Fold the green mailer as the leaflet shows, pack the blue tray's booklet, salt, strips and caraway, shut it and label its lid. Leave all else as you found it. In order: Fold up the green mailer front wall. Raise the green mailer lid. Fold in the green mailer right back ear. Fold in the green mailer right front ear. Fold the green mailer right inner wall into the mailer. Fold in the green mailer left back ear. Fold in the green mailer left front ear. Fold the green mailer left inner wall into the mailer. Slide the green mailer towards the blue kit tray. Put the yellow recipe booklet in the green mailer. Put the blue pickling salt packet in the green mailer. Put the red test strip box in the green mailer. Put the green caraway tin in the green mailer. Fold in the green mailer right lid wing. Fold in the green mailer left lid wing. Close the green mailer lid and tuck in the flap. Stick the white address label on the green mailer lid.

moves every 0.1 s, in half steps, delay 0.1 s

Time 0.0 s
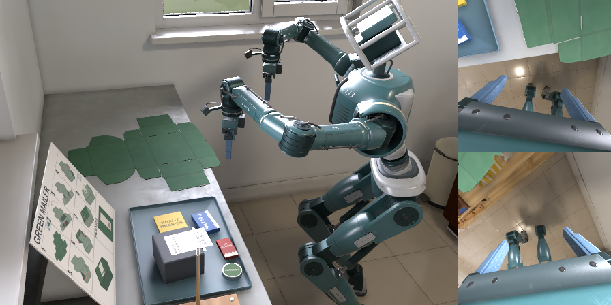C531 R541690679500600500511500599110e577647744 L505707602501600500511500599110e548661542

hold
R500496500 L500496500
R500484500e500484500 L500484500e500484500
R500468500e500466500 L500468500e500466500
R500454500e500454500 L500454500e500454500
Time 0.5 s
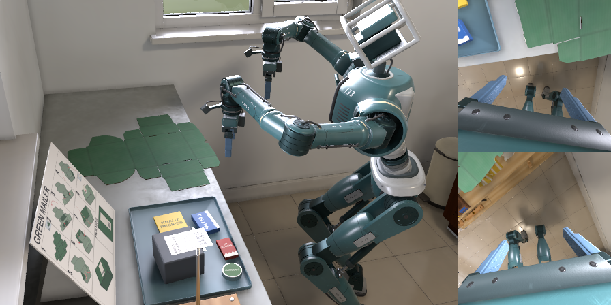C531 R541688679500600500511500599110e577646744 L505705602501600500511500599110e548660542

R500446500e501452498 L500446500e500452500
R500448500e501456498 L500448500e500454500
R500458500e500460500 L502458501e500460500
R500460500e500460500 L500460500e500460500
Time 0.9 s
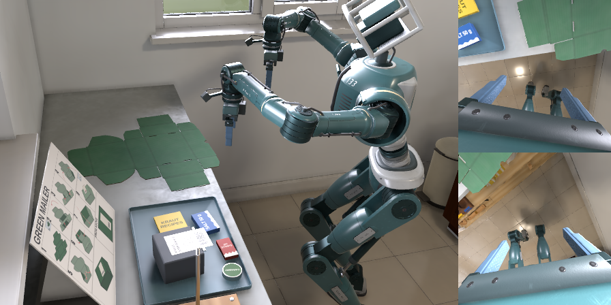C531 R541677679500600500511500599110e577636744 L505694602501600500511500599110e548650542

R500462500e500460500 L500462500e500460500
R500462500e500460500 L500462500e500460500
R500460500e500460500 L500460500e500460500
R500464500e500462500 L500464500e500462500
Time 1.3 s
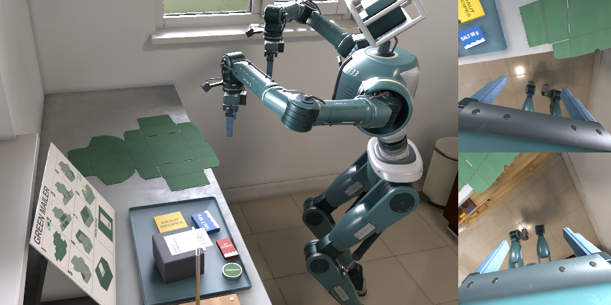C531 R541669679500600500511500599110e577628744 L505686602501600500511500599110e548642542

R500474500e499466502 L500474500e498466499
R500488500 L500488500
hold
hold
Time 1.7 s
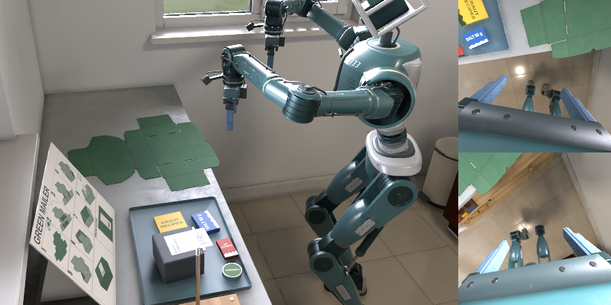C531 R541664679500600500511500599110e577621744 L505681602501600500511500599110e548635542

hold
hold
hold
R500500496498500499500
R503502490494502499500
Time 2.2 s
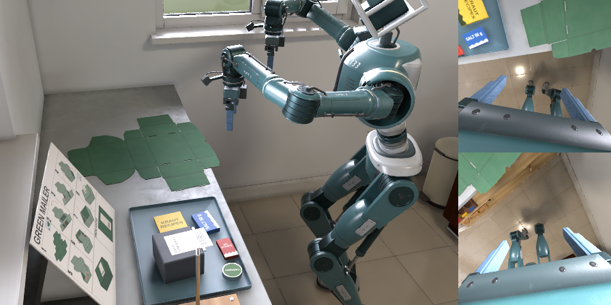C531 R541664679500600500511500599110e577621744 L505681602501600500511500599110e548635542

R504504482490504497500
R508506472484506495500e501504503
R509506461476506493500e501504503
R513502452471508490500e501506505
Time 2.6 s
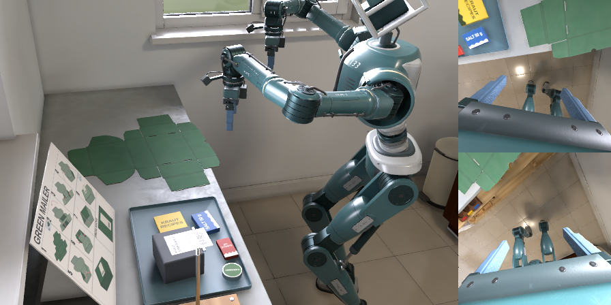C531 R542665675502600493513507599110e577622744 L505681602501600500511500599110e548635542

R515500444468512487500e500510504
R516496435463516484500e500512504
R518488429459520480500e498514503
R516480423453524476500e500516507
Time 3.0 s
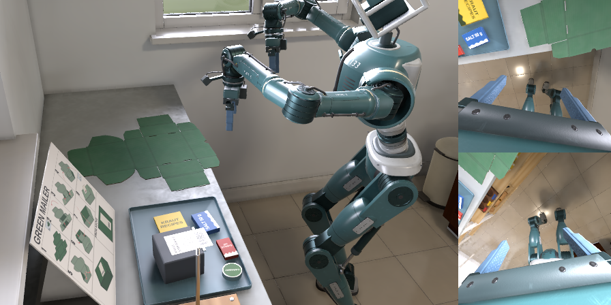C531 R545665664509595470523528593110e577624745 L505681602501600500511500599110e548635542

R514470419450528474500e500518507
R507458420447532468500e499520506
R498446422445536464500e500518507
R488436427443542459500e503522511
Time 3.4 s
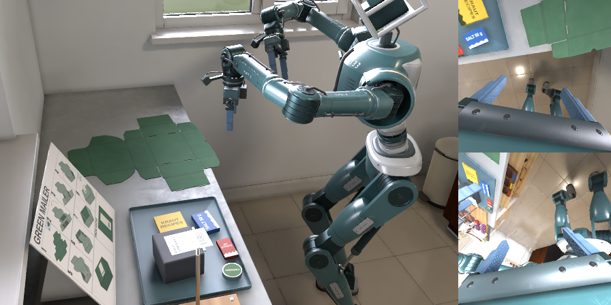C531 R548659647517576437548550572110e576627746 L505681602501600500511500599110e548635542

R476430436442546453500e503524511
R460424450442550449500e504524512
R442424465443552444500e502524508
R424428482444556438500e502526508
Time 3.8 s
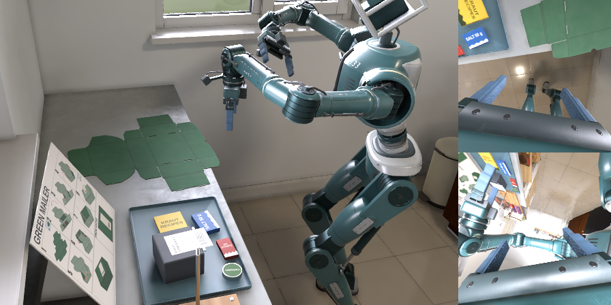C531 R543645634510539408582549530110e577631748 L505681602501600500511500599110e548635542

R407440502446558435500e504526509
R397456519447560430500e504528509
R389478536449562427500e504530509
R388500546452562424500
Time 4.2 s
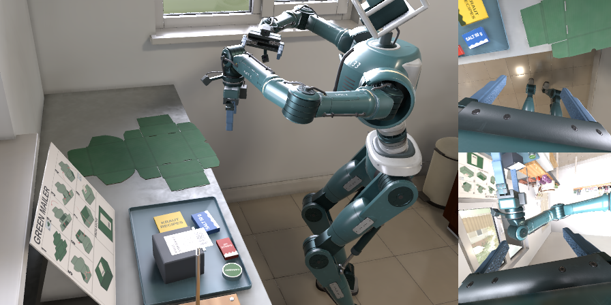C531 R524632633479503402598506479110e577636750 L505681602501600500511500599110e548635542

R393526552454560421500
R404554554456558415500e491528495
R422578548460556412500e486528489
R440600541462554412500
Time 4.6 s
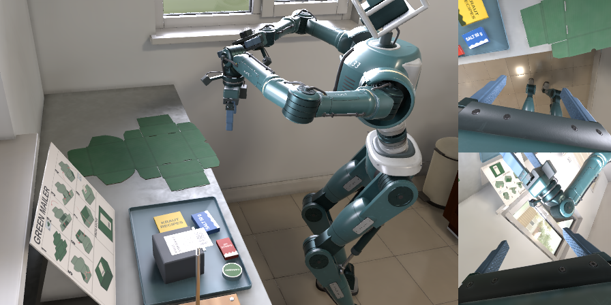C531 R502636643438498421566443450110e577641750 L505681602501600500511500599110e548635542

R463614534467552412500
R487626532473550413500
R509632531479548415500e483524482
R531634530486546419500e484530483
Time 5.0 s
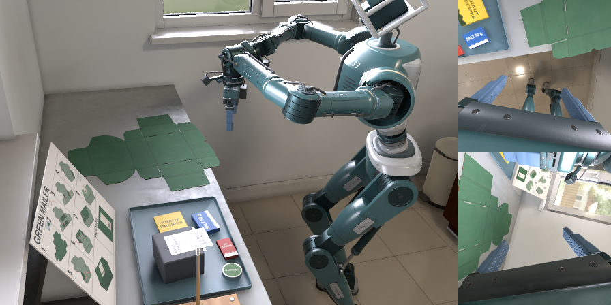C531 R493660651421529446497410456110e573646747 L505681602501600500511500599110e548635542

R549628527491544422500e486528484
R564616525498540426500e485524482
R575602522504538432500e485522482
R584592523508534437500e487518483
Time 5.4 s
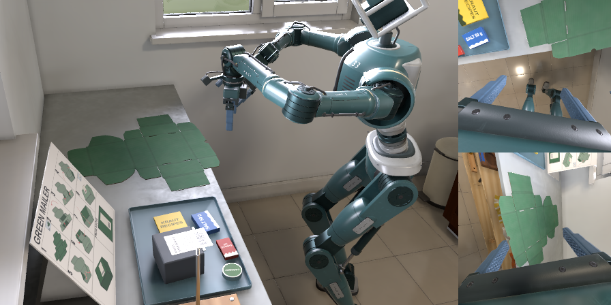C531 R503687657435568467437427474110e570652744 L505681602501600500511500599110e548635542

R586576524510530441500e489516484
R585560521512524446500e491514488
R582548519512520453500e492518486
R573536519515516460500e493516489
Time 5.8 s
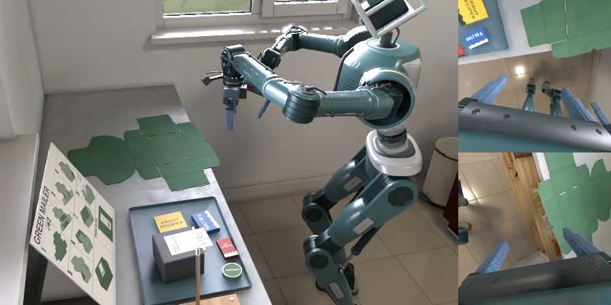C531 R521703662465592483408463488110e568656741 L505681602501600500511500599110e548635542

R566526519514514466500e495512490
R556518515513512471500e495510492
R544512513511508478500e495508490
R532508510508504484500
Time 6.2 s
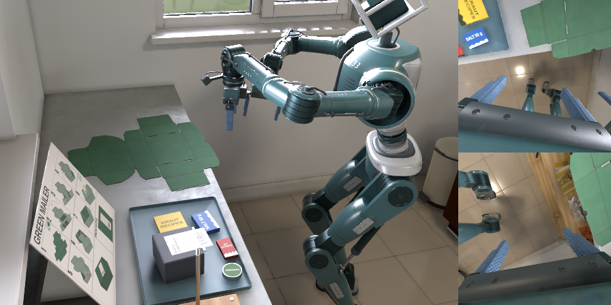C531 R535709666489599495401488496110e567659739 L505681602501600500511500599110e548635542

R522504506505502489500
R512502503504502493500
hold
R500500500500500500500
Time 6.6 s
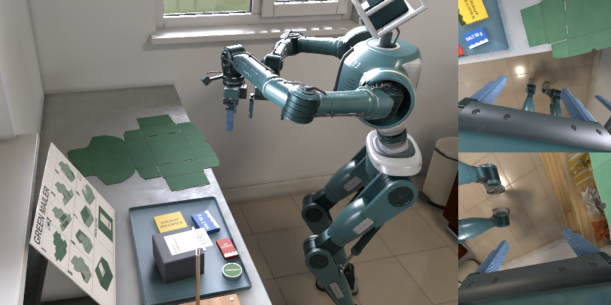C531 R541710667497600500400497499110e567660738 L505681602501600500511500599110e548635542

hold
hold
L502500543500526500486
L502504585500552500481
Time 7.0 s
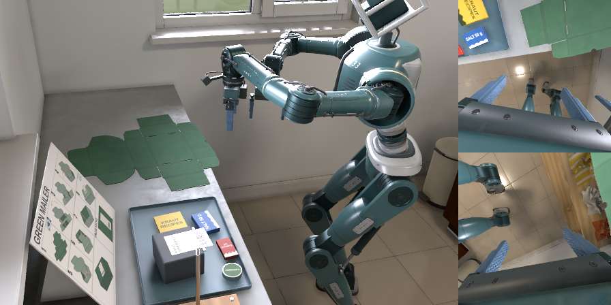C531 R541710667497600500400497499110e567660738 L505681602501600500511500599110e548635542

R499500502 L504528601500560500500
L503554588499552502493
L501576571501542503500e478528555
L502588562502538501500
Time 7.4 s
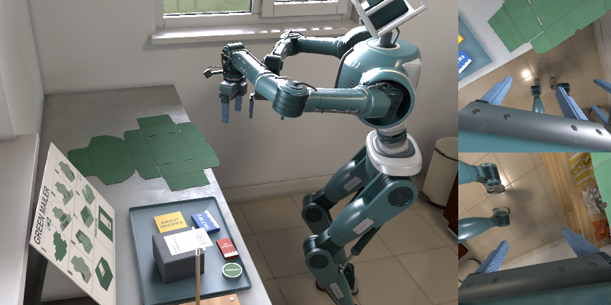C531 R540710667497600500400497499110e567660738 L506687620501600499547500588090e542638555

L503594556500534500500
L502588550500530500500
L500554531502518501500
hold
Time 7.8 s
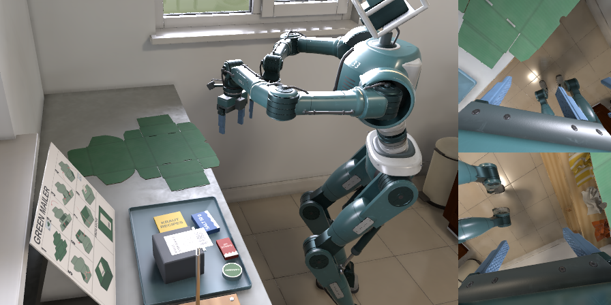C531 R540710667497600500400497499110e567660738 L506705632500600499568500574090e539646565

hold
hold
L500500500
B504497503
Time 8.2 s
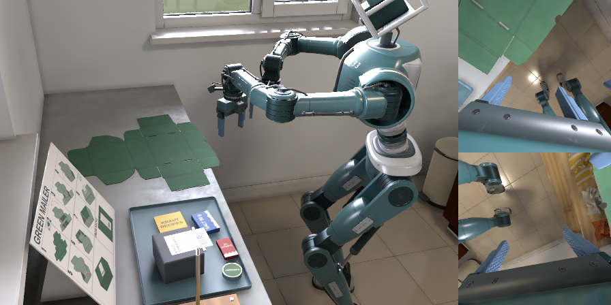C531 R540710667497600500400497499110e567660738 L506708634500600500570500572090e539648566

B512492509
B521486517
B529480523
B536475529
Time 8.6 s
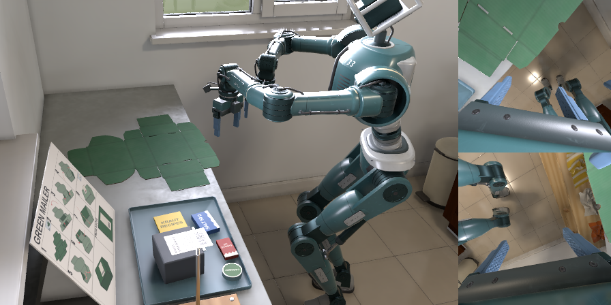C531 R534710668497600500400497495110e560660740 L501708634500600500567500574090e536648567

B541471533
B546469537
B550467539
B552466541
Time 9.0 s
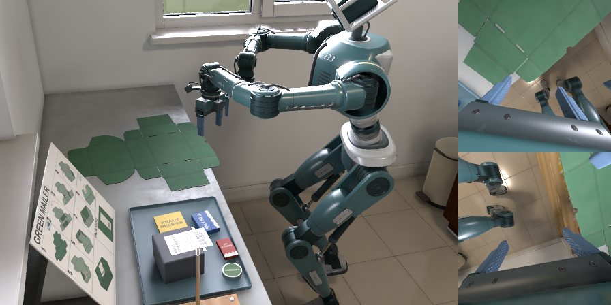C531 R514710672497600500401497485110e535660746 L485708635500600500560500580090e528648571

B552465541
B551466541
B548468538
B544471535
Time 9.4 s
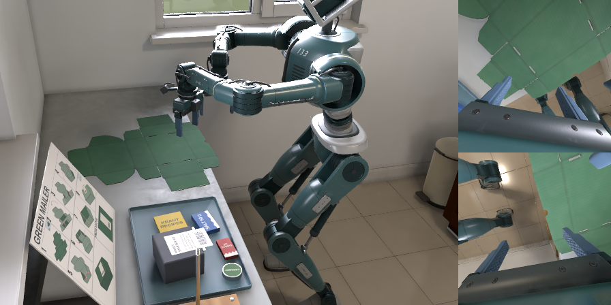C531 R490710674498600499404498474110e502660749 L465708633500600500549500587090e515648575

B538474530
B532478526
B524484519
B516489513
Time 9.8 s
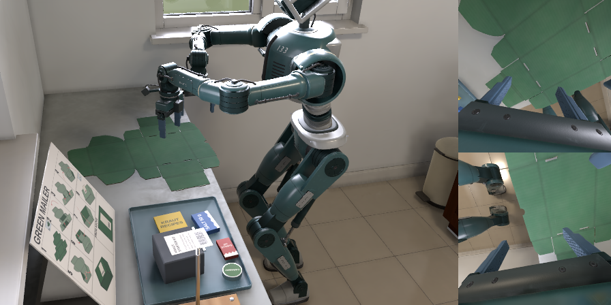C531 R472711673498600499406498465110e476660749 L452708631500600500542500591090e506648577

B507495506
hold
hold
hold
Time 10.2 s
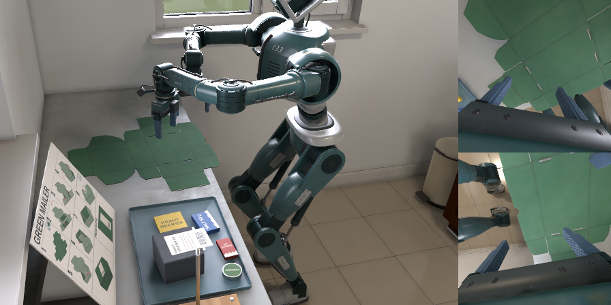C531 R470710673498600499407497464110e469660749 L449708630500600500540500592090e503648578

hold
R516536512491500527481 L486538503
R534568521481500551470 L473574507
R539580521476500558500e524542541 L469588509
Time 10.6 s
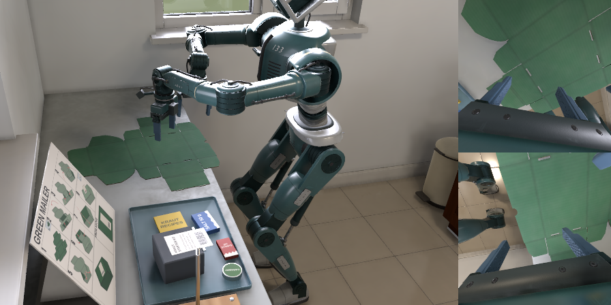C531 R472715674485599495408484464103e470661751 L448713630500600500540500592090e503649578

R528574515478500555500e521548522 L469578509
R516570508481500551500 L471576506
R504566500481500547500 L473576507
R488546493486500534500 L480564506
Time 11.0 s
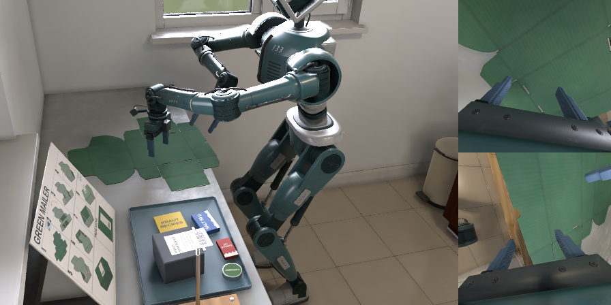C531 R477731677449584481422446470080e475672757 L441730632500600500540499592090e500659586

R472522488493500519500 L491544504
R466502486 L498530499
R471492490498498503500 L500528500
R479478492 L500524500
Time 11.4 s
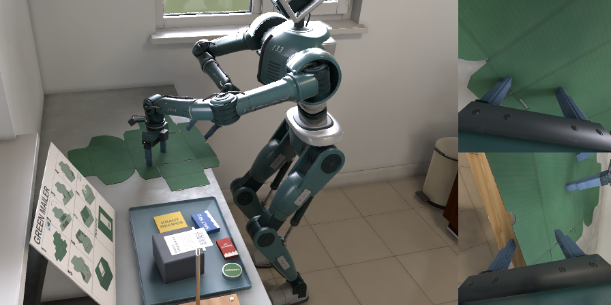C531 R472735675439576477429435473080e478678756 L439738633500600500540500592090e499665591

R483464494496500502500
R472446492493500500500e490464513
R450432486485500498500 Le501506503
R434434478482500496500 L504524500498502499500
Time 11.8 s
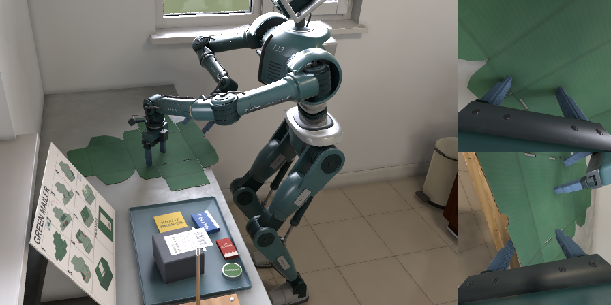C531 R468727674439575474429434475082e476673757 L439738633499600500540500592090e499665591

R423448477482502496500
R418476473483502494500
R408500470482502496500
R412530472485500498500
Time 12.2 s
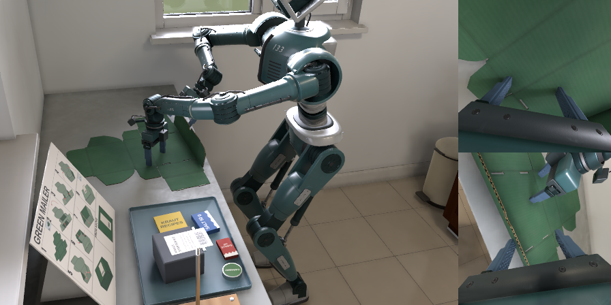C531 R454719669443574465426435484081e476666762 L439738633499600501539500592090e499664591

R421550476491500499500
R447546484
R469530493
R492510502505500499500
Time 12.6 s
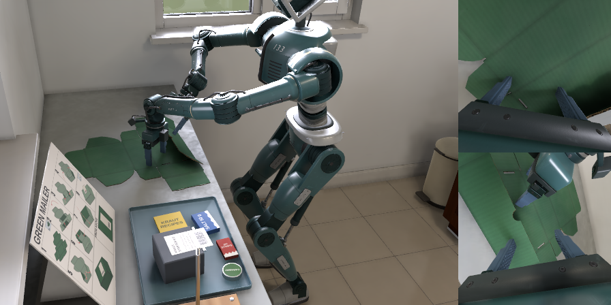C531 R443724665445573460424436487079e476667761 L439738633499600501540500592090e499665592

R517482510514500492500
R537470516523498481500e484456488
R549472516530494474497
R546488514531494468500
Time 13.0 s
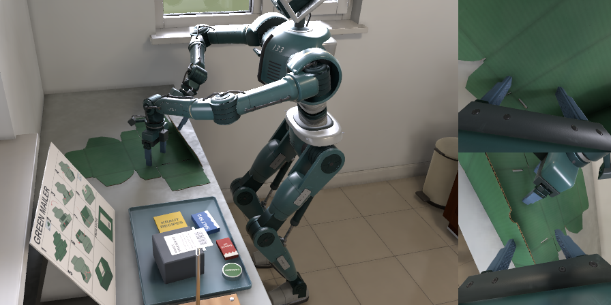C531 R448719667454583469418446479079e474662759 L439738633500600500540500592090e499665591

R544504513530496462500 L503524499
R543512514529496459500
R543518514530496458495
R532528510526498462500
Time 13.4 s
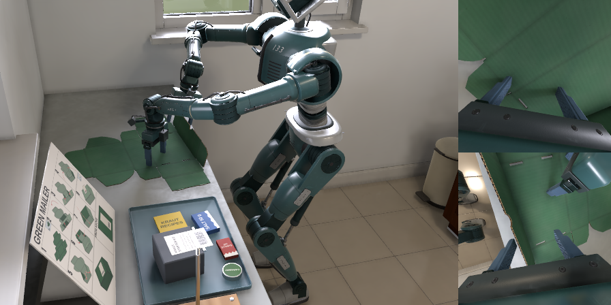C531 R458720670479597487409476467073e470657753 L439738633500600500540500592090e499665591

R520542505521498466460
R510540503513498475460
R502522501505500489460
R499506502501500498460
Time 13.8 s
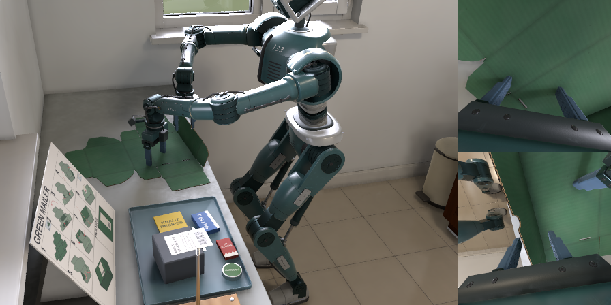C531 R462727671500600499407500464050e468659746 L439738633500600500540500592090e499665591

R498502499500500500460
R498500499500500500464
hold
R497502501
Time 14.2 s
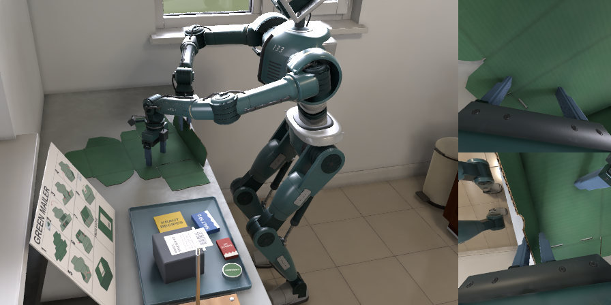C531 R462727671500600499407500464014e468659746 L439738633500600500540500592090e499665591

hold
hold
hold
R506504506503502495500
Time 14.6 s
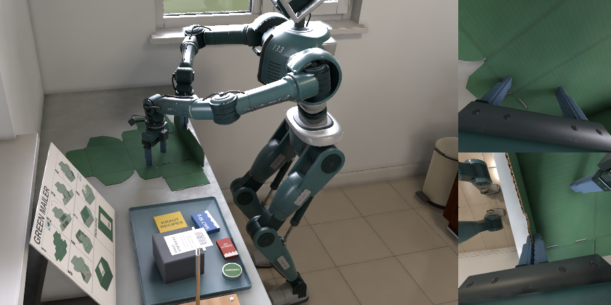C531 R461727670498600498407497463003e468659746 L439738633500600500541500591090e499664592

hold
hold
L503480490500498500515
L506438483502498501520
L503414464507490511500e521454431
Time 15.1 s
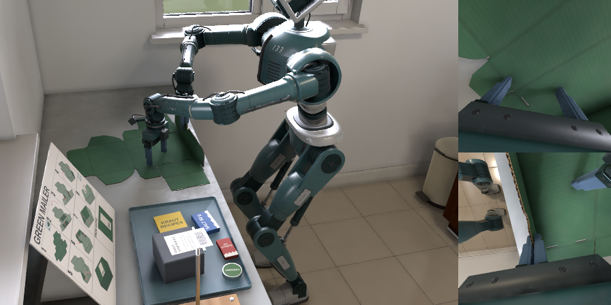C531 R462727671499600499407499464003e469659746 L439735632500600500541500591095e499664590

L504424447516482519500e542460404
L505446423526472527500e565478385
L503454410530468535500
L503456403532464536500
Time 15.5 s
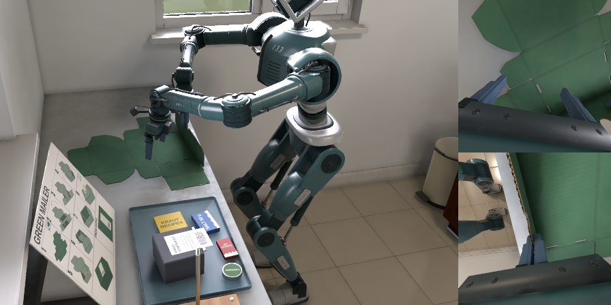C531 R462727671500600499407499464003e469659746 L440721619483598512527492596110e507656572

L503458403534464537500
L493466416540462531500
R500502500 L483476436544460524500
R499496502498500499500 L470488456549458516500
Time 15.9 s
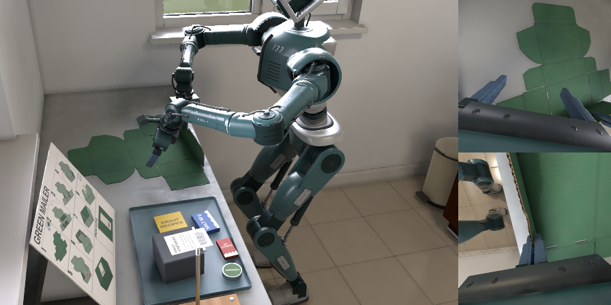C531 R462727671500600499407499464003e469659746 L440712601455585528504470595110e529658551

R498488503495500497500 L462496470552460511500e528522489
R497482505491500495500 L456504480554462507500
R497480505490500497500 L456506487553462504500
R498478503490502497500 L454508491555462503500
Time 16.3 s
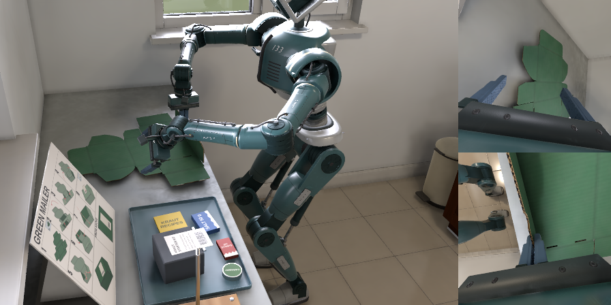C531 R461724672502600495407500464003e469659748 L431712595439568542482437575110e536663548

R498480503490502497500 L451508491556462504500
R499488502 L452510490556462504500
R500496500497500498500 L451516491552466503500
R500500500 L448538497537474501500
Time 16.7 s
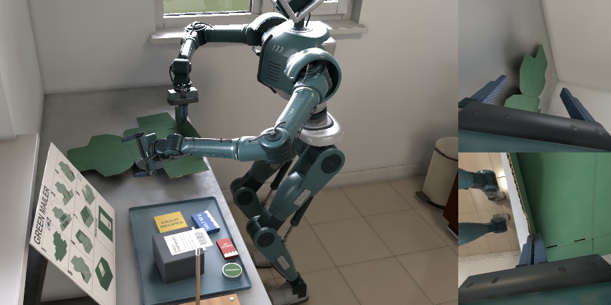C531 R461721673503599491406500465003e470658752 L421713593426548547467413537110e535673552

L445558506522484502500
L446548519
L448524527502498501500
L448504532
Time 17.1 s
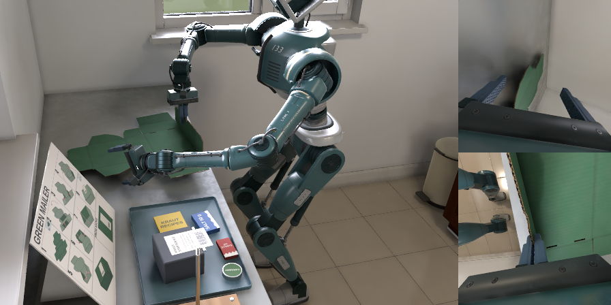C531 R461721673504599490407500464003e470658752 L410722595421541546465409520110e528684562

L452502532
L470500519
hold
hold
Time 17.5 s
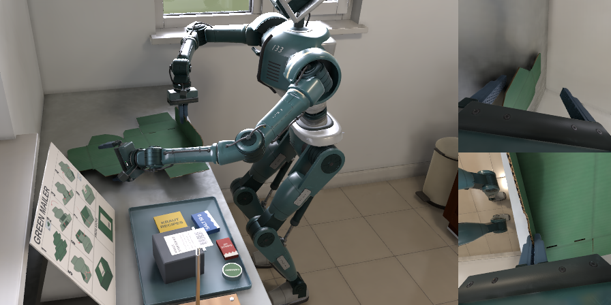C531 R461721673504599490407500464003e470658752 L402723600421541545465409520110e519685571

hold
R502512497504500500500e495496485
R503526495510500503500
R502532492513500506500
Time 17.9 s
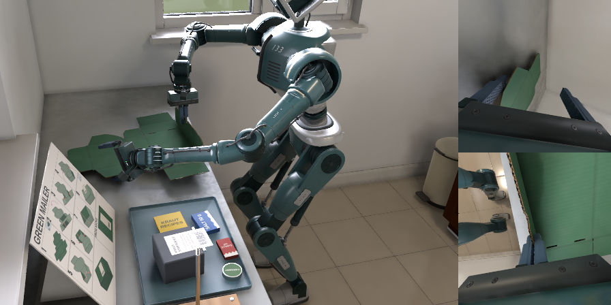C531 R461722672503600493407500465003e470657751 L402723600421541545465409521110e519685571

R503530495513500506540
R502518497510500503540
R501506498504498500539
hold
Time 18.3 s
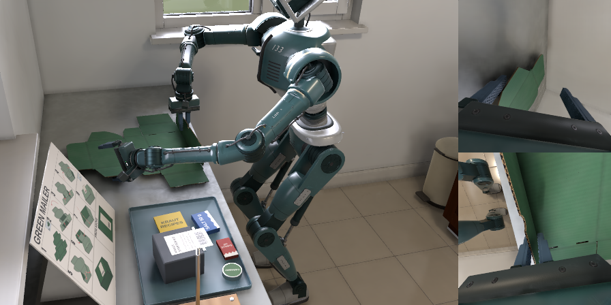C531 R462727671500600500406500465019e468659746 L402723600421541545465409521110e519685571

R500500500500500500500
hold
hold
hold
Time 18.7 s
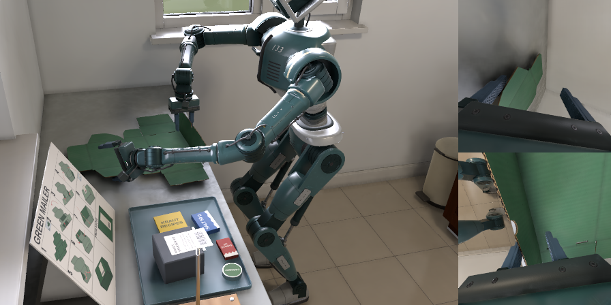C531 R462727671500600500407500464044e468659745 L402723600421541545465409521110e519685571

R500494500500500500514
R498462499497506501500
R496430495496514502523
R492436490492528505500
R489466487490544505515
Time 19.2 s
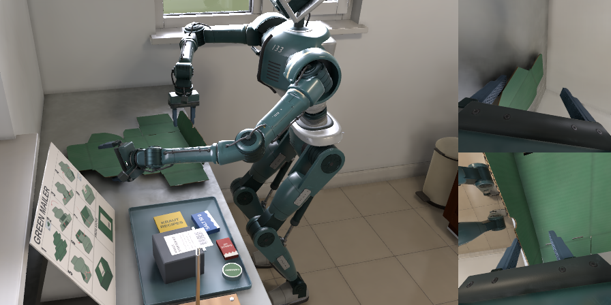C531 R461720671499600498405499469062e468656746 L402723600421541545465409521110e519685571

R483486482485562510500e501498505
R477492479482572510510e501500505
R477496479479576511500e502506501
R477500479479578511509e501514498
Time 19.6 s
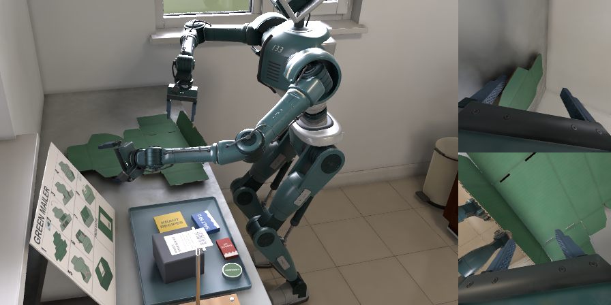C531 R458715667491599491401492510085e468654748 L402723600421541545465409521110e519685571

R476504478478578513500e500516493
R477506479479576511504e498516487
R481510481482564510500
R485514486485550510500
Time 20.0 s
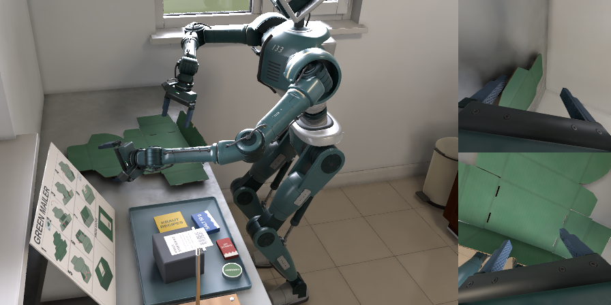C531 R453715663476596486423490563098e468657746 L402723600421541545465409521110e519685571

R487524487486542508500
R488534486485536505500
R487552483484534507500
R486568484483532508503
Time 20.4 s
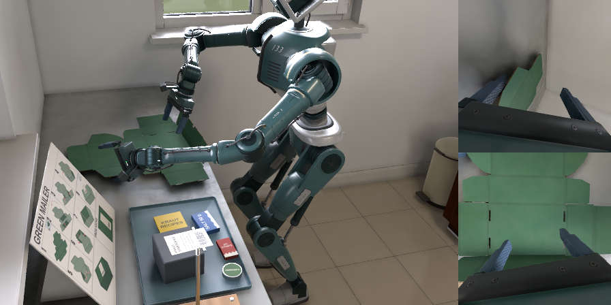C531 R450720660466593485448494585098e469663743 L402723600421541545465409521110e519685571

R492576490487520506500
R496572495493508503500e510536492
R498558499e507524492
R500540500500500500500e504516493
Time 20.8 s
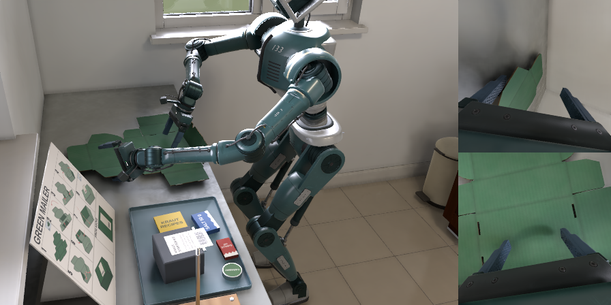C531 R448735658460590483462500593101e471672741 L402723600421541545465409521110e519685571

R502530501
L497504501501500498500
hold
hold
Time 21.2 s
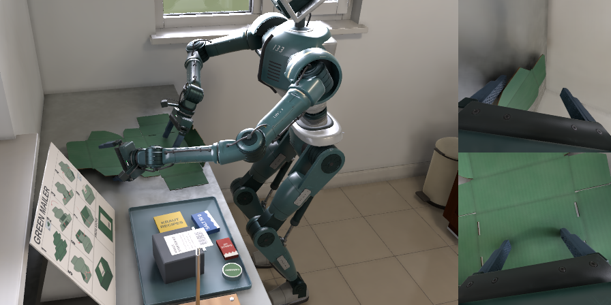C531 R448736657458589482462500592101e471673741 L403722600421541545465409521110e519685571

L493498524504502505500
L491494549509504512500
L491490565510506518500e499526525
R502530501 L492484563509506520500e502530527
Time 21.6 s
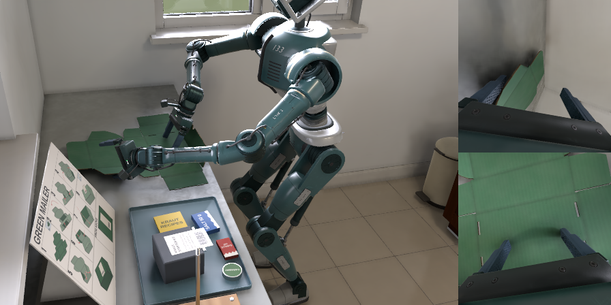C531 R448736657458589482462501593101e471673741 L402722604420536547469407519110e519687573

L506472555506508529500e520544524
L522458544502512539500
L532454531498516546500
L536456526495518546496
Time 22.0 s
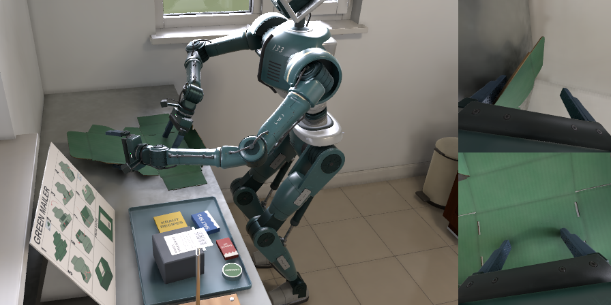C531 R447736657458589483463500593101e471673741 L404716614417518553490402518110e523695577

L537464520491520546500
L537468516489522545488
L538472514485524545500
L538476514483524543486
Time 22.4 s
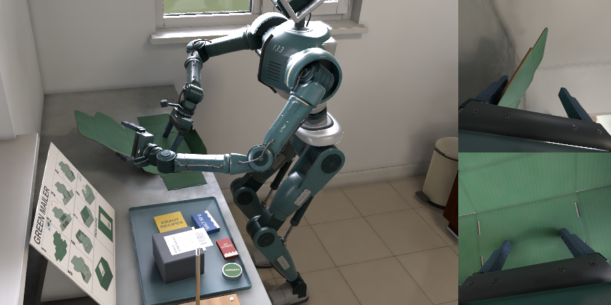C531 R447736657458589483463500593101e471673741 L412708618423496564525406523099e528704583

L538482511480524541500
L538488511478524540483
L538490511474522538500
L539490512471520536484e503492480
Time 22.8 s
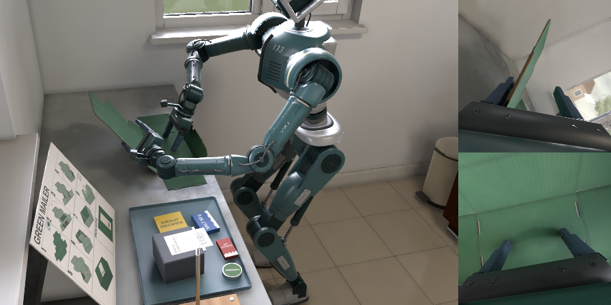C531 R447736657458589483463500593101e471673741 L420703621439485578556423529077e528705585

L541492513468518534500
L541492513466516533485
L545496515467512536500
L546498516472508539486
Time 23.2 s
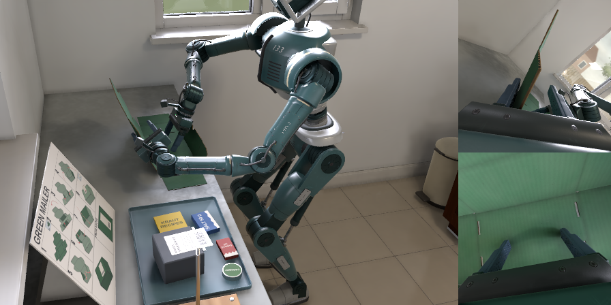C531 R447736657458589483463500593101e471673741 L429701624453490588578448535052e530704581

L548502517476504544500
L550504518479502546489
L550508518482502545500
L550512518484502546493e545522504
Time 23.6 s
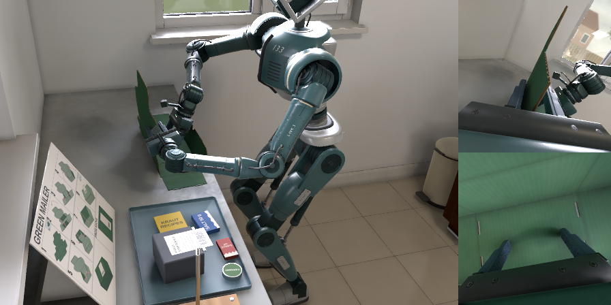C531 R447736657458589483463500593101e471673741 L440701628459493591590482540031e537708579

L550516518483500548500e545522504
L551522519483500548496
L551526519483502548500
L543526517485502540497
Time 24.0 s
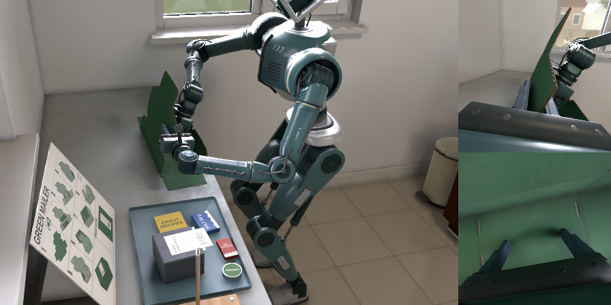C531 R447736657458589483463500593101e471673741 L451703632462491592590519540020e547713580

L505508503497500510500
L463490487508500475496
L439480477514502457500
L433482476514502454497
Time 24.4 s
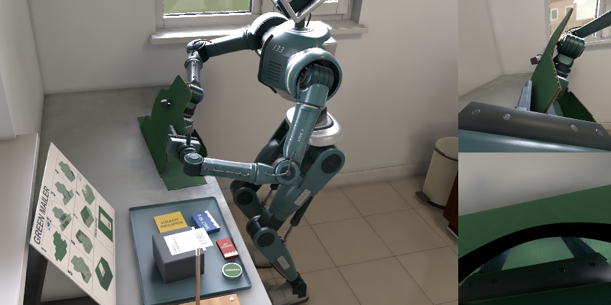C531 R447736657458589483463500593101e471673741 L453704632463490592588528538014e548714581

L423488472505504456500
L419494472498508461490
L442498479496506476500
L476500493
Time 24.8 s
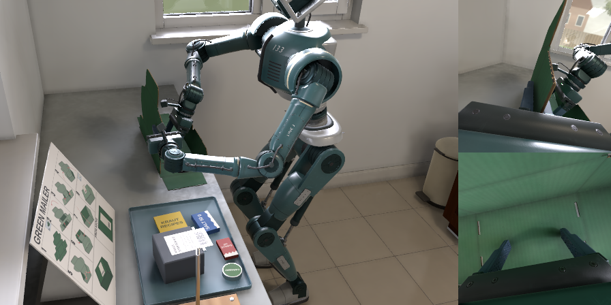C531 R447736657458589483463500593101e471673741 L438701627464497593593498536004e533705579

L496500500498500499500
hold
L497502501
L497506501
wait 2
R506486506502498497484
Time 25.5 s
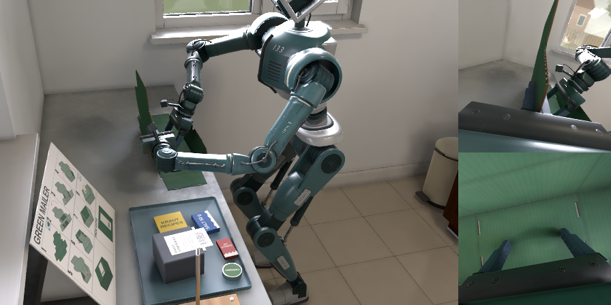C531 R447736657458589483463500593101e471673741 L436702626465499594594495535003e529703580

R510442511502500497469
R504402512
R507392516499498497466e491444523
R497408528496498491500e498448541
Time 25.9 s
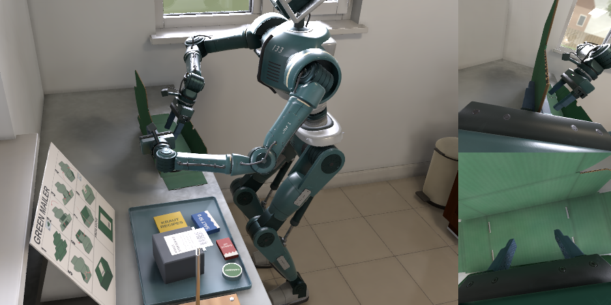C531 R449723659459590483463500593073e470669743 L435702626465499594594495535003e529703580

R486428546490498482470e512460566
R472458565482496472500e528476592
R463484580477494465474
R456498588474494461500
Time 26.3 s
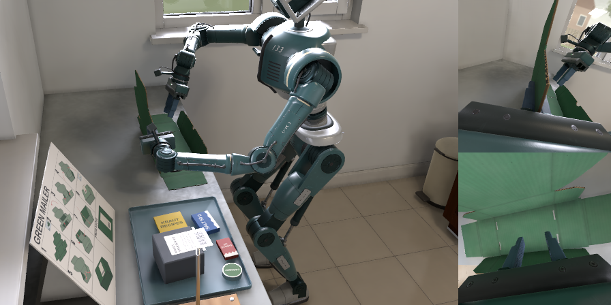C531 R445710670473593474462515591037e472660756 L435702626465499594594495535003e529703580

R456498588474494461478
R456496588474496461500
R455498585473496460484
R445508572467498461500
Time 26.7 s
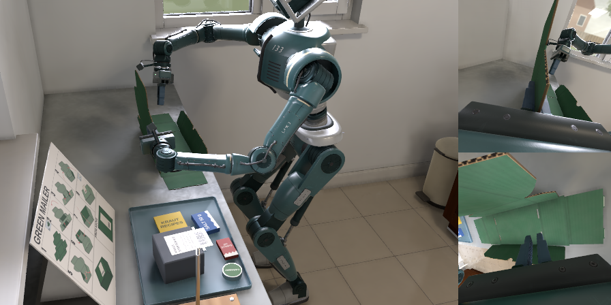C531 R436709689501590456467542584007e481661772 L435702626465499594594495535003e529703580

R434522551461502467500
R423538519458510477500
R415548493457516483500
R422550478460518489500
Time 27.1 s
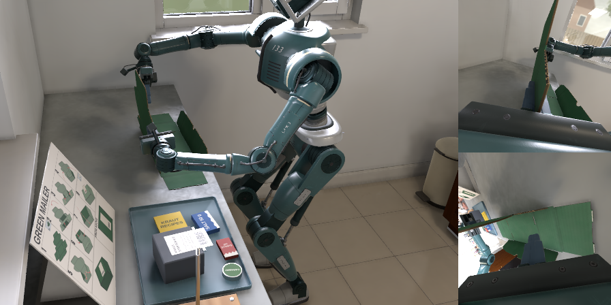C531 R422714697517571432482570569000e481667769 L435702626465499594594495535003e529703580

R434548474466518494500
R451544465475516494500
R476542448486510496500
R501534437496506500500
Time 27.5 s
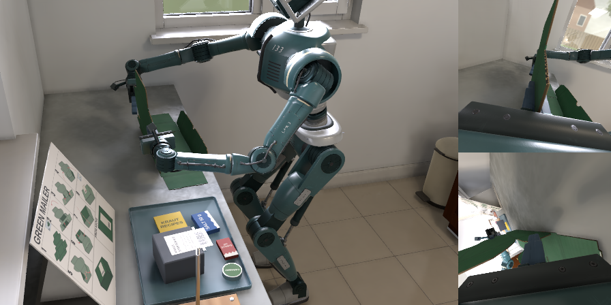C531 R409724691512552416493585552000e475676752 L435702626465499594594495535003e529703580

R515528444503504502500
R525520466506506501500e517510534
R534508497506510501500e528502569
R545500518507518500500e542496596
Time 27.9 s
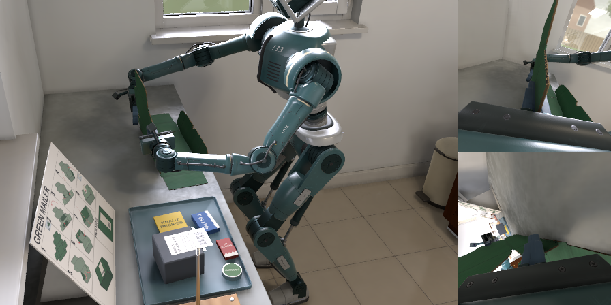C531 R413728682508554416495584553000e477680750 L435702626465499594594495535003e529703580

R554496514510528499500
R562496505510534499500
R562496486512536500500
R558496470513536498500e515454544 L498506496498498499500
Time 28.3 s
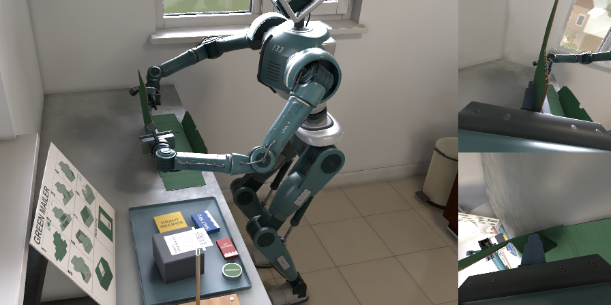C531 R424728684491560420507580559000e486678770 L436702627466499594594495534003e529703580

R547496454511534497500e491450515
R530498446509530496500e478470489
R517500440509528494500e475500471
R494500433508528495500e472526450
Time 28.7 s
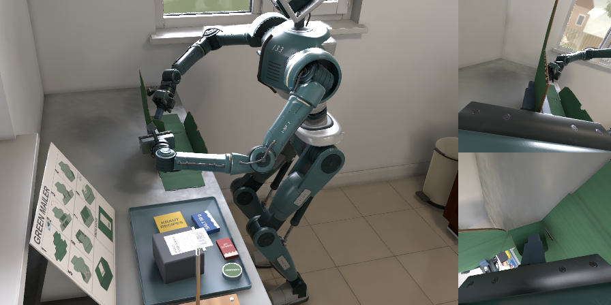C531 R433728675474567430523574563000e486670775 L436702626466499594594495534003e529702580

R473500430508526495500
R475500449504518498500
hold
R496502500 L501504503
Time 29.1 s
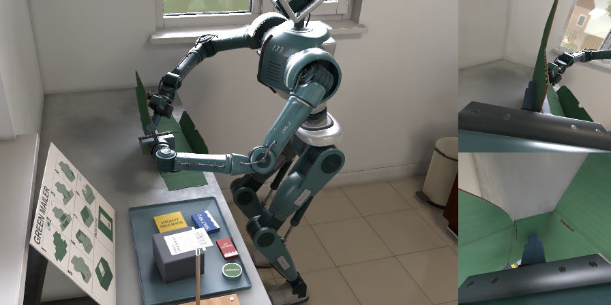C531 R429728663466570438534571561000e480674765 L435702626465499594594495535003e529703580

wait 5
R500502500
hold
hold
R520482521504486498500
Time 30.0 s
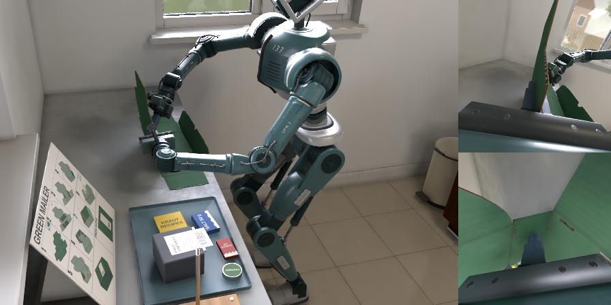C531 R429728663465570438534571561000e480675764 L435702626465499594594495535003e529703580

R541462544509470496500
R555452559509462496500
R562456563509460496500
R567462571511458497500
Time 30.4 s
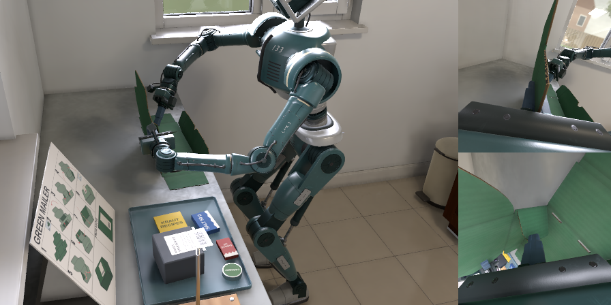C531 R436722671477574436524568570000e483668772 L435702626465499594594495535003e529703580

R574468575514458497500
R580474577515458498500
R584482574513460498500
R591500562508468498500
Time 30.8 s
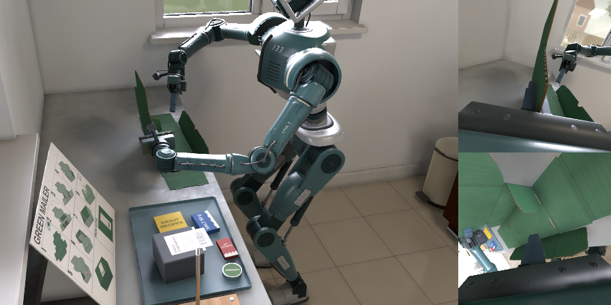C531 R451715686496580440503560580000e492661784 L435702626465499594594495535003e529703580

R594520550504476498500
R574544529501484498500
R547566512
R520574498501496498500
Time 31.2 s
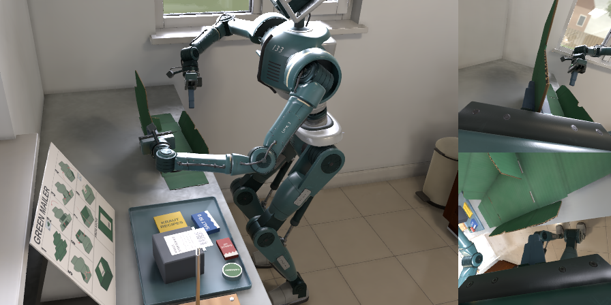C531 R469718697507582443489558581000e502659792 L435702626465499594594495535003e529703580

R499564495500496500500e483518485
R475536503500490500500
R452510513500486500500
R434494512500480500500
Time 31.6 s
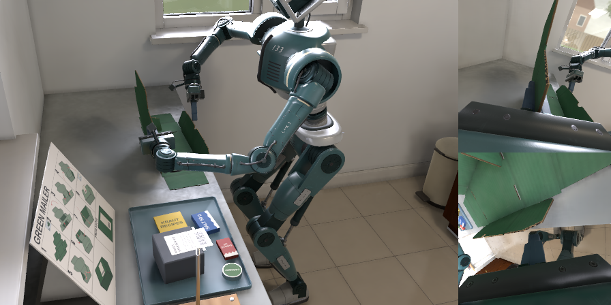C531 R469731697510582443485558580000e500662790 L435702626465499594594495535003e529703580

R428490499502480501500
R432488477504484500500
R438490460508492502500
R459490445511498505500
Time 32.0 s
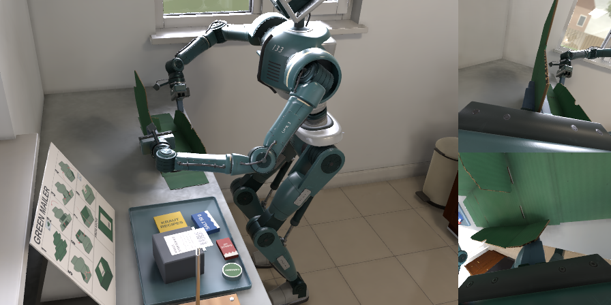C531 R455729696517582446475557578000e492665783 L435702626465499594594495535003e529703580

R481488435513500506500e454496449
R509490431515500507500e459490452
R533492434519500507500
R557500441521502508500
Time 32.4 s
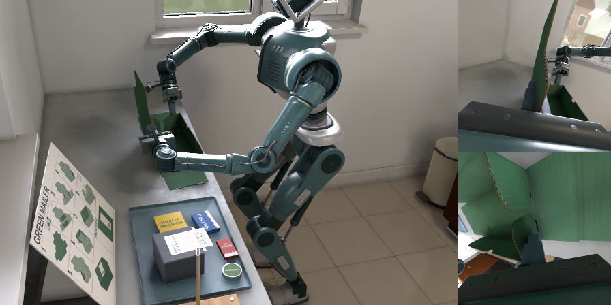C531 R451727684516588455472548583000e482665772 L435702626465499594594495535003e529703580

R566508456521502508500
R547508477513500506500
hold
hold
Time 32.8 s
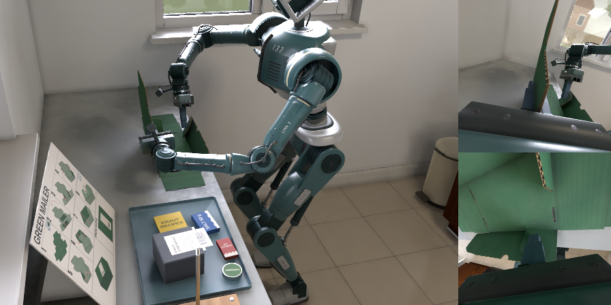C531 R462728675511594467470535589000e477664765 L435702626466499594594495534003e529702580

hold
hold
R471470508498502499500
R442438519495502497500
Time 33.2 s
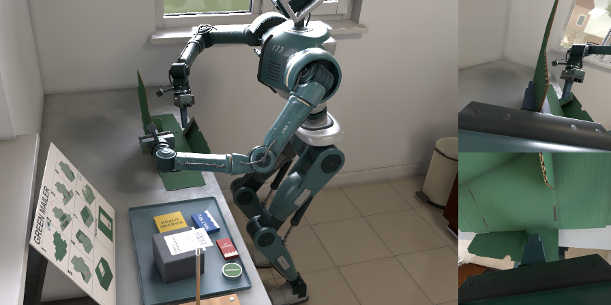C531 R462728675511594467470535589000e477664765 L435702626466499594594495534003e529702580

R433420529489502495500 L500504496503498499500
R440424541483502494500 L502502489506498501500
R444446562483502494500 L502500485510500503500
R445470579486502496500 L502500485510500503500
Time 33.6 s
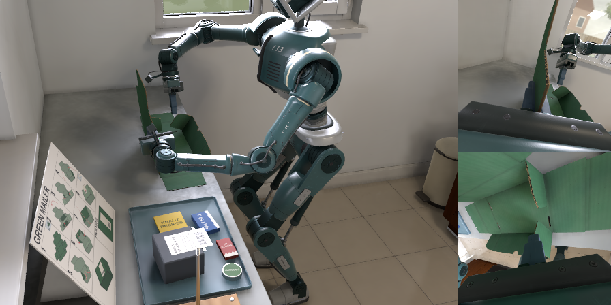C531 R450713681513591460472542586000e479659769 L436702625465497594594495535003e529703580

R450498589492502498500e528494538
R455514594497500498500e525496532
R458524596498500499500e522502525 L500504496
R461530595498500499500e521504522
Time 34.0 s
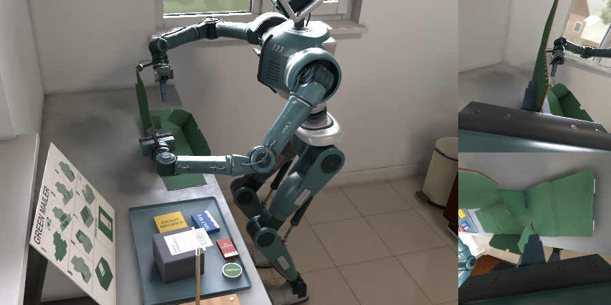C531 R439711699514587453474549583000e485658777 L436701624466493594594495534003e529703580

R463538595
R467546592
R476560579
R483574560500500500500
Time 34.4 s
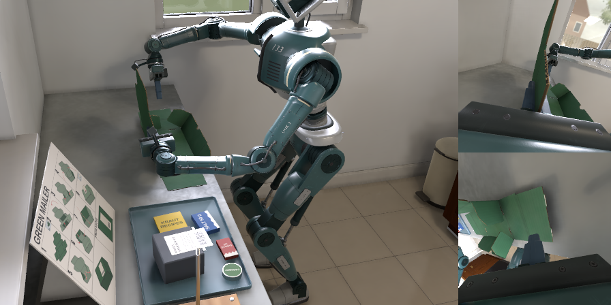C531 R432718719515586452474550583000e489660781 L436701624466493594594495534003e529703580

R492580525
R501574491500500500500
R509546461496500500500
R516518451492500498500e495508492
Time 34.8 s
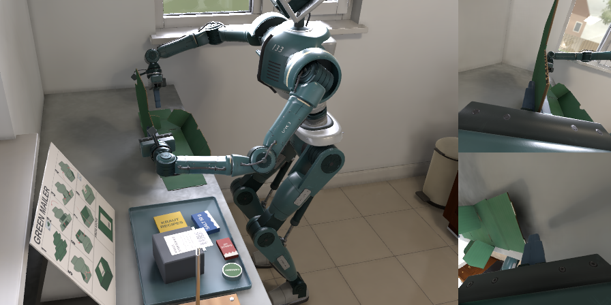C531 R430734726515586452474551582000e488666779 L436701624466493594594495534003e529703580

R512500465492500498500 Le503500495
R503498488
hold
hold
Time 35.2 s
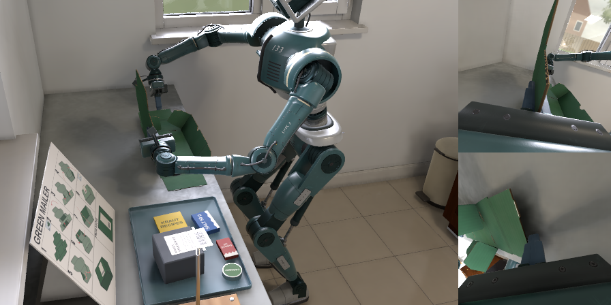C531 R432736719516584448475555580000e488667778 L436701623465494594594495534003e529703579

R502474485
R507448474
R510432464 L500500500506500501500
R512434458 L501500503
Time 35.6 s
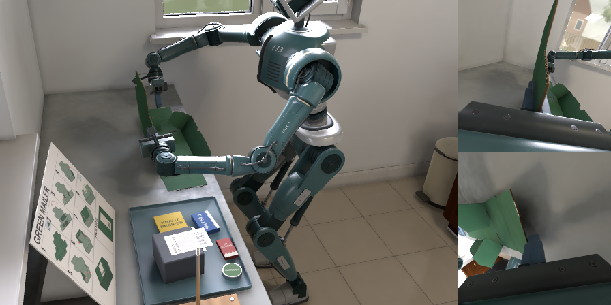C531 R432731717516584448475555580000e488665779 L436702623465495594594495534003e529702579

R516442447 L499502506504500500500
R520448437500500500520 L498502511500498500500
R521452431 L497504512498498499500
R518456436 L497504512497500498500
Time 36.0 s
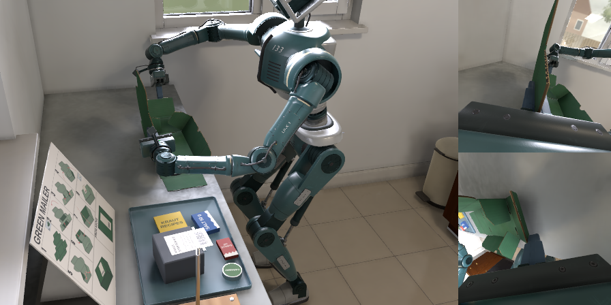C531 R435718707516584448475554580003e487662779 L436702623465496594594495534003e529702579

R512474453e489486491 L499506513498500499500
R504492482e497490498 L496506514495500497500
R501498498
L499506506494500499500
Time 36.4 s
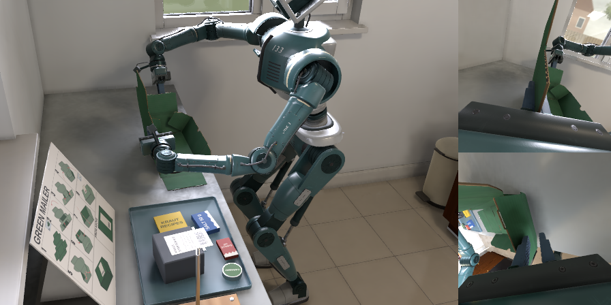C531 R438712698516584448475554580020e485659777 L436702625465497594594495535003e529703579

hold
hold
R510502499500528500522
R523504497502556501540
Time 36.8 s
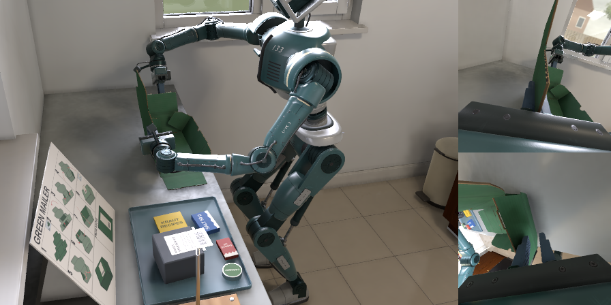C531 R438712698515584448476554580020e485659777 L435702626465498594594495535003e529703579

R531502500502568501540
R531500500500568500540
R531502495498568499540
R537506490497566501540
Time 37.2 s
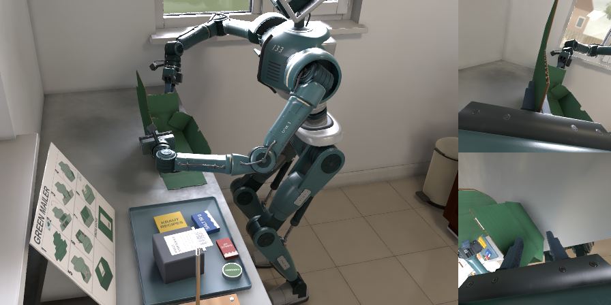C531 R444713698489585448517553583052e494657786 L435702626465498594594495534003e529703580

R545508476492564505540
R551510466489558507540e510526503
R555510456486556508536e496546488
R553510451486552508500
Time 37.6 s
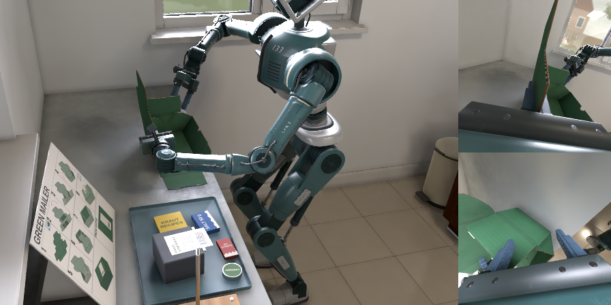C531 R454715693463581454548559565088e498659789 L435702626465498594594495534003e529703580

R544510447489536507500
R529512448
R509514459499504502490
R492512471500500500476
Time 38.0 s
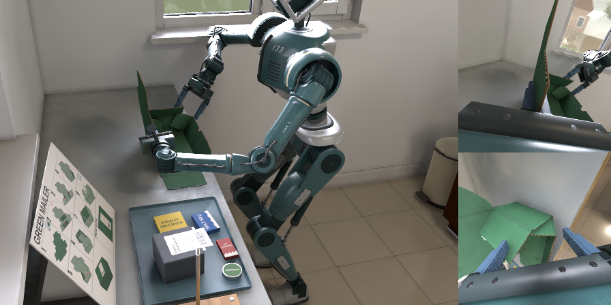C531 R462717682451576458558565549110e493670782 L435702626465498594594495534003e529703580

R482504480500500500500
R477500484500500500471
R473498483
R472498485499500502500
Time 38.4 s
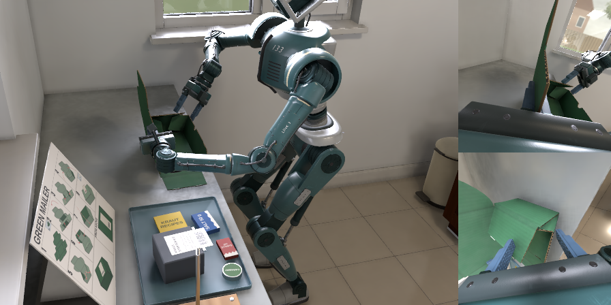C531 R459717678450576458558565549079e489673777 L436702626465498594594495534003e529703580

R478498489e488494488
R490498494
hold
hold
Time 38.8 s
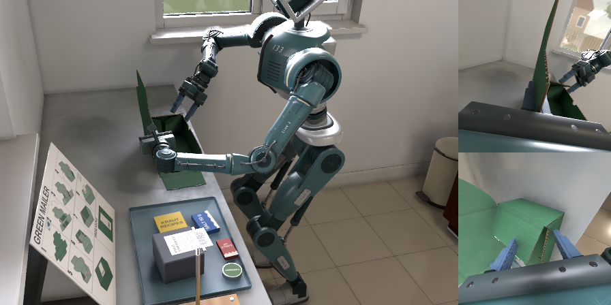C531 R456717676450575457558566548073e487672775 L435702626465498594594495535003e529702579

R495520490506500494495
R492540483512500488491
R494544487517500480500
R498536499522498476517
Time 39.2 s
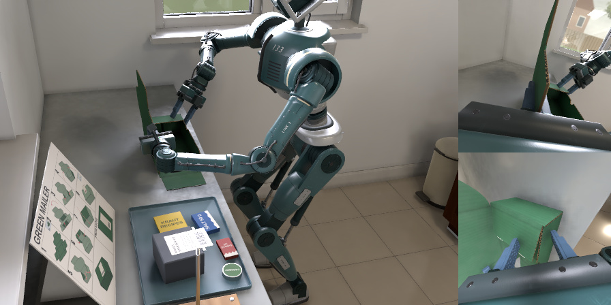C531 R455721674454580461561560552064e485674772 L435702626465498594594495535003e529703579

R503524511529486471500
R504516521534472471521
R497508524531458477500
R490502524525446482500
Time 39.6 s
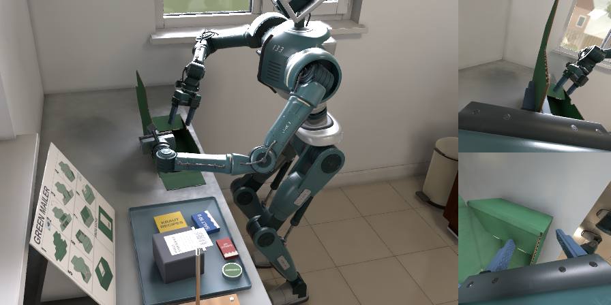C531 R456725677475593475562536570087e480671766 L435702626465498594594495535003e529702579

R483500520518440485500
R479498515513440489497
R475498506509438494500e486480484
R473498502507436497493
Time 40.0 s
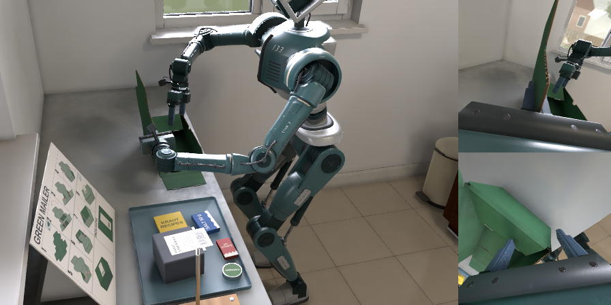C531 R452725680493598479528522593084e478667764 L435702626465498594594495535003e529702579

R471498498507436500500
R471500494503438502475
R473504479494446510500
R478508470487456518500
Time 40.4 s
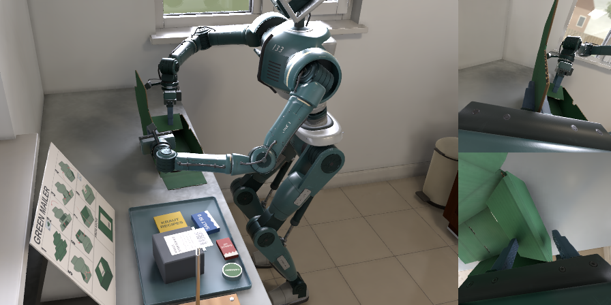C531 R447724679502598480484520597065e475665760 L435702626465498594594495535003e529702579

R487506478489474514500
hold
R499502495
R499502495
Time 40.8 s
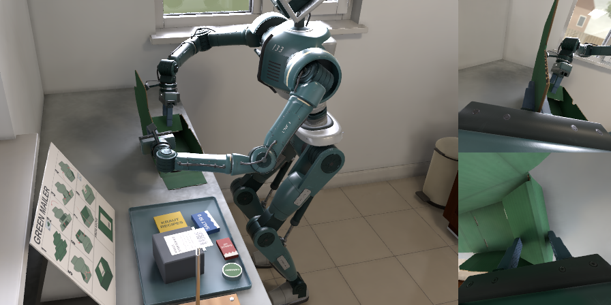C531 R445725676499597475467524592054e475666759 L435702626465498594594495535003e529702579

hold
hold
R488514497504500516490
R478524498510500530490
R477530500514502534490
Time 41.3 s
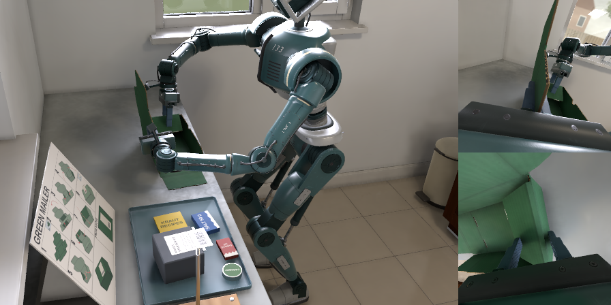C531 R444726676495597476466521592052e475666759 L435702626465498594594495535003e529702579

R480532497516504535490
R487532499517506534500
R492530498515508530478e492510474
R496522500504504516500
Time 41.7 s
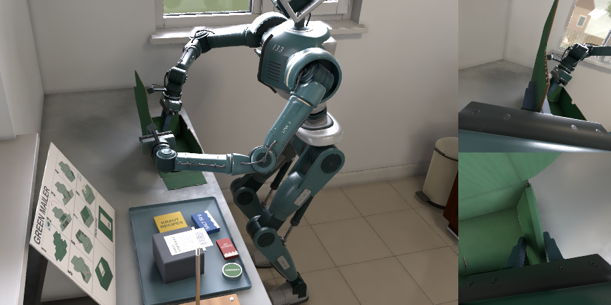C531 R440731677471595488466501594036e473667755 L435702626465498594594495535003e529702579

R499512497489498503500
R502512501486494496500
R502512501487494494490
R502512504485492493490
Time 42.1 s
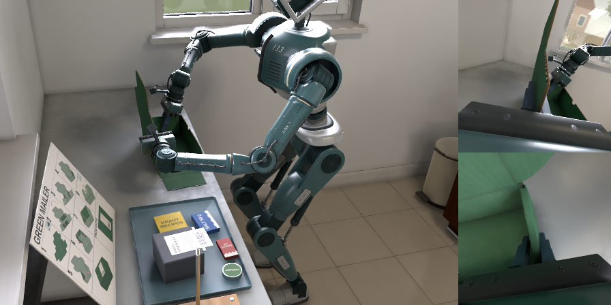C531 R439732678465593485466503594019e475667758 L436702625465499594594496535003e529702579

R503512502485492493500
R502510501485492493500
R503510502487492494493
R502510504497498498492
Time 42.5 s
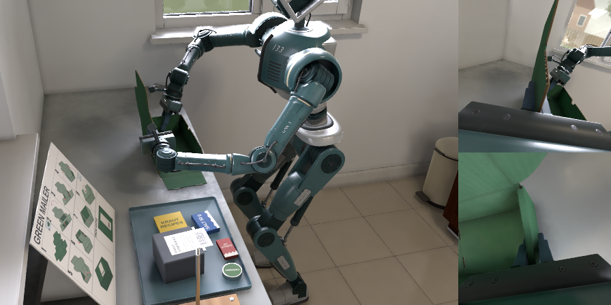C531 R438732678469592475462512592016e477668763 L436701626465499594594495535003e529702579

R501512503508504502500
R501512503516506505500
R500512504517506506500
R501510503512504503500
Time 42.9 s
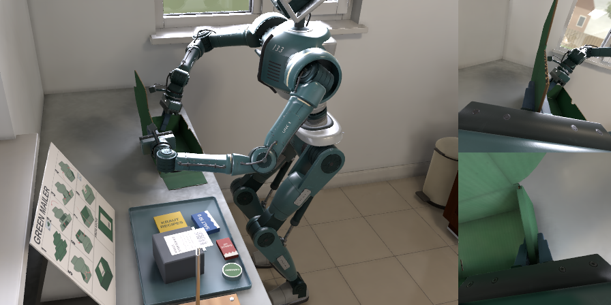C531 R438732679466592481464506593013e476668761 L436702626465499594594495535003e529702579

R501510503504502500494
R502510501503502499495
R503510499501500498495
R503510499501500498495
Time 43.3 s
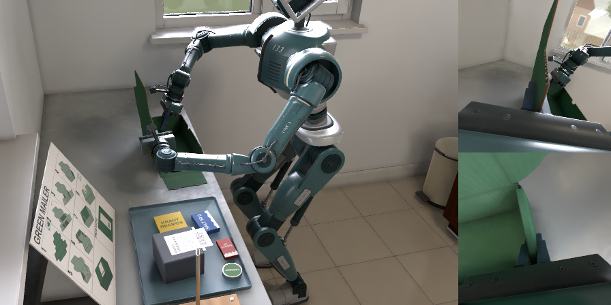C531 R438732679464592487466500594009e475668759 L436702626465499594594495535003e529702579

hold
R503514499501500498507
R502520501
R500528500
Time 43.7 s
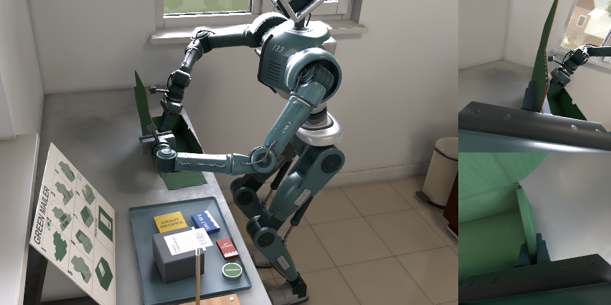C531 R438732679464592487466500594009e475668759 L436702626465499594594495535003e529702579

R500534500
R500536500e499506495
R500536500e500510493
R500534500e502512497
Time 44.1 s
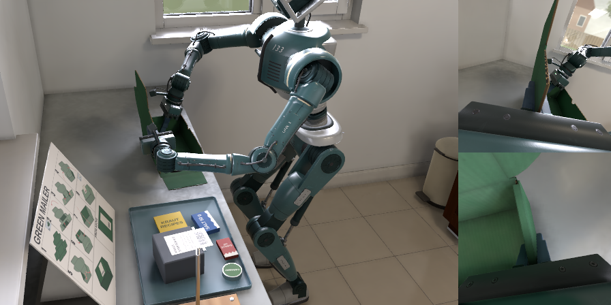C531 R438735679464592487466500594010e475669758 L436702626465499594594495535003e529703579

hold
hold
hold
L496504500500500500500
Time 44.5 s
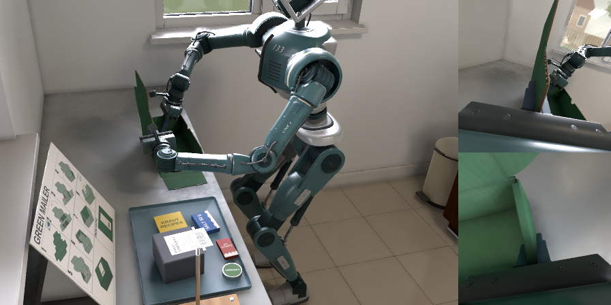C531 R438736679465593487466500594010e475669758 L436702626465499594594495535003e529703579

hold
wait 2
R498520499500502500490 L496504500500500500527
R498512499 L500504493498500499500
R498510499 L511506460
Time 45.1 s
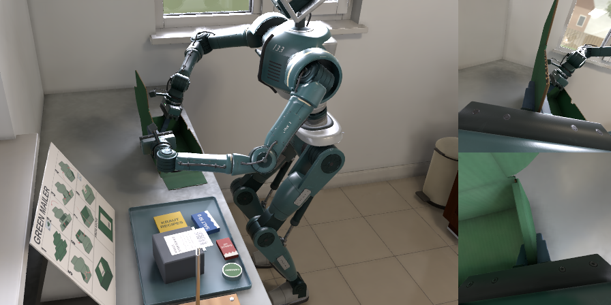C531 R438736679465593488466500594009e475669757 L436702626465499594594495535005e529703579

L524504421499500497515
L527508406502498492500
L521510415504494486497
L513514440506490475500
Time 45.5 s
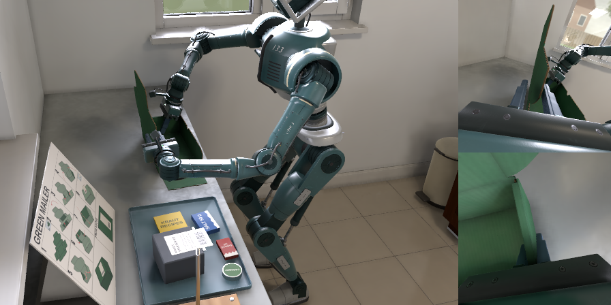C531 R438736679465593488466500594009e475669757 L440703613464500593593493536029e533701574

L504518463506486464495
L498526476509482451500e528494473
L495530478511478439495
L493532481513476433500
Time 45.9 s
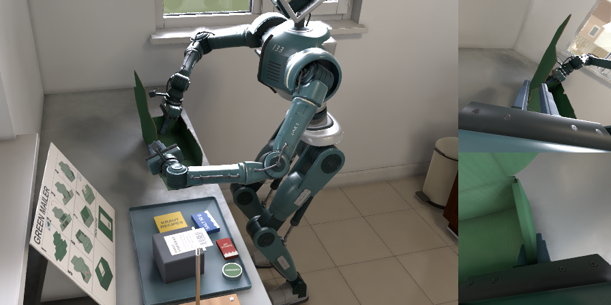C531 R438736679465593488466500594009e475669757 L441707603456506590584468543022e539701568

L492534486513474433495
L493534489512474435500
L495534490513476436497
L494532491514476434500
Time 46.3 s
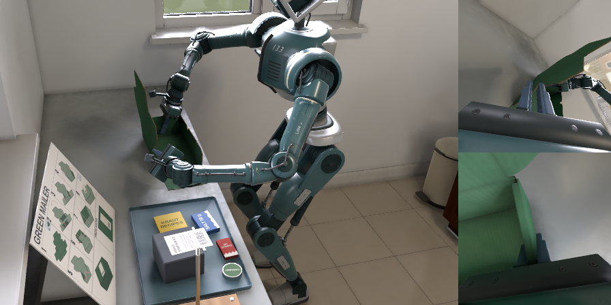C531 R438736679465593488466500594009e475669757 L440713600447522582551431551012e544698563

L494534491513474433500e493470477
L493534496512474435500e486468480
L493536503511476436493
L489538519507480446500
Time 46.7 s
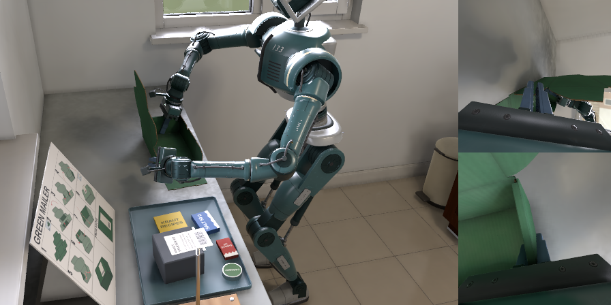C531 R438736679465593488466500594009e475669757 L439720599448540575503413549007e542693559

L485536536504486458500
L483532548500492477500
L488524551499494490500
L511514535496492495500
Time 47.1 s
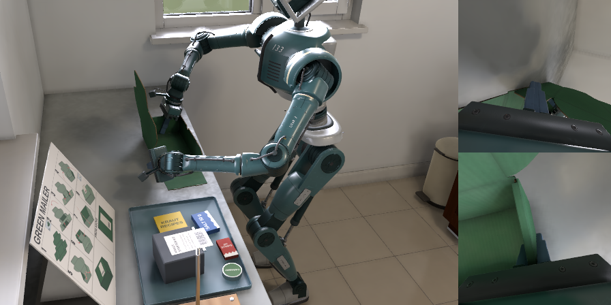C531 R438736679465593488466500594009e475669757 L437727605455553571471415545000e536691561

L537506520493486496500
L553500521491474495500
L555498536492466493500
L546498551492464493500e536498482
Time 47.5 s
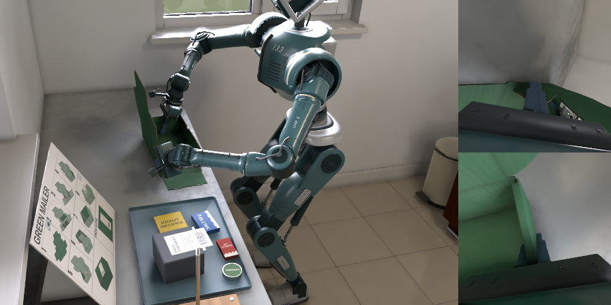C531 R438736679465593488466500594009e475669757 L443729611449558563463419545000e543690557

L529498560492464490500e513522510
R499510502499502502500 L510500565493462489500e486540534
L487500567493460489500e461548556
L464502563493462489500
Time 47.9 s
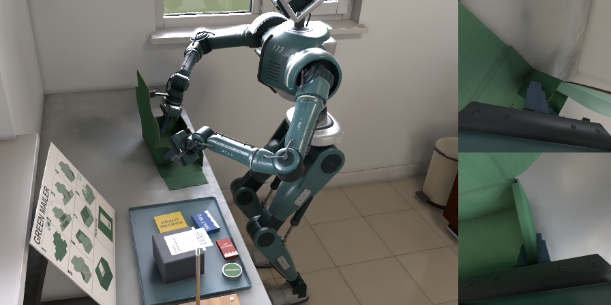C531 R438736679465593487465500594009e475669757 L450729623438565544447424538000e546693558

L440502552495466490500
L439504535496474491500
L465504519
hold
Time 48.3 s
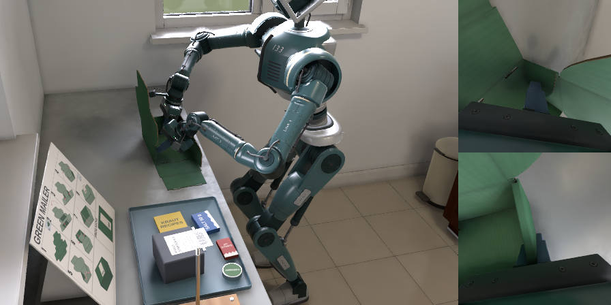C531 R437736679465593488466500594009e475669757 L440729634435571526434430527000e534701573

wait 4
L496504500
hold
hold
L519482495499514497500
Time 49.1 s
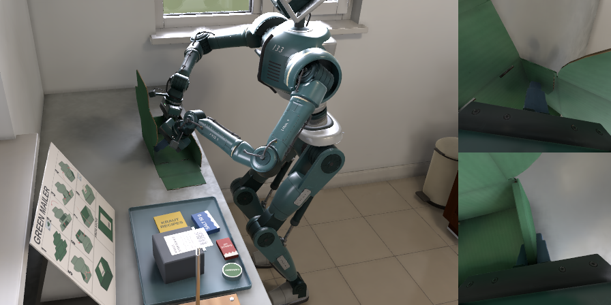C531 R437736679465593488466500594009e475669757 L439729634435571525434430527000e532701574

L541460490499530495500
L560448485497540493500
L572452485494542491500
L588458486492544490500
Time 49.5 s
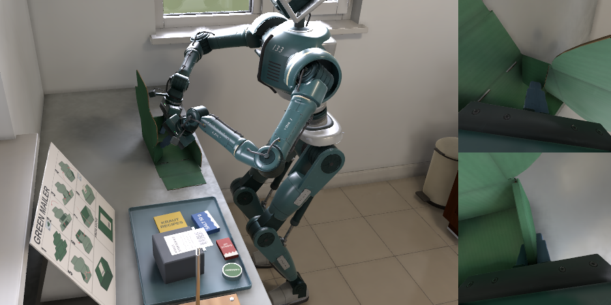C531 R437736679465593488466500594009e475669757 L446722633442574535437432539000e535696566

L602464487491544488500e537452443
L611474488491542488500e544454447
L614484494492540490500e546460455
L610502508494532494500
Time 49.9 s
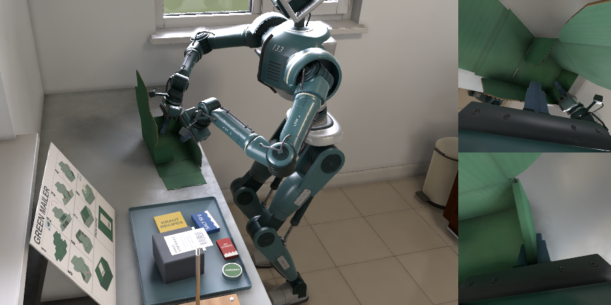C531 R437736679465593488466500594009e475669757 L467715630460580545448440560000e542686554

L602520520498524496500
L571542522499516497500
L536558517
L505562510498504499500
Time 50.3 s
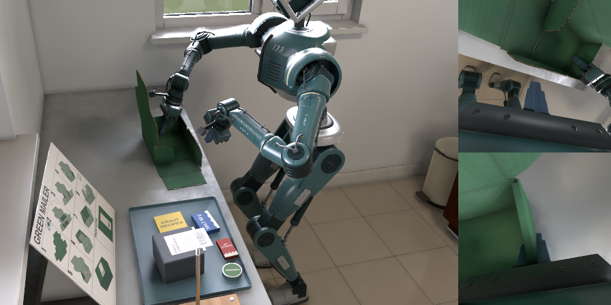C531 R437736679465593488466500594009e475669757 L487718632470582549458442570000e552684549

L491552504
L484534488500506500500
L480520471501512498500
L466506456500518500500
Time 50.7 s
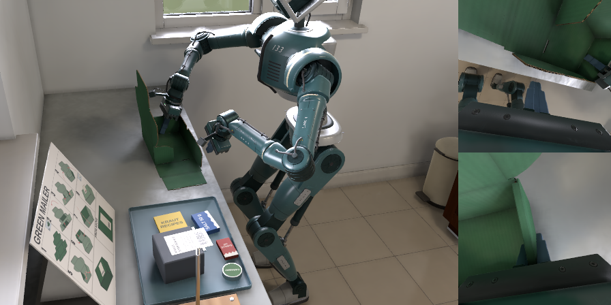C531 R437736679465593487466500594009e475669757 L487729633472582550460443572000e554688551

L451498454500522500500
L436494466497518498500
L428494487495510497500
L426496511490504497500
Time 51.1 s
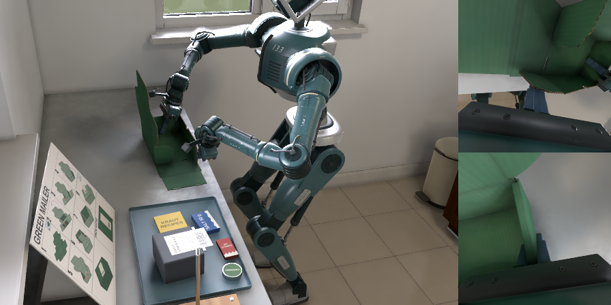C531 R437736679465593488466500594009e475669757 L477729625480582553470443577000e549685551

L432498531486502496500
L451498550484500495500
L468500565481498493500
L492502575476498493500
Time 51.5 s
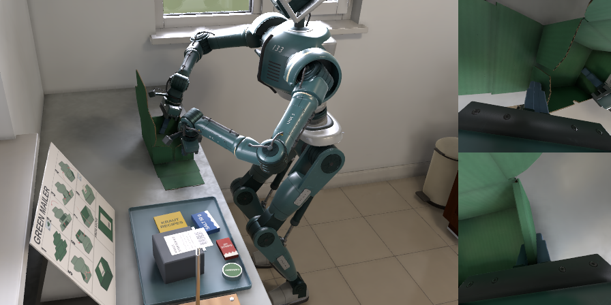C531 R437736679465593488467500594009e475669757 L464728630484587546470451582000e533687560

L513504576476500493500
L518504548484500495500
L507502519
hold
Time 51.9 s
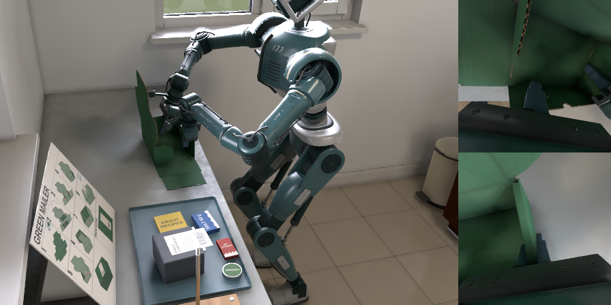C531 R437736679466593487466500594009e475669757 L465729644489594532468466588000e521687571

hold
hold
hold
L502500501
hold
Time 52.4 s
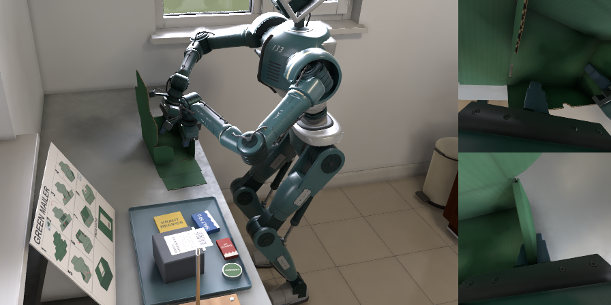C531 R437736679466593487465500594009e475669757 L465729644489594532468466588000e521687571

hold
hold
L487466476502500501500e499478483
R500508500497502501500 L476432450506500501500e504462467
R499504502488502497500 L483414436513500506500
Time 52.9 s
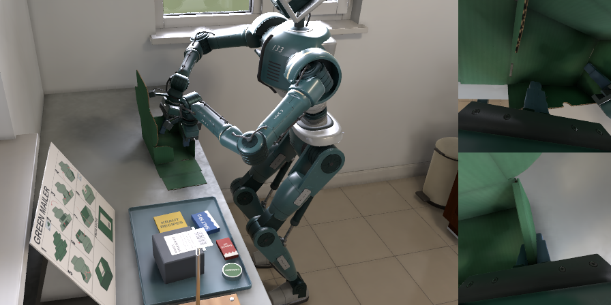C531 R437736679466593487465500594009e475669757 L464727642489594532468466588000e521686570

R497498501480502495500 L503422434517500506500
R497498501483502497500 L516442421517500506500
L521468408514500504500
L525496398508500502500
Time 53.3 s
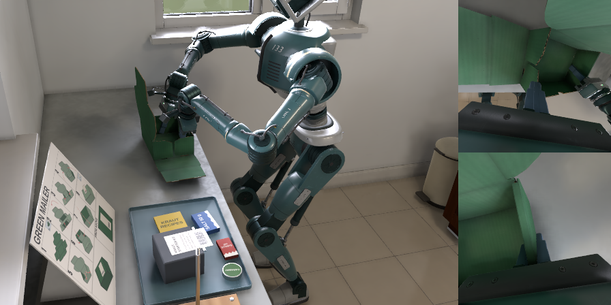C531 R437736679468592479466510594009e477669761 L464711628485589542469455584000e529679559

L523514397503500502500
R500498500498500499500 L525524398502500501500
L526530399503500499500
L530538401
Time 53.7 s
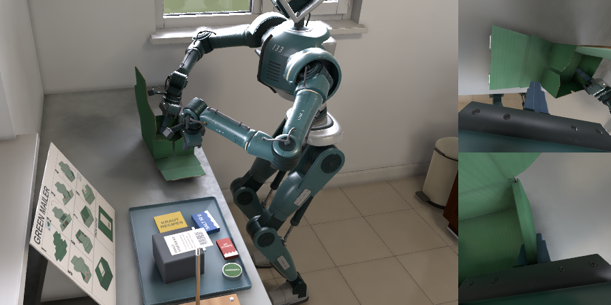C531 R437736679468592478466510594009e477669761 L469712606483587546470451582000e545677549

R500500500 L531546407
L529560422
L523574439
L509580473500500500500e515512502
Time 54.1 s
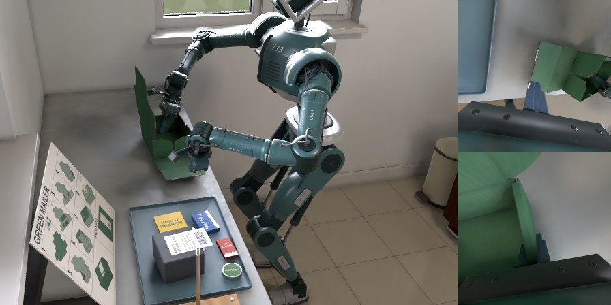C531 R437735679468592478466511594009e477669762 L475721587483587547470450581000e557675544

L497574510502500501500
L487548537505500503500
L484518546507500504500
L486502534505498503500
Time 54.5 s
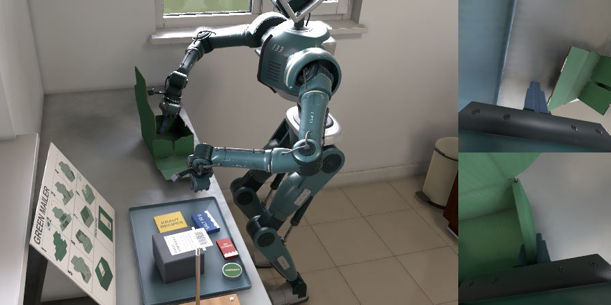C531 R437736679468592478466510594009e477669762 L475736587483585549471448580000e558679546

hold
hold
hold
hold
hold
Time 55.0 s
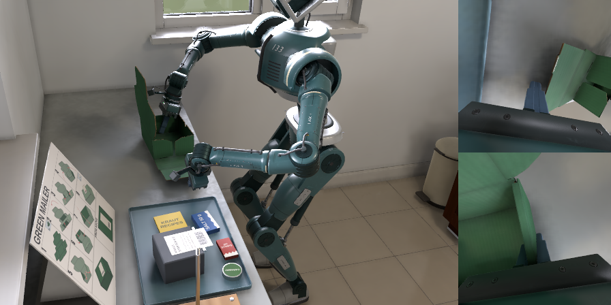C531 R437735679468592478466511594009e477669762 L473736591481584551471446579000e556681547

R500498500
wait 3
L495474511
L491446523
L489432530
L488434539
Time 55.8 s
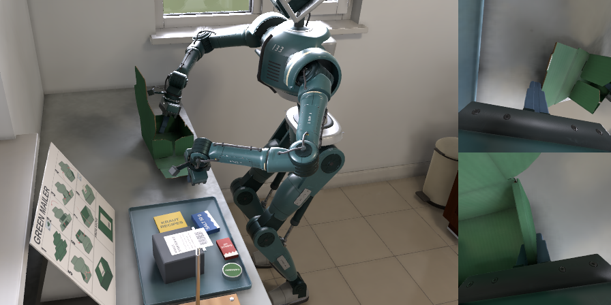C531 R437735680468592479467510594009e477669762 L472731593481584550471446579000e555679547

R503500495502498501500 L482444552
R503502495505500503500 L478450564503502499520
R503502495507500504500 L475454569
R503504495505500503500 L477456565500500500500
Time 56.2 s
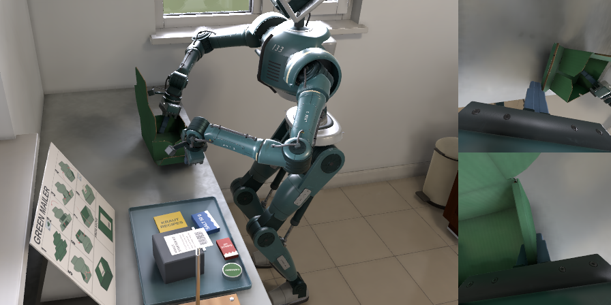C531 R437736680467593481466507594009e476669761 L469718602481584551471446579000e549678548

R504506493503498502500 L486474546
R505508496503498502500 L494492517
R504508498503500502500
hold
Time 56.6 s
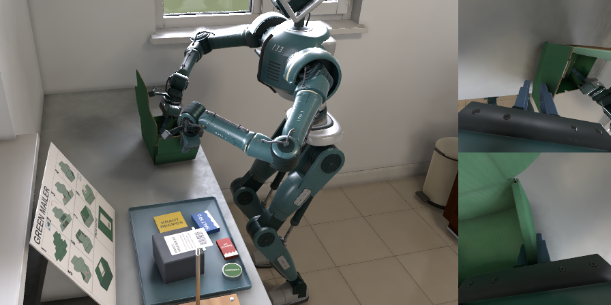C531 R437736680466593487466501594009e475669758 L466712611482584551471446579020e542679551

hold
L488498528511500505535
L477500554523500509540e489518514
L474508566525502508540
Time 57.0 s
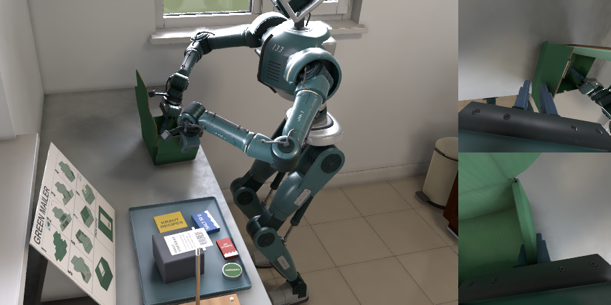C531 R437736679466593487466500594009e475669758 L465712613480582553472443577024e542680551

L476518563522500506540
L478528559516500505533
L481532554505500503513
L482530550490500497500
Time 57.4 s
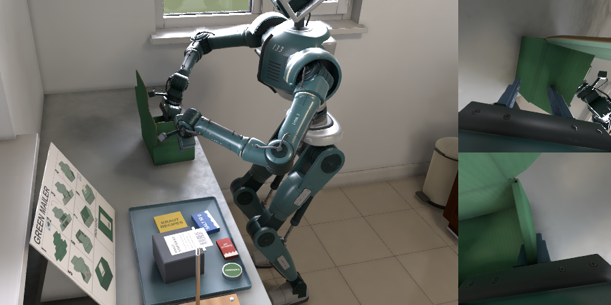C531 R437736679466593488466500594009e475669758 L460715626477572565475431568060e539686556

L485528545477500491496
L490524532468500490500
L496520514464500490496
L499518506464500490500
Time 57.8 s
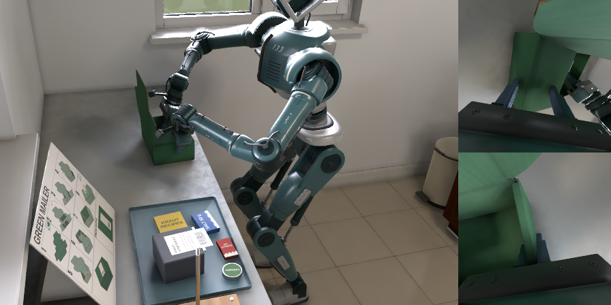C531 R437736680466593488467500594009e475669758 L457721634480581556472441576060e530686562

L499520506464498494496
L500520504463498499500
L500518504467498501500
L500514504480500502500
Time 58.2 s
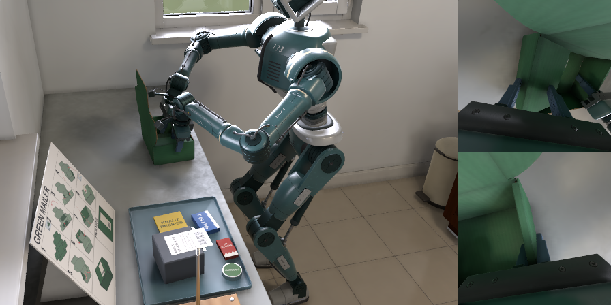C531 R437736680466593488467500594009e475669758 L457724634484593532470465588053e521682567

L500508504493500500500
hold
hold
L498512499490498505494
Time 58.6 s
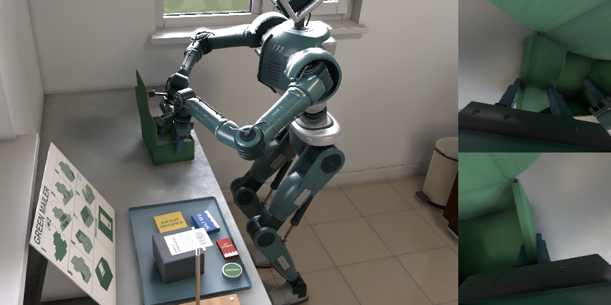C531 R437736680466593488467500594009e475669758 L457725635483596522469474591053e518681569

L496518495478498510490
L494522494474496512500
L491526495474496512493
L492528493473496514500
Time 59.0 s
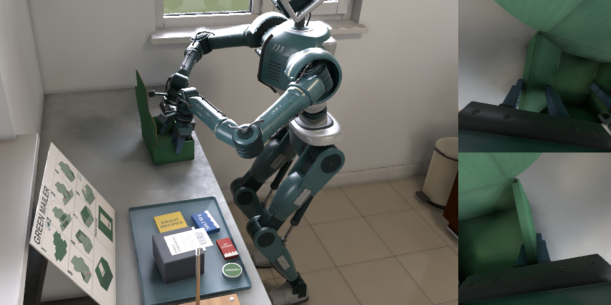C531 R437736680466593488467500594009e475669758 L457726634478597509469484594045e517681571

L491530495473494514495e484500518
L492532493472492511500
L493532496476492509490
L496520495492498509478
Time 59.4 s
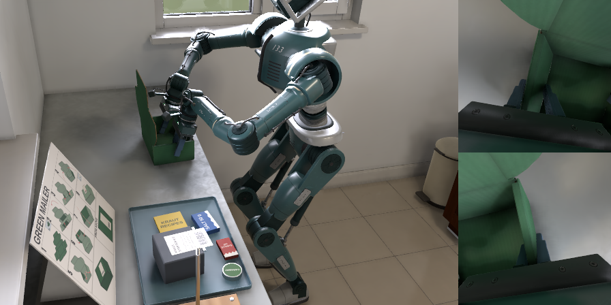C531 R437736680466593488467500594009e475669758 L456731632470594488466501594037e513681576

L501512498508504507500
L504512498513506506500
L504512498512506503490
L504512498514506504490
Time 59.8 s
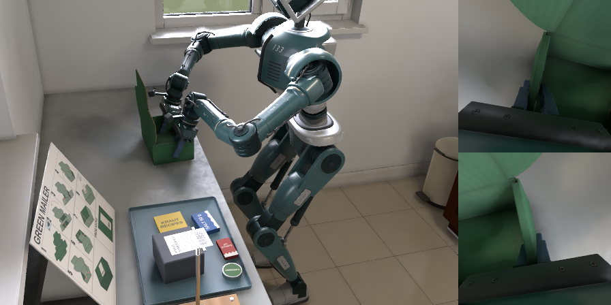C531 R437736680466593488467500594009e475669758 L455732631464593490467497594021e515681573

L504512498514508504491
L504512498514508504491
L504512498512506503492
L503512495501502498492
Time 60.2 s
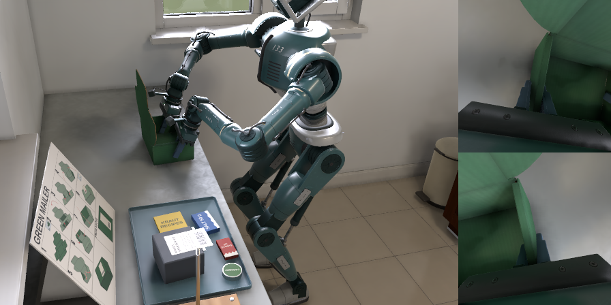C531 R437736680466593488467500594009e475669758 L456732630460592500471487595016e520682568

L503512495490498494492
L503514495484494492500
L504514493480492490500
L504512493485494493500
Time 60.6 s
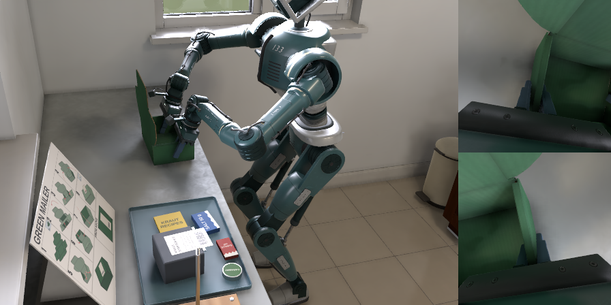C531 R437736680466593488467500594009e475669758 L456732630462592495469493595015e518682570

L504512493493496496500
hold
hold
hold
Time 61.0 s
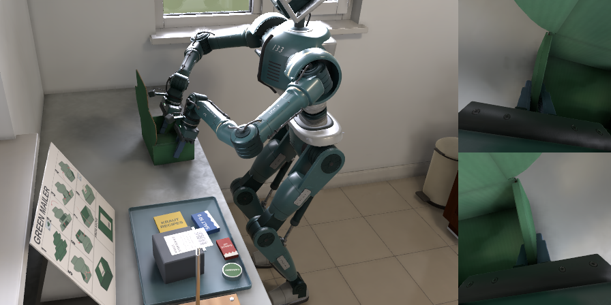C531 R437736680466593488467500594009e475669758 L456732629463592489467498594014e516682572

L501512498493498496512
L499514502490496494500
L496508507490494494500
L496500507492496498488
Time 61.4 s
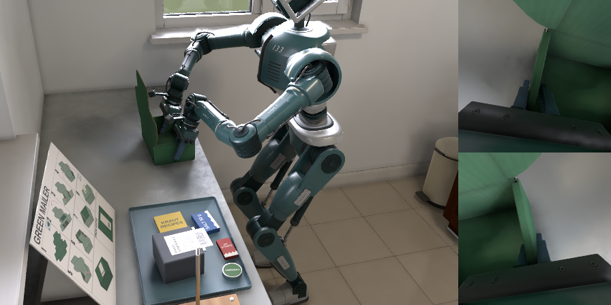C531 R437736679466593488466500594009e475669758 L456734630466593485466502594026e515682574

L499498506502502501500
L500498504511506505500
L500498507516506505500
L500498504516506505492e519498476
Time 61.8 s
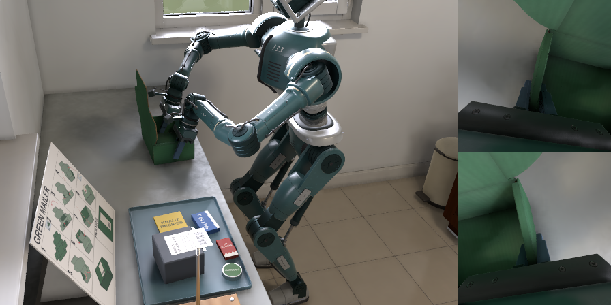C531 R437736680466593488466500594009e475669758 L456734630465593486466501594016e515682574

L501496503517508506500
L501498503517508506500
L501496503517508506500
L502496501517508506493
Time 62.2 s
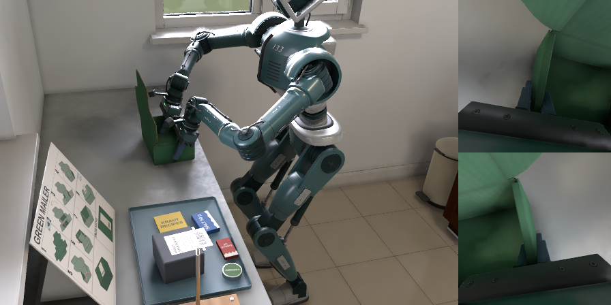C531 R437736680466593488467500594009e475669758 L456734630462592496469491595014e519682570

L502498501505504503492
L502498501494498499492
L500500500487496494492
L500500500487494494493
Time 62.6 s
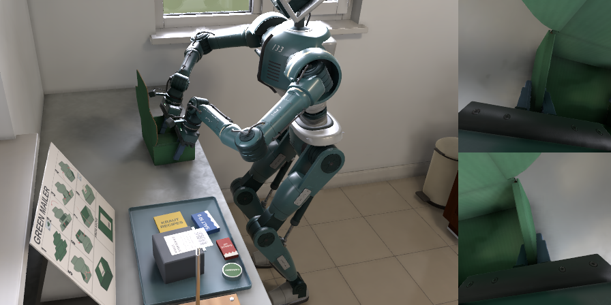C531 R437736679465593487466500594009e475669758 L456733629462592495469493595014e519682570

L500500500490496497494
L499500502498500499495
L499500502502500501495
hold
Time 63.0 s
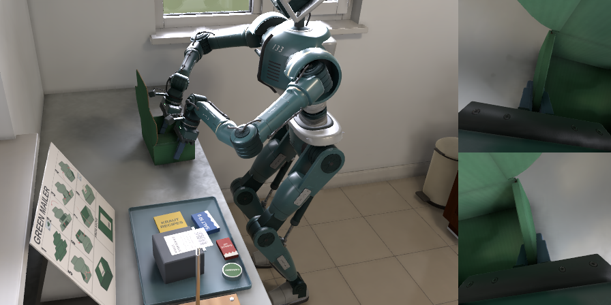C531 R437736679466593488466500594009e475669758 L456733629465593487466501594009e516682573

hold
hold
L499508502500500500507
L499516502
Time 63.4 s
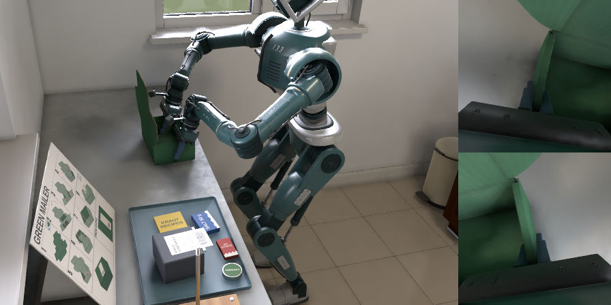C531 R437736679466593488466500594009e475669758 L457734629465593487466500594009e516682573

L502522501
L502530501
L502532501
L503532499
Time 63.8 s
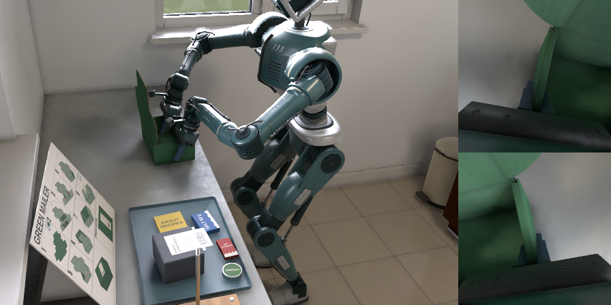C531 R437736680466593488466500594009e475669758 L456736629464592487466500594010e517683573

L503530499
hold
hold
L503514499500500500509e500498496
L502502501500500500526
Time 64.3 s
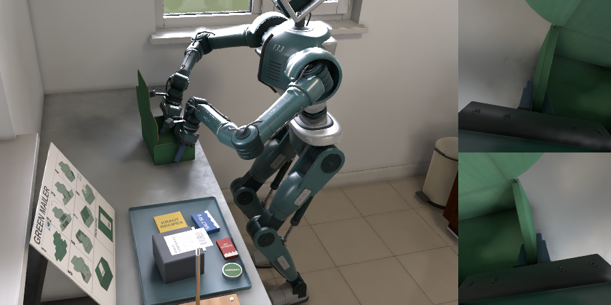C531 R437736680466593488466500594009e475669758 L457736629465593487466500594010e517683573

L502500501
L500500500
hold
L501494498500500500500
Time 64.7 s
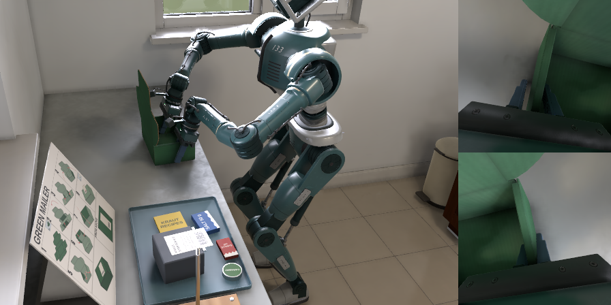C531 R437736680466593487466500594009e475669758 L457736629465593488467500594036e516683573

L507458500503500495500
L513416498503500490504
L518396494504504486500
L519404481503512483512
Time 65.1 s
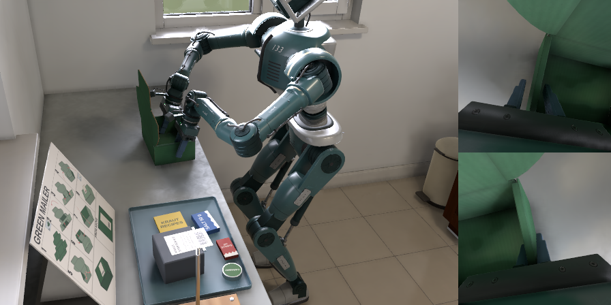C531 R437736679466593487466500594009e475669758 L458727629469594489467500594039e515679571

L515430455501528482500
R501506498 L514462431499542483515
R498498499 L512486418498548485500e540466445
R498488499 L510496417498550485517
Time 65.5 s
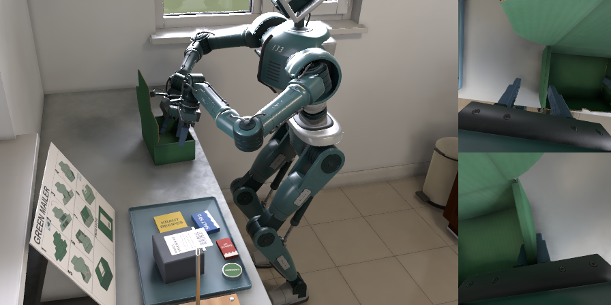C531 R437736679466593487466500594009e475669758 L462712621478598495485502599060e518671564

R498482496 L510498417497552486500
R500484488500502500500 L510498417497552486516
R501490479500506500500 L510500415497552486500
R499496474500508500500 L508500418497552486513
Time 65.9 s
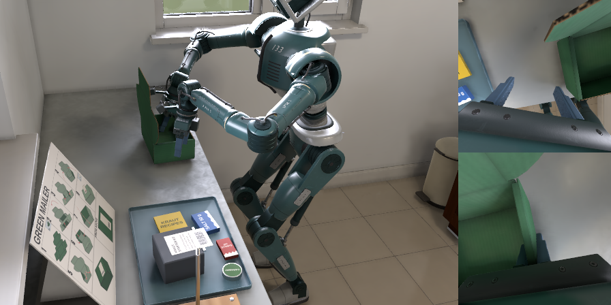C531 R437733678465593488467500594009e474668757 L464711603488599499522503597085e527666554

R500498469500508500500 L504500420497552489500
R500498469499506502500 L495500427497552489508
R502498471499506502500e490498470 L481500435496552491500
R501498472498506499500 L468500445497552493500
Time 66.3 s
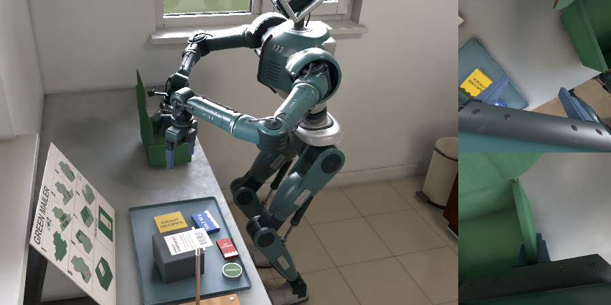C531 R437732672464593490472499596009e472669751 L465711587497600501557501582105e532663550

R500498481498504499500 L452502457498554496500
L438504467498554499500
L429504474498554499500
L430502476497550501500
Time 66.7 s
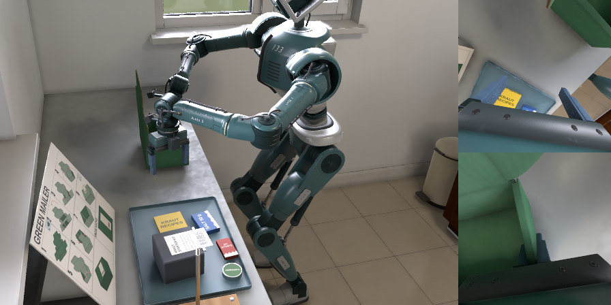C531 R437732669464593491475500597009e471669747 L455712577501600501584499555104e526662554

L454502486499532502500
L482502496499512502500
hold
hold
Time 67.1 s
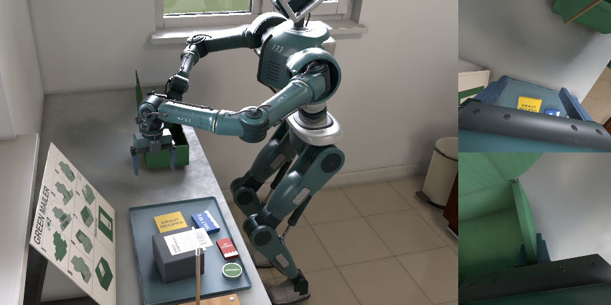C531 R437732669464593491475500597009e471669747 L446712574501600500594499533104e519661559

L500500500
B499503500
B498509501
B498517502
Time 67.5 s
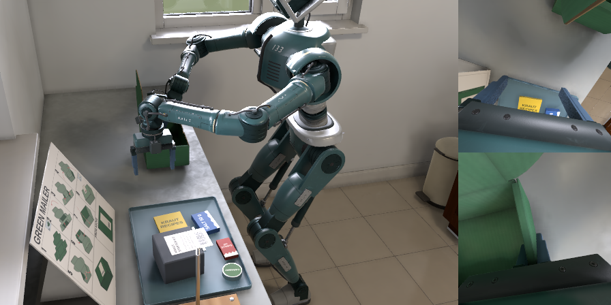C531 R437732668464593491475500597009e471669747 L446712574500600500594500534104e519661559

B497523502
R501500498 B496528503
B495532503
B494534503
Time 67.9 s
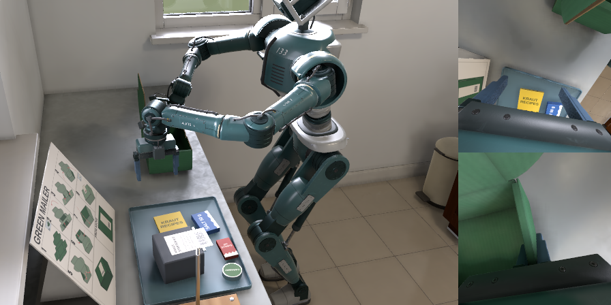C531 R441732659464593490474500597009e474669738 L450712564500600500594500534104e523661551

B494535503
B494535504
B495534504
B495531503
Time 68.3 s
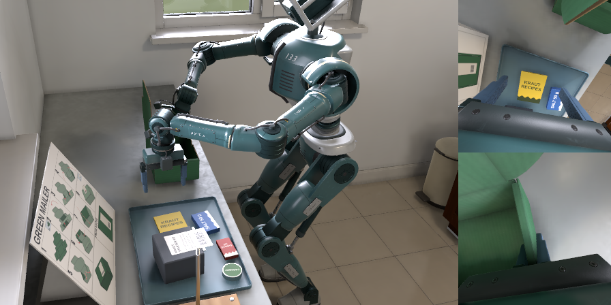C531 R447732644464593490473500596009e480669723 L457712550500600500594500535104e530661536

B496526502
B497520502
B498515502
B499508501
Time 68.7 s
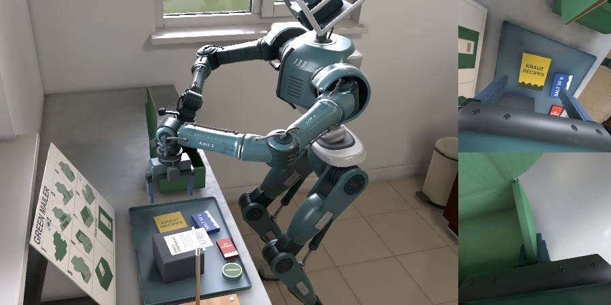C531 R452732633464593490473500596009e484669712 L462712538500600500593500536104e536661525

hold
hold
R499508502500500500500 L497546505500498500497 B500500500
R501514498 L495590504500496500500
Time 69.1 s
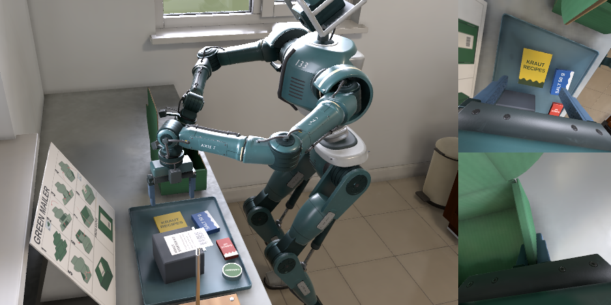C531 R453732631464593490472500596009e484669710 L463712536500600500593500536104e537661524

R501518498 L496608502
R500514500 L499592502
R499510502 L502574501500500500500
R499504502500500500527 L501558498
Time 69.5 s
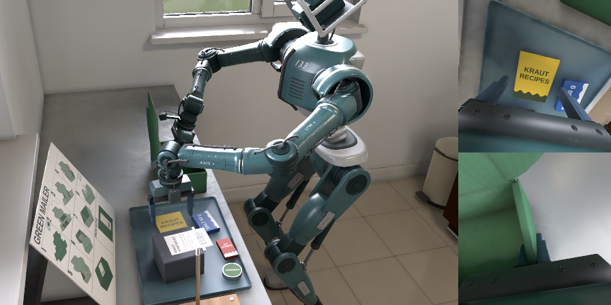C531 R453735630464593490472500596009e485670709 L463731537501600500593499538101e536669527

L498532499
hold
hold
hold
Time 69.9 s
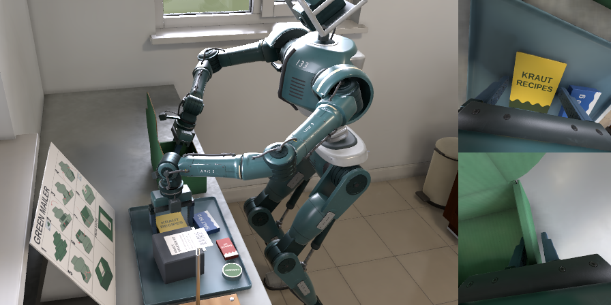C531 R453735631464593490472500596032e485671709 L462738536501600500593499538101e536672528

R500504500
L502510501500500500472
hold
hold
hold
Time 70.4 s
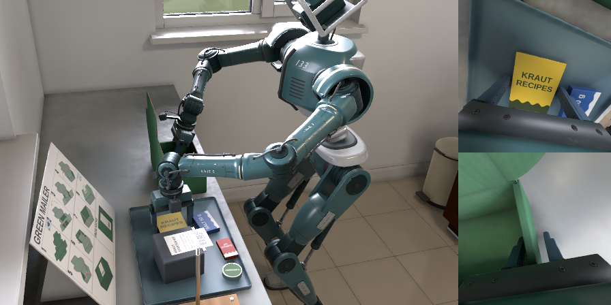C531 R453735631464593490472500596036e485671709 L463738537500600500593499538093e536672528

hold
hold
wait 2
R502496501
R509460505501500494500
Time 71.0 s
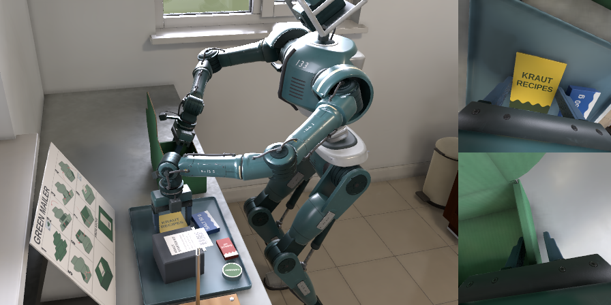C531 R453735631464593490472500596036e485671709 L463738537501600500593499538085e536672528

R514418508503500488500
R516392512502500485500
R514396520498500480503e496448526
R503406542488498474500e509454555
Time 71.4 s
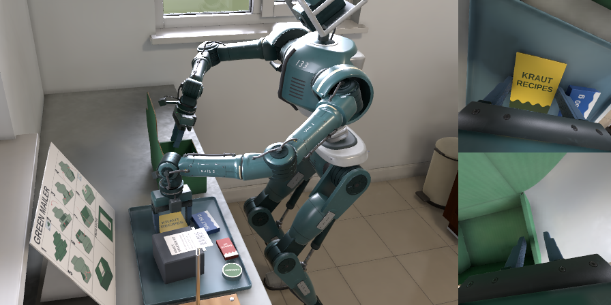C531 R456719633472596491472501596036e484664712 L463738537500600500593499538085e536672528

R491420560476496467504
R481432570468490464500
R475440569465484469500
R470450550468472483500
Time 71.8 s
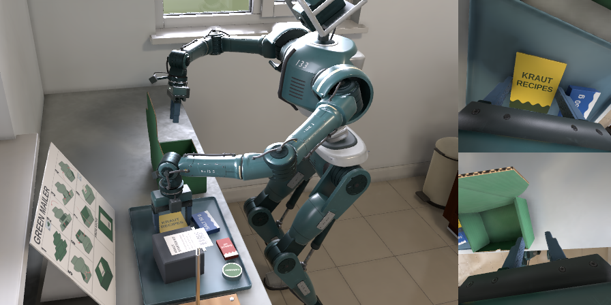C531 R454702646496596472470525592042e488658726 L463738537500600500593499538085e536672528

R468460530472462497500
R468470514476456509500
R469476505480454518500
R470480496482454522500
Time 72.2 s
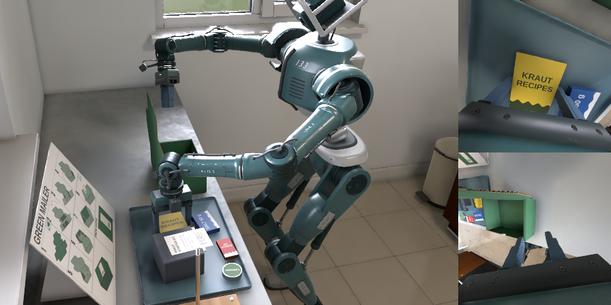C531 R448694652507589454447542574042e492658733 L463738537501600500593499538085e536672528

R470482491482454522500
R471486490483456525500
R474488489484456526500
R474488489484456526500
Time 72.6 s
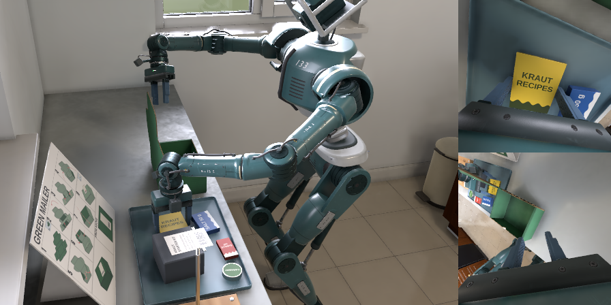C531 R442690650508583445420538546042e491660731 L463738537501600500593499538085e536672528

R473486486483456527500
R475488487483458527500e487502478
R475488487484456526500e488498477
R475488487484456526500
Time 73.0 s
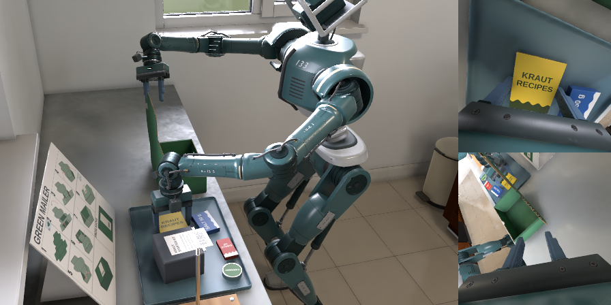C531 R437687648511578438404525514042e489661727 L463738537500600500593499538085e536672528

R476486485483456527500
R475488487483458527500
R477488488484460526500
R486494492491474515500
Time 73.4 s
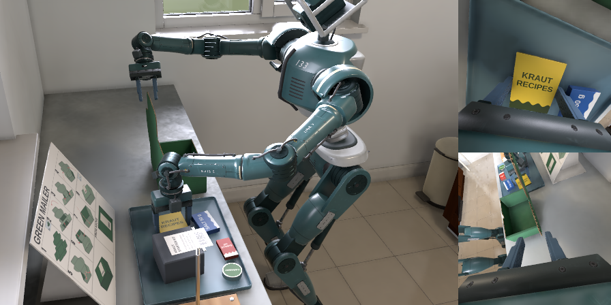C531 R432684645517573434402505481042e486661720 L463738537501600500593499538085e536672528

R493498496
hold
hold
R498502499500500500500
hold
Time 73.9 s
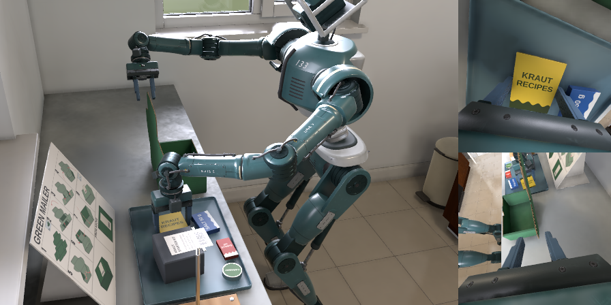C531 R431684644519572433404500473042e484660717 L463738537500600500593499538085e536672528

L500498500
L500480500
L500450500
R502498501 L500420500e500460484
L500428500
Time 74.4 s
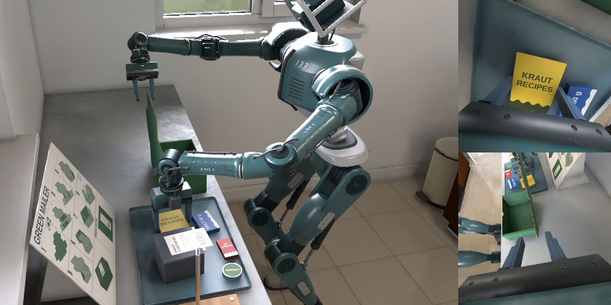C531 R430684644519572433404500473042e484660717 L463733537500600500593500538085e536670527

L500464500
L500492500
hold
hold
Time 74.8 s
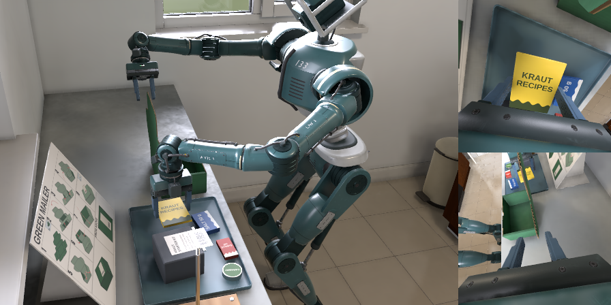C531 R430684644519572433404500473042e484660717 L463724537501600500593499538085e537666525

hold
L503458502500498500500
L511420505500492500500
L536422510500476500500
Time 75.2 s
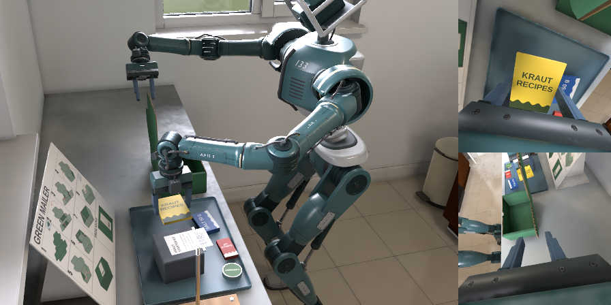C531 R430684644519572433404500473042e484660717 L463718537500600500592500539085e537665525

L560460517501460498500
L571488522501450498500
L567500529501448498500
L554504542501448498500
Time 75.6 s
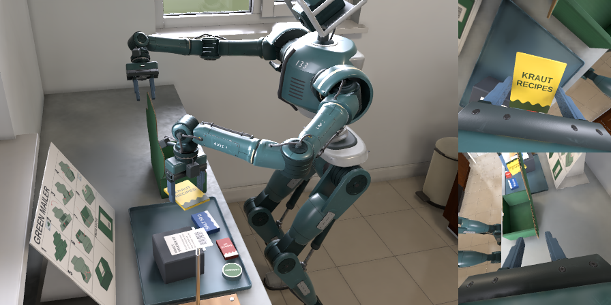C531 R430684644519572433404500473042e484660717 L475710541500600500577500564085e544662518

L537504555501448498500e510504495
L513502571500448500500
L496502584500448500500
L482502595501448498500
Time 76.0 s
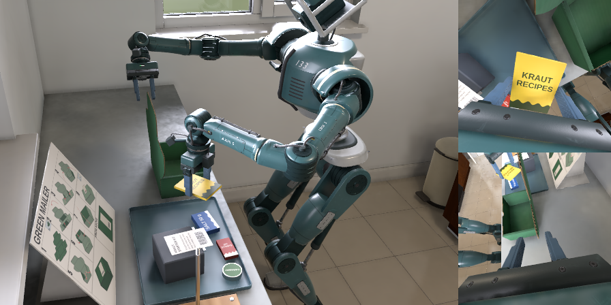C531 R430684644519572433404500473042e484660717 L481711553500600500548500588085e547663517

L472502600501448498500
L466500601500452500500
L464500602502456501500
L461500603502462501500
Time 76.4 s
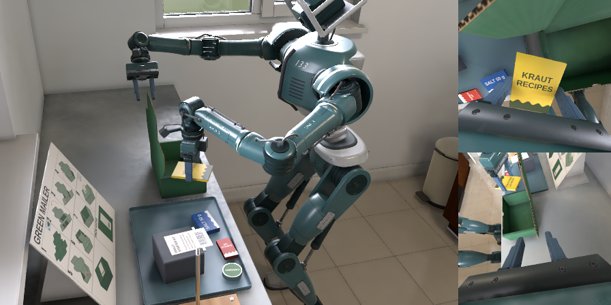C531 R430684644519572433404500473042e484660717 L475711574501600500514500599085e535667527

L459500599500466500500
L457500598499470502500e444492581
L455500597499472502500
L455504597501472503500
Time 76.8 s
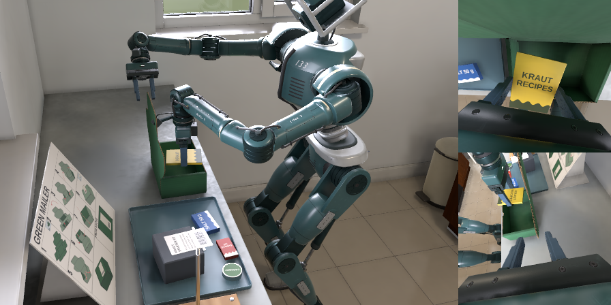C531 R430684644519572433404500473042e484660717 L466711595501600500490500599085e522667543

L458516592502474501500
L470548564500482500500
L483580536500490500500
L494598513
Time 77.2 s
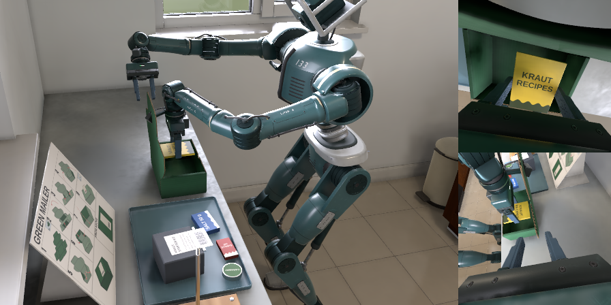C531 R430684645519572433404500473042e484660717 L459718611502600500474501596085e515668562

L498596503
L501578498
L501554498e505518503
L500526500
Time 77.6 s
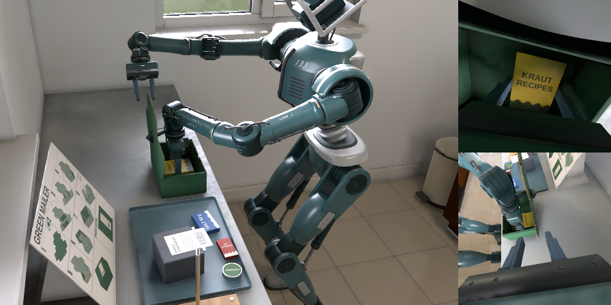C531 R430684644519572433404500473042e484660717 L459736612501600500473500596085e517676566

L500508500500500500510
L500500500
hold
hold
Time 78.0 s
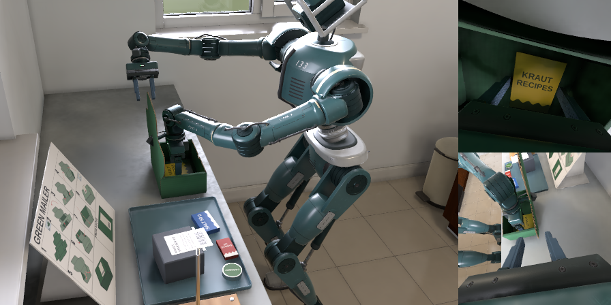C531 R430684644519572433404500473042e484660717 L458738612501600500473500596095e517677566

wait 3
L500456500
L500414500
L498390499
L503400490500502500495
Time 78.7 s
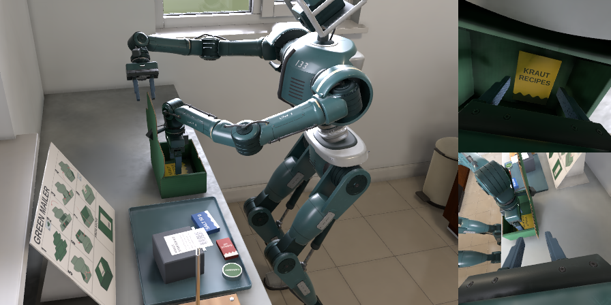C531 R430684644519572433404500473042e484660717 L458729612501600500473500596095e516673565

L515422464500508500500
L530446436500516500489e518478429
L540474414500522500500
L543492407500526500495
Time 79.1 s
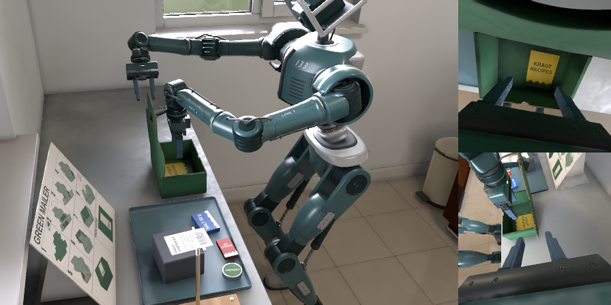C531 R430684645519572433404500473042e484660717 L461712605500600500479500598083e517667556

L544502405499528497500
L544502405499530497497
L542500404500536500500
L539500405500544500500
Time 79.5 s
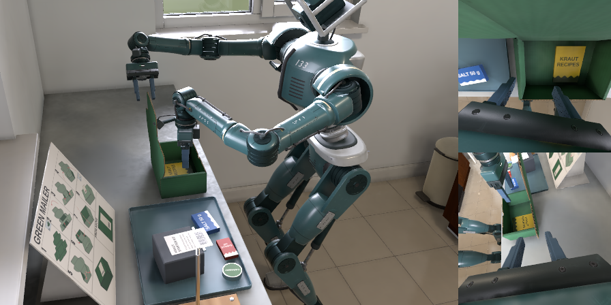C531 R430684644519572433404500473042e484660717 L470711586501600500499500600075e526668537

L535502416499548497500
L530504424499550497500e550486448
L526502434500550500500
L523500435500550500500
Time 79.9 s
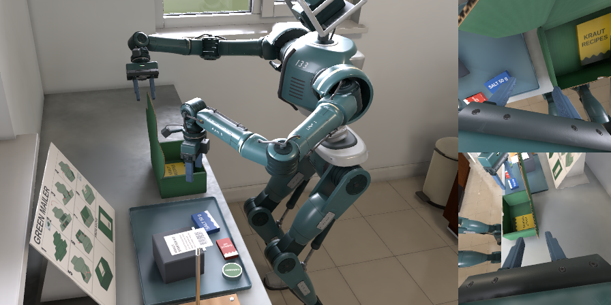C531 R430684644519572433404500473042e485660717 L478711568501600500532499595075e538666524

L521502438500550500500
L522502441500550500500
L522502441500552500500
L520502440498552499500
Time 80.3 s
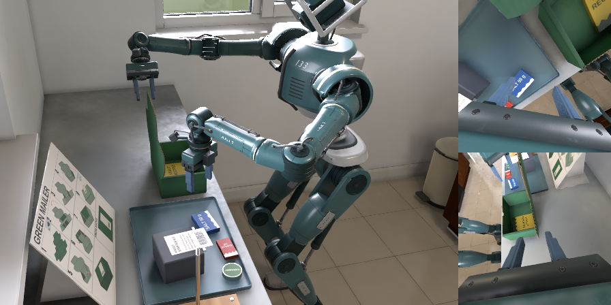C531 R430684644519572433404500473042e484660717 L483711554500600501564499577075e547664517

L521502438498550499500
L521502442500546500500
L513500463500530500500
hold
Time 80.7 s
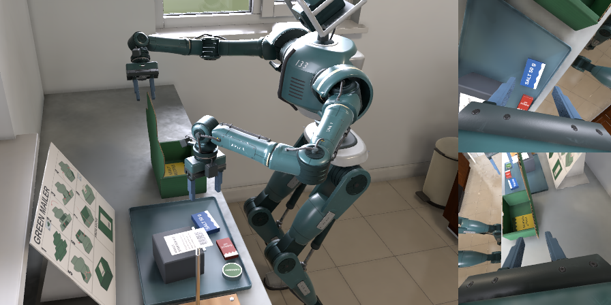C531 R430684644519572433404500473042e484660717 L487712542501600500587499549075e555663512

hold
L499500502500500500500
hold
L500506500
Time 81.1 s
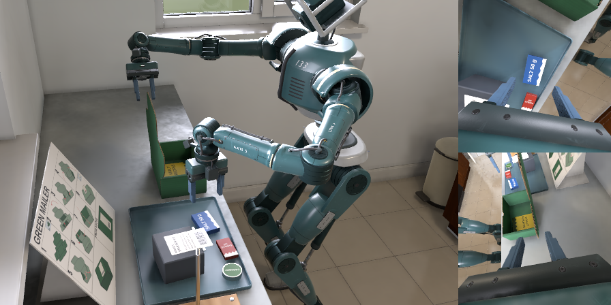C531 R430684644519572433404500473042e484660717 L488712540501600500589499545075e556662511

L502542501
L502580501
L502594501
L500582500e501522505
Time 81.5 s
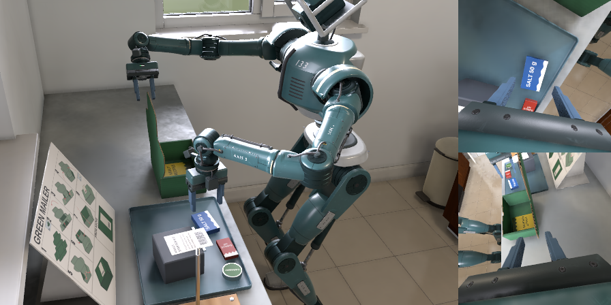C531 R430684644519572433404500473042e484660717 L488723540501600500589499545075e557665512

L500564500
L500548500
L502530501
hold
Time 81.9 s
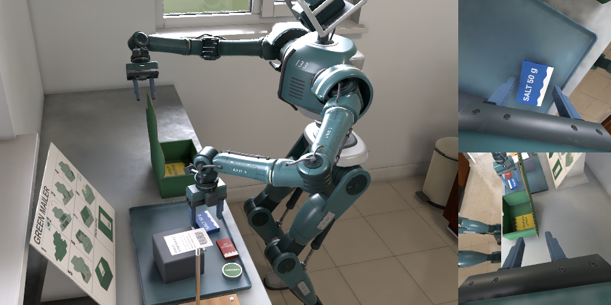C531 R430684644519572433404500473042e484660717 L488735540501600500589499545075e557670513

hold
L500498500500500500467
hold
hold
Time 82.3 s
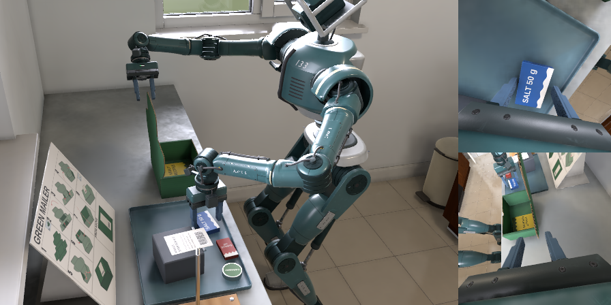C531 R430684644519572433404500473042e484660717 L488736541501600500589499545065e557670513

hold
hold
hold
L500496500
L500472500
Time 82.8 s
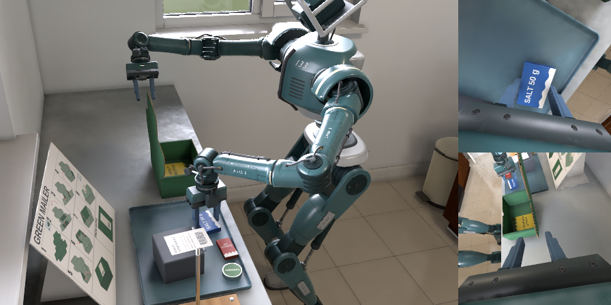C531 R430684644519572433404500473042e484660717 L488736541501600500589499545054e557670513

L500444500
L500428500
L498430499
L500458500
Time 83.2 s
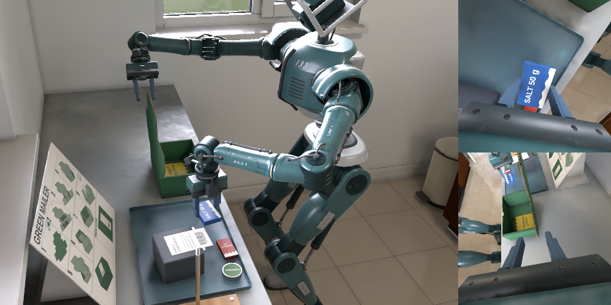C531 R430684644519572433404500473042e484660717 L488724540501600500589499545054e557667512

L500486500
hold
hold
L498464508500494500500
L494432517500486500500
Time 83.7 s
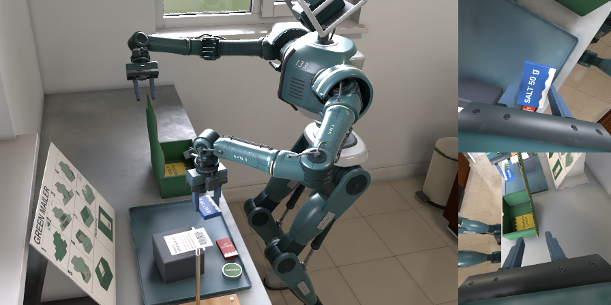C531 R430684644519572433404500473042e484660717 L488721540501600500589499545054e557665512

L485438536500472500500
L482472550500458500500
L479492558500450500500
L478500559500450500500e460500523
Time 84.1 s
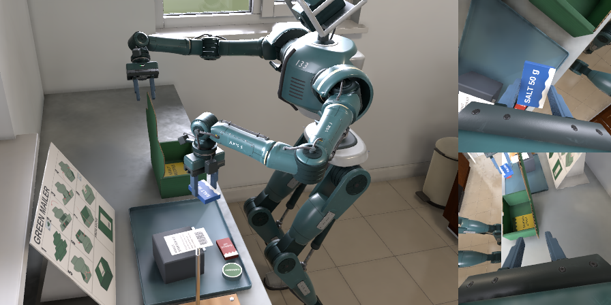C531 R430684644519572433404500473042e484660717 L485710547501600500579499561054e552663514

L478502559500450500500e458502526
L478502559500450500500
L479502562500450500500
L480502560500450500500
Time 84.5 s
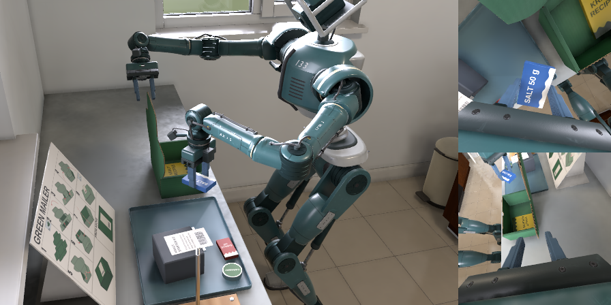C531 R430684644519572433404500473042e484660717 L481710560501600500552499586054e543664519

L476502563500450500500
L473500563500450500500
L468500567500450500500
L465500570502450501500
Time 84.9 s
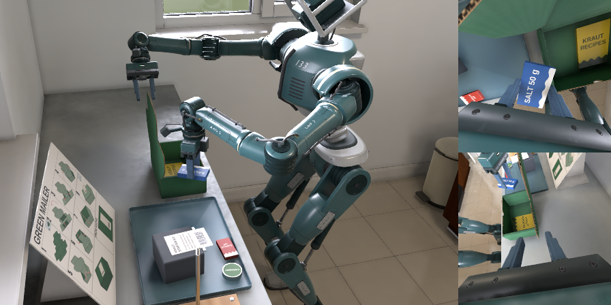C531 R430684644519572433404500473042e484660717 L476711573501600500518500598054e534666528

L456504576501450503500
L453514577499452502500
L464544560500466500500
L478576536500478500500e486526538
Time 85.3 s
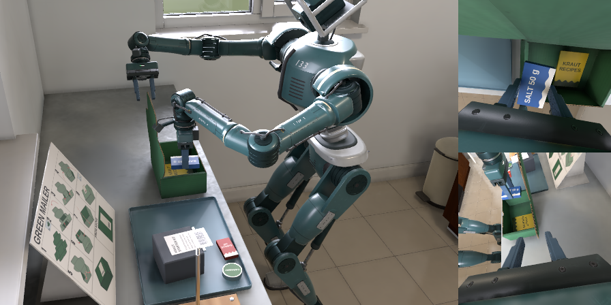C531 R430684644519572433404500473042e484660717 L467712588501600500482500598054e524668541

L492592514
L498588503
L500574500
L501552498
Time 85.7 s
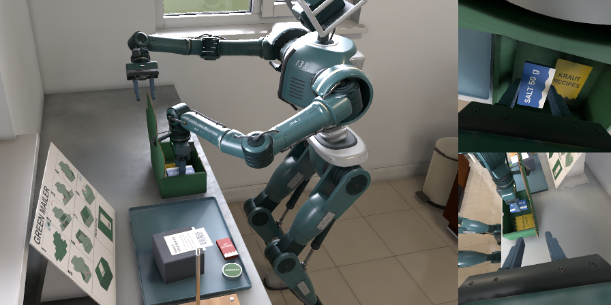C531 R430684644519572433404500473042e484660717 L464729593501600500472500596054e523675547

L500526500
L500510500500500500510
L500502500500500500509
hold
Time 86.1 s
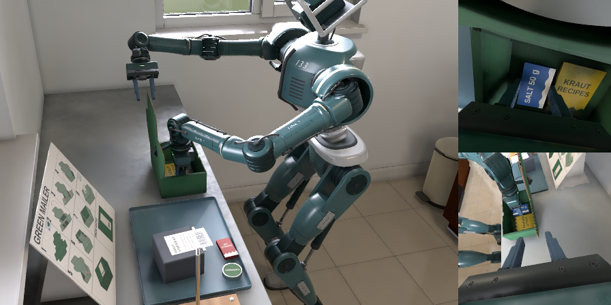C531 R430684644519572433404500473042e484660717 L464736593501600500473500596056e524678548

hold
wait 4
L501498498
hold
hold
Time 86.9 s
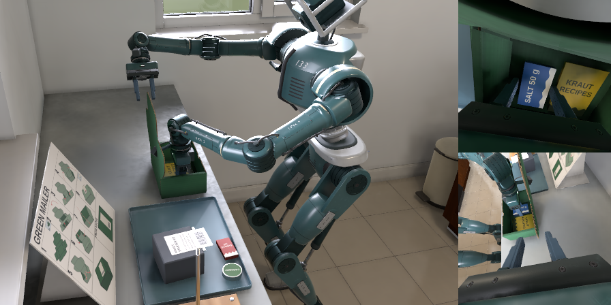C531 R430684644519572433404500473042e484660717 L465736593501600500473500596063e524678548

hold
L498456499
L498414499
L499392497
L507400488500498500504e494454480
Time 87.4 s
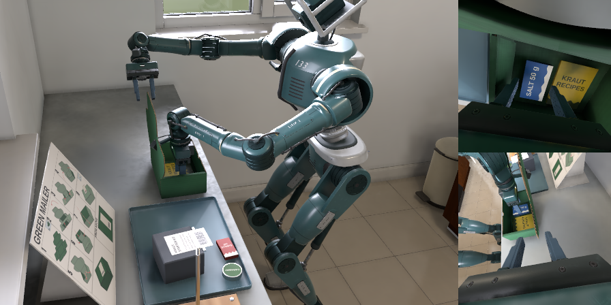C531 R430684644519572433404500473042e484660717 L464727593500600500473500596063e523675547

L519428460e512462458
L535458430501498498508e533480438
L544484412501498498500
L547496407500498500509
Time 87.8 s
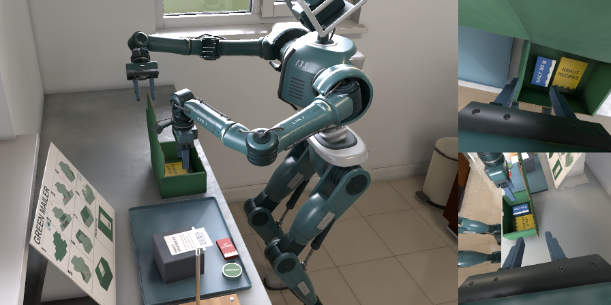C531 R430684645519572433404500473042e484660717 L468711585500600500472500596066e526667538

L548502405498496499500
L548502405499496497504
L548502405
L547502407500498500504
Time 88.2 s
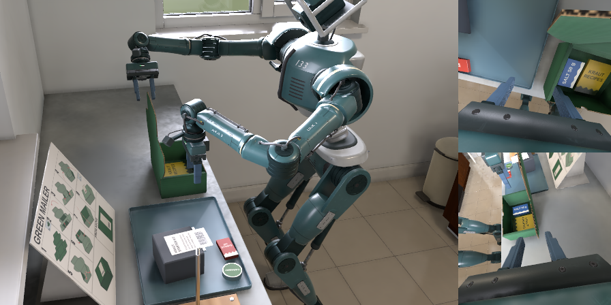C531 R430684644519572433404500473042e484660717 L478711565501600500469500595078e539668524

L545500406
L548500405500496500504
L547502407
L548502405498496499504e572478466
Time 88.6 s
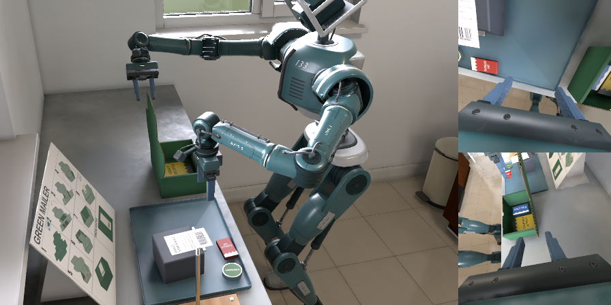C531 R430684644519572433404500473042e484660717 L488711545500600500468500595086e555666513

L548502405
L547500404500498500504
L548502405500498500500
L543500414500498500500
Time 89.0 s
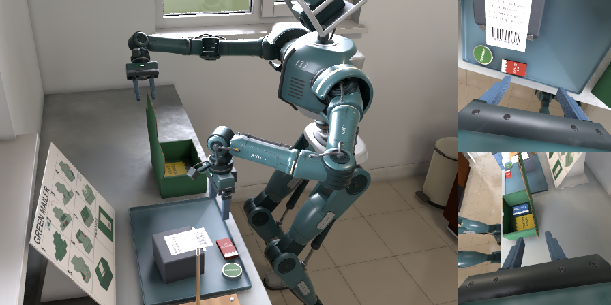C531 R430684645519572433404500473042e484660717 L498711525500600500466500594094e570662507

L527500444
L511500478
hold
hold
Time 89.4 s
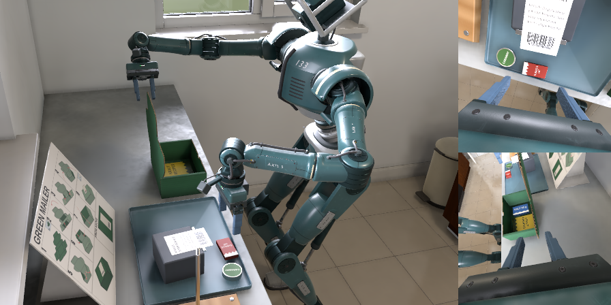C531 R430684644519572433404500473042e484660717 L504711513500600501465500594094e578660505

L497544501
L495588501498500499500
L497600501
L498586499
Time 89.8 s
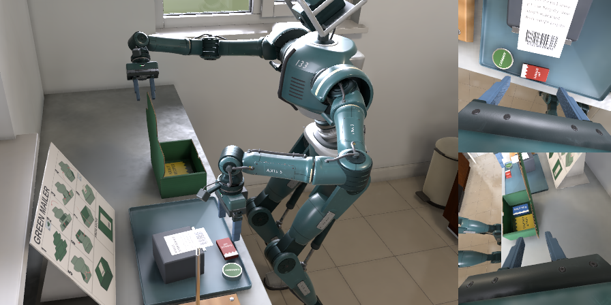C531 R430684644519572433404500473042e484660717 L504720513501600500465500594094e578662505

L501568498
L500552500
L500530500
L500510500
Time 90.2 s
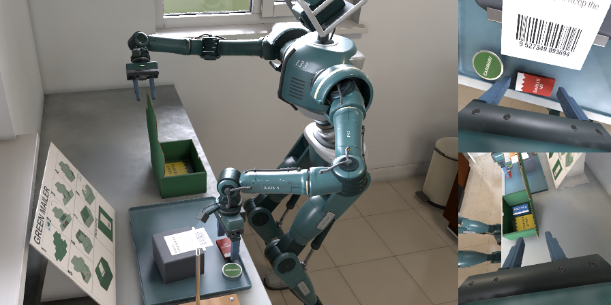C531 R430684644519572433404500473042e484660717 L504736513501600500465501594094e577667507

hold
L500498500500500500468
hold
hold
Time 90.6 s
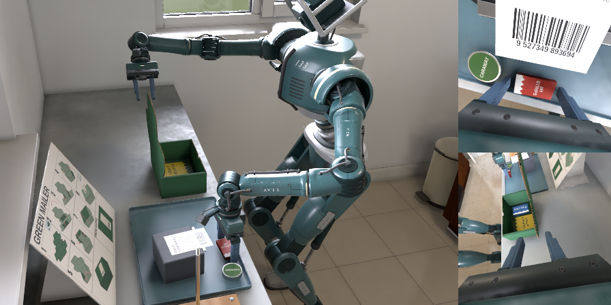C531 R430684644519572433404500473042e484660717 L504737513501600500465501594089e577668507

hold
hold
hold
L500496500
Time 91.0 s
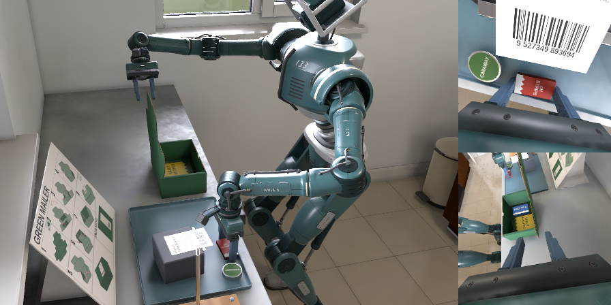C531 R430684644519572433404500473042e484660717 L504737513501600500465501594073e577668507

L500472500e503482495
L499444502
L499430502
L500432500500500500500
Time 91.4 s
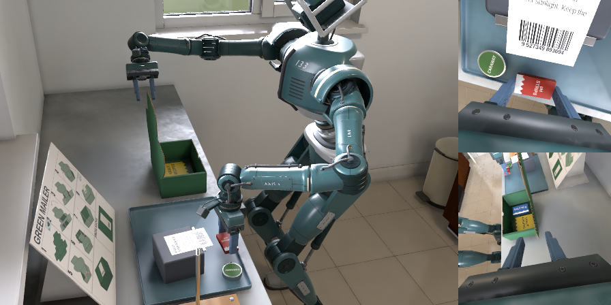C531 R430684644519572433404500473042e484660717 L504729513501600500465501594073e577665506

L500458500
L500486500
hold
hold
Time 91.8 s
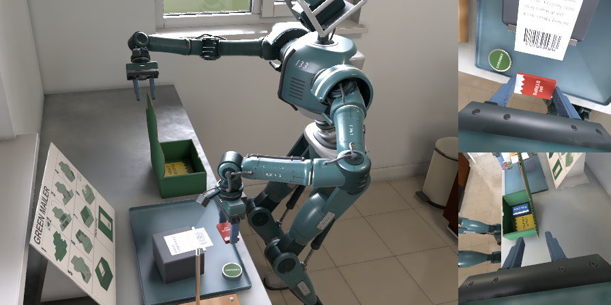C531 R430684644519572433404500473042e484660717 L504722513501600500465501594073e578662505

L497458510
L490424524
L475436553500502500500
L462472582
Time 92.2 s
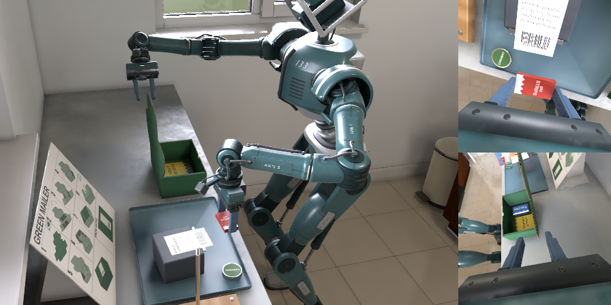C531 R430684644519572433404500473042e484660717 L502712517500600499465501594073e577661505

L455494597
L453500600500502500500
L453502600e427514528
L454502599502502501500
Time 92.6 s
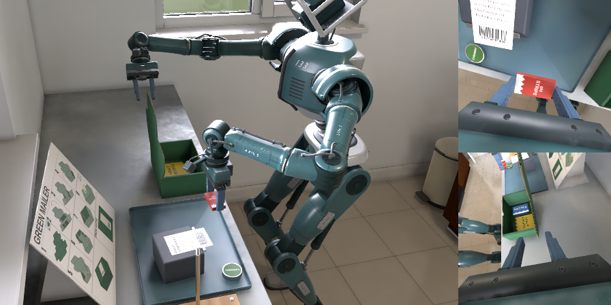C531 R430684644519572433404500473042e484660717 L493710536501600499467501594073e564664509

L456502600502502501500
L456502600500502500500
L454500599500502500500
L454502599
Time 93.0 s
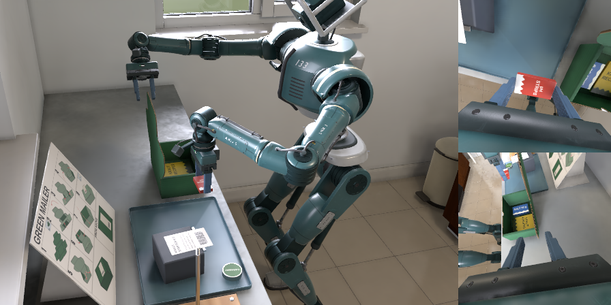C531 R430684644519572433404500473042e484660717 L483711557501600499468501595073e548667517

L454502599502502501500
L454502599502504501500e433502564
L456500600e434496570
L456500600499502502500e438494575
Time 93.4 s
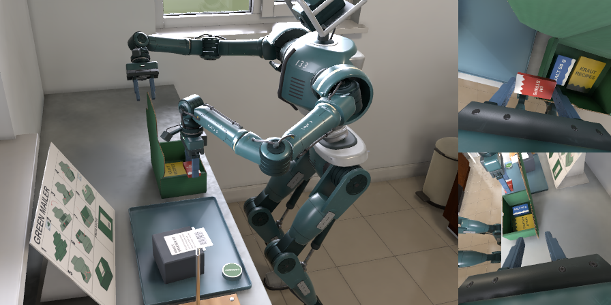C531 R430684644519572433404500473042e484660717 L474711578501600500470500595073e533669530

L454500599499502502500
L455502597
L455504597502502501500
L457510593
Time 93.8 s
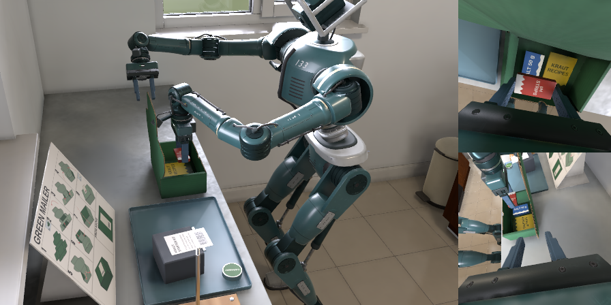C531 R430684644519572433404500473042e484660717 L464711599501600499471501596073e520668547

L466536575
L476566551500502500500
L488590523
L497594505
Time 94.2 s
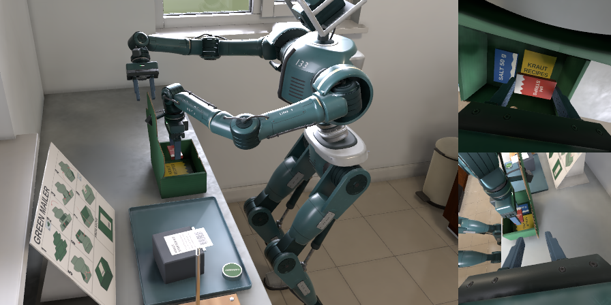C531 R430684644519572433404500473042e485660717 L458721613501600500472501596073e515669564

L501580498e510530503
L501554498
L501528498
L501510498500500500510
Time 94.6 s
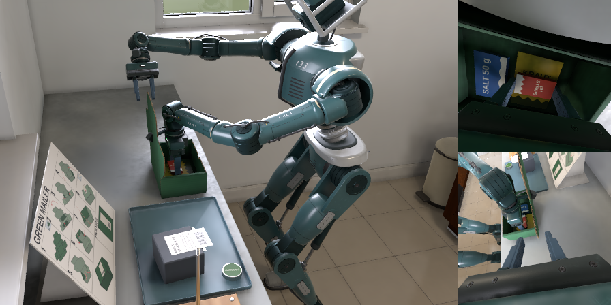C531 R430684644519572433404500473042e484660717 L458735613501600500472501596073e516675567

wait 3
L500500500
hold
hold
L500454500
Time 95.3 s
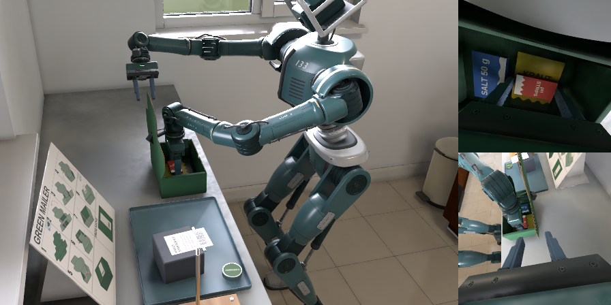C531 R430684644519572433404500473042e484660717 L458736613501600500472501596083e516676567

L500408500
L502386492
L510400480500498500500
L522432448500496500500
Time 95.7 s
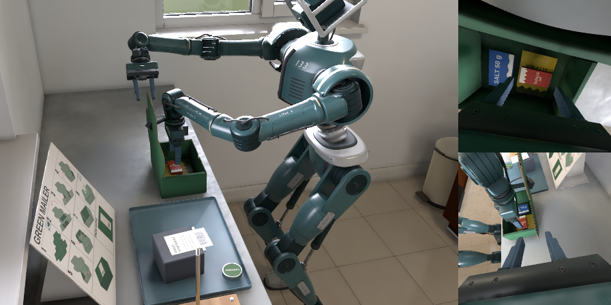C531 R430684644519572433404500473042e484660717 L458721613501600500472500596083e515670564

L534466418500496500497e526488415
L541490398500494500500
L543498395501494498500
L543504395499494497500
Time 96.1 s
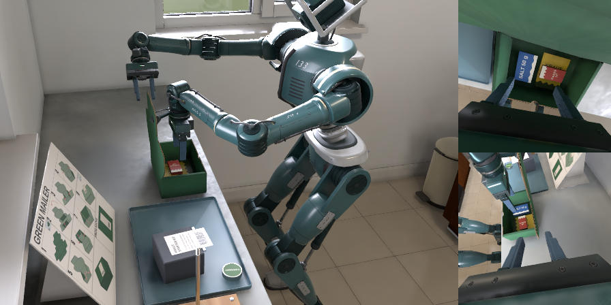C531 R430684644519572433404500473042e484660717 L464711598499600500469500595080e520667548

L542504392498494499500
L543502395500494500500
L542502397500494500497
L541500394500492500497
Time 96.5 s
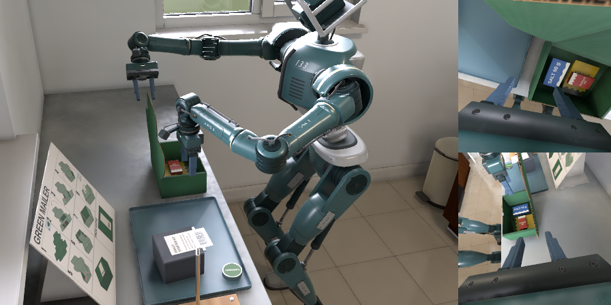C531 R430684644519572433404500473042e484660717 L473711576500600500465500594080e532669531

L542502397499492497500
L542500397499494497500e571484445
L542502397500494500500
L541500394500494500500
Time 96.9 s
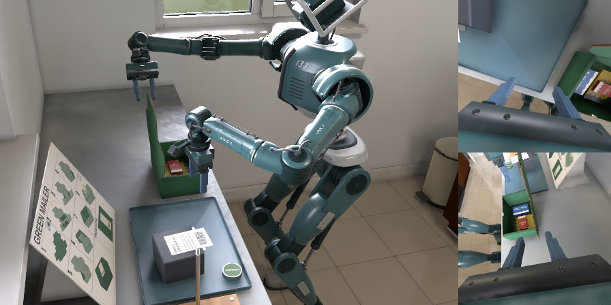C531 R430684644519572433404500473042e484660717 L482711554500600500460500592077e547667518

L543502395500494500497
L541500394500494500497
L542502397498494499500
L542500397498494499500
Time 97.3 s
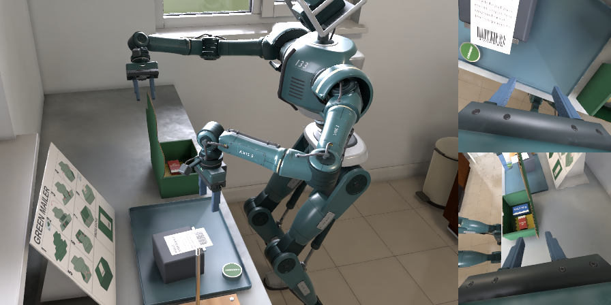C531 R430684644519572433404500473042e484660717 L491712531500600500456500590074e562664510

L543502395500494500500
L541502394500494500500
L541500394500492500500
L542500397500492500500
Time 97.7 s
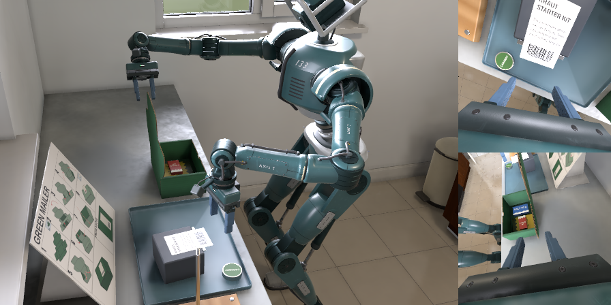C531 R430684644519572433404500473042e484660717 L499712509500600500452500588074e574661506

L540500403
L526500438498498499500
hold
hold
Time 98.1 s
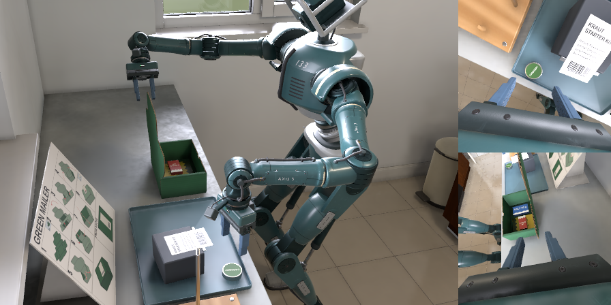C531 R430684644519572433404500473042e484660717 L507712490500600501449499586074e581659505

hold
hold
hold
L500544500e500502500
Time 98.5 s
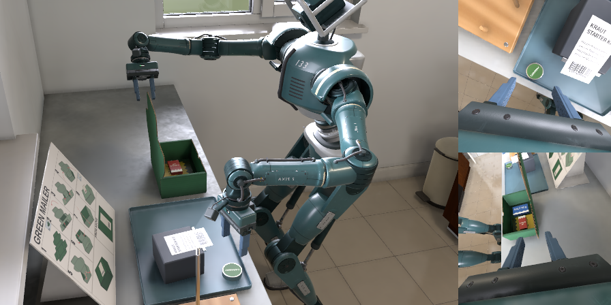C531 R430684644519572433404500473042e484660717 L507712490500600500449500586074e581659505

L498586499
L498596499
L500582500
L500568500
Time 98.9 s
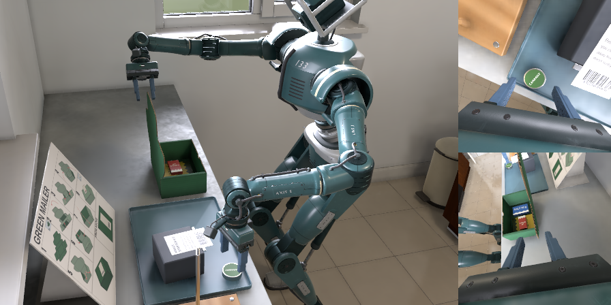C531 R430684644519572433404500473042e484660717 L507728490500600500449500586074e580662505

L500552500
L499528502
L500510500
hold
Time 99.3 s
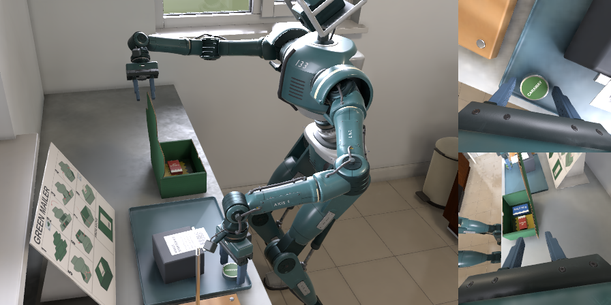C531 R430684644519572433404500473042e484660717 L507737490500600500449500586074e578666506

hold
L500500500499500502466
hold
hold
hold
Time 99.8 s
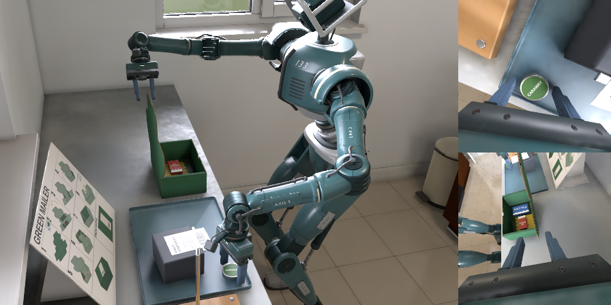C531 R430684644519572433404500473042e484660717 L507737490499600499449500586074e579665506

hold
hold
hold
hold
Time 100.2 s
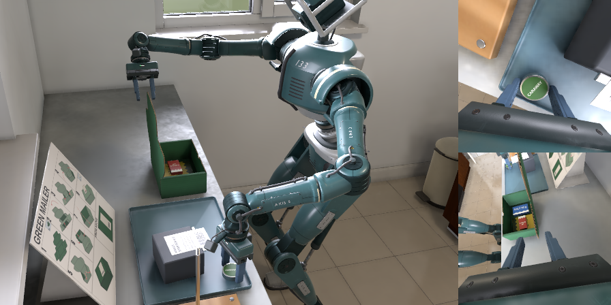C531 R430684644519572433404500473042e484660717 L507737490499600499449500586055e579665506

hold
hold
L500494500
L500470500
L500444500
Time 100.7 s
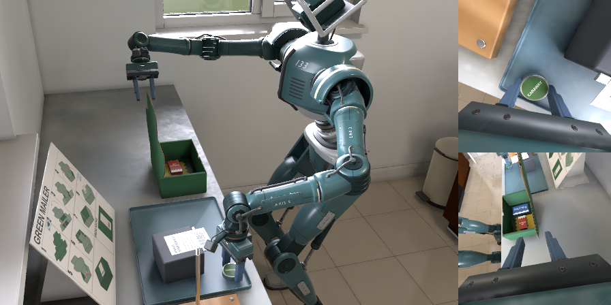C531 R430684644519572433404500473042e484660717 L507737490499600499449500586052e579665506

L500428500
L502432501501500498500
L500458500
L500486500
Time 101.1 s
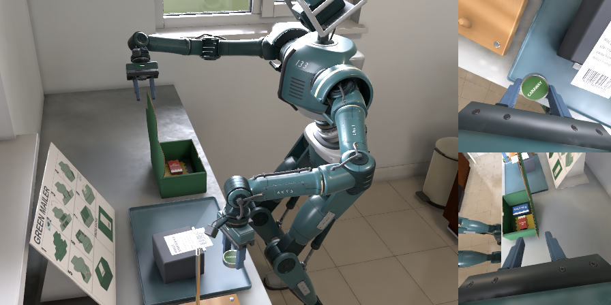C531 R430684644519572433404500473042e484660717 L507723490499600499449500586052e580661505

hold
hold
L497460510
L490426524
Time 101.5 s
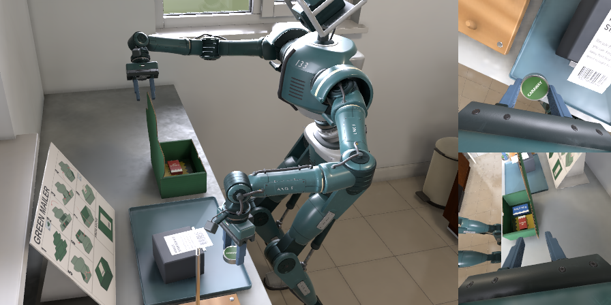C531 R430684644519572433404500473042e484660717 L507721490500600500449500586052e580661505

L477432554500504500500
L466470582500506500500
L460494597500508500500e464506506
L458500601500508500500e457510509
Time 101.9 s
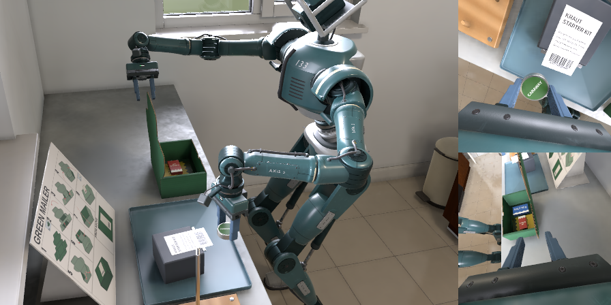C531 R430684644519572433404500473042e484660717 L501710503500600499451500587052e578660505

L458500601503508499500e448514513
L458502601503508499500e446518516
L459500599500506500500e442512519
L458500601500506500500
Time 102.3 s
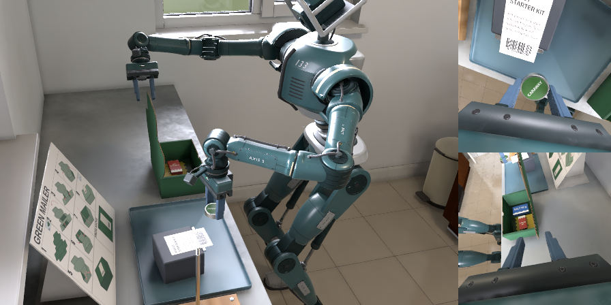C531 R430684644519572433404500473042e484660717 L493710524500600500456500590052e567662508

L459500599500508500500
L459502599502508501500
L459502599502508501500
L459502599500508500500
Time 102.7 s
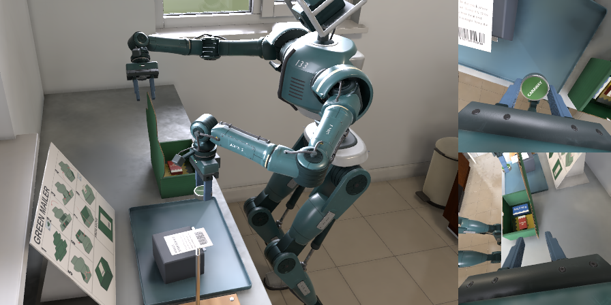C531 R430684644519572433404500473042e484660717 L484710545500600500461500592052e554665513

L458500601500508500500
L459500599500506500500
L459500599502506501500
L459502599502508501500e437498562
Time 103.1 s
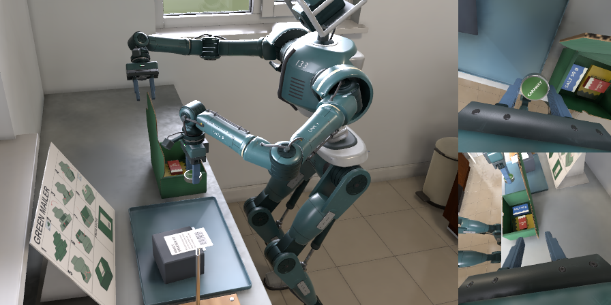C531 R430684644519572433404500473042e484660717 L475711566500600500466500594052e539668524

L458502601499508502500
L461506595499508502500
L467528581
L474554559502504501500
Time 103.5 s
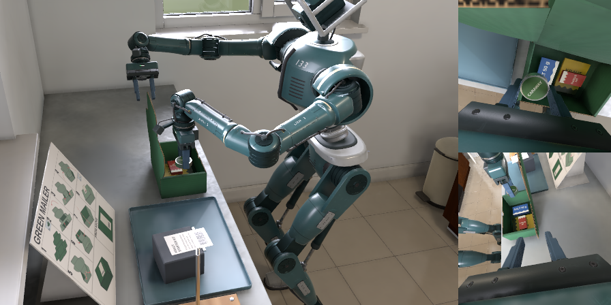C531 R430684645519572433404500473042e484660717 L467712587500600500471500596052e526668538

L485578533
L495586511
L500576500
L499554497
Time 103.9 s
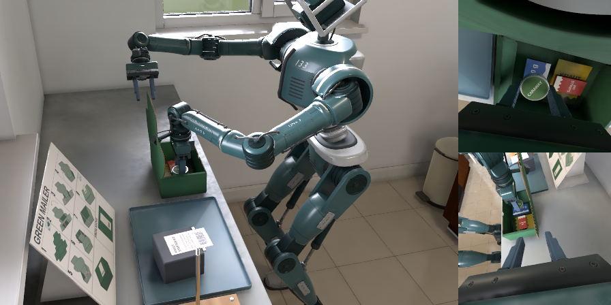C531 R430684644519572433404500473042e485660717 L464728593500600500472500596052e523674546

L500528500
L500508500498500499510
L500498500498500499509
hold
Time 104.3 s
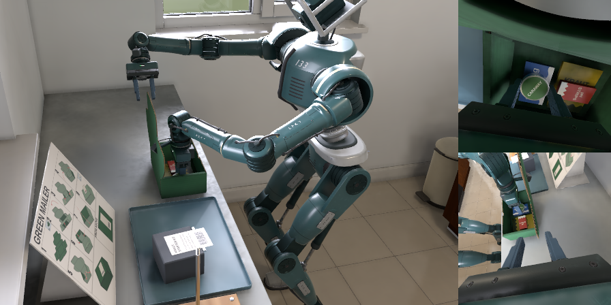C531 R430684644519572433404500473042e484660717 L464733593500600500472500596057e524678547

L500500500
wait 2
L500454500e495476490
L502410501502502501497e489456484
R498498499 L501386503501504503500
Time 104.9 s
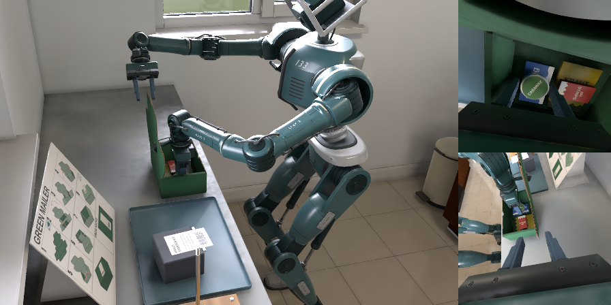C531 R430684644519572433404500473042e484660717 L464730593500600500472500596061e524676547

R498502496 L500390507501510503486
R501514487 L494392517504522505500
R505526477500500500495 L492394528506534509482
R508530472 L492394533509540512500
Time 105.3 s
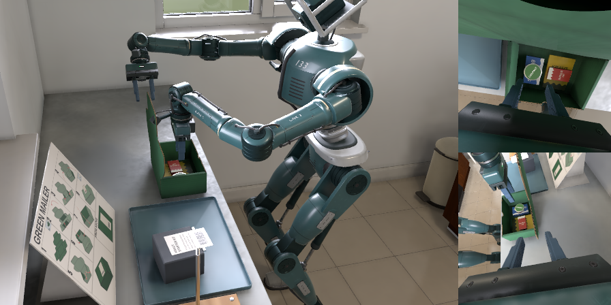C531 R430685643519572433404500473042e484661716 L464706595497600501481498598045e521666545

R509532470500500500495 L492394533508542514481
R509530470 L492394533508544514500
R508530472500500500466 L490396536508544514485e486444515
R505518484 L482404534507546516500
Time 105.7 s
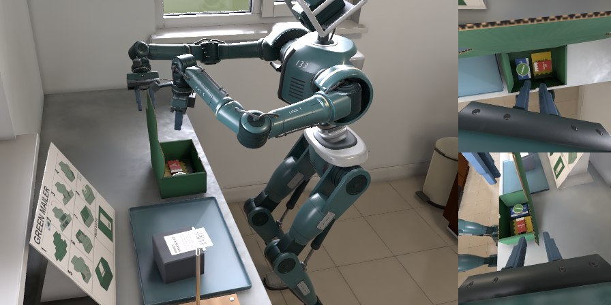C531 R432691637519572433404500473034e484664714 L462684601489599510512492599017e518656547

L474416527505548519491
R500500500 L464436520500548523500
L456456515496546526500
L447472510495544527500
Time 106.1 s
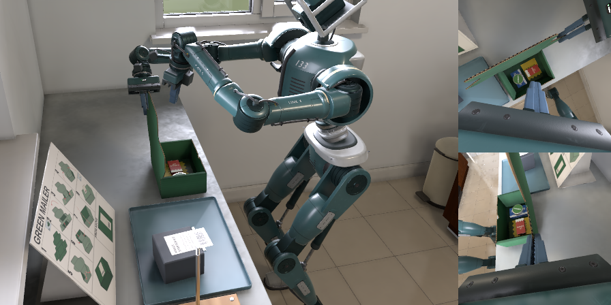C531 R433694635519572433404500473003e484666713 L457666607480596518546493589000e516646550

L443482505494542529500
L440492503491542530500
L438498502490542532500
L434508504490542532500
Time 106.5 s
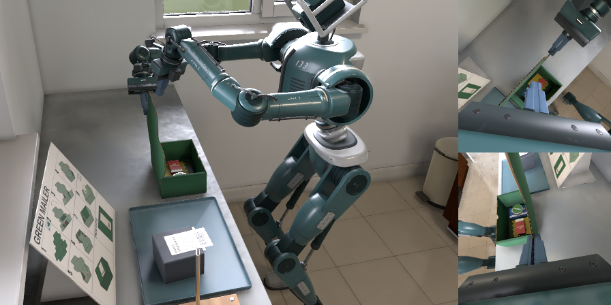C531 R433694635519572433404500473002e484666713 L445662609467592522571508570000e515644553

L432522508492538528500
L436552517493524519500
L448572524497510510500
L468554518
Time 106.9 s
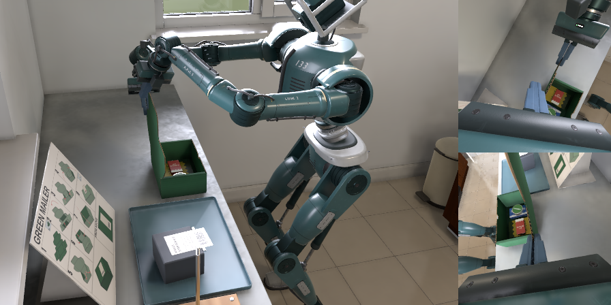C531 R433694635519572433404500473002e484666713 L432667611457586527583526549000e513647558

L489522507
hold
hold
L525492506e506494478
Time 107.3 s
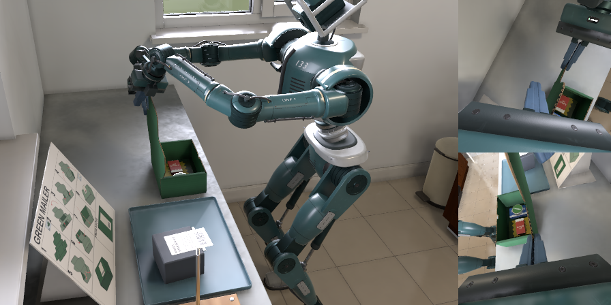C531 R433694635519572433404500473002e484666713 L427674613456586527583528548000e512650561

L550484514e508496467
Re499494502 L562486517
L563500520
L560516517
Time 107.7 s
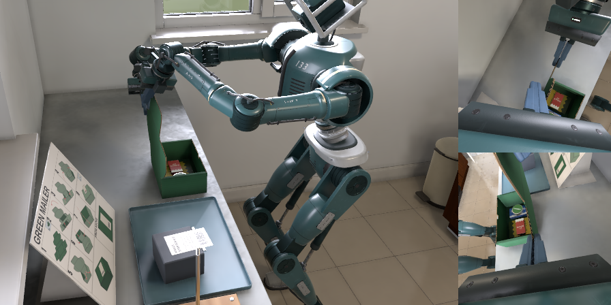C531 R433694635519572433404500472002e484666713 L436671616456586527583528548000e514650555

L555534517
R496500502 L544550513
L534564509
L516574500
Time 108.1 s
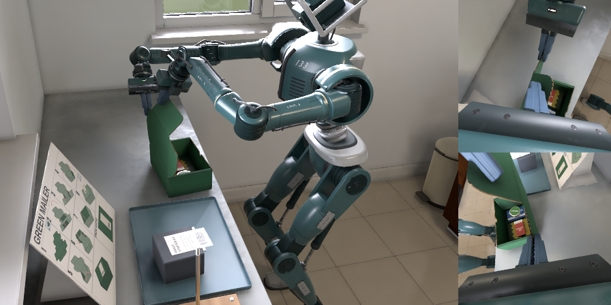C531 R433694635519571433404499471003e484665713 L447676619455585527583529548000e517654550

L505570496
L502550497
hold
L498514499
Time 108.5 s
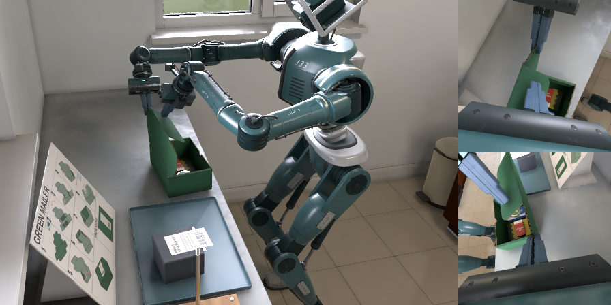C531 R433694635519571433404499472003e484665713 L449687619455585527583529548000e518661548

hold
hold
hold
L520480498501494494500
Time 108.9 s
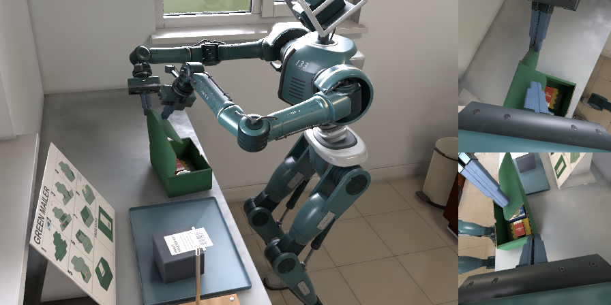C531 R433694635519572433404500472002e484665713 L449688619455585527583528548000e518661548

L539454498505486491510
L535452493507476488507
L521470489509466482509
L513480487511460478500
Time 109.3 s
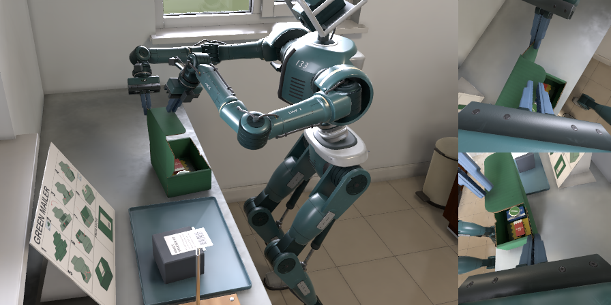C531 R433694635519572433404500473002e484665713 L455680618458587525578521559010e519658547

L512484484514456478500
L510486483514456478500
L508488484514456478507
L508488484512454477500
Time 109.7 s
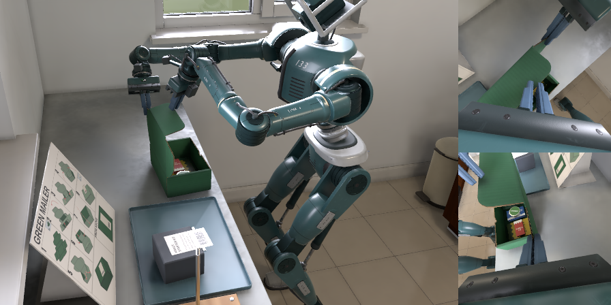C531 R433694635519572433404500473002e484665713 L457677615465591521557503582012e518656548

L508488484512454477504
L509488485512456479500
L509488482514456478507
L508486475515456479500
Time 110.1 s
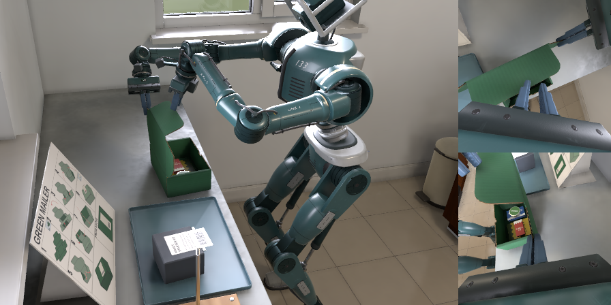C531 R433694635519572433404500473002e484665713 L459674612474595519527488596023e517655549

L510484468519460481511
L510484450520478491500e520504459
L509484435520498503508
L505488438515522514500
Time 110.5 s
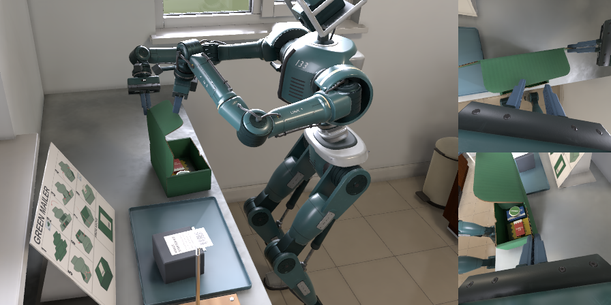C531 R433694635519572433404500473002e484665713 L461671603479594526503474596042e519656545

L501494452510536522504
L498498464504544528500
L499500467501544529504
L499500467501544529500
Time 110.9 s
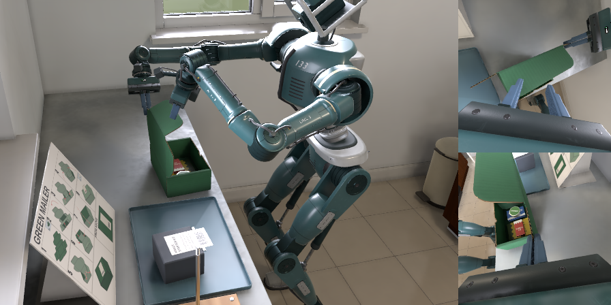C531 R433694635519572433404500473002e484665713 L461670593472588539532471590051e527660534

L500498469502544527504
L500500469501544526500
L501500468501544526504
L501502463501544529500
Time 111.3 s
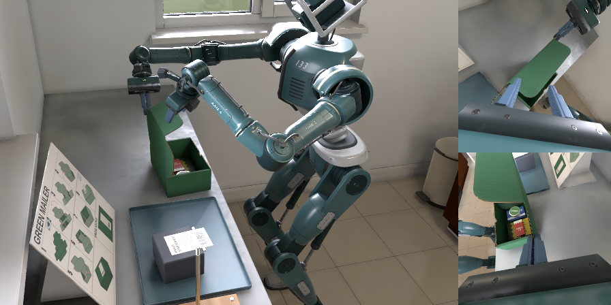C531 R433694635519572433404500473002e484665713 L461669587469581549564479574059e533664529

L501504463501544529504
L503510460501542526500
L504520451502538524500
L504536439500530519500
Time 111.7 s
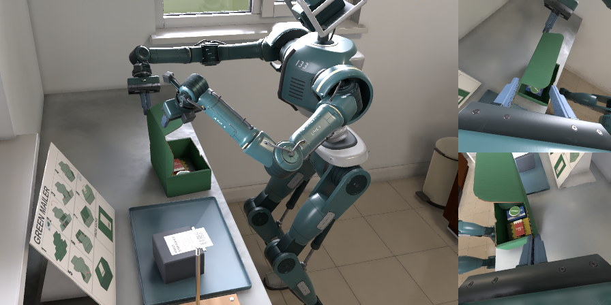C531 R433694635519572433404500473002e484665713 L462671578471575560586493550063e538668525

L504552428500520512500
L505564423501510505500
L505566426501504503500
L503544453
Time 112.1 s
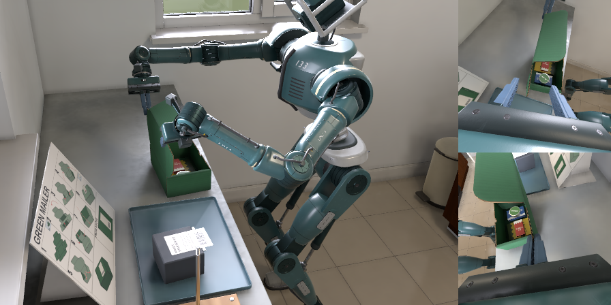C531 R433694635519572433404500473002e484665713 L463682563473572564592500538063e545673521

hold
L500500500
hold
L499502502498498499494
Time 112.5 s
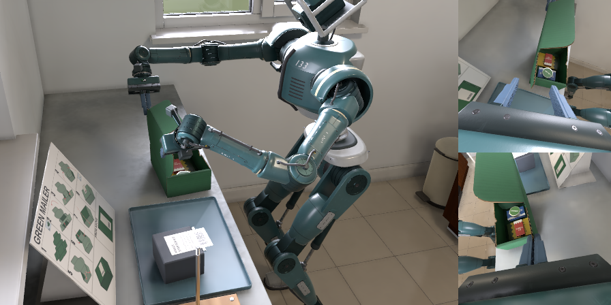C531 R433694635519572433404500473002e484665713 L463686559473572564592501538063e547675520

L493516515500494500500
L489530530499490502489
L486538538500486504500
L487534537500486504500
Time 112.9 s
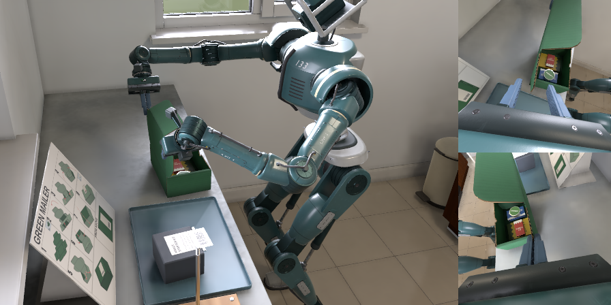C531 R433694635519572433404500473002e484665713 L462690563469572562590501543051e548677521

L493524524
L497508510
hold
L498500499500500500460
L500500500500500500460
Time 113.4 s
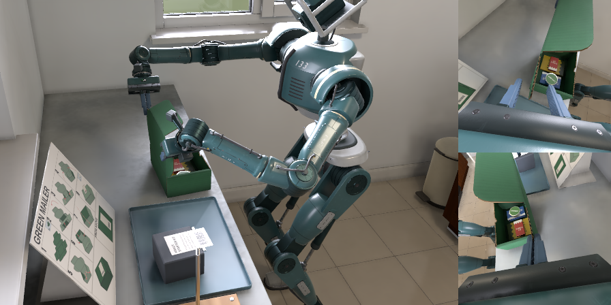C531 R433694635519572433404500473002e484665713 L460694567465572561588503547051e549680522

L500500500500500500460
L501500498500500500460e503492495
hold
hold
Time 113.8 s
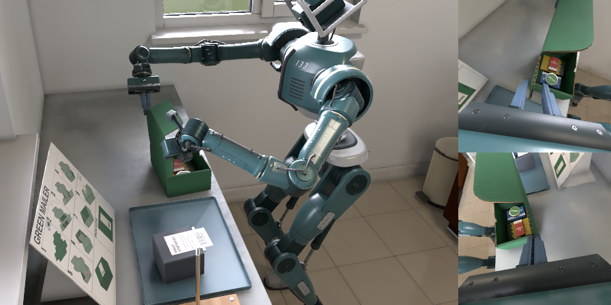C531 R433694635519572433404500473002e484665713 L460694567465572561588503547023e549680522

hold
hold
hold
hold
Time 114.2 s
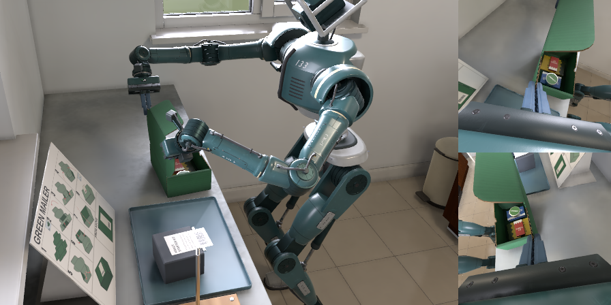C531 R433694635519572433404500473002e484665713 L460694567465572561588502547003e549679521

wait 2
R502502504500522500505 L492500505500486500505
R506502506500544500500 L489500507501472498500
R508502510500554500500 L487500511501464498500
R508502507501556498500 L485500510501464498500
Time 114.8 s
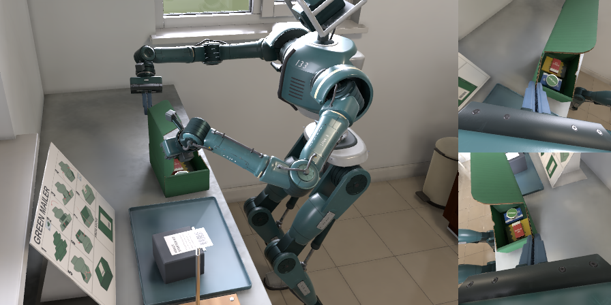C531 R433694636508572431401500488003e487666720 L459694568460571557583502556002e550680521

R506500501501560498500 L484500511501458498500
R507502497500564500500 L483500513501450498500
R508502495500566500500 L483500516501448498500
R508502495500568500500 L482500517500448500500
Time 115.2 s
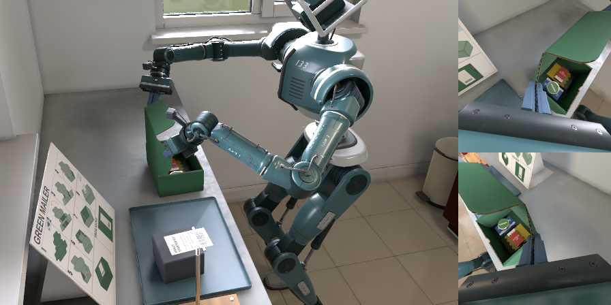C531 R435694636479572434405500530003e493666731 L456694570445572543562501579003e551681521

R505502491500566500500 L483500520500448500500
R503502488500566500500e483500473 L483500520501446498500
R503500483500566500500 L485500521501444498500
R501500482500566500500 L486500522502444501500
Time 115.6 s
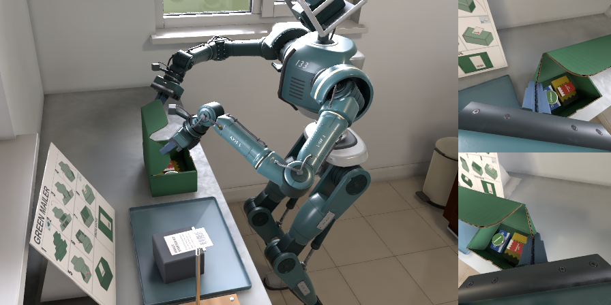C531 R437694634451572451429500570003e492666730 L452694574433572519528501596003e547683525

R500500484498560499500 L488500521502446501500
R501500482498556499500 L491500518502450501500
R501500482500554500500 L493500519500448500500
R505502484500550504500 L497502517500452504500
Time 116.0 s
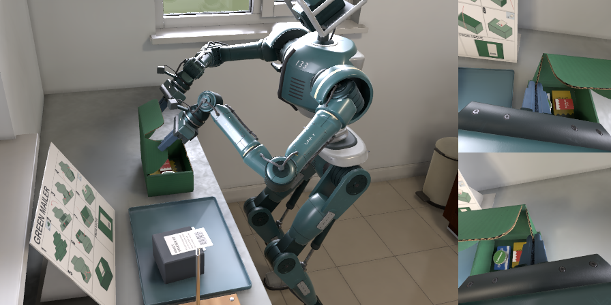C531 R437694631435572476466500594003e486668717 L450694579431572492489500599003e537686536

R519512495494532522500e497516470 L513512513495470523500
R535522507490510543500 L534522506490492543500
R541528513490498550500 L542528504488502551500
R537530513490496548500 L538532502487504548500e571540468
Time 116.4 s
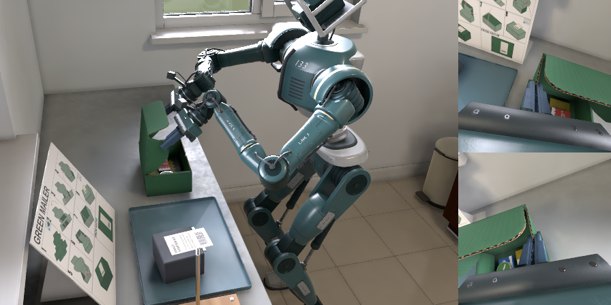C531 R441696629421560489488502599003e485672710 L452696582424560475468499595003e537691541

R529532513493494542500 L532534501487506541500e563530473
R525528513495494535500 L528530501488506535500e556524478
R516518508498496522500 L519520500492504521500
hold
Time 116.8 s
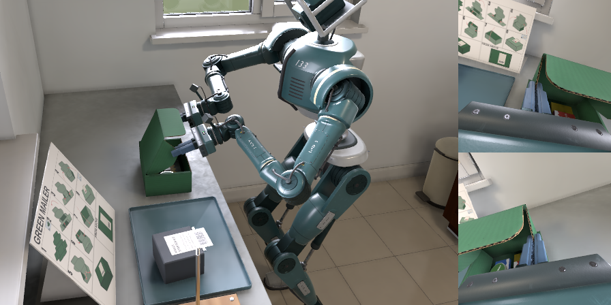C531 R448702631407531482482503598003e490680716 L459702583408530475473497596003e550698535

R499502502 L501504498500500500500
hold
R499502502500502500522
hold
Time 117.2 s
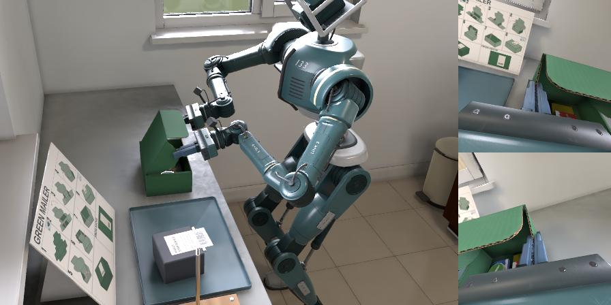C531 R448702631406528482482503598002e491681716 L460702583407527475474498596003e552698534

hold
hold
hold
hold
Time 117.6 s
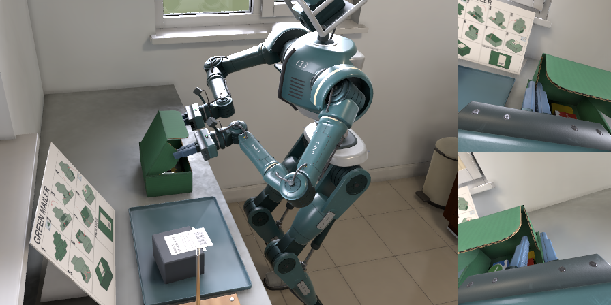C531 R448703632406528482482503598024e491681716 L460703583407527475473498596003e552698534

R506498501501498498500
R525490508499496490500
R541482518496492479496
R534484521493486461500e505464550
R519488519491482445500e505446561
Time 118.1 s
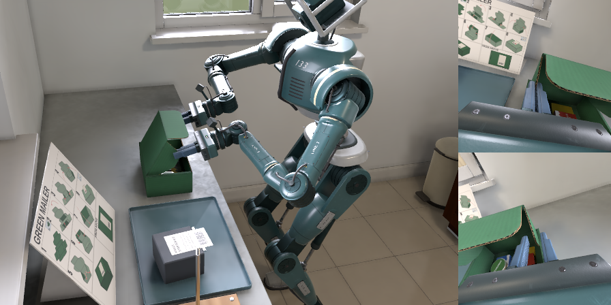C531 R453701633408534479480505598021e492680719 L460703583407527475473498596003e552698534

R508488517489480437500 L502504501500500504500
R507486516488478434495 L503508502498500508500
R505486515487478436500 L503508502498500511500
R505486515488478434500 L502508504499500509500
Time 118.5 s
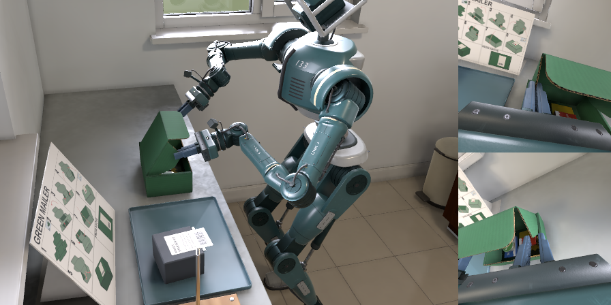C531 R456698637434566464472522593015e494669732 L460703583406524475473498596003e553699534

R504484512490478435500 L502510504499500509500
R504478509490480435496 L502510504498500508500
R501472503493480435500 L503510502498500508500
R495464490496480437497 L501508503498500508500
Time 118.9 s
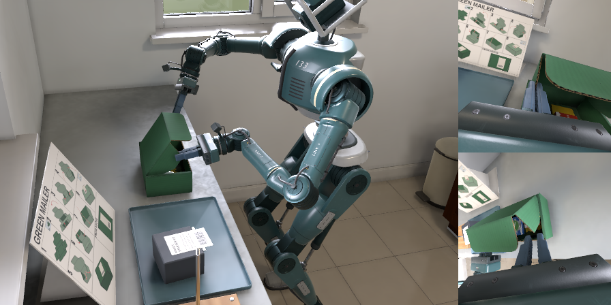C531 R457694640476584451473543586012e495662736 L461705583405517474473497596003e555701535

R476456462506486455500 L501506503
R459452437517492475497
R448458419525496494500
R445472417524500503500e459446367
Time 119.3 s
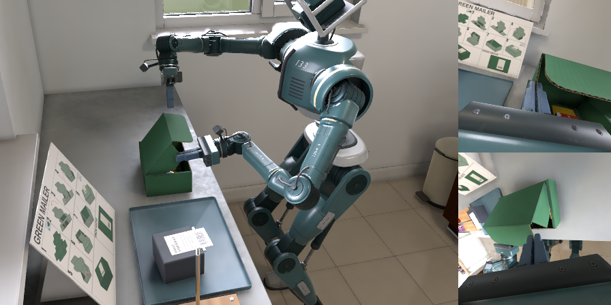C531 R452685633510588454480547586000e485657720 L461706584404513474473497596003e555702536

R446508423518502504500
R447542430511502505500
R453568443507502504500
R460574450
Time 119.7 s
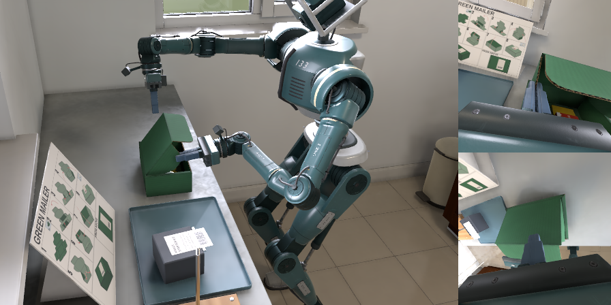C531 R441685617510593466479536591000e479651695 L461706584404513474473497596003e556702536

R464576455
R468572460
R483558473
R500542488
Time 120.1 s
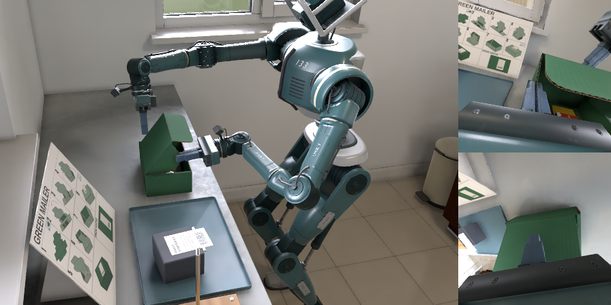C531 R433700607509594467479535591000e480655679 L461706584404513474473497596003e556702536

R516532500
R525528506
R519518507
hold
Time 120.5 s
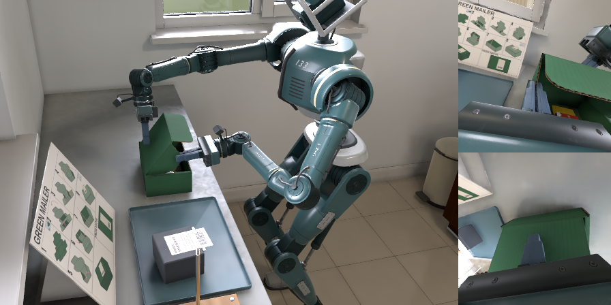C531 R436707605508594467479534592000e481660681 L461706584404513474473497596003e556702536

hold
hold
L499502497500500500528
hold
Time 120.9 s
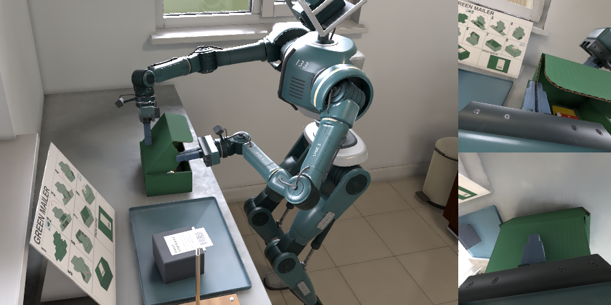C531 R437707606507594466479534592000e481660682 L462706584404513474474497596003e556702536

hold
hold
hold
hold
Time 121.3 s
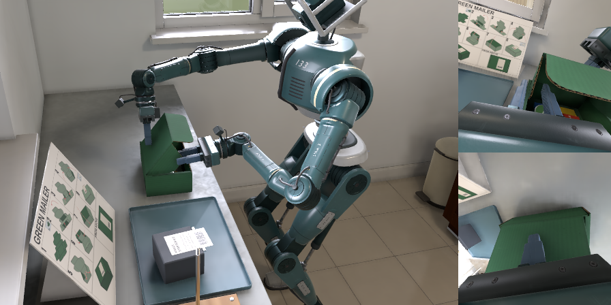C531 R437707606508594467479534592000e481660682 L462706583404513474474497596031e556702535

L515494502501502494496
L542486504501508482500
L551482496504514467496e523480462
L536480482504522451496e521476461
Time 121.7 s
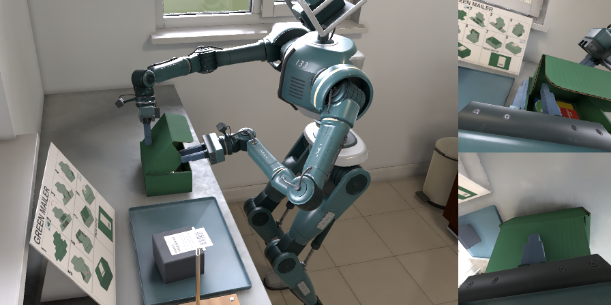C531 R437707606508594467479534592000e481660682 L467704584405522478477498597024e557701533

Re500496500 L522474476506528440496e510474468
L514458481506530440496e487474483
L513442489505532445496e462472498
L510422503506532452496e434458504
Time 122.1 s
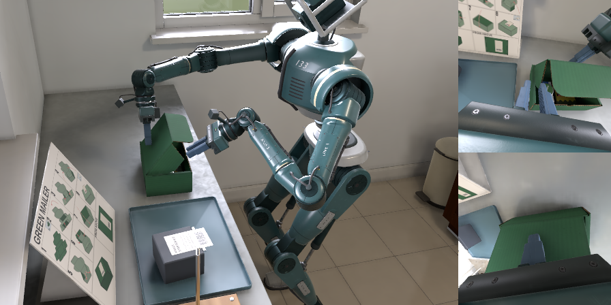C531 R437707606508594467479534592000e481659682 L472697580419558497496501600016e559696527

L505414519506526464496
L497442547508512484496
L490482571510498499497
L483506586513488510497
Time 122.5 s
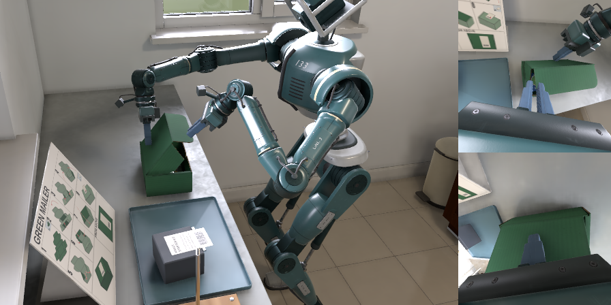C531 R437707606508594467479534592000e481659682 L472683586432573511511495599008e545688530

L481514594514482516500
L481518596515482518497
L484516588513484517500
L489510552508490510500
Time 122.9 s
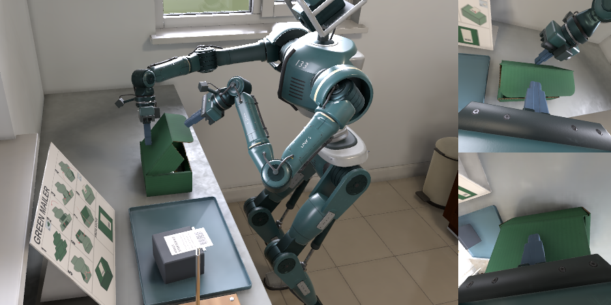C531 R437707606508594467479534592000e481659682 L468686605424564509500486599000e537693543

hold
L500500500
hold
L500504500
R502506501 L501524498
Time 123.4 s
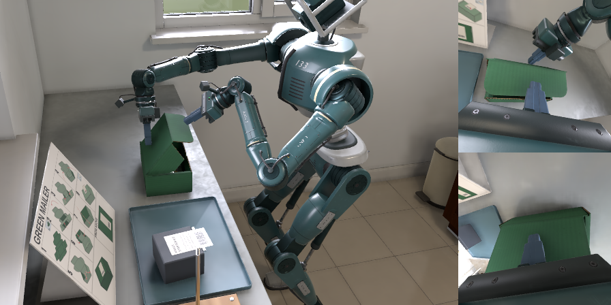C531 R437707606508594467479534592000e481659682 L468687610422562508497484599000e535696549

R503506502 L503544499500502500500
R506508501 L500552500
R508510502 L498552499e527516486
R511512502 L494554499
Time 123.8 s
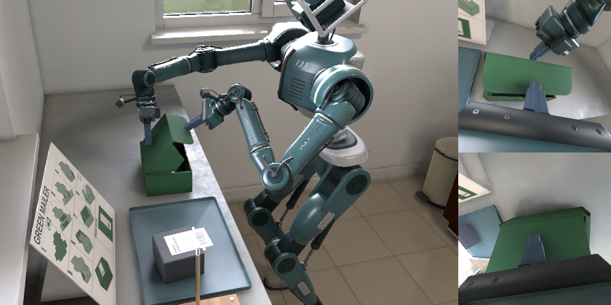C531 R437708606507594466479534591000e480660683 L468694610422562509498483599000e540699548

R512512503 L492548498
R512514503 L494542499
R510514503 L495534497
R510516503 L497532498
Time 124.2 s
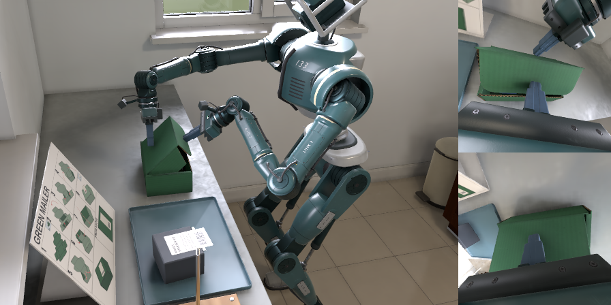C531 R439709606507594466479534591000e480661685 L467704609422562509498483599000e544702546

R512518503 L497532498
R512520503 L500532500
R512520503 L500528500
R511520505 L500526500
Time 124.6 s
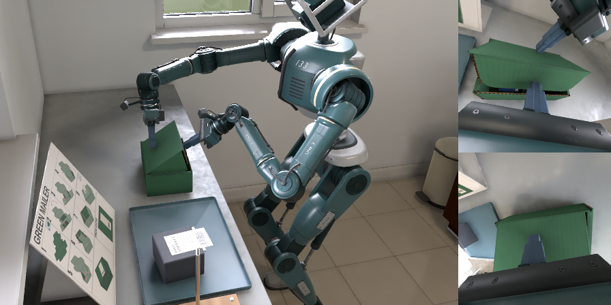C531 R440710607507594466479535591000e481662686 L467711609422562509498483599000e547704546

R510520503 L500522500
R508518502 L498512499
R506514501
hold
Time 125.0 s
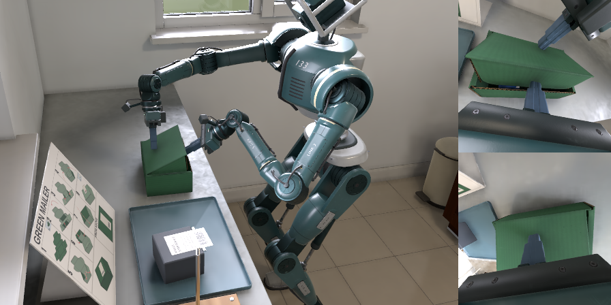C531 R441712607507594466479535591000e481663687 L467715610422562509498483599000e550706546

hold
R508514502 L509496501
R512518503501502498500 L523492505e506500494
R512522503 L546474509e505500496
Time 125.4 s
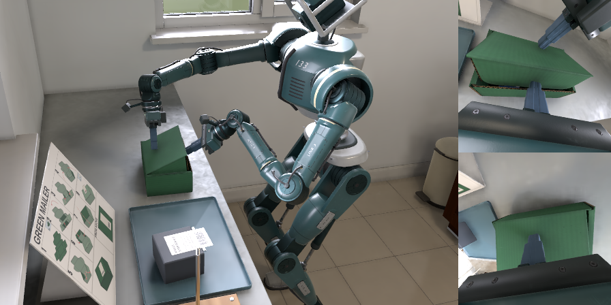C531 R441712607507594466479535591000e481663687 L469715610422562509498483599000e550706546

R508524502 L559456515e502502501
R504522500 L545466511e501502503
R503522502
R503520502
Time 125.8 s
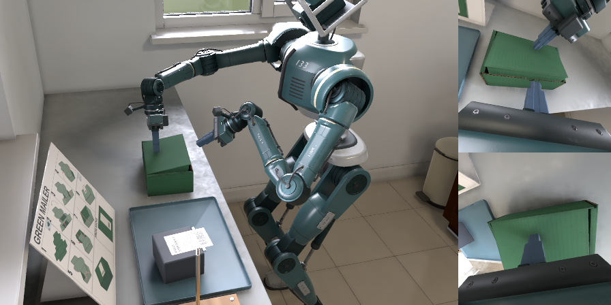C531 R443716607507594466480535592000e481665689 L478709612422562509498483599000e551706546

R502518501
R502514501
R502514501
L500500500
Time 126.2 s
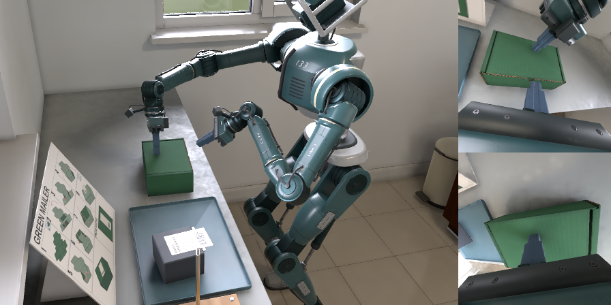C531 R443717607507594466480535592000e481666689 L478709612422562509498483599000e551706546

hold
hold
R499468513 L495494478478512498507
R497430528502500497510 L490486454455526496508
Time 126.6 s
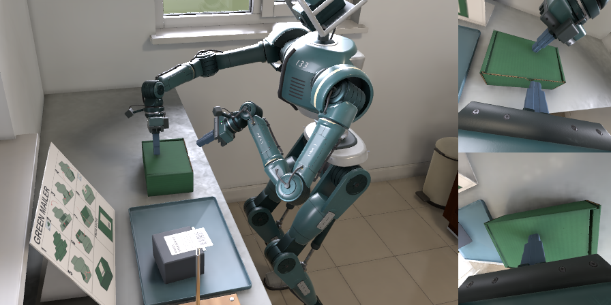C531 R443717608507594466480535592000e481666689 L478709612422562509499485599000e551706546

R488422554499500495500e491462541 L488482443445532495500
R487444579497500489520e496474556 L489484444444532492504
R482464595497500486500e504486566 L488484443444530492500
R485470598497500486513 L488482443446532493500
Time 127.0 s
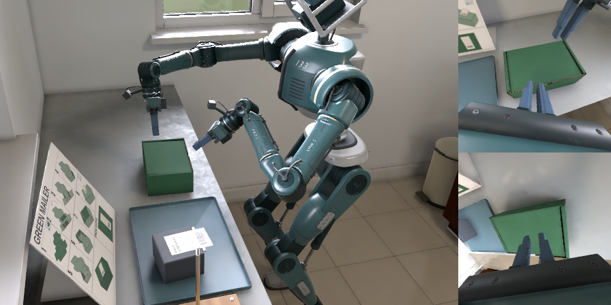C531 R441704621512593465482536591020e480660697 L476705600426567500522523595010e546696536

R485474598498500487500 L489482442446532493500
R484474600498502487511 L490482440443532494505
R484474600497502486500 L491482438445530495500
R485476594497500486500 L491482434446530493504
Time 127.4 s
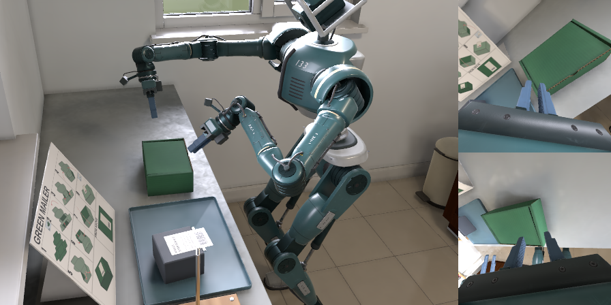C531 R438698642520591463486540591040e482659710 L473702587428568490543556571015e544684528

R491486560 L495482424446530493500
L501486414446530493504
R500500500 L513490402454526495500e559448445
L523496397465518495503
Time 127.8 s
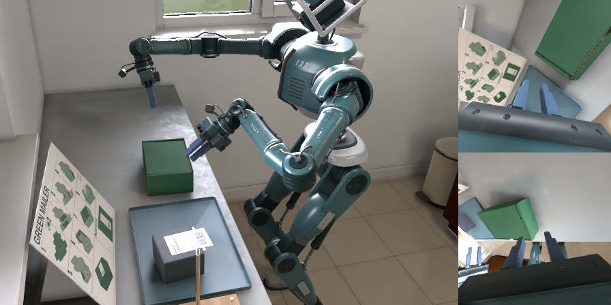C531 R436695652524589462488542590040e484658716 L473698571428566480558574534023e548673519

L534502399480508497500
L539508402491502499500
L543510402
L546510401500498500505
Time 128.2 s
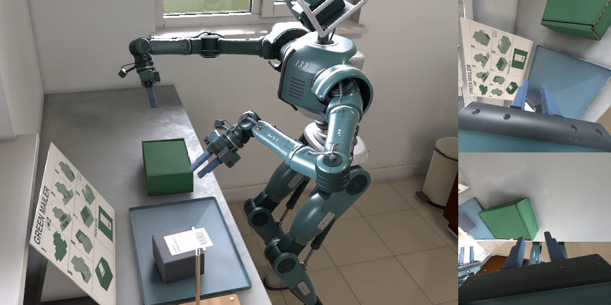C531 R436695652524589462488542590040e484658716 L480699550427564475561577520026e567665508

L545512403500496500500
L544512405
L545512403500496500500
L546510401500496500505
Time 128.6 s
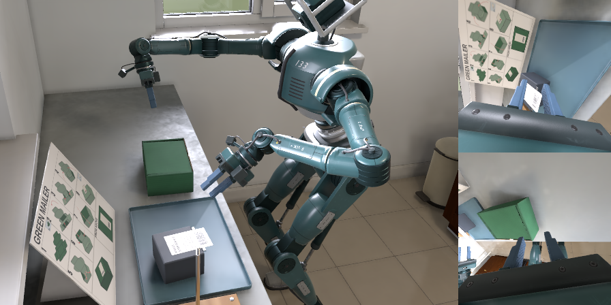C531 R436695652524589462488542590040e484658716 L489701529427564474560577521031e589657504

L545512403
L542512408
L526506441500498500500
L510502480
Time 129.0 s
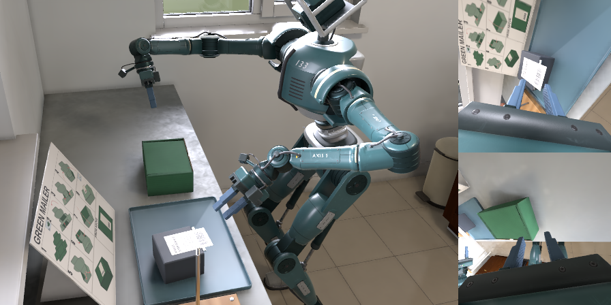C531 R436695652524589462488542590040e484658716 L498704510428564473560577522036e606648506

hold
hold
hold
hold
L489544498500498500500
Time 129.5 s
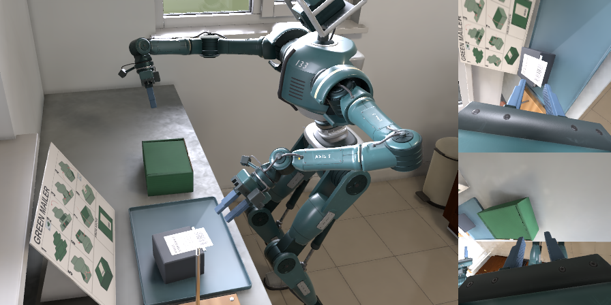C531 R436695652524589462488542590040e484658716 L498704509428564472559577523036e607647506

L480584495
L471576490501498498500
L464534485
L458508484
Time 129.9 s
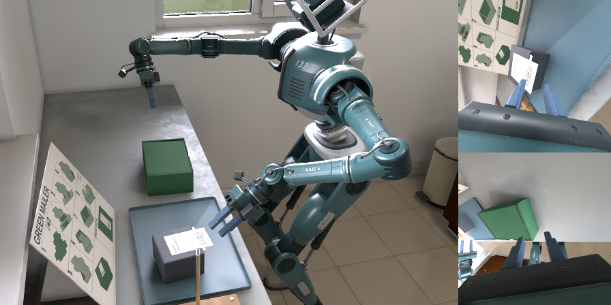C531 R436695652524589462488542590040e484658716 L494716507429564472560577524036e601652505

L458504484
L474502489
hold
hold
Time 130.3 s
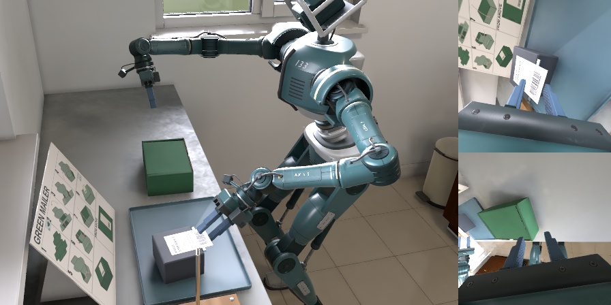C531 R436695652524589462488542590040e484658716 L487717505429564472560577524036e595656504

L502500501500500500464
L500500500
hold
hold
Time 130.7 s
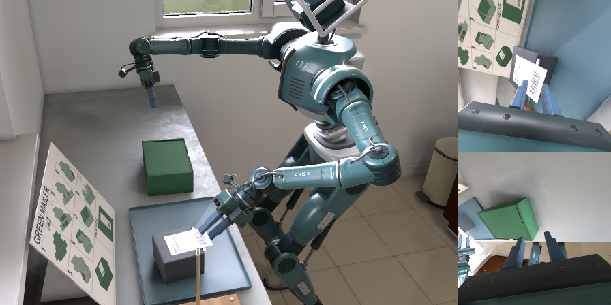C531 R436695652524589462488542590040e484658716 L487717505429565472560576524023e595656504

L495498497499500502500
hold
hold
hold
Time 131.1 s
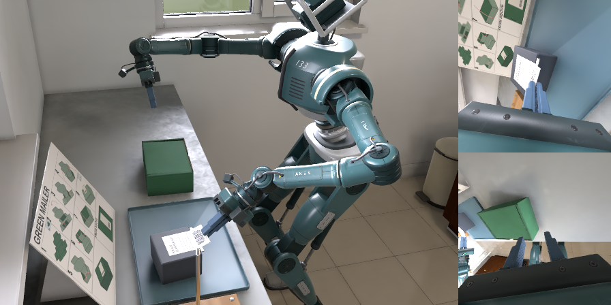C531 R436695652524589462488542590040e484658716 L487716505428564471559577524002e595656504

hold
L505490503
L513468506
L523442509
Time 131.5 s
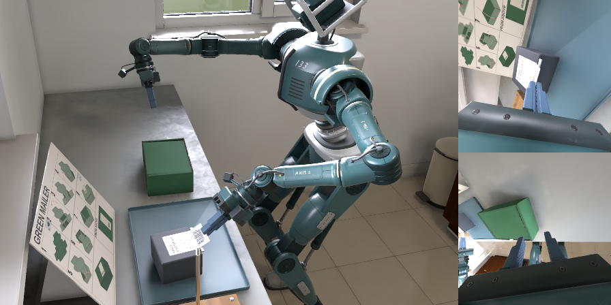C531 R436695652524589462488542590040e484658716 L487714505428563471559577523000e596656504

L525418513
L518412516
L507416523
L483440548
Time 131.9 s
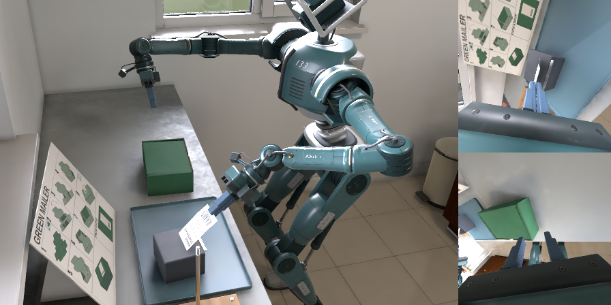C531 R436695652524589462488542590040e484658716 L492698508429564471559577524000e602650505

L461470572500502500500e441520490
L444490588
L439494589500502500500
L440498590500502500500
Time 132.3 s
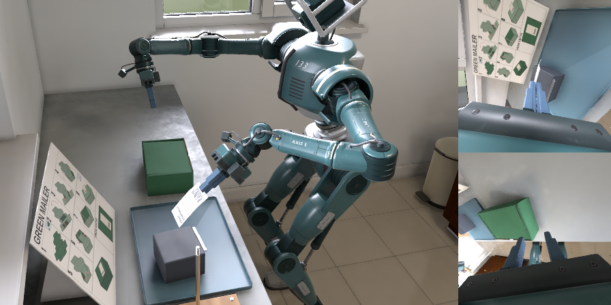C531 R436695652524589462488542590040e484658716 L483692523428564472560577523000e592653504

L441496586500502500500
L443498587500504500500
L444498592
L447500594500504500500
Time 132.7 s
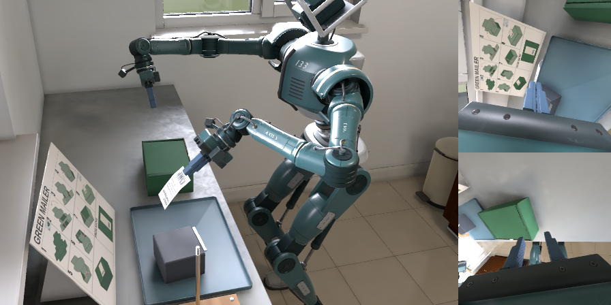C531 R436695652524589462488542590040e484658716 L471691541428564474560577522000e570660506

L453500596502504501500e407516542
L457500598501504503500e411512546
L463500599500504500500
L471502602500506500500
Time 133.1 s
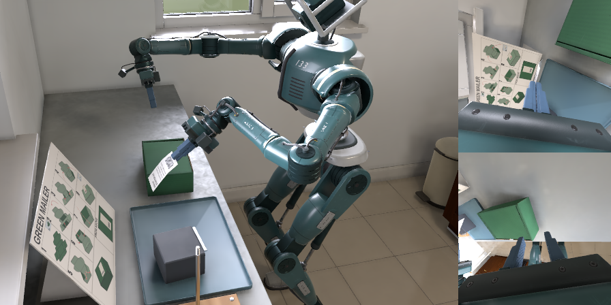C531 R436695652524589462488542590040e484658716 L461691562427564476560577520000e550664515

L476504605500508500500
L482506606500508500500
L485506606500508500500
L488506608500506500500
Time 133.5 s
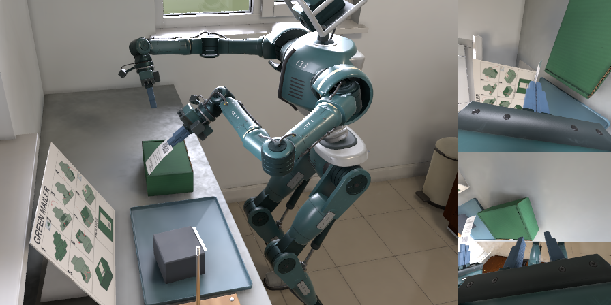C531 R436695652524589462488542590040e484658716 L457692584426564479562577517000e534667528

L489506606500506500500e445504574
L489506606500508500500e451502578
L489506599502508501500e459500571
L493504561e476502547
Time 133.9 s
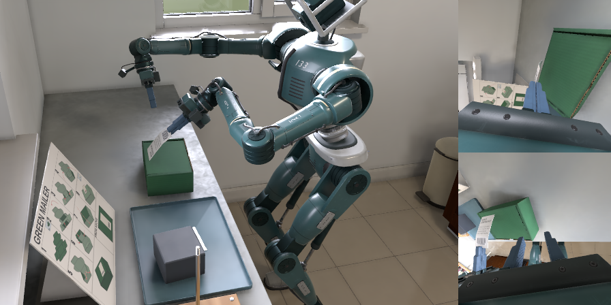C531 R436695652524589462488542590040e484658716 L454693606425564483563577514000e523669544

L498500522500502500500
hold
hold
L498514503500498500500
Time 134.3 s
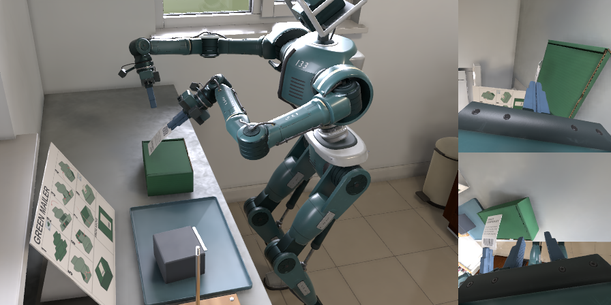C531 R436695652524589462488542590040e484658716 L454694611425564484563577513000e519669550

R500502496503500499500 L498528511
R501512463512498503500 L501536510499498502500
R502522427524496507500e480486429 L506534506500498504500
R504526404530496511500e478484405 L512532503500498507500
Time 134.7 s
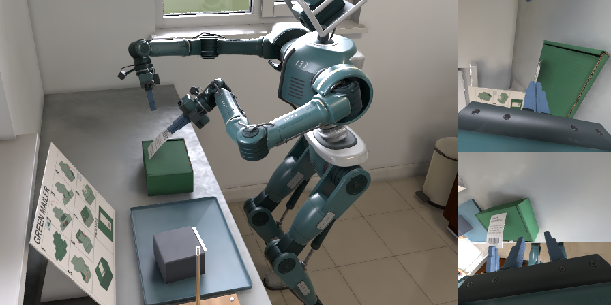C531 R436697647524592468486536592040e483657713 L454699613425563482562577514000e519671552

R504526404530496511500e484482395 L517530503499500509500
R503526406530496511500 L518530504498500508500
R503528406530496511500 L517532503498500508500
R506536410526496511500 L517532503498500508500
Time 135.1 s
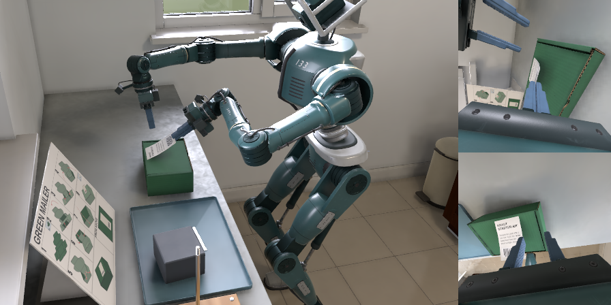C531 R437703627517598490481513597040e479654691 L457706614421559482557581513000e521675552

R509548416521496508500 L515532502499500509500
R510558434511498505500 L512532503498500511500
R510562452 L511530502497500510500
R506554475 L505520503499500506500
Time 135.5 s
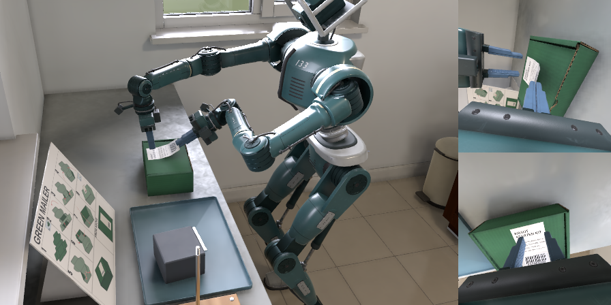C531 R439713611513599503479500598040e484655665 L460712614417553481551585512000e523680552

R502538489 L502506501499500502517
R499520497 L498498499
R500516500 L496496500
hold
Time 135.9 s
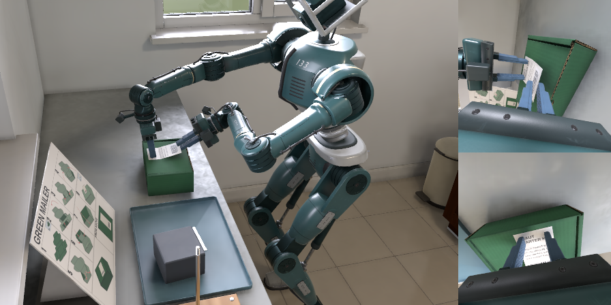C531 R439718609512599502479500598039e487658659 L461714615416551480550586512015e524681552

L500500500
L513498501
L528498503
L538500502
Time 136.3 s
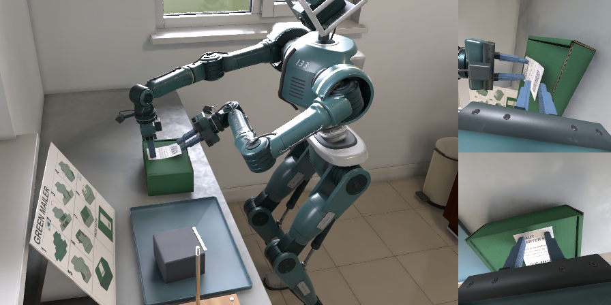C531 R439718609512599502479500598039e487658660 L463713615416551480550586512017e524681552

L543506498501502498500e506504490
L547508496
L545508492499502497500
L526508495499502497500
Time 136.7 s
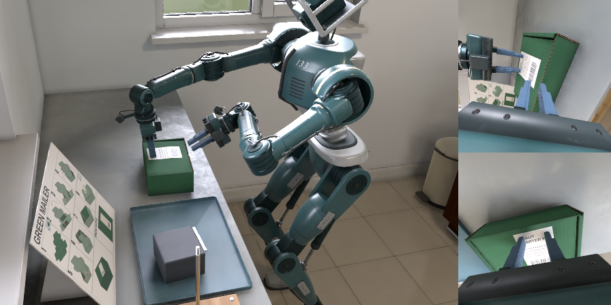C531 R439718609512599502479500598039e486658660 L472714615416552482551586511017e525683550

L508504498
hold
hold
hold
hold
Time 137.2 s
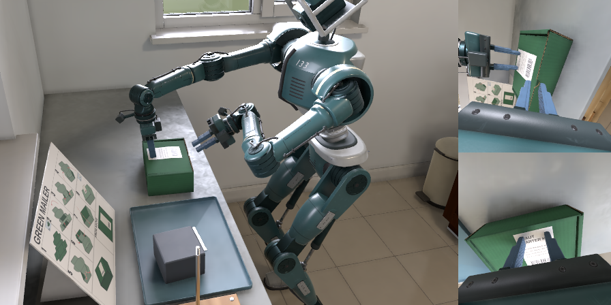C531 R439718609512599502479500598039e486658660 L475714614417552482551585511017e526684549

L497502498
L494504499
hold
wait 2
L494536499500500500483
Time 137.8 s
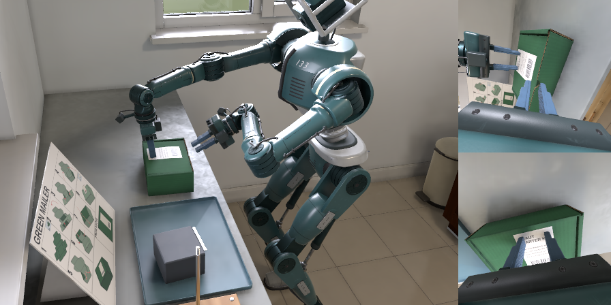C531 R439718609512599502479500598039e486658660 L474714614417552482551585511017e526684549

L488568500
L482560496
L477526495
L484508495
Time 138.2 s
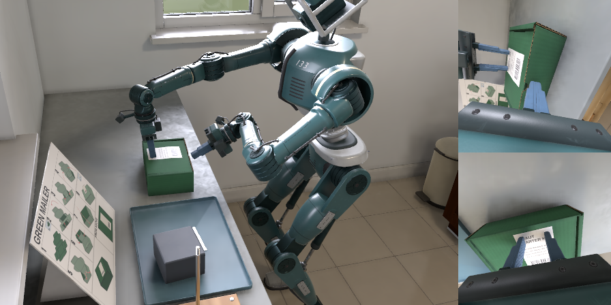C531 R439718609512599502479500598039e486658660 L472724614417552482551585511000e528687550

hold
hold
R511516502
R527512505
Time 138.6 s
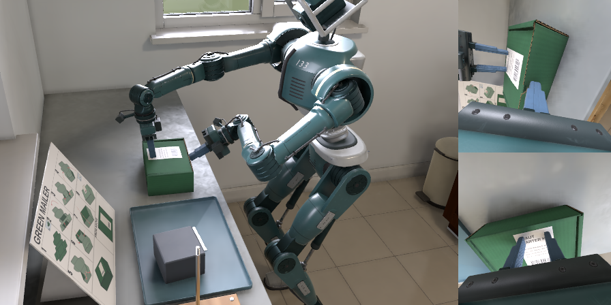C531 R439718609512599502479500598039e486658660 L471724614417552482551585511000e528687550

R546512509
R549510511
R551508512
R551508512
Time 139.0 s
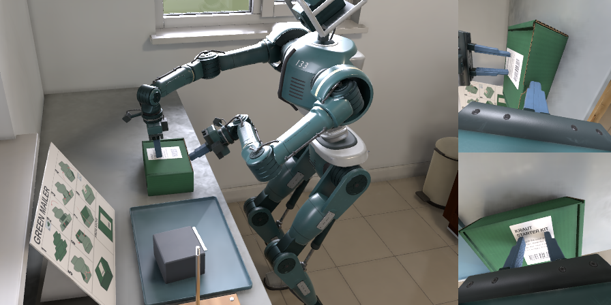C531 R446718610510599502479500598040e483660671 L471725614417553482551585511000e528687550

R551508512
R551508512
R551508512
R548508513
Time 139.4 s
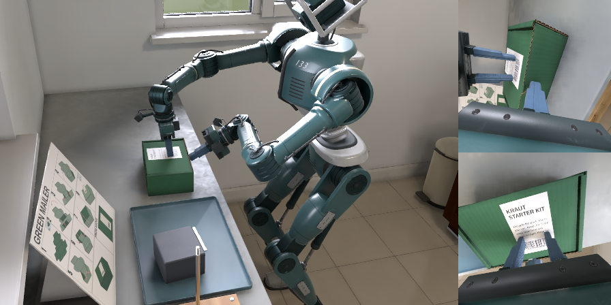C531 R455718612511599502480500598040e481663679 L471725614417552482551585511000e528687550

R539506509
R520506505
hold
hold
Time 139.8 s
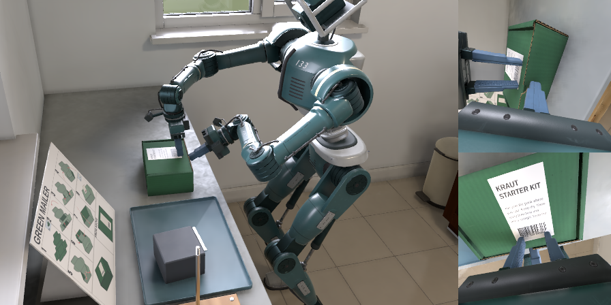C531 R462718614511599502479500598040e481664684 L471724614417552482551585511000e528687550

hold
R495468509 L508486491502500497500
R487434518 L518470478503500490500e501476472
R471424536493500503500 L521458461505500480500
R465442554486500503500 L515456448506500471500
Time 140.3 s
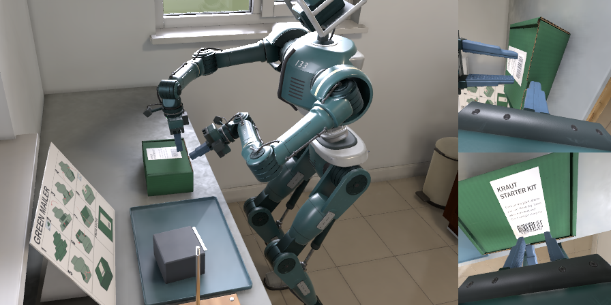C531 R461712616512599502479500598040e481661685 L472722611418555483554583512000e528685547

R458458568482500503500 L513454440507500465500
R456466572482502503500e505488585 L512452437507500462510
R458472573482502503500 L508450430508500463509
R458472573481500505500 L498450422507500465519
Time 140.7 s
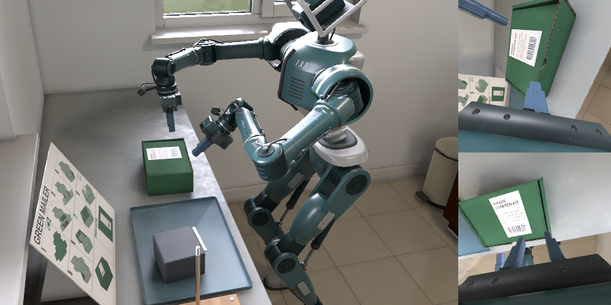C531 R453702629509599491480511597040e480658701 L475712599434574486572568515000e532676535

R457474575481500505500 L492450418506500466500
R460474569482500503500 L486452419507500469522
R473484544487502502500 L484454418507498469500
R490494517 L487456422506498471500
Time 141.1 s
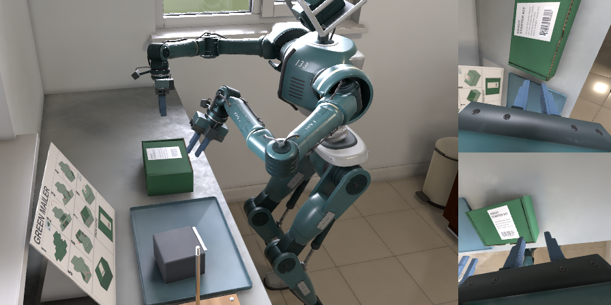C531 R444696644506597477479524595040e484658717 L474701583453588490586548518027e537666525

R500500500500500500500 L492472451504500482500
hold
hold
hold
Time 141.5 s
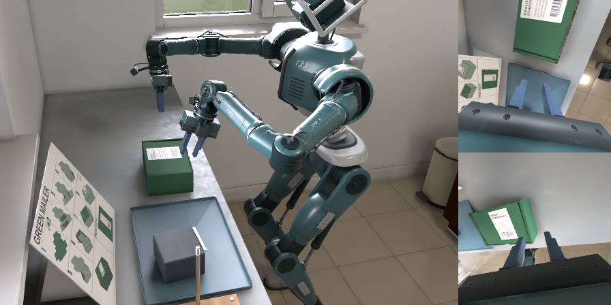C531 R443695646506597475480526594040e485658719 L472695572466594493592535520031e539661522

L500500500
hold
R498502499 L503500499
hold
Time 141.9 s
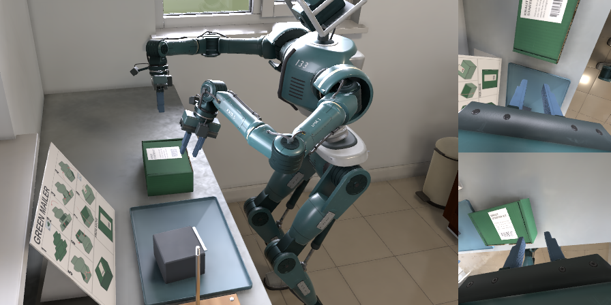C531 R443695646506597475480526594040e485658718 L472695572466594493592535520031e539661522

hold
hold
hold
hold
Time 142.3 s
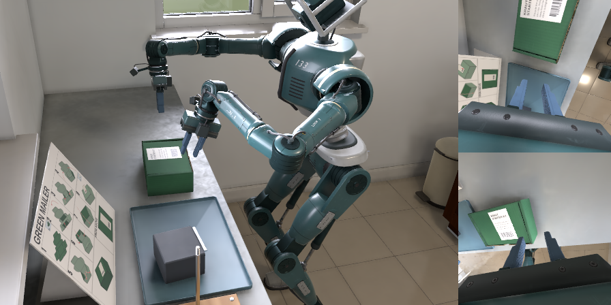C531 R443696646506597475480526594040e485658718 L472695572466594493592535520031e539661522

hold
hold
hold
hold
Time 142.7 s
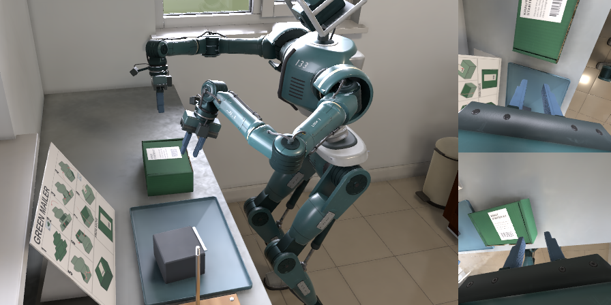C531 R443696646506597475480526594040e485658718 L472695572466594493592535520031e539661522

done
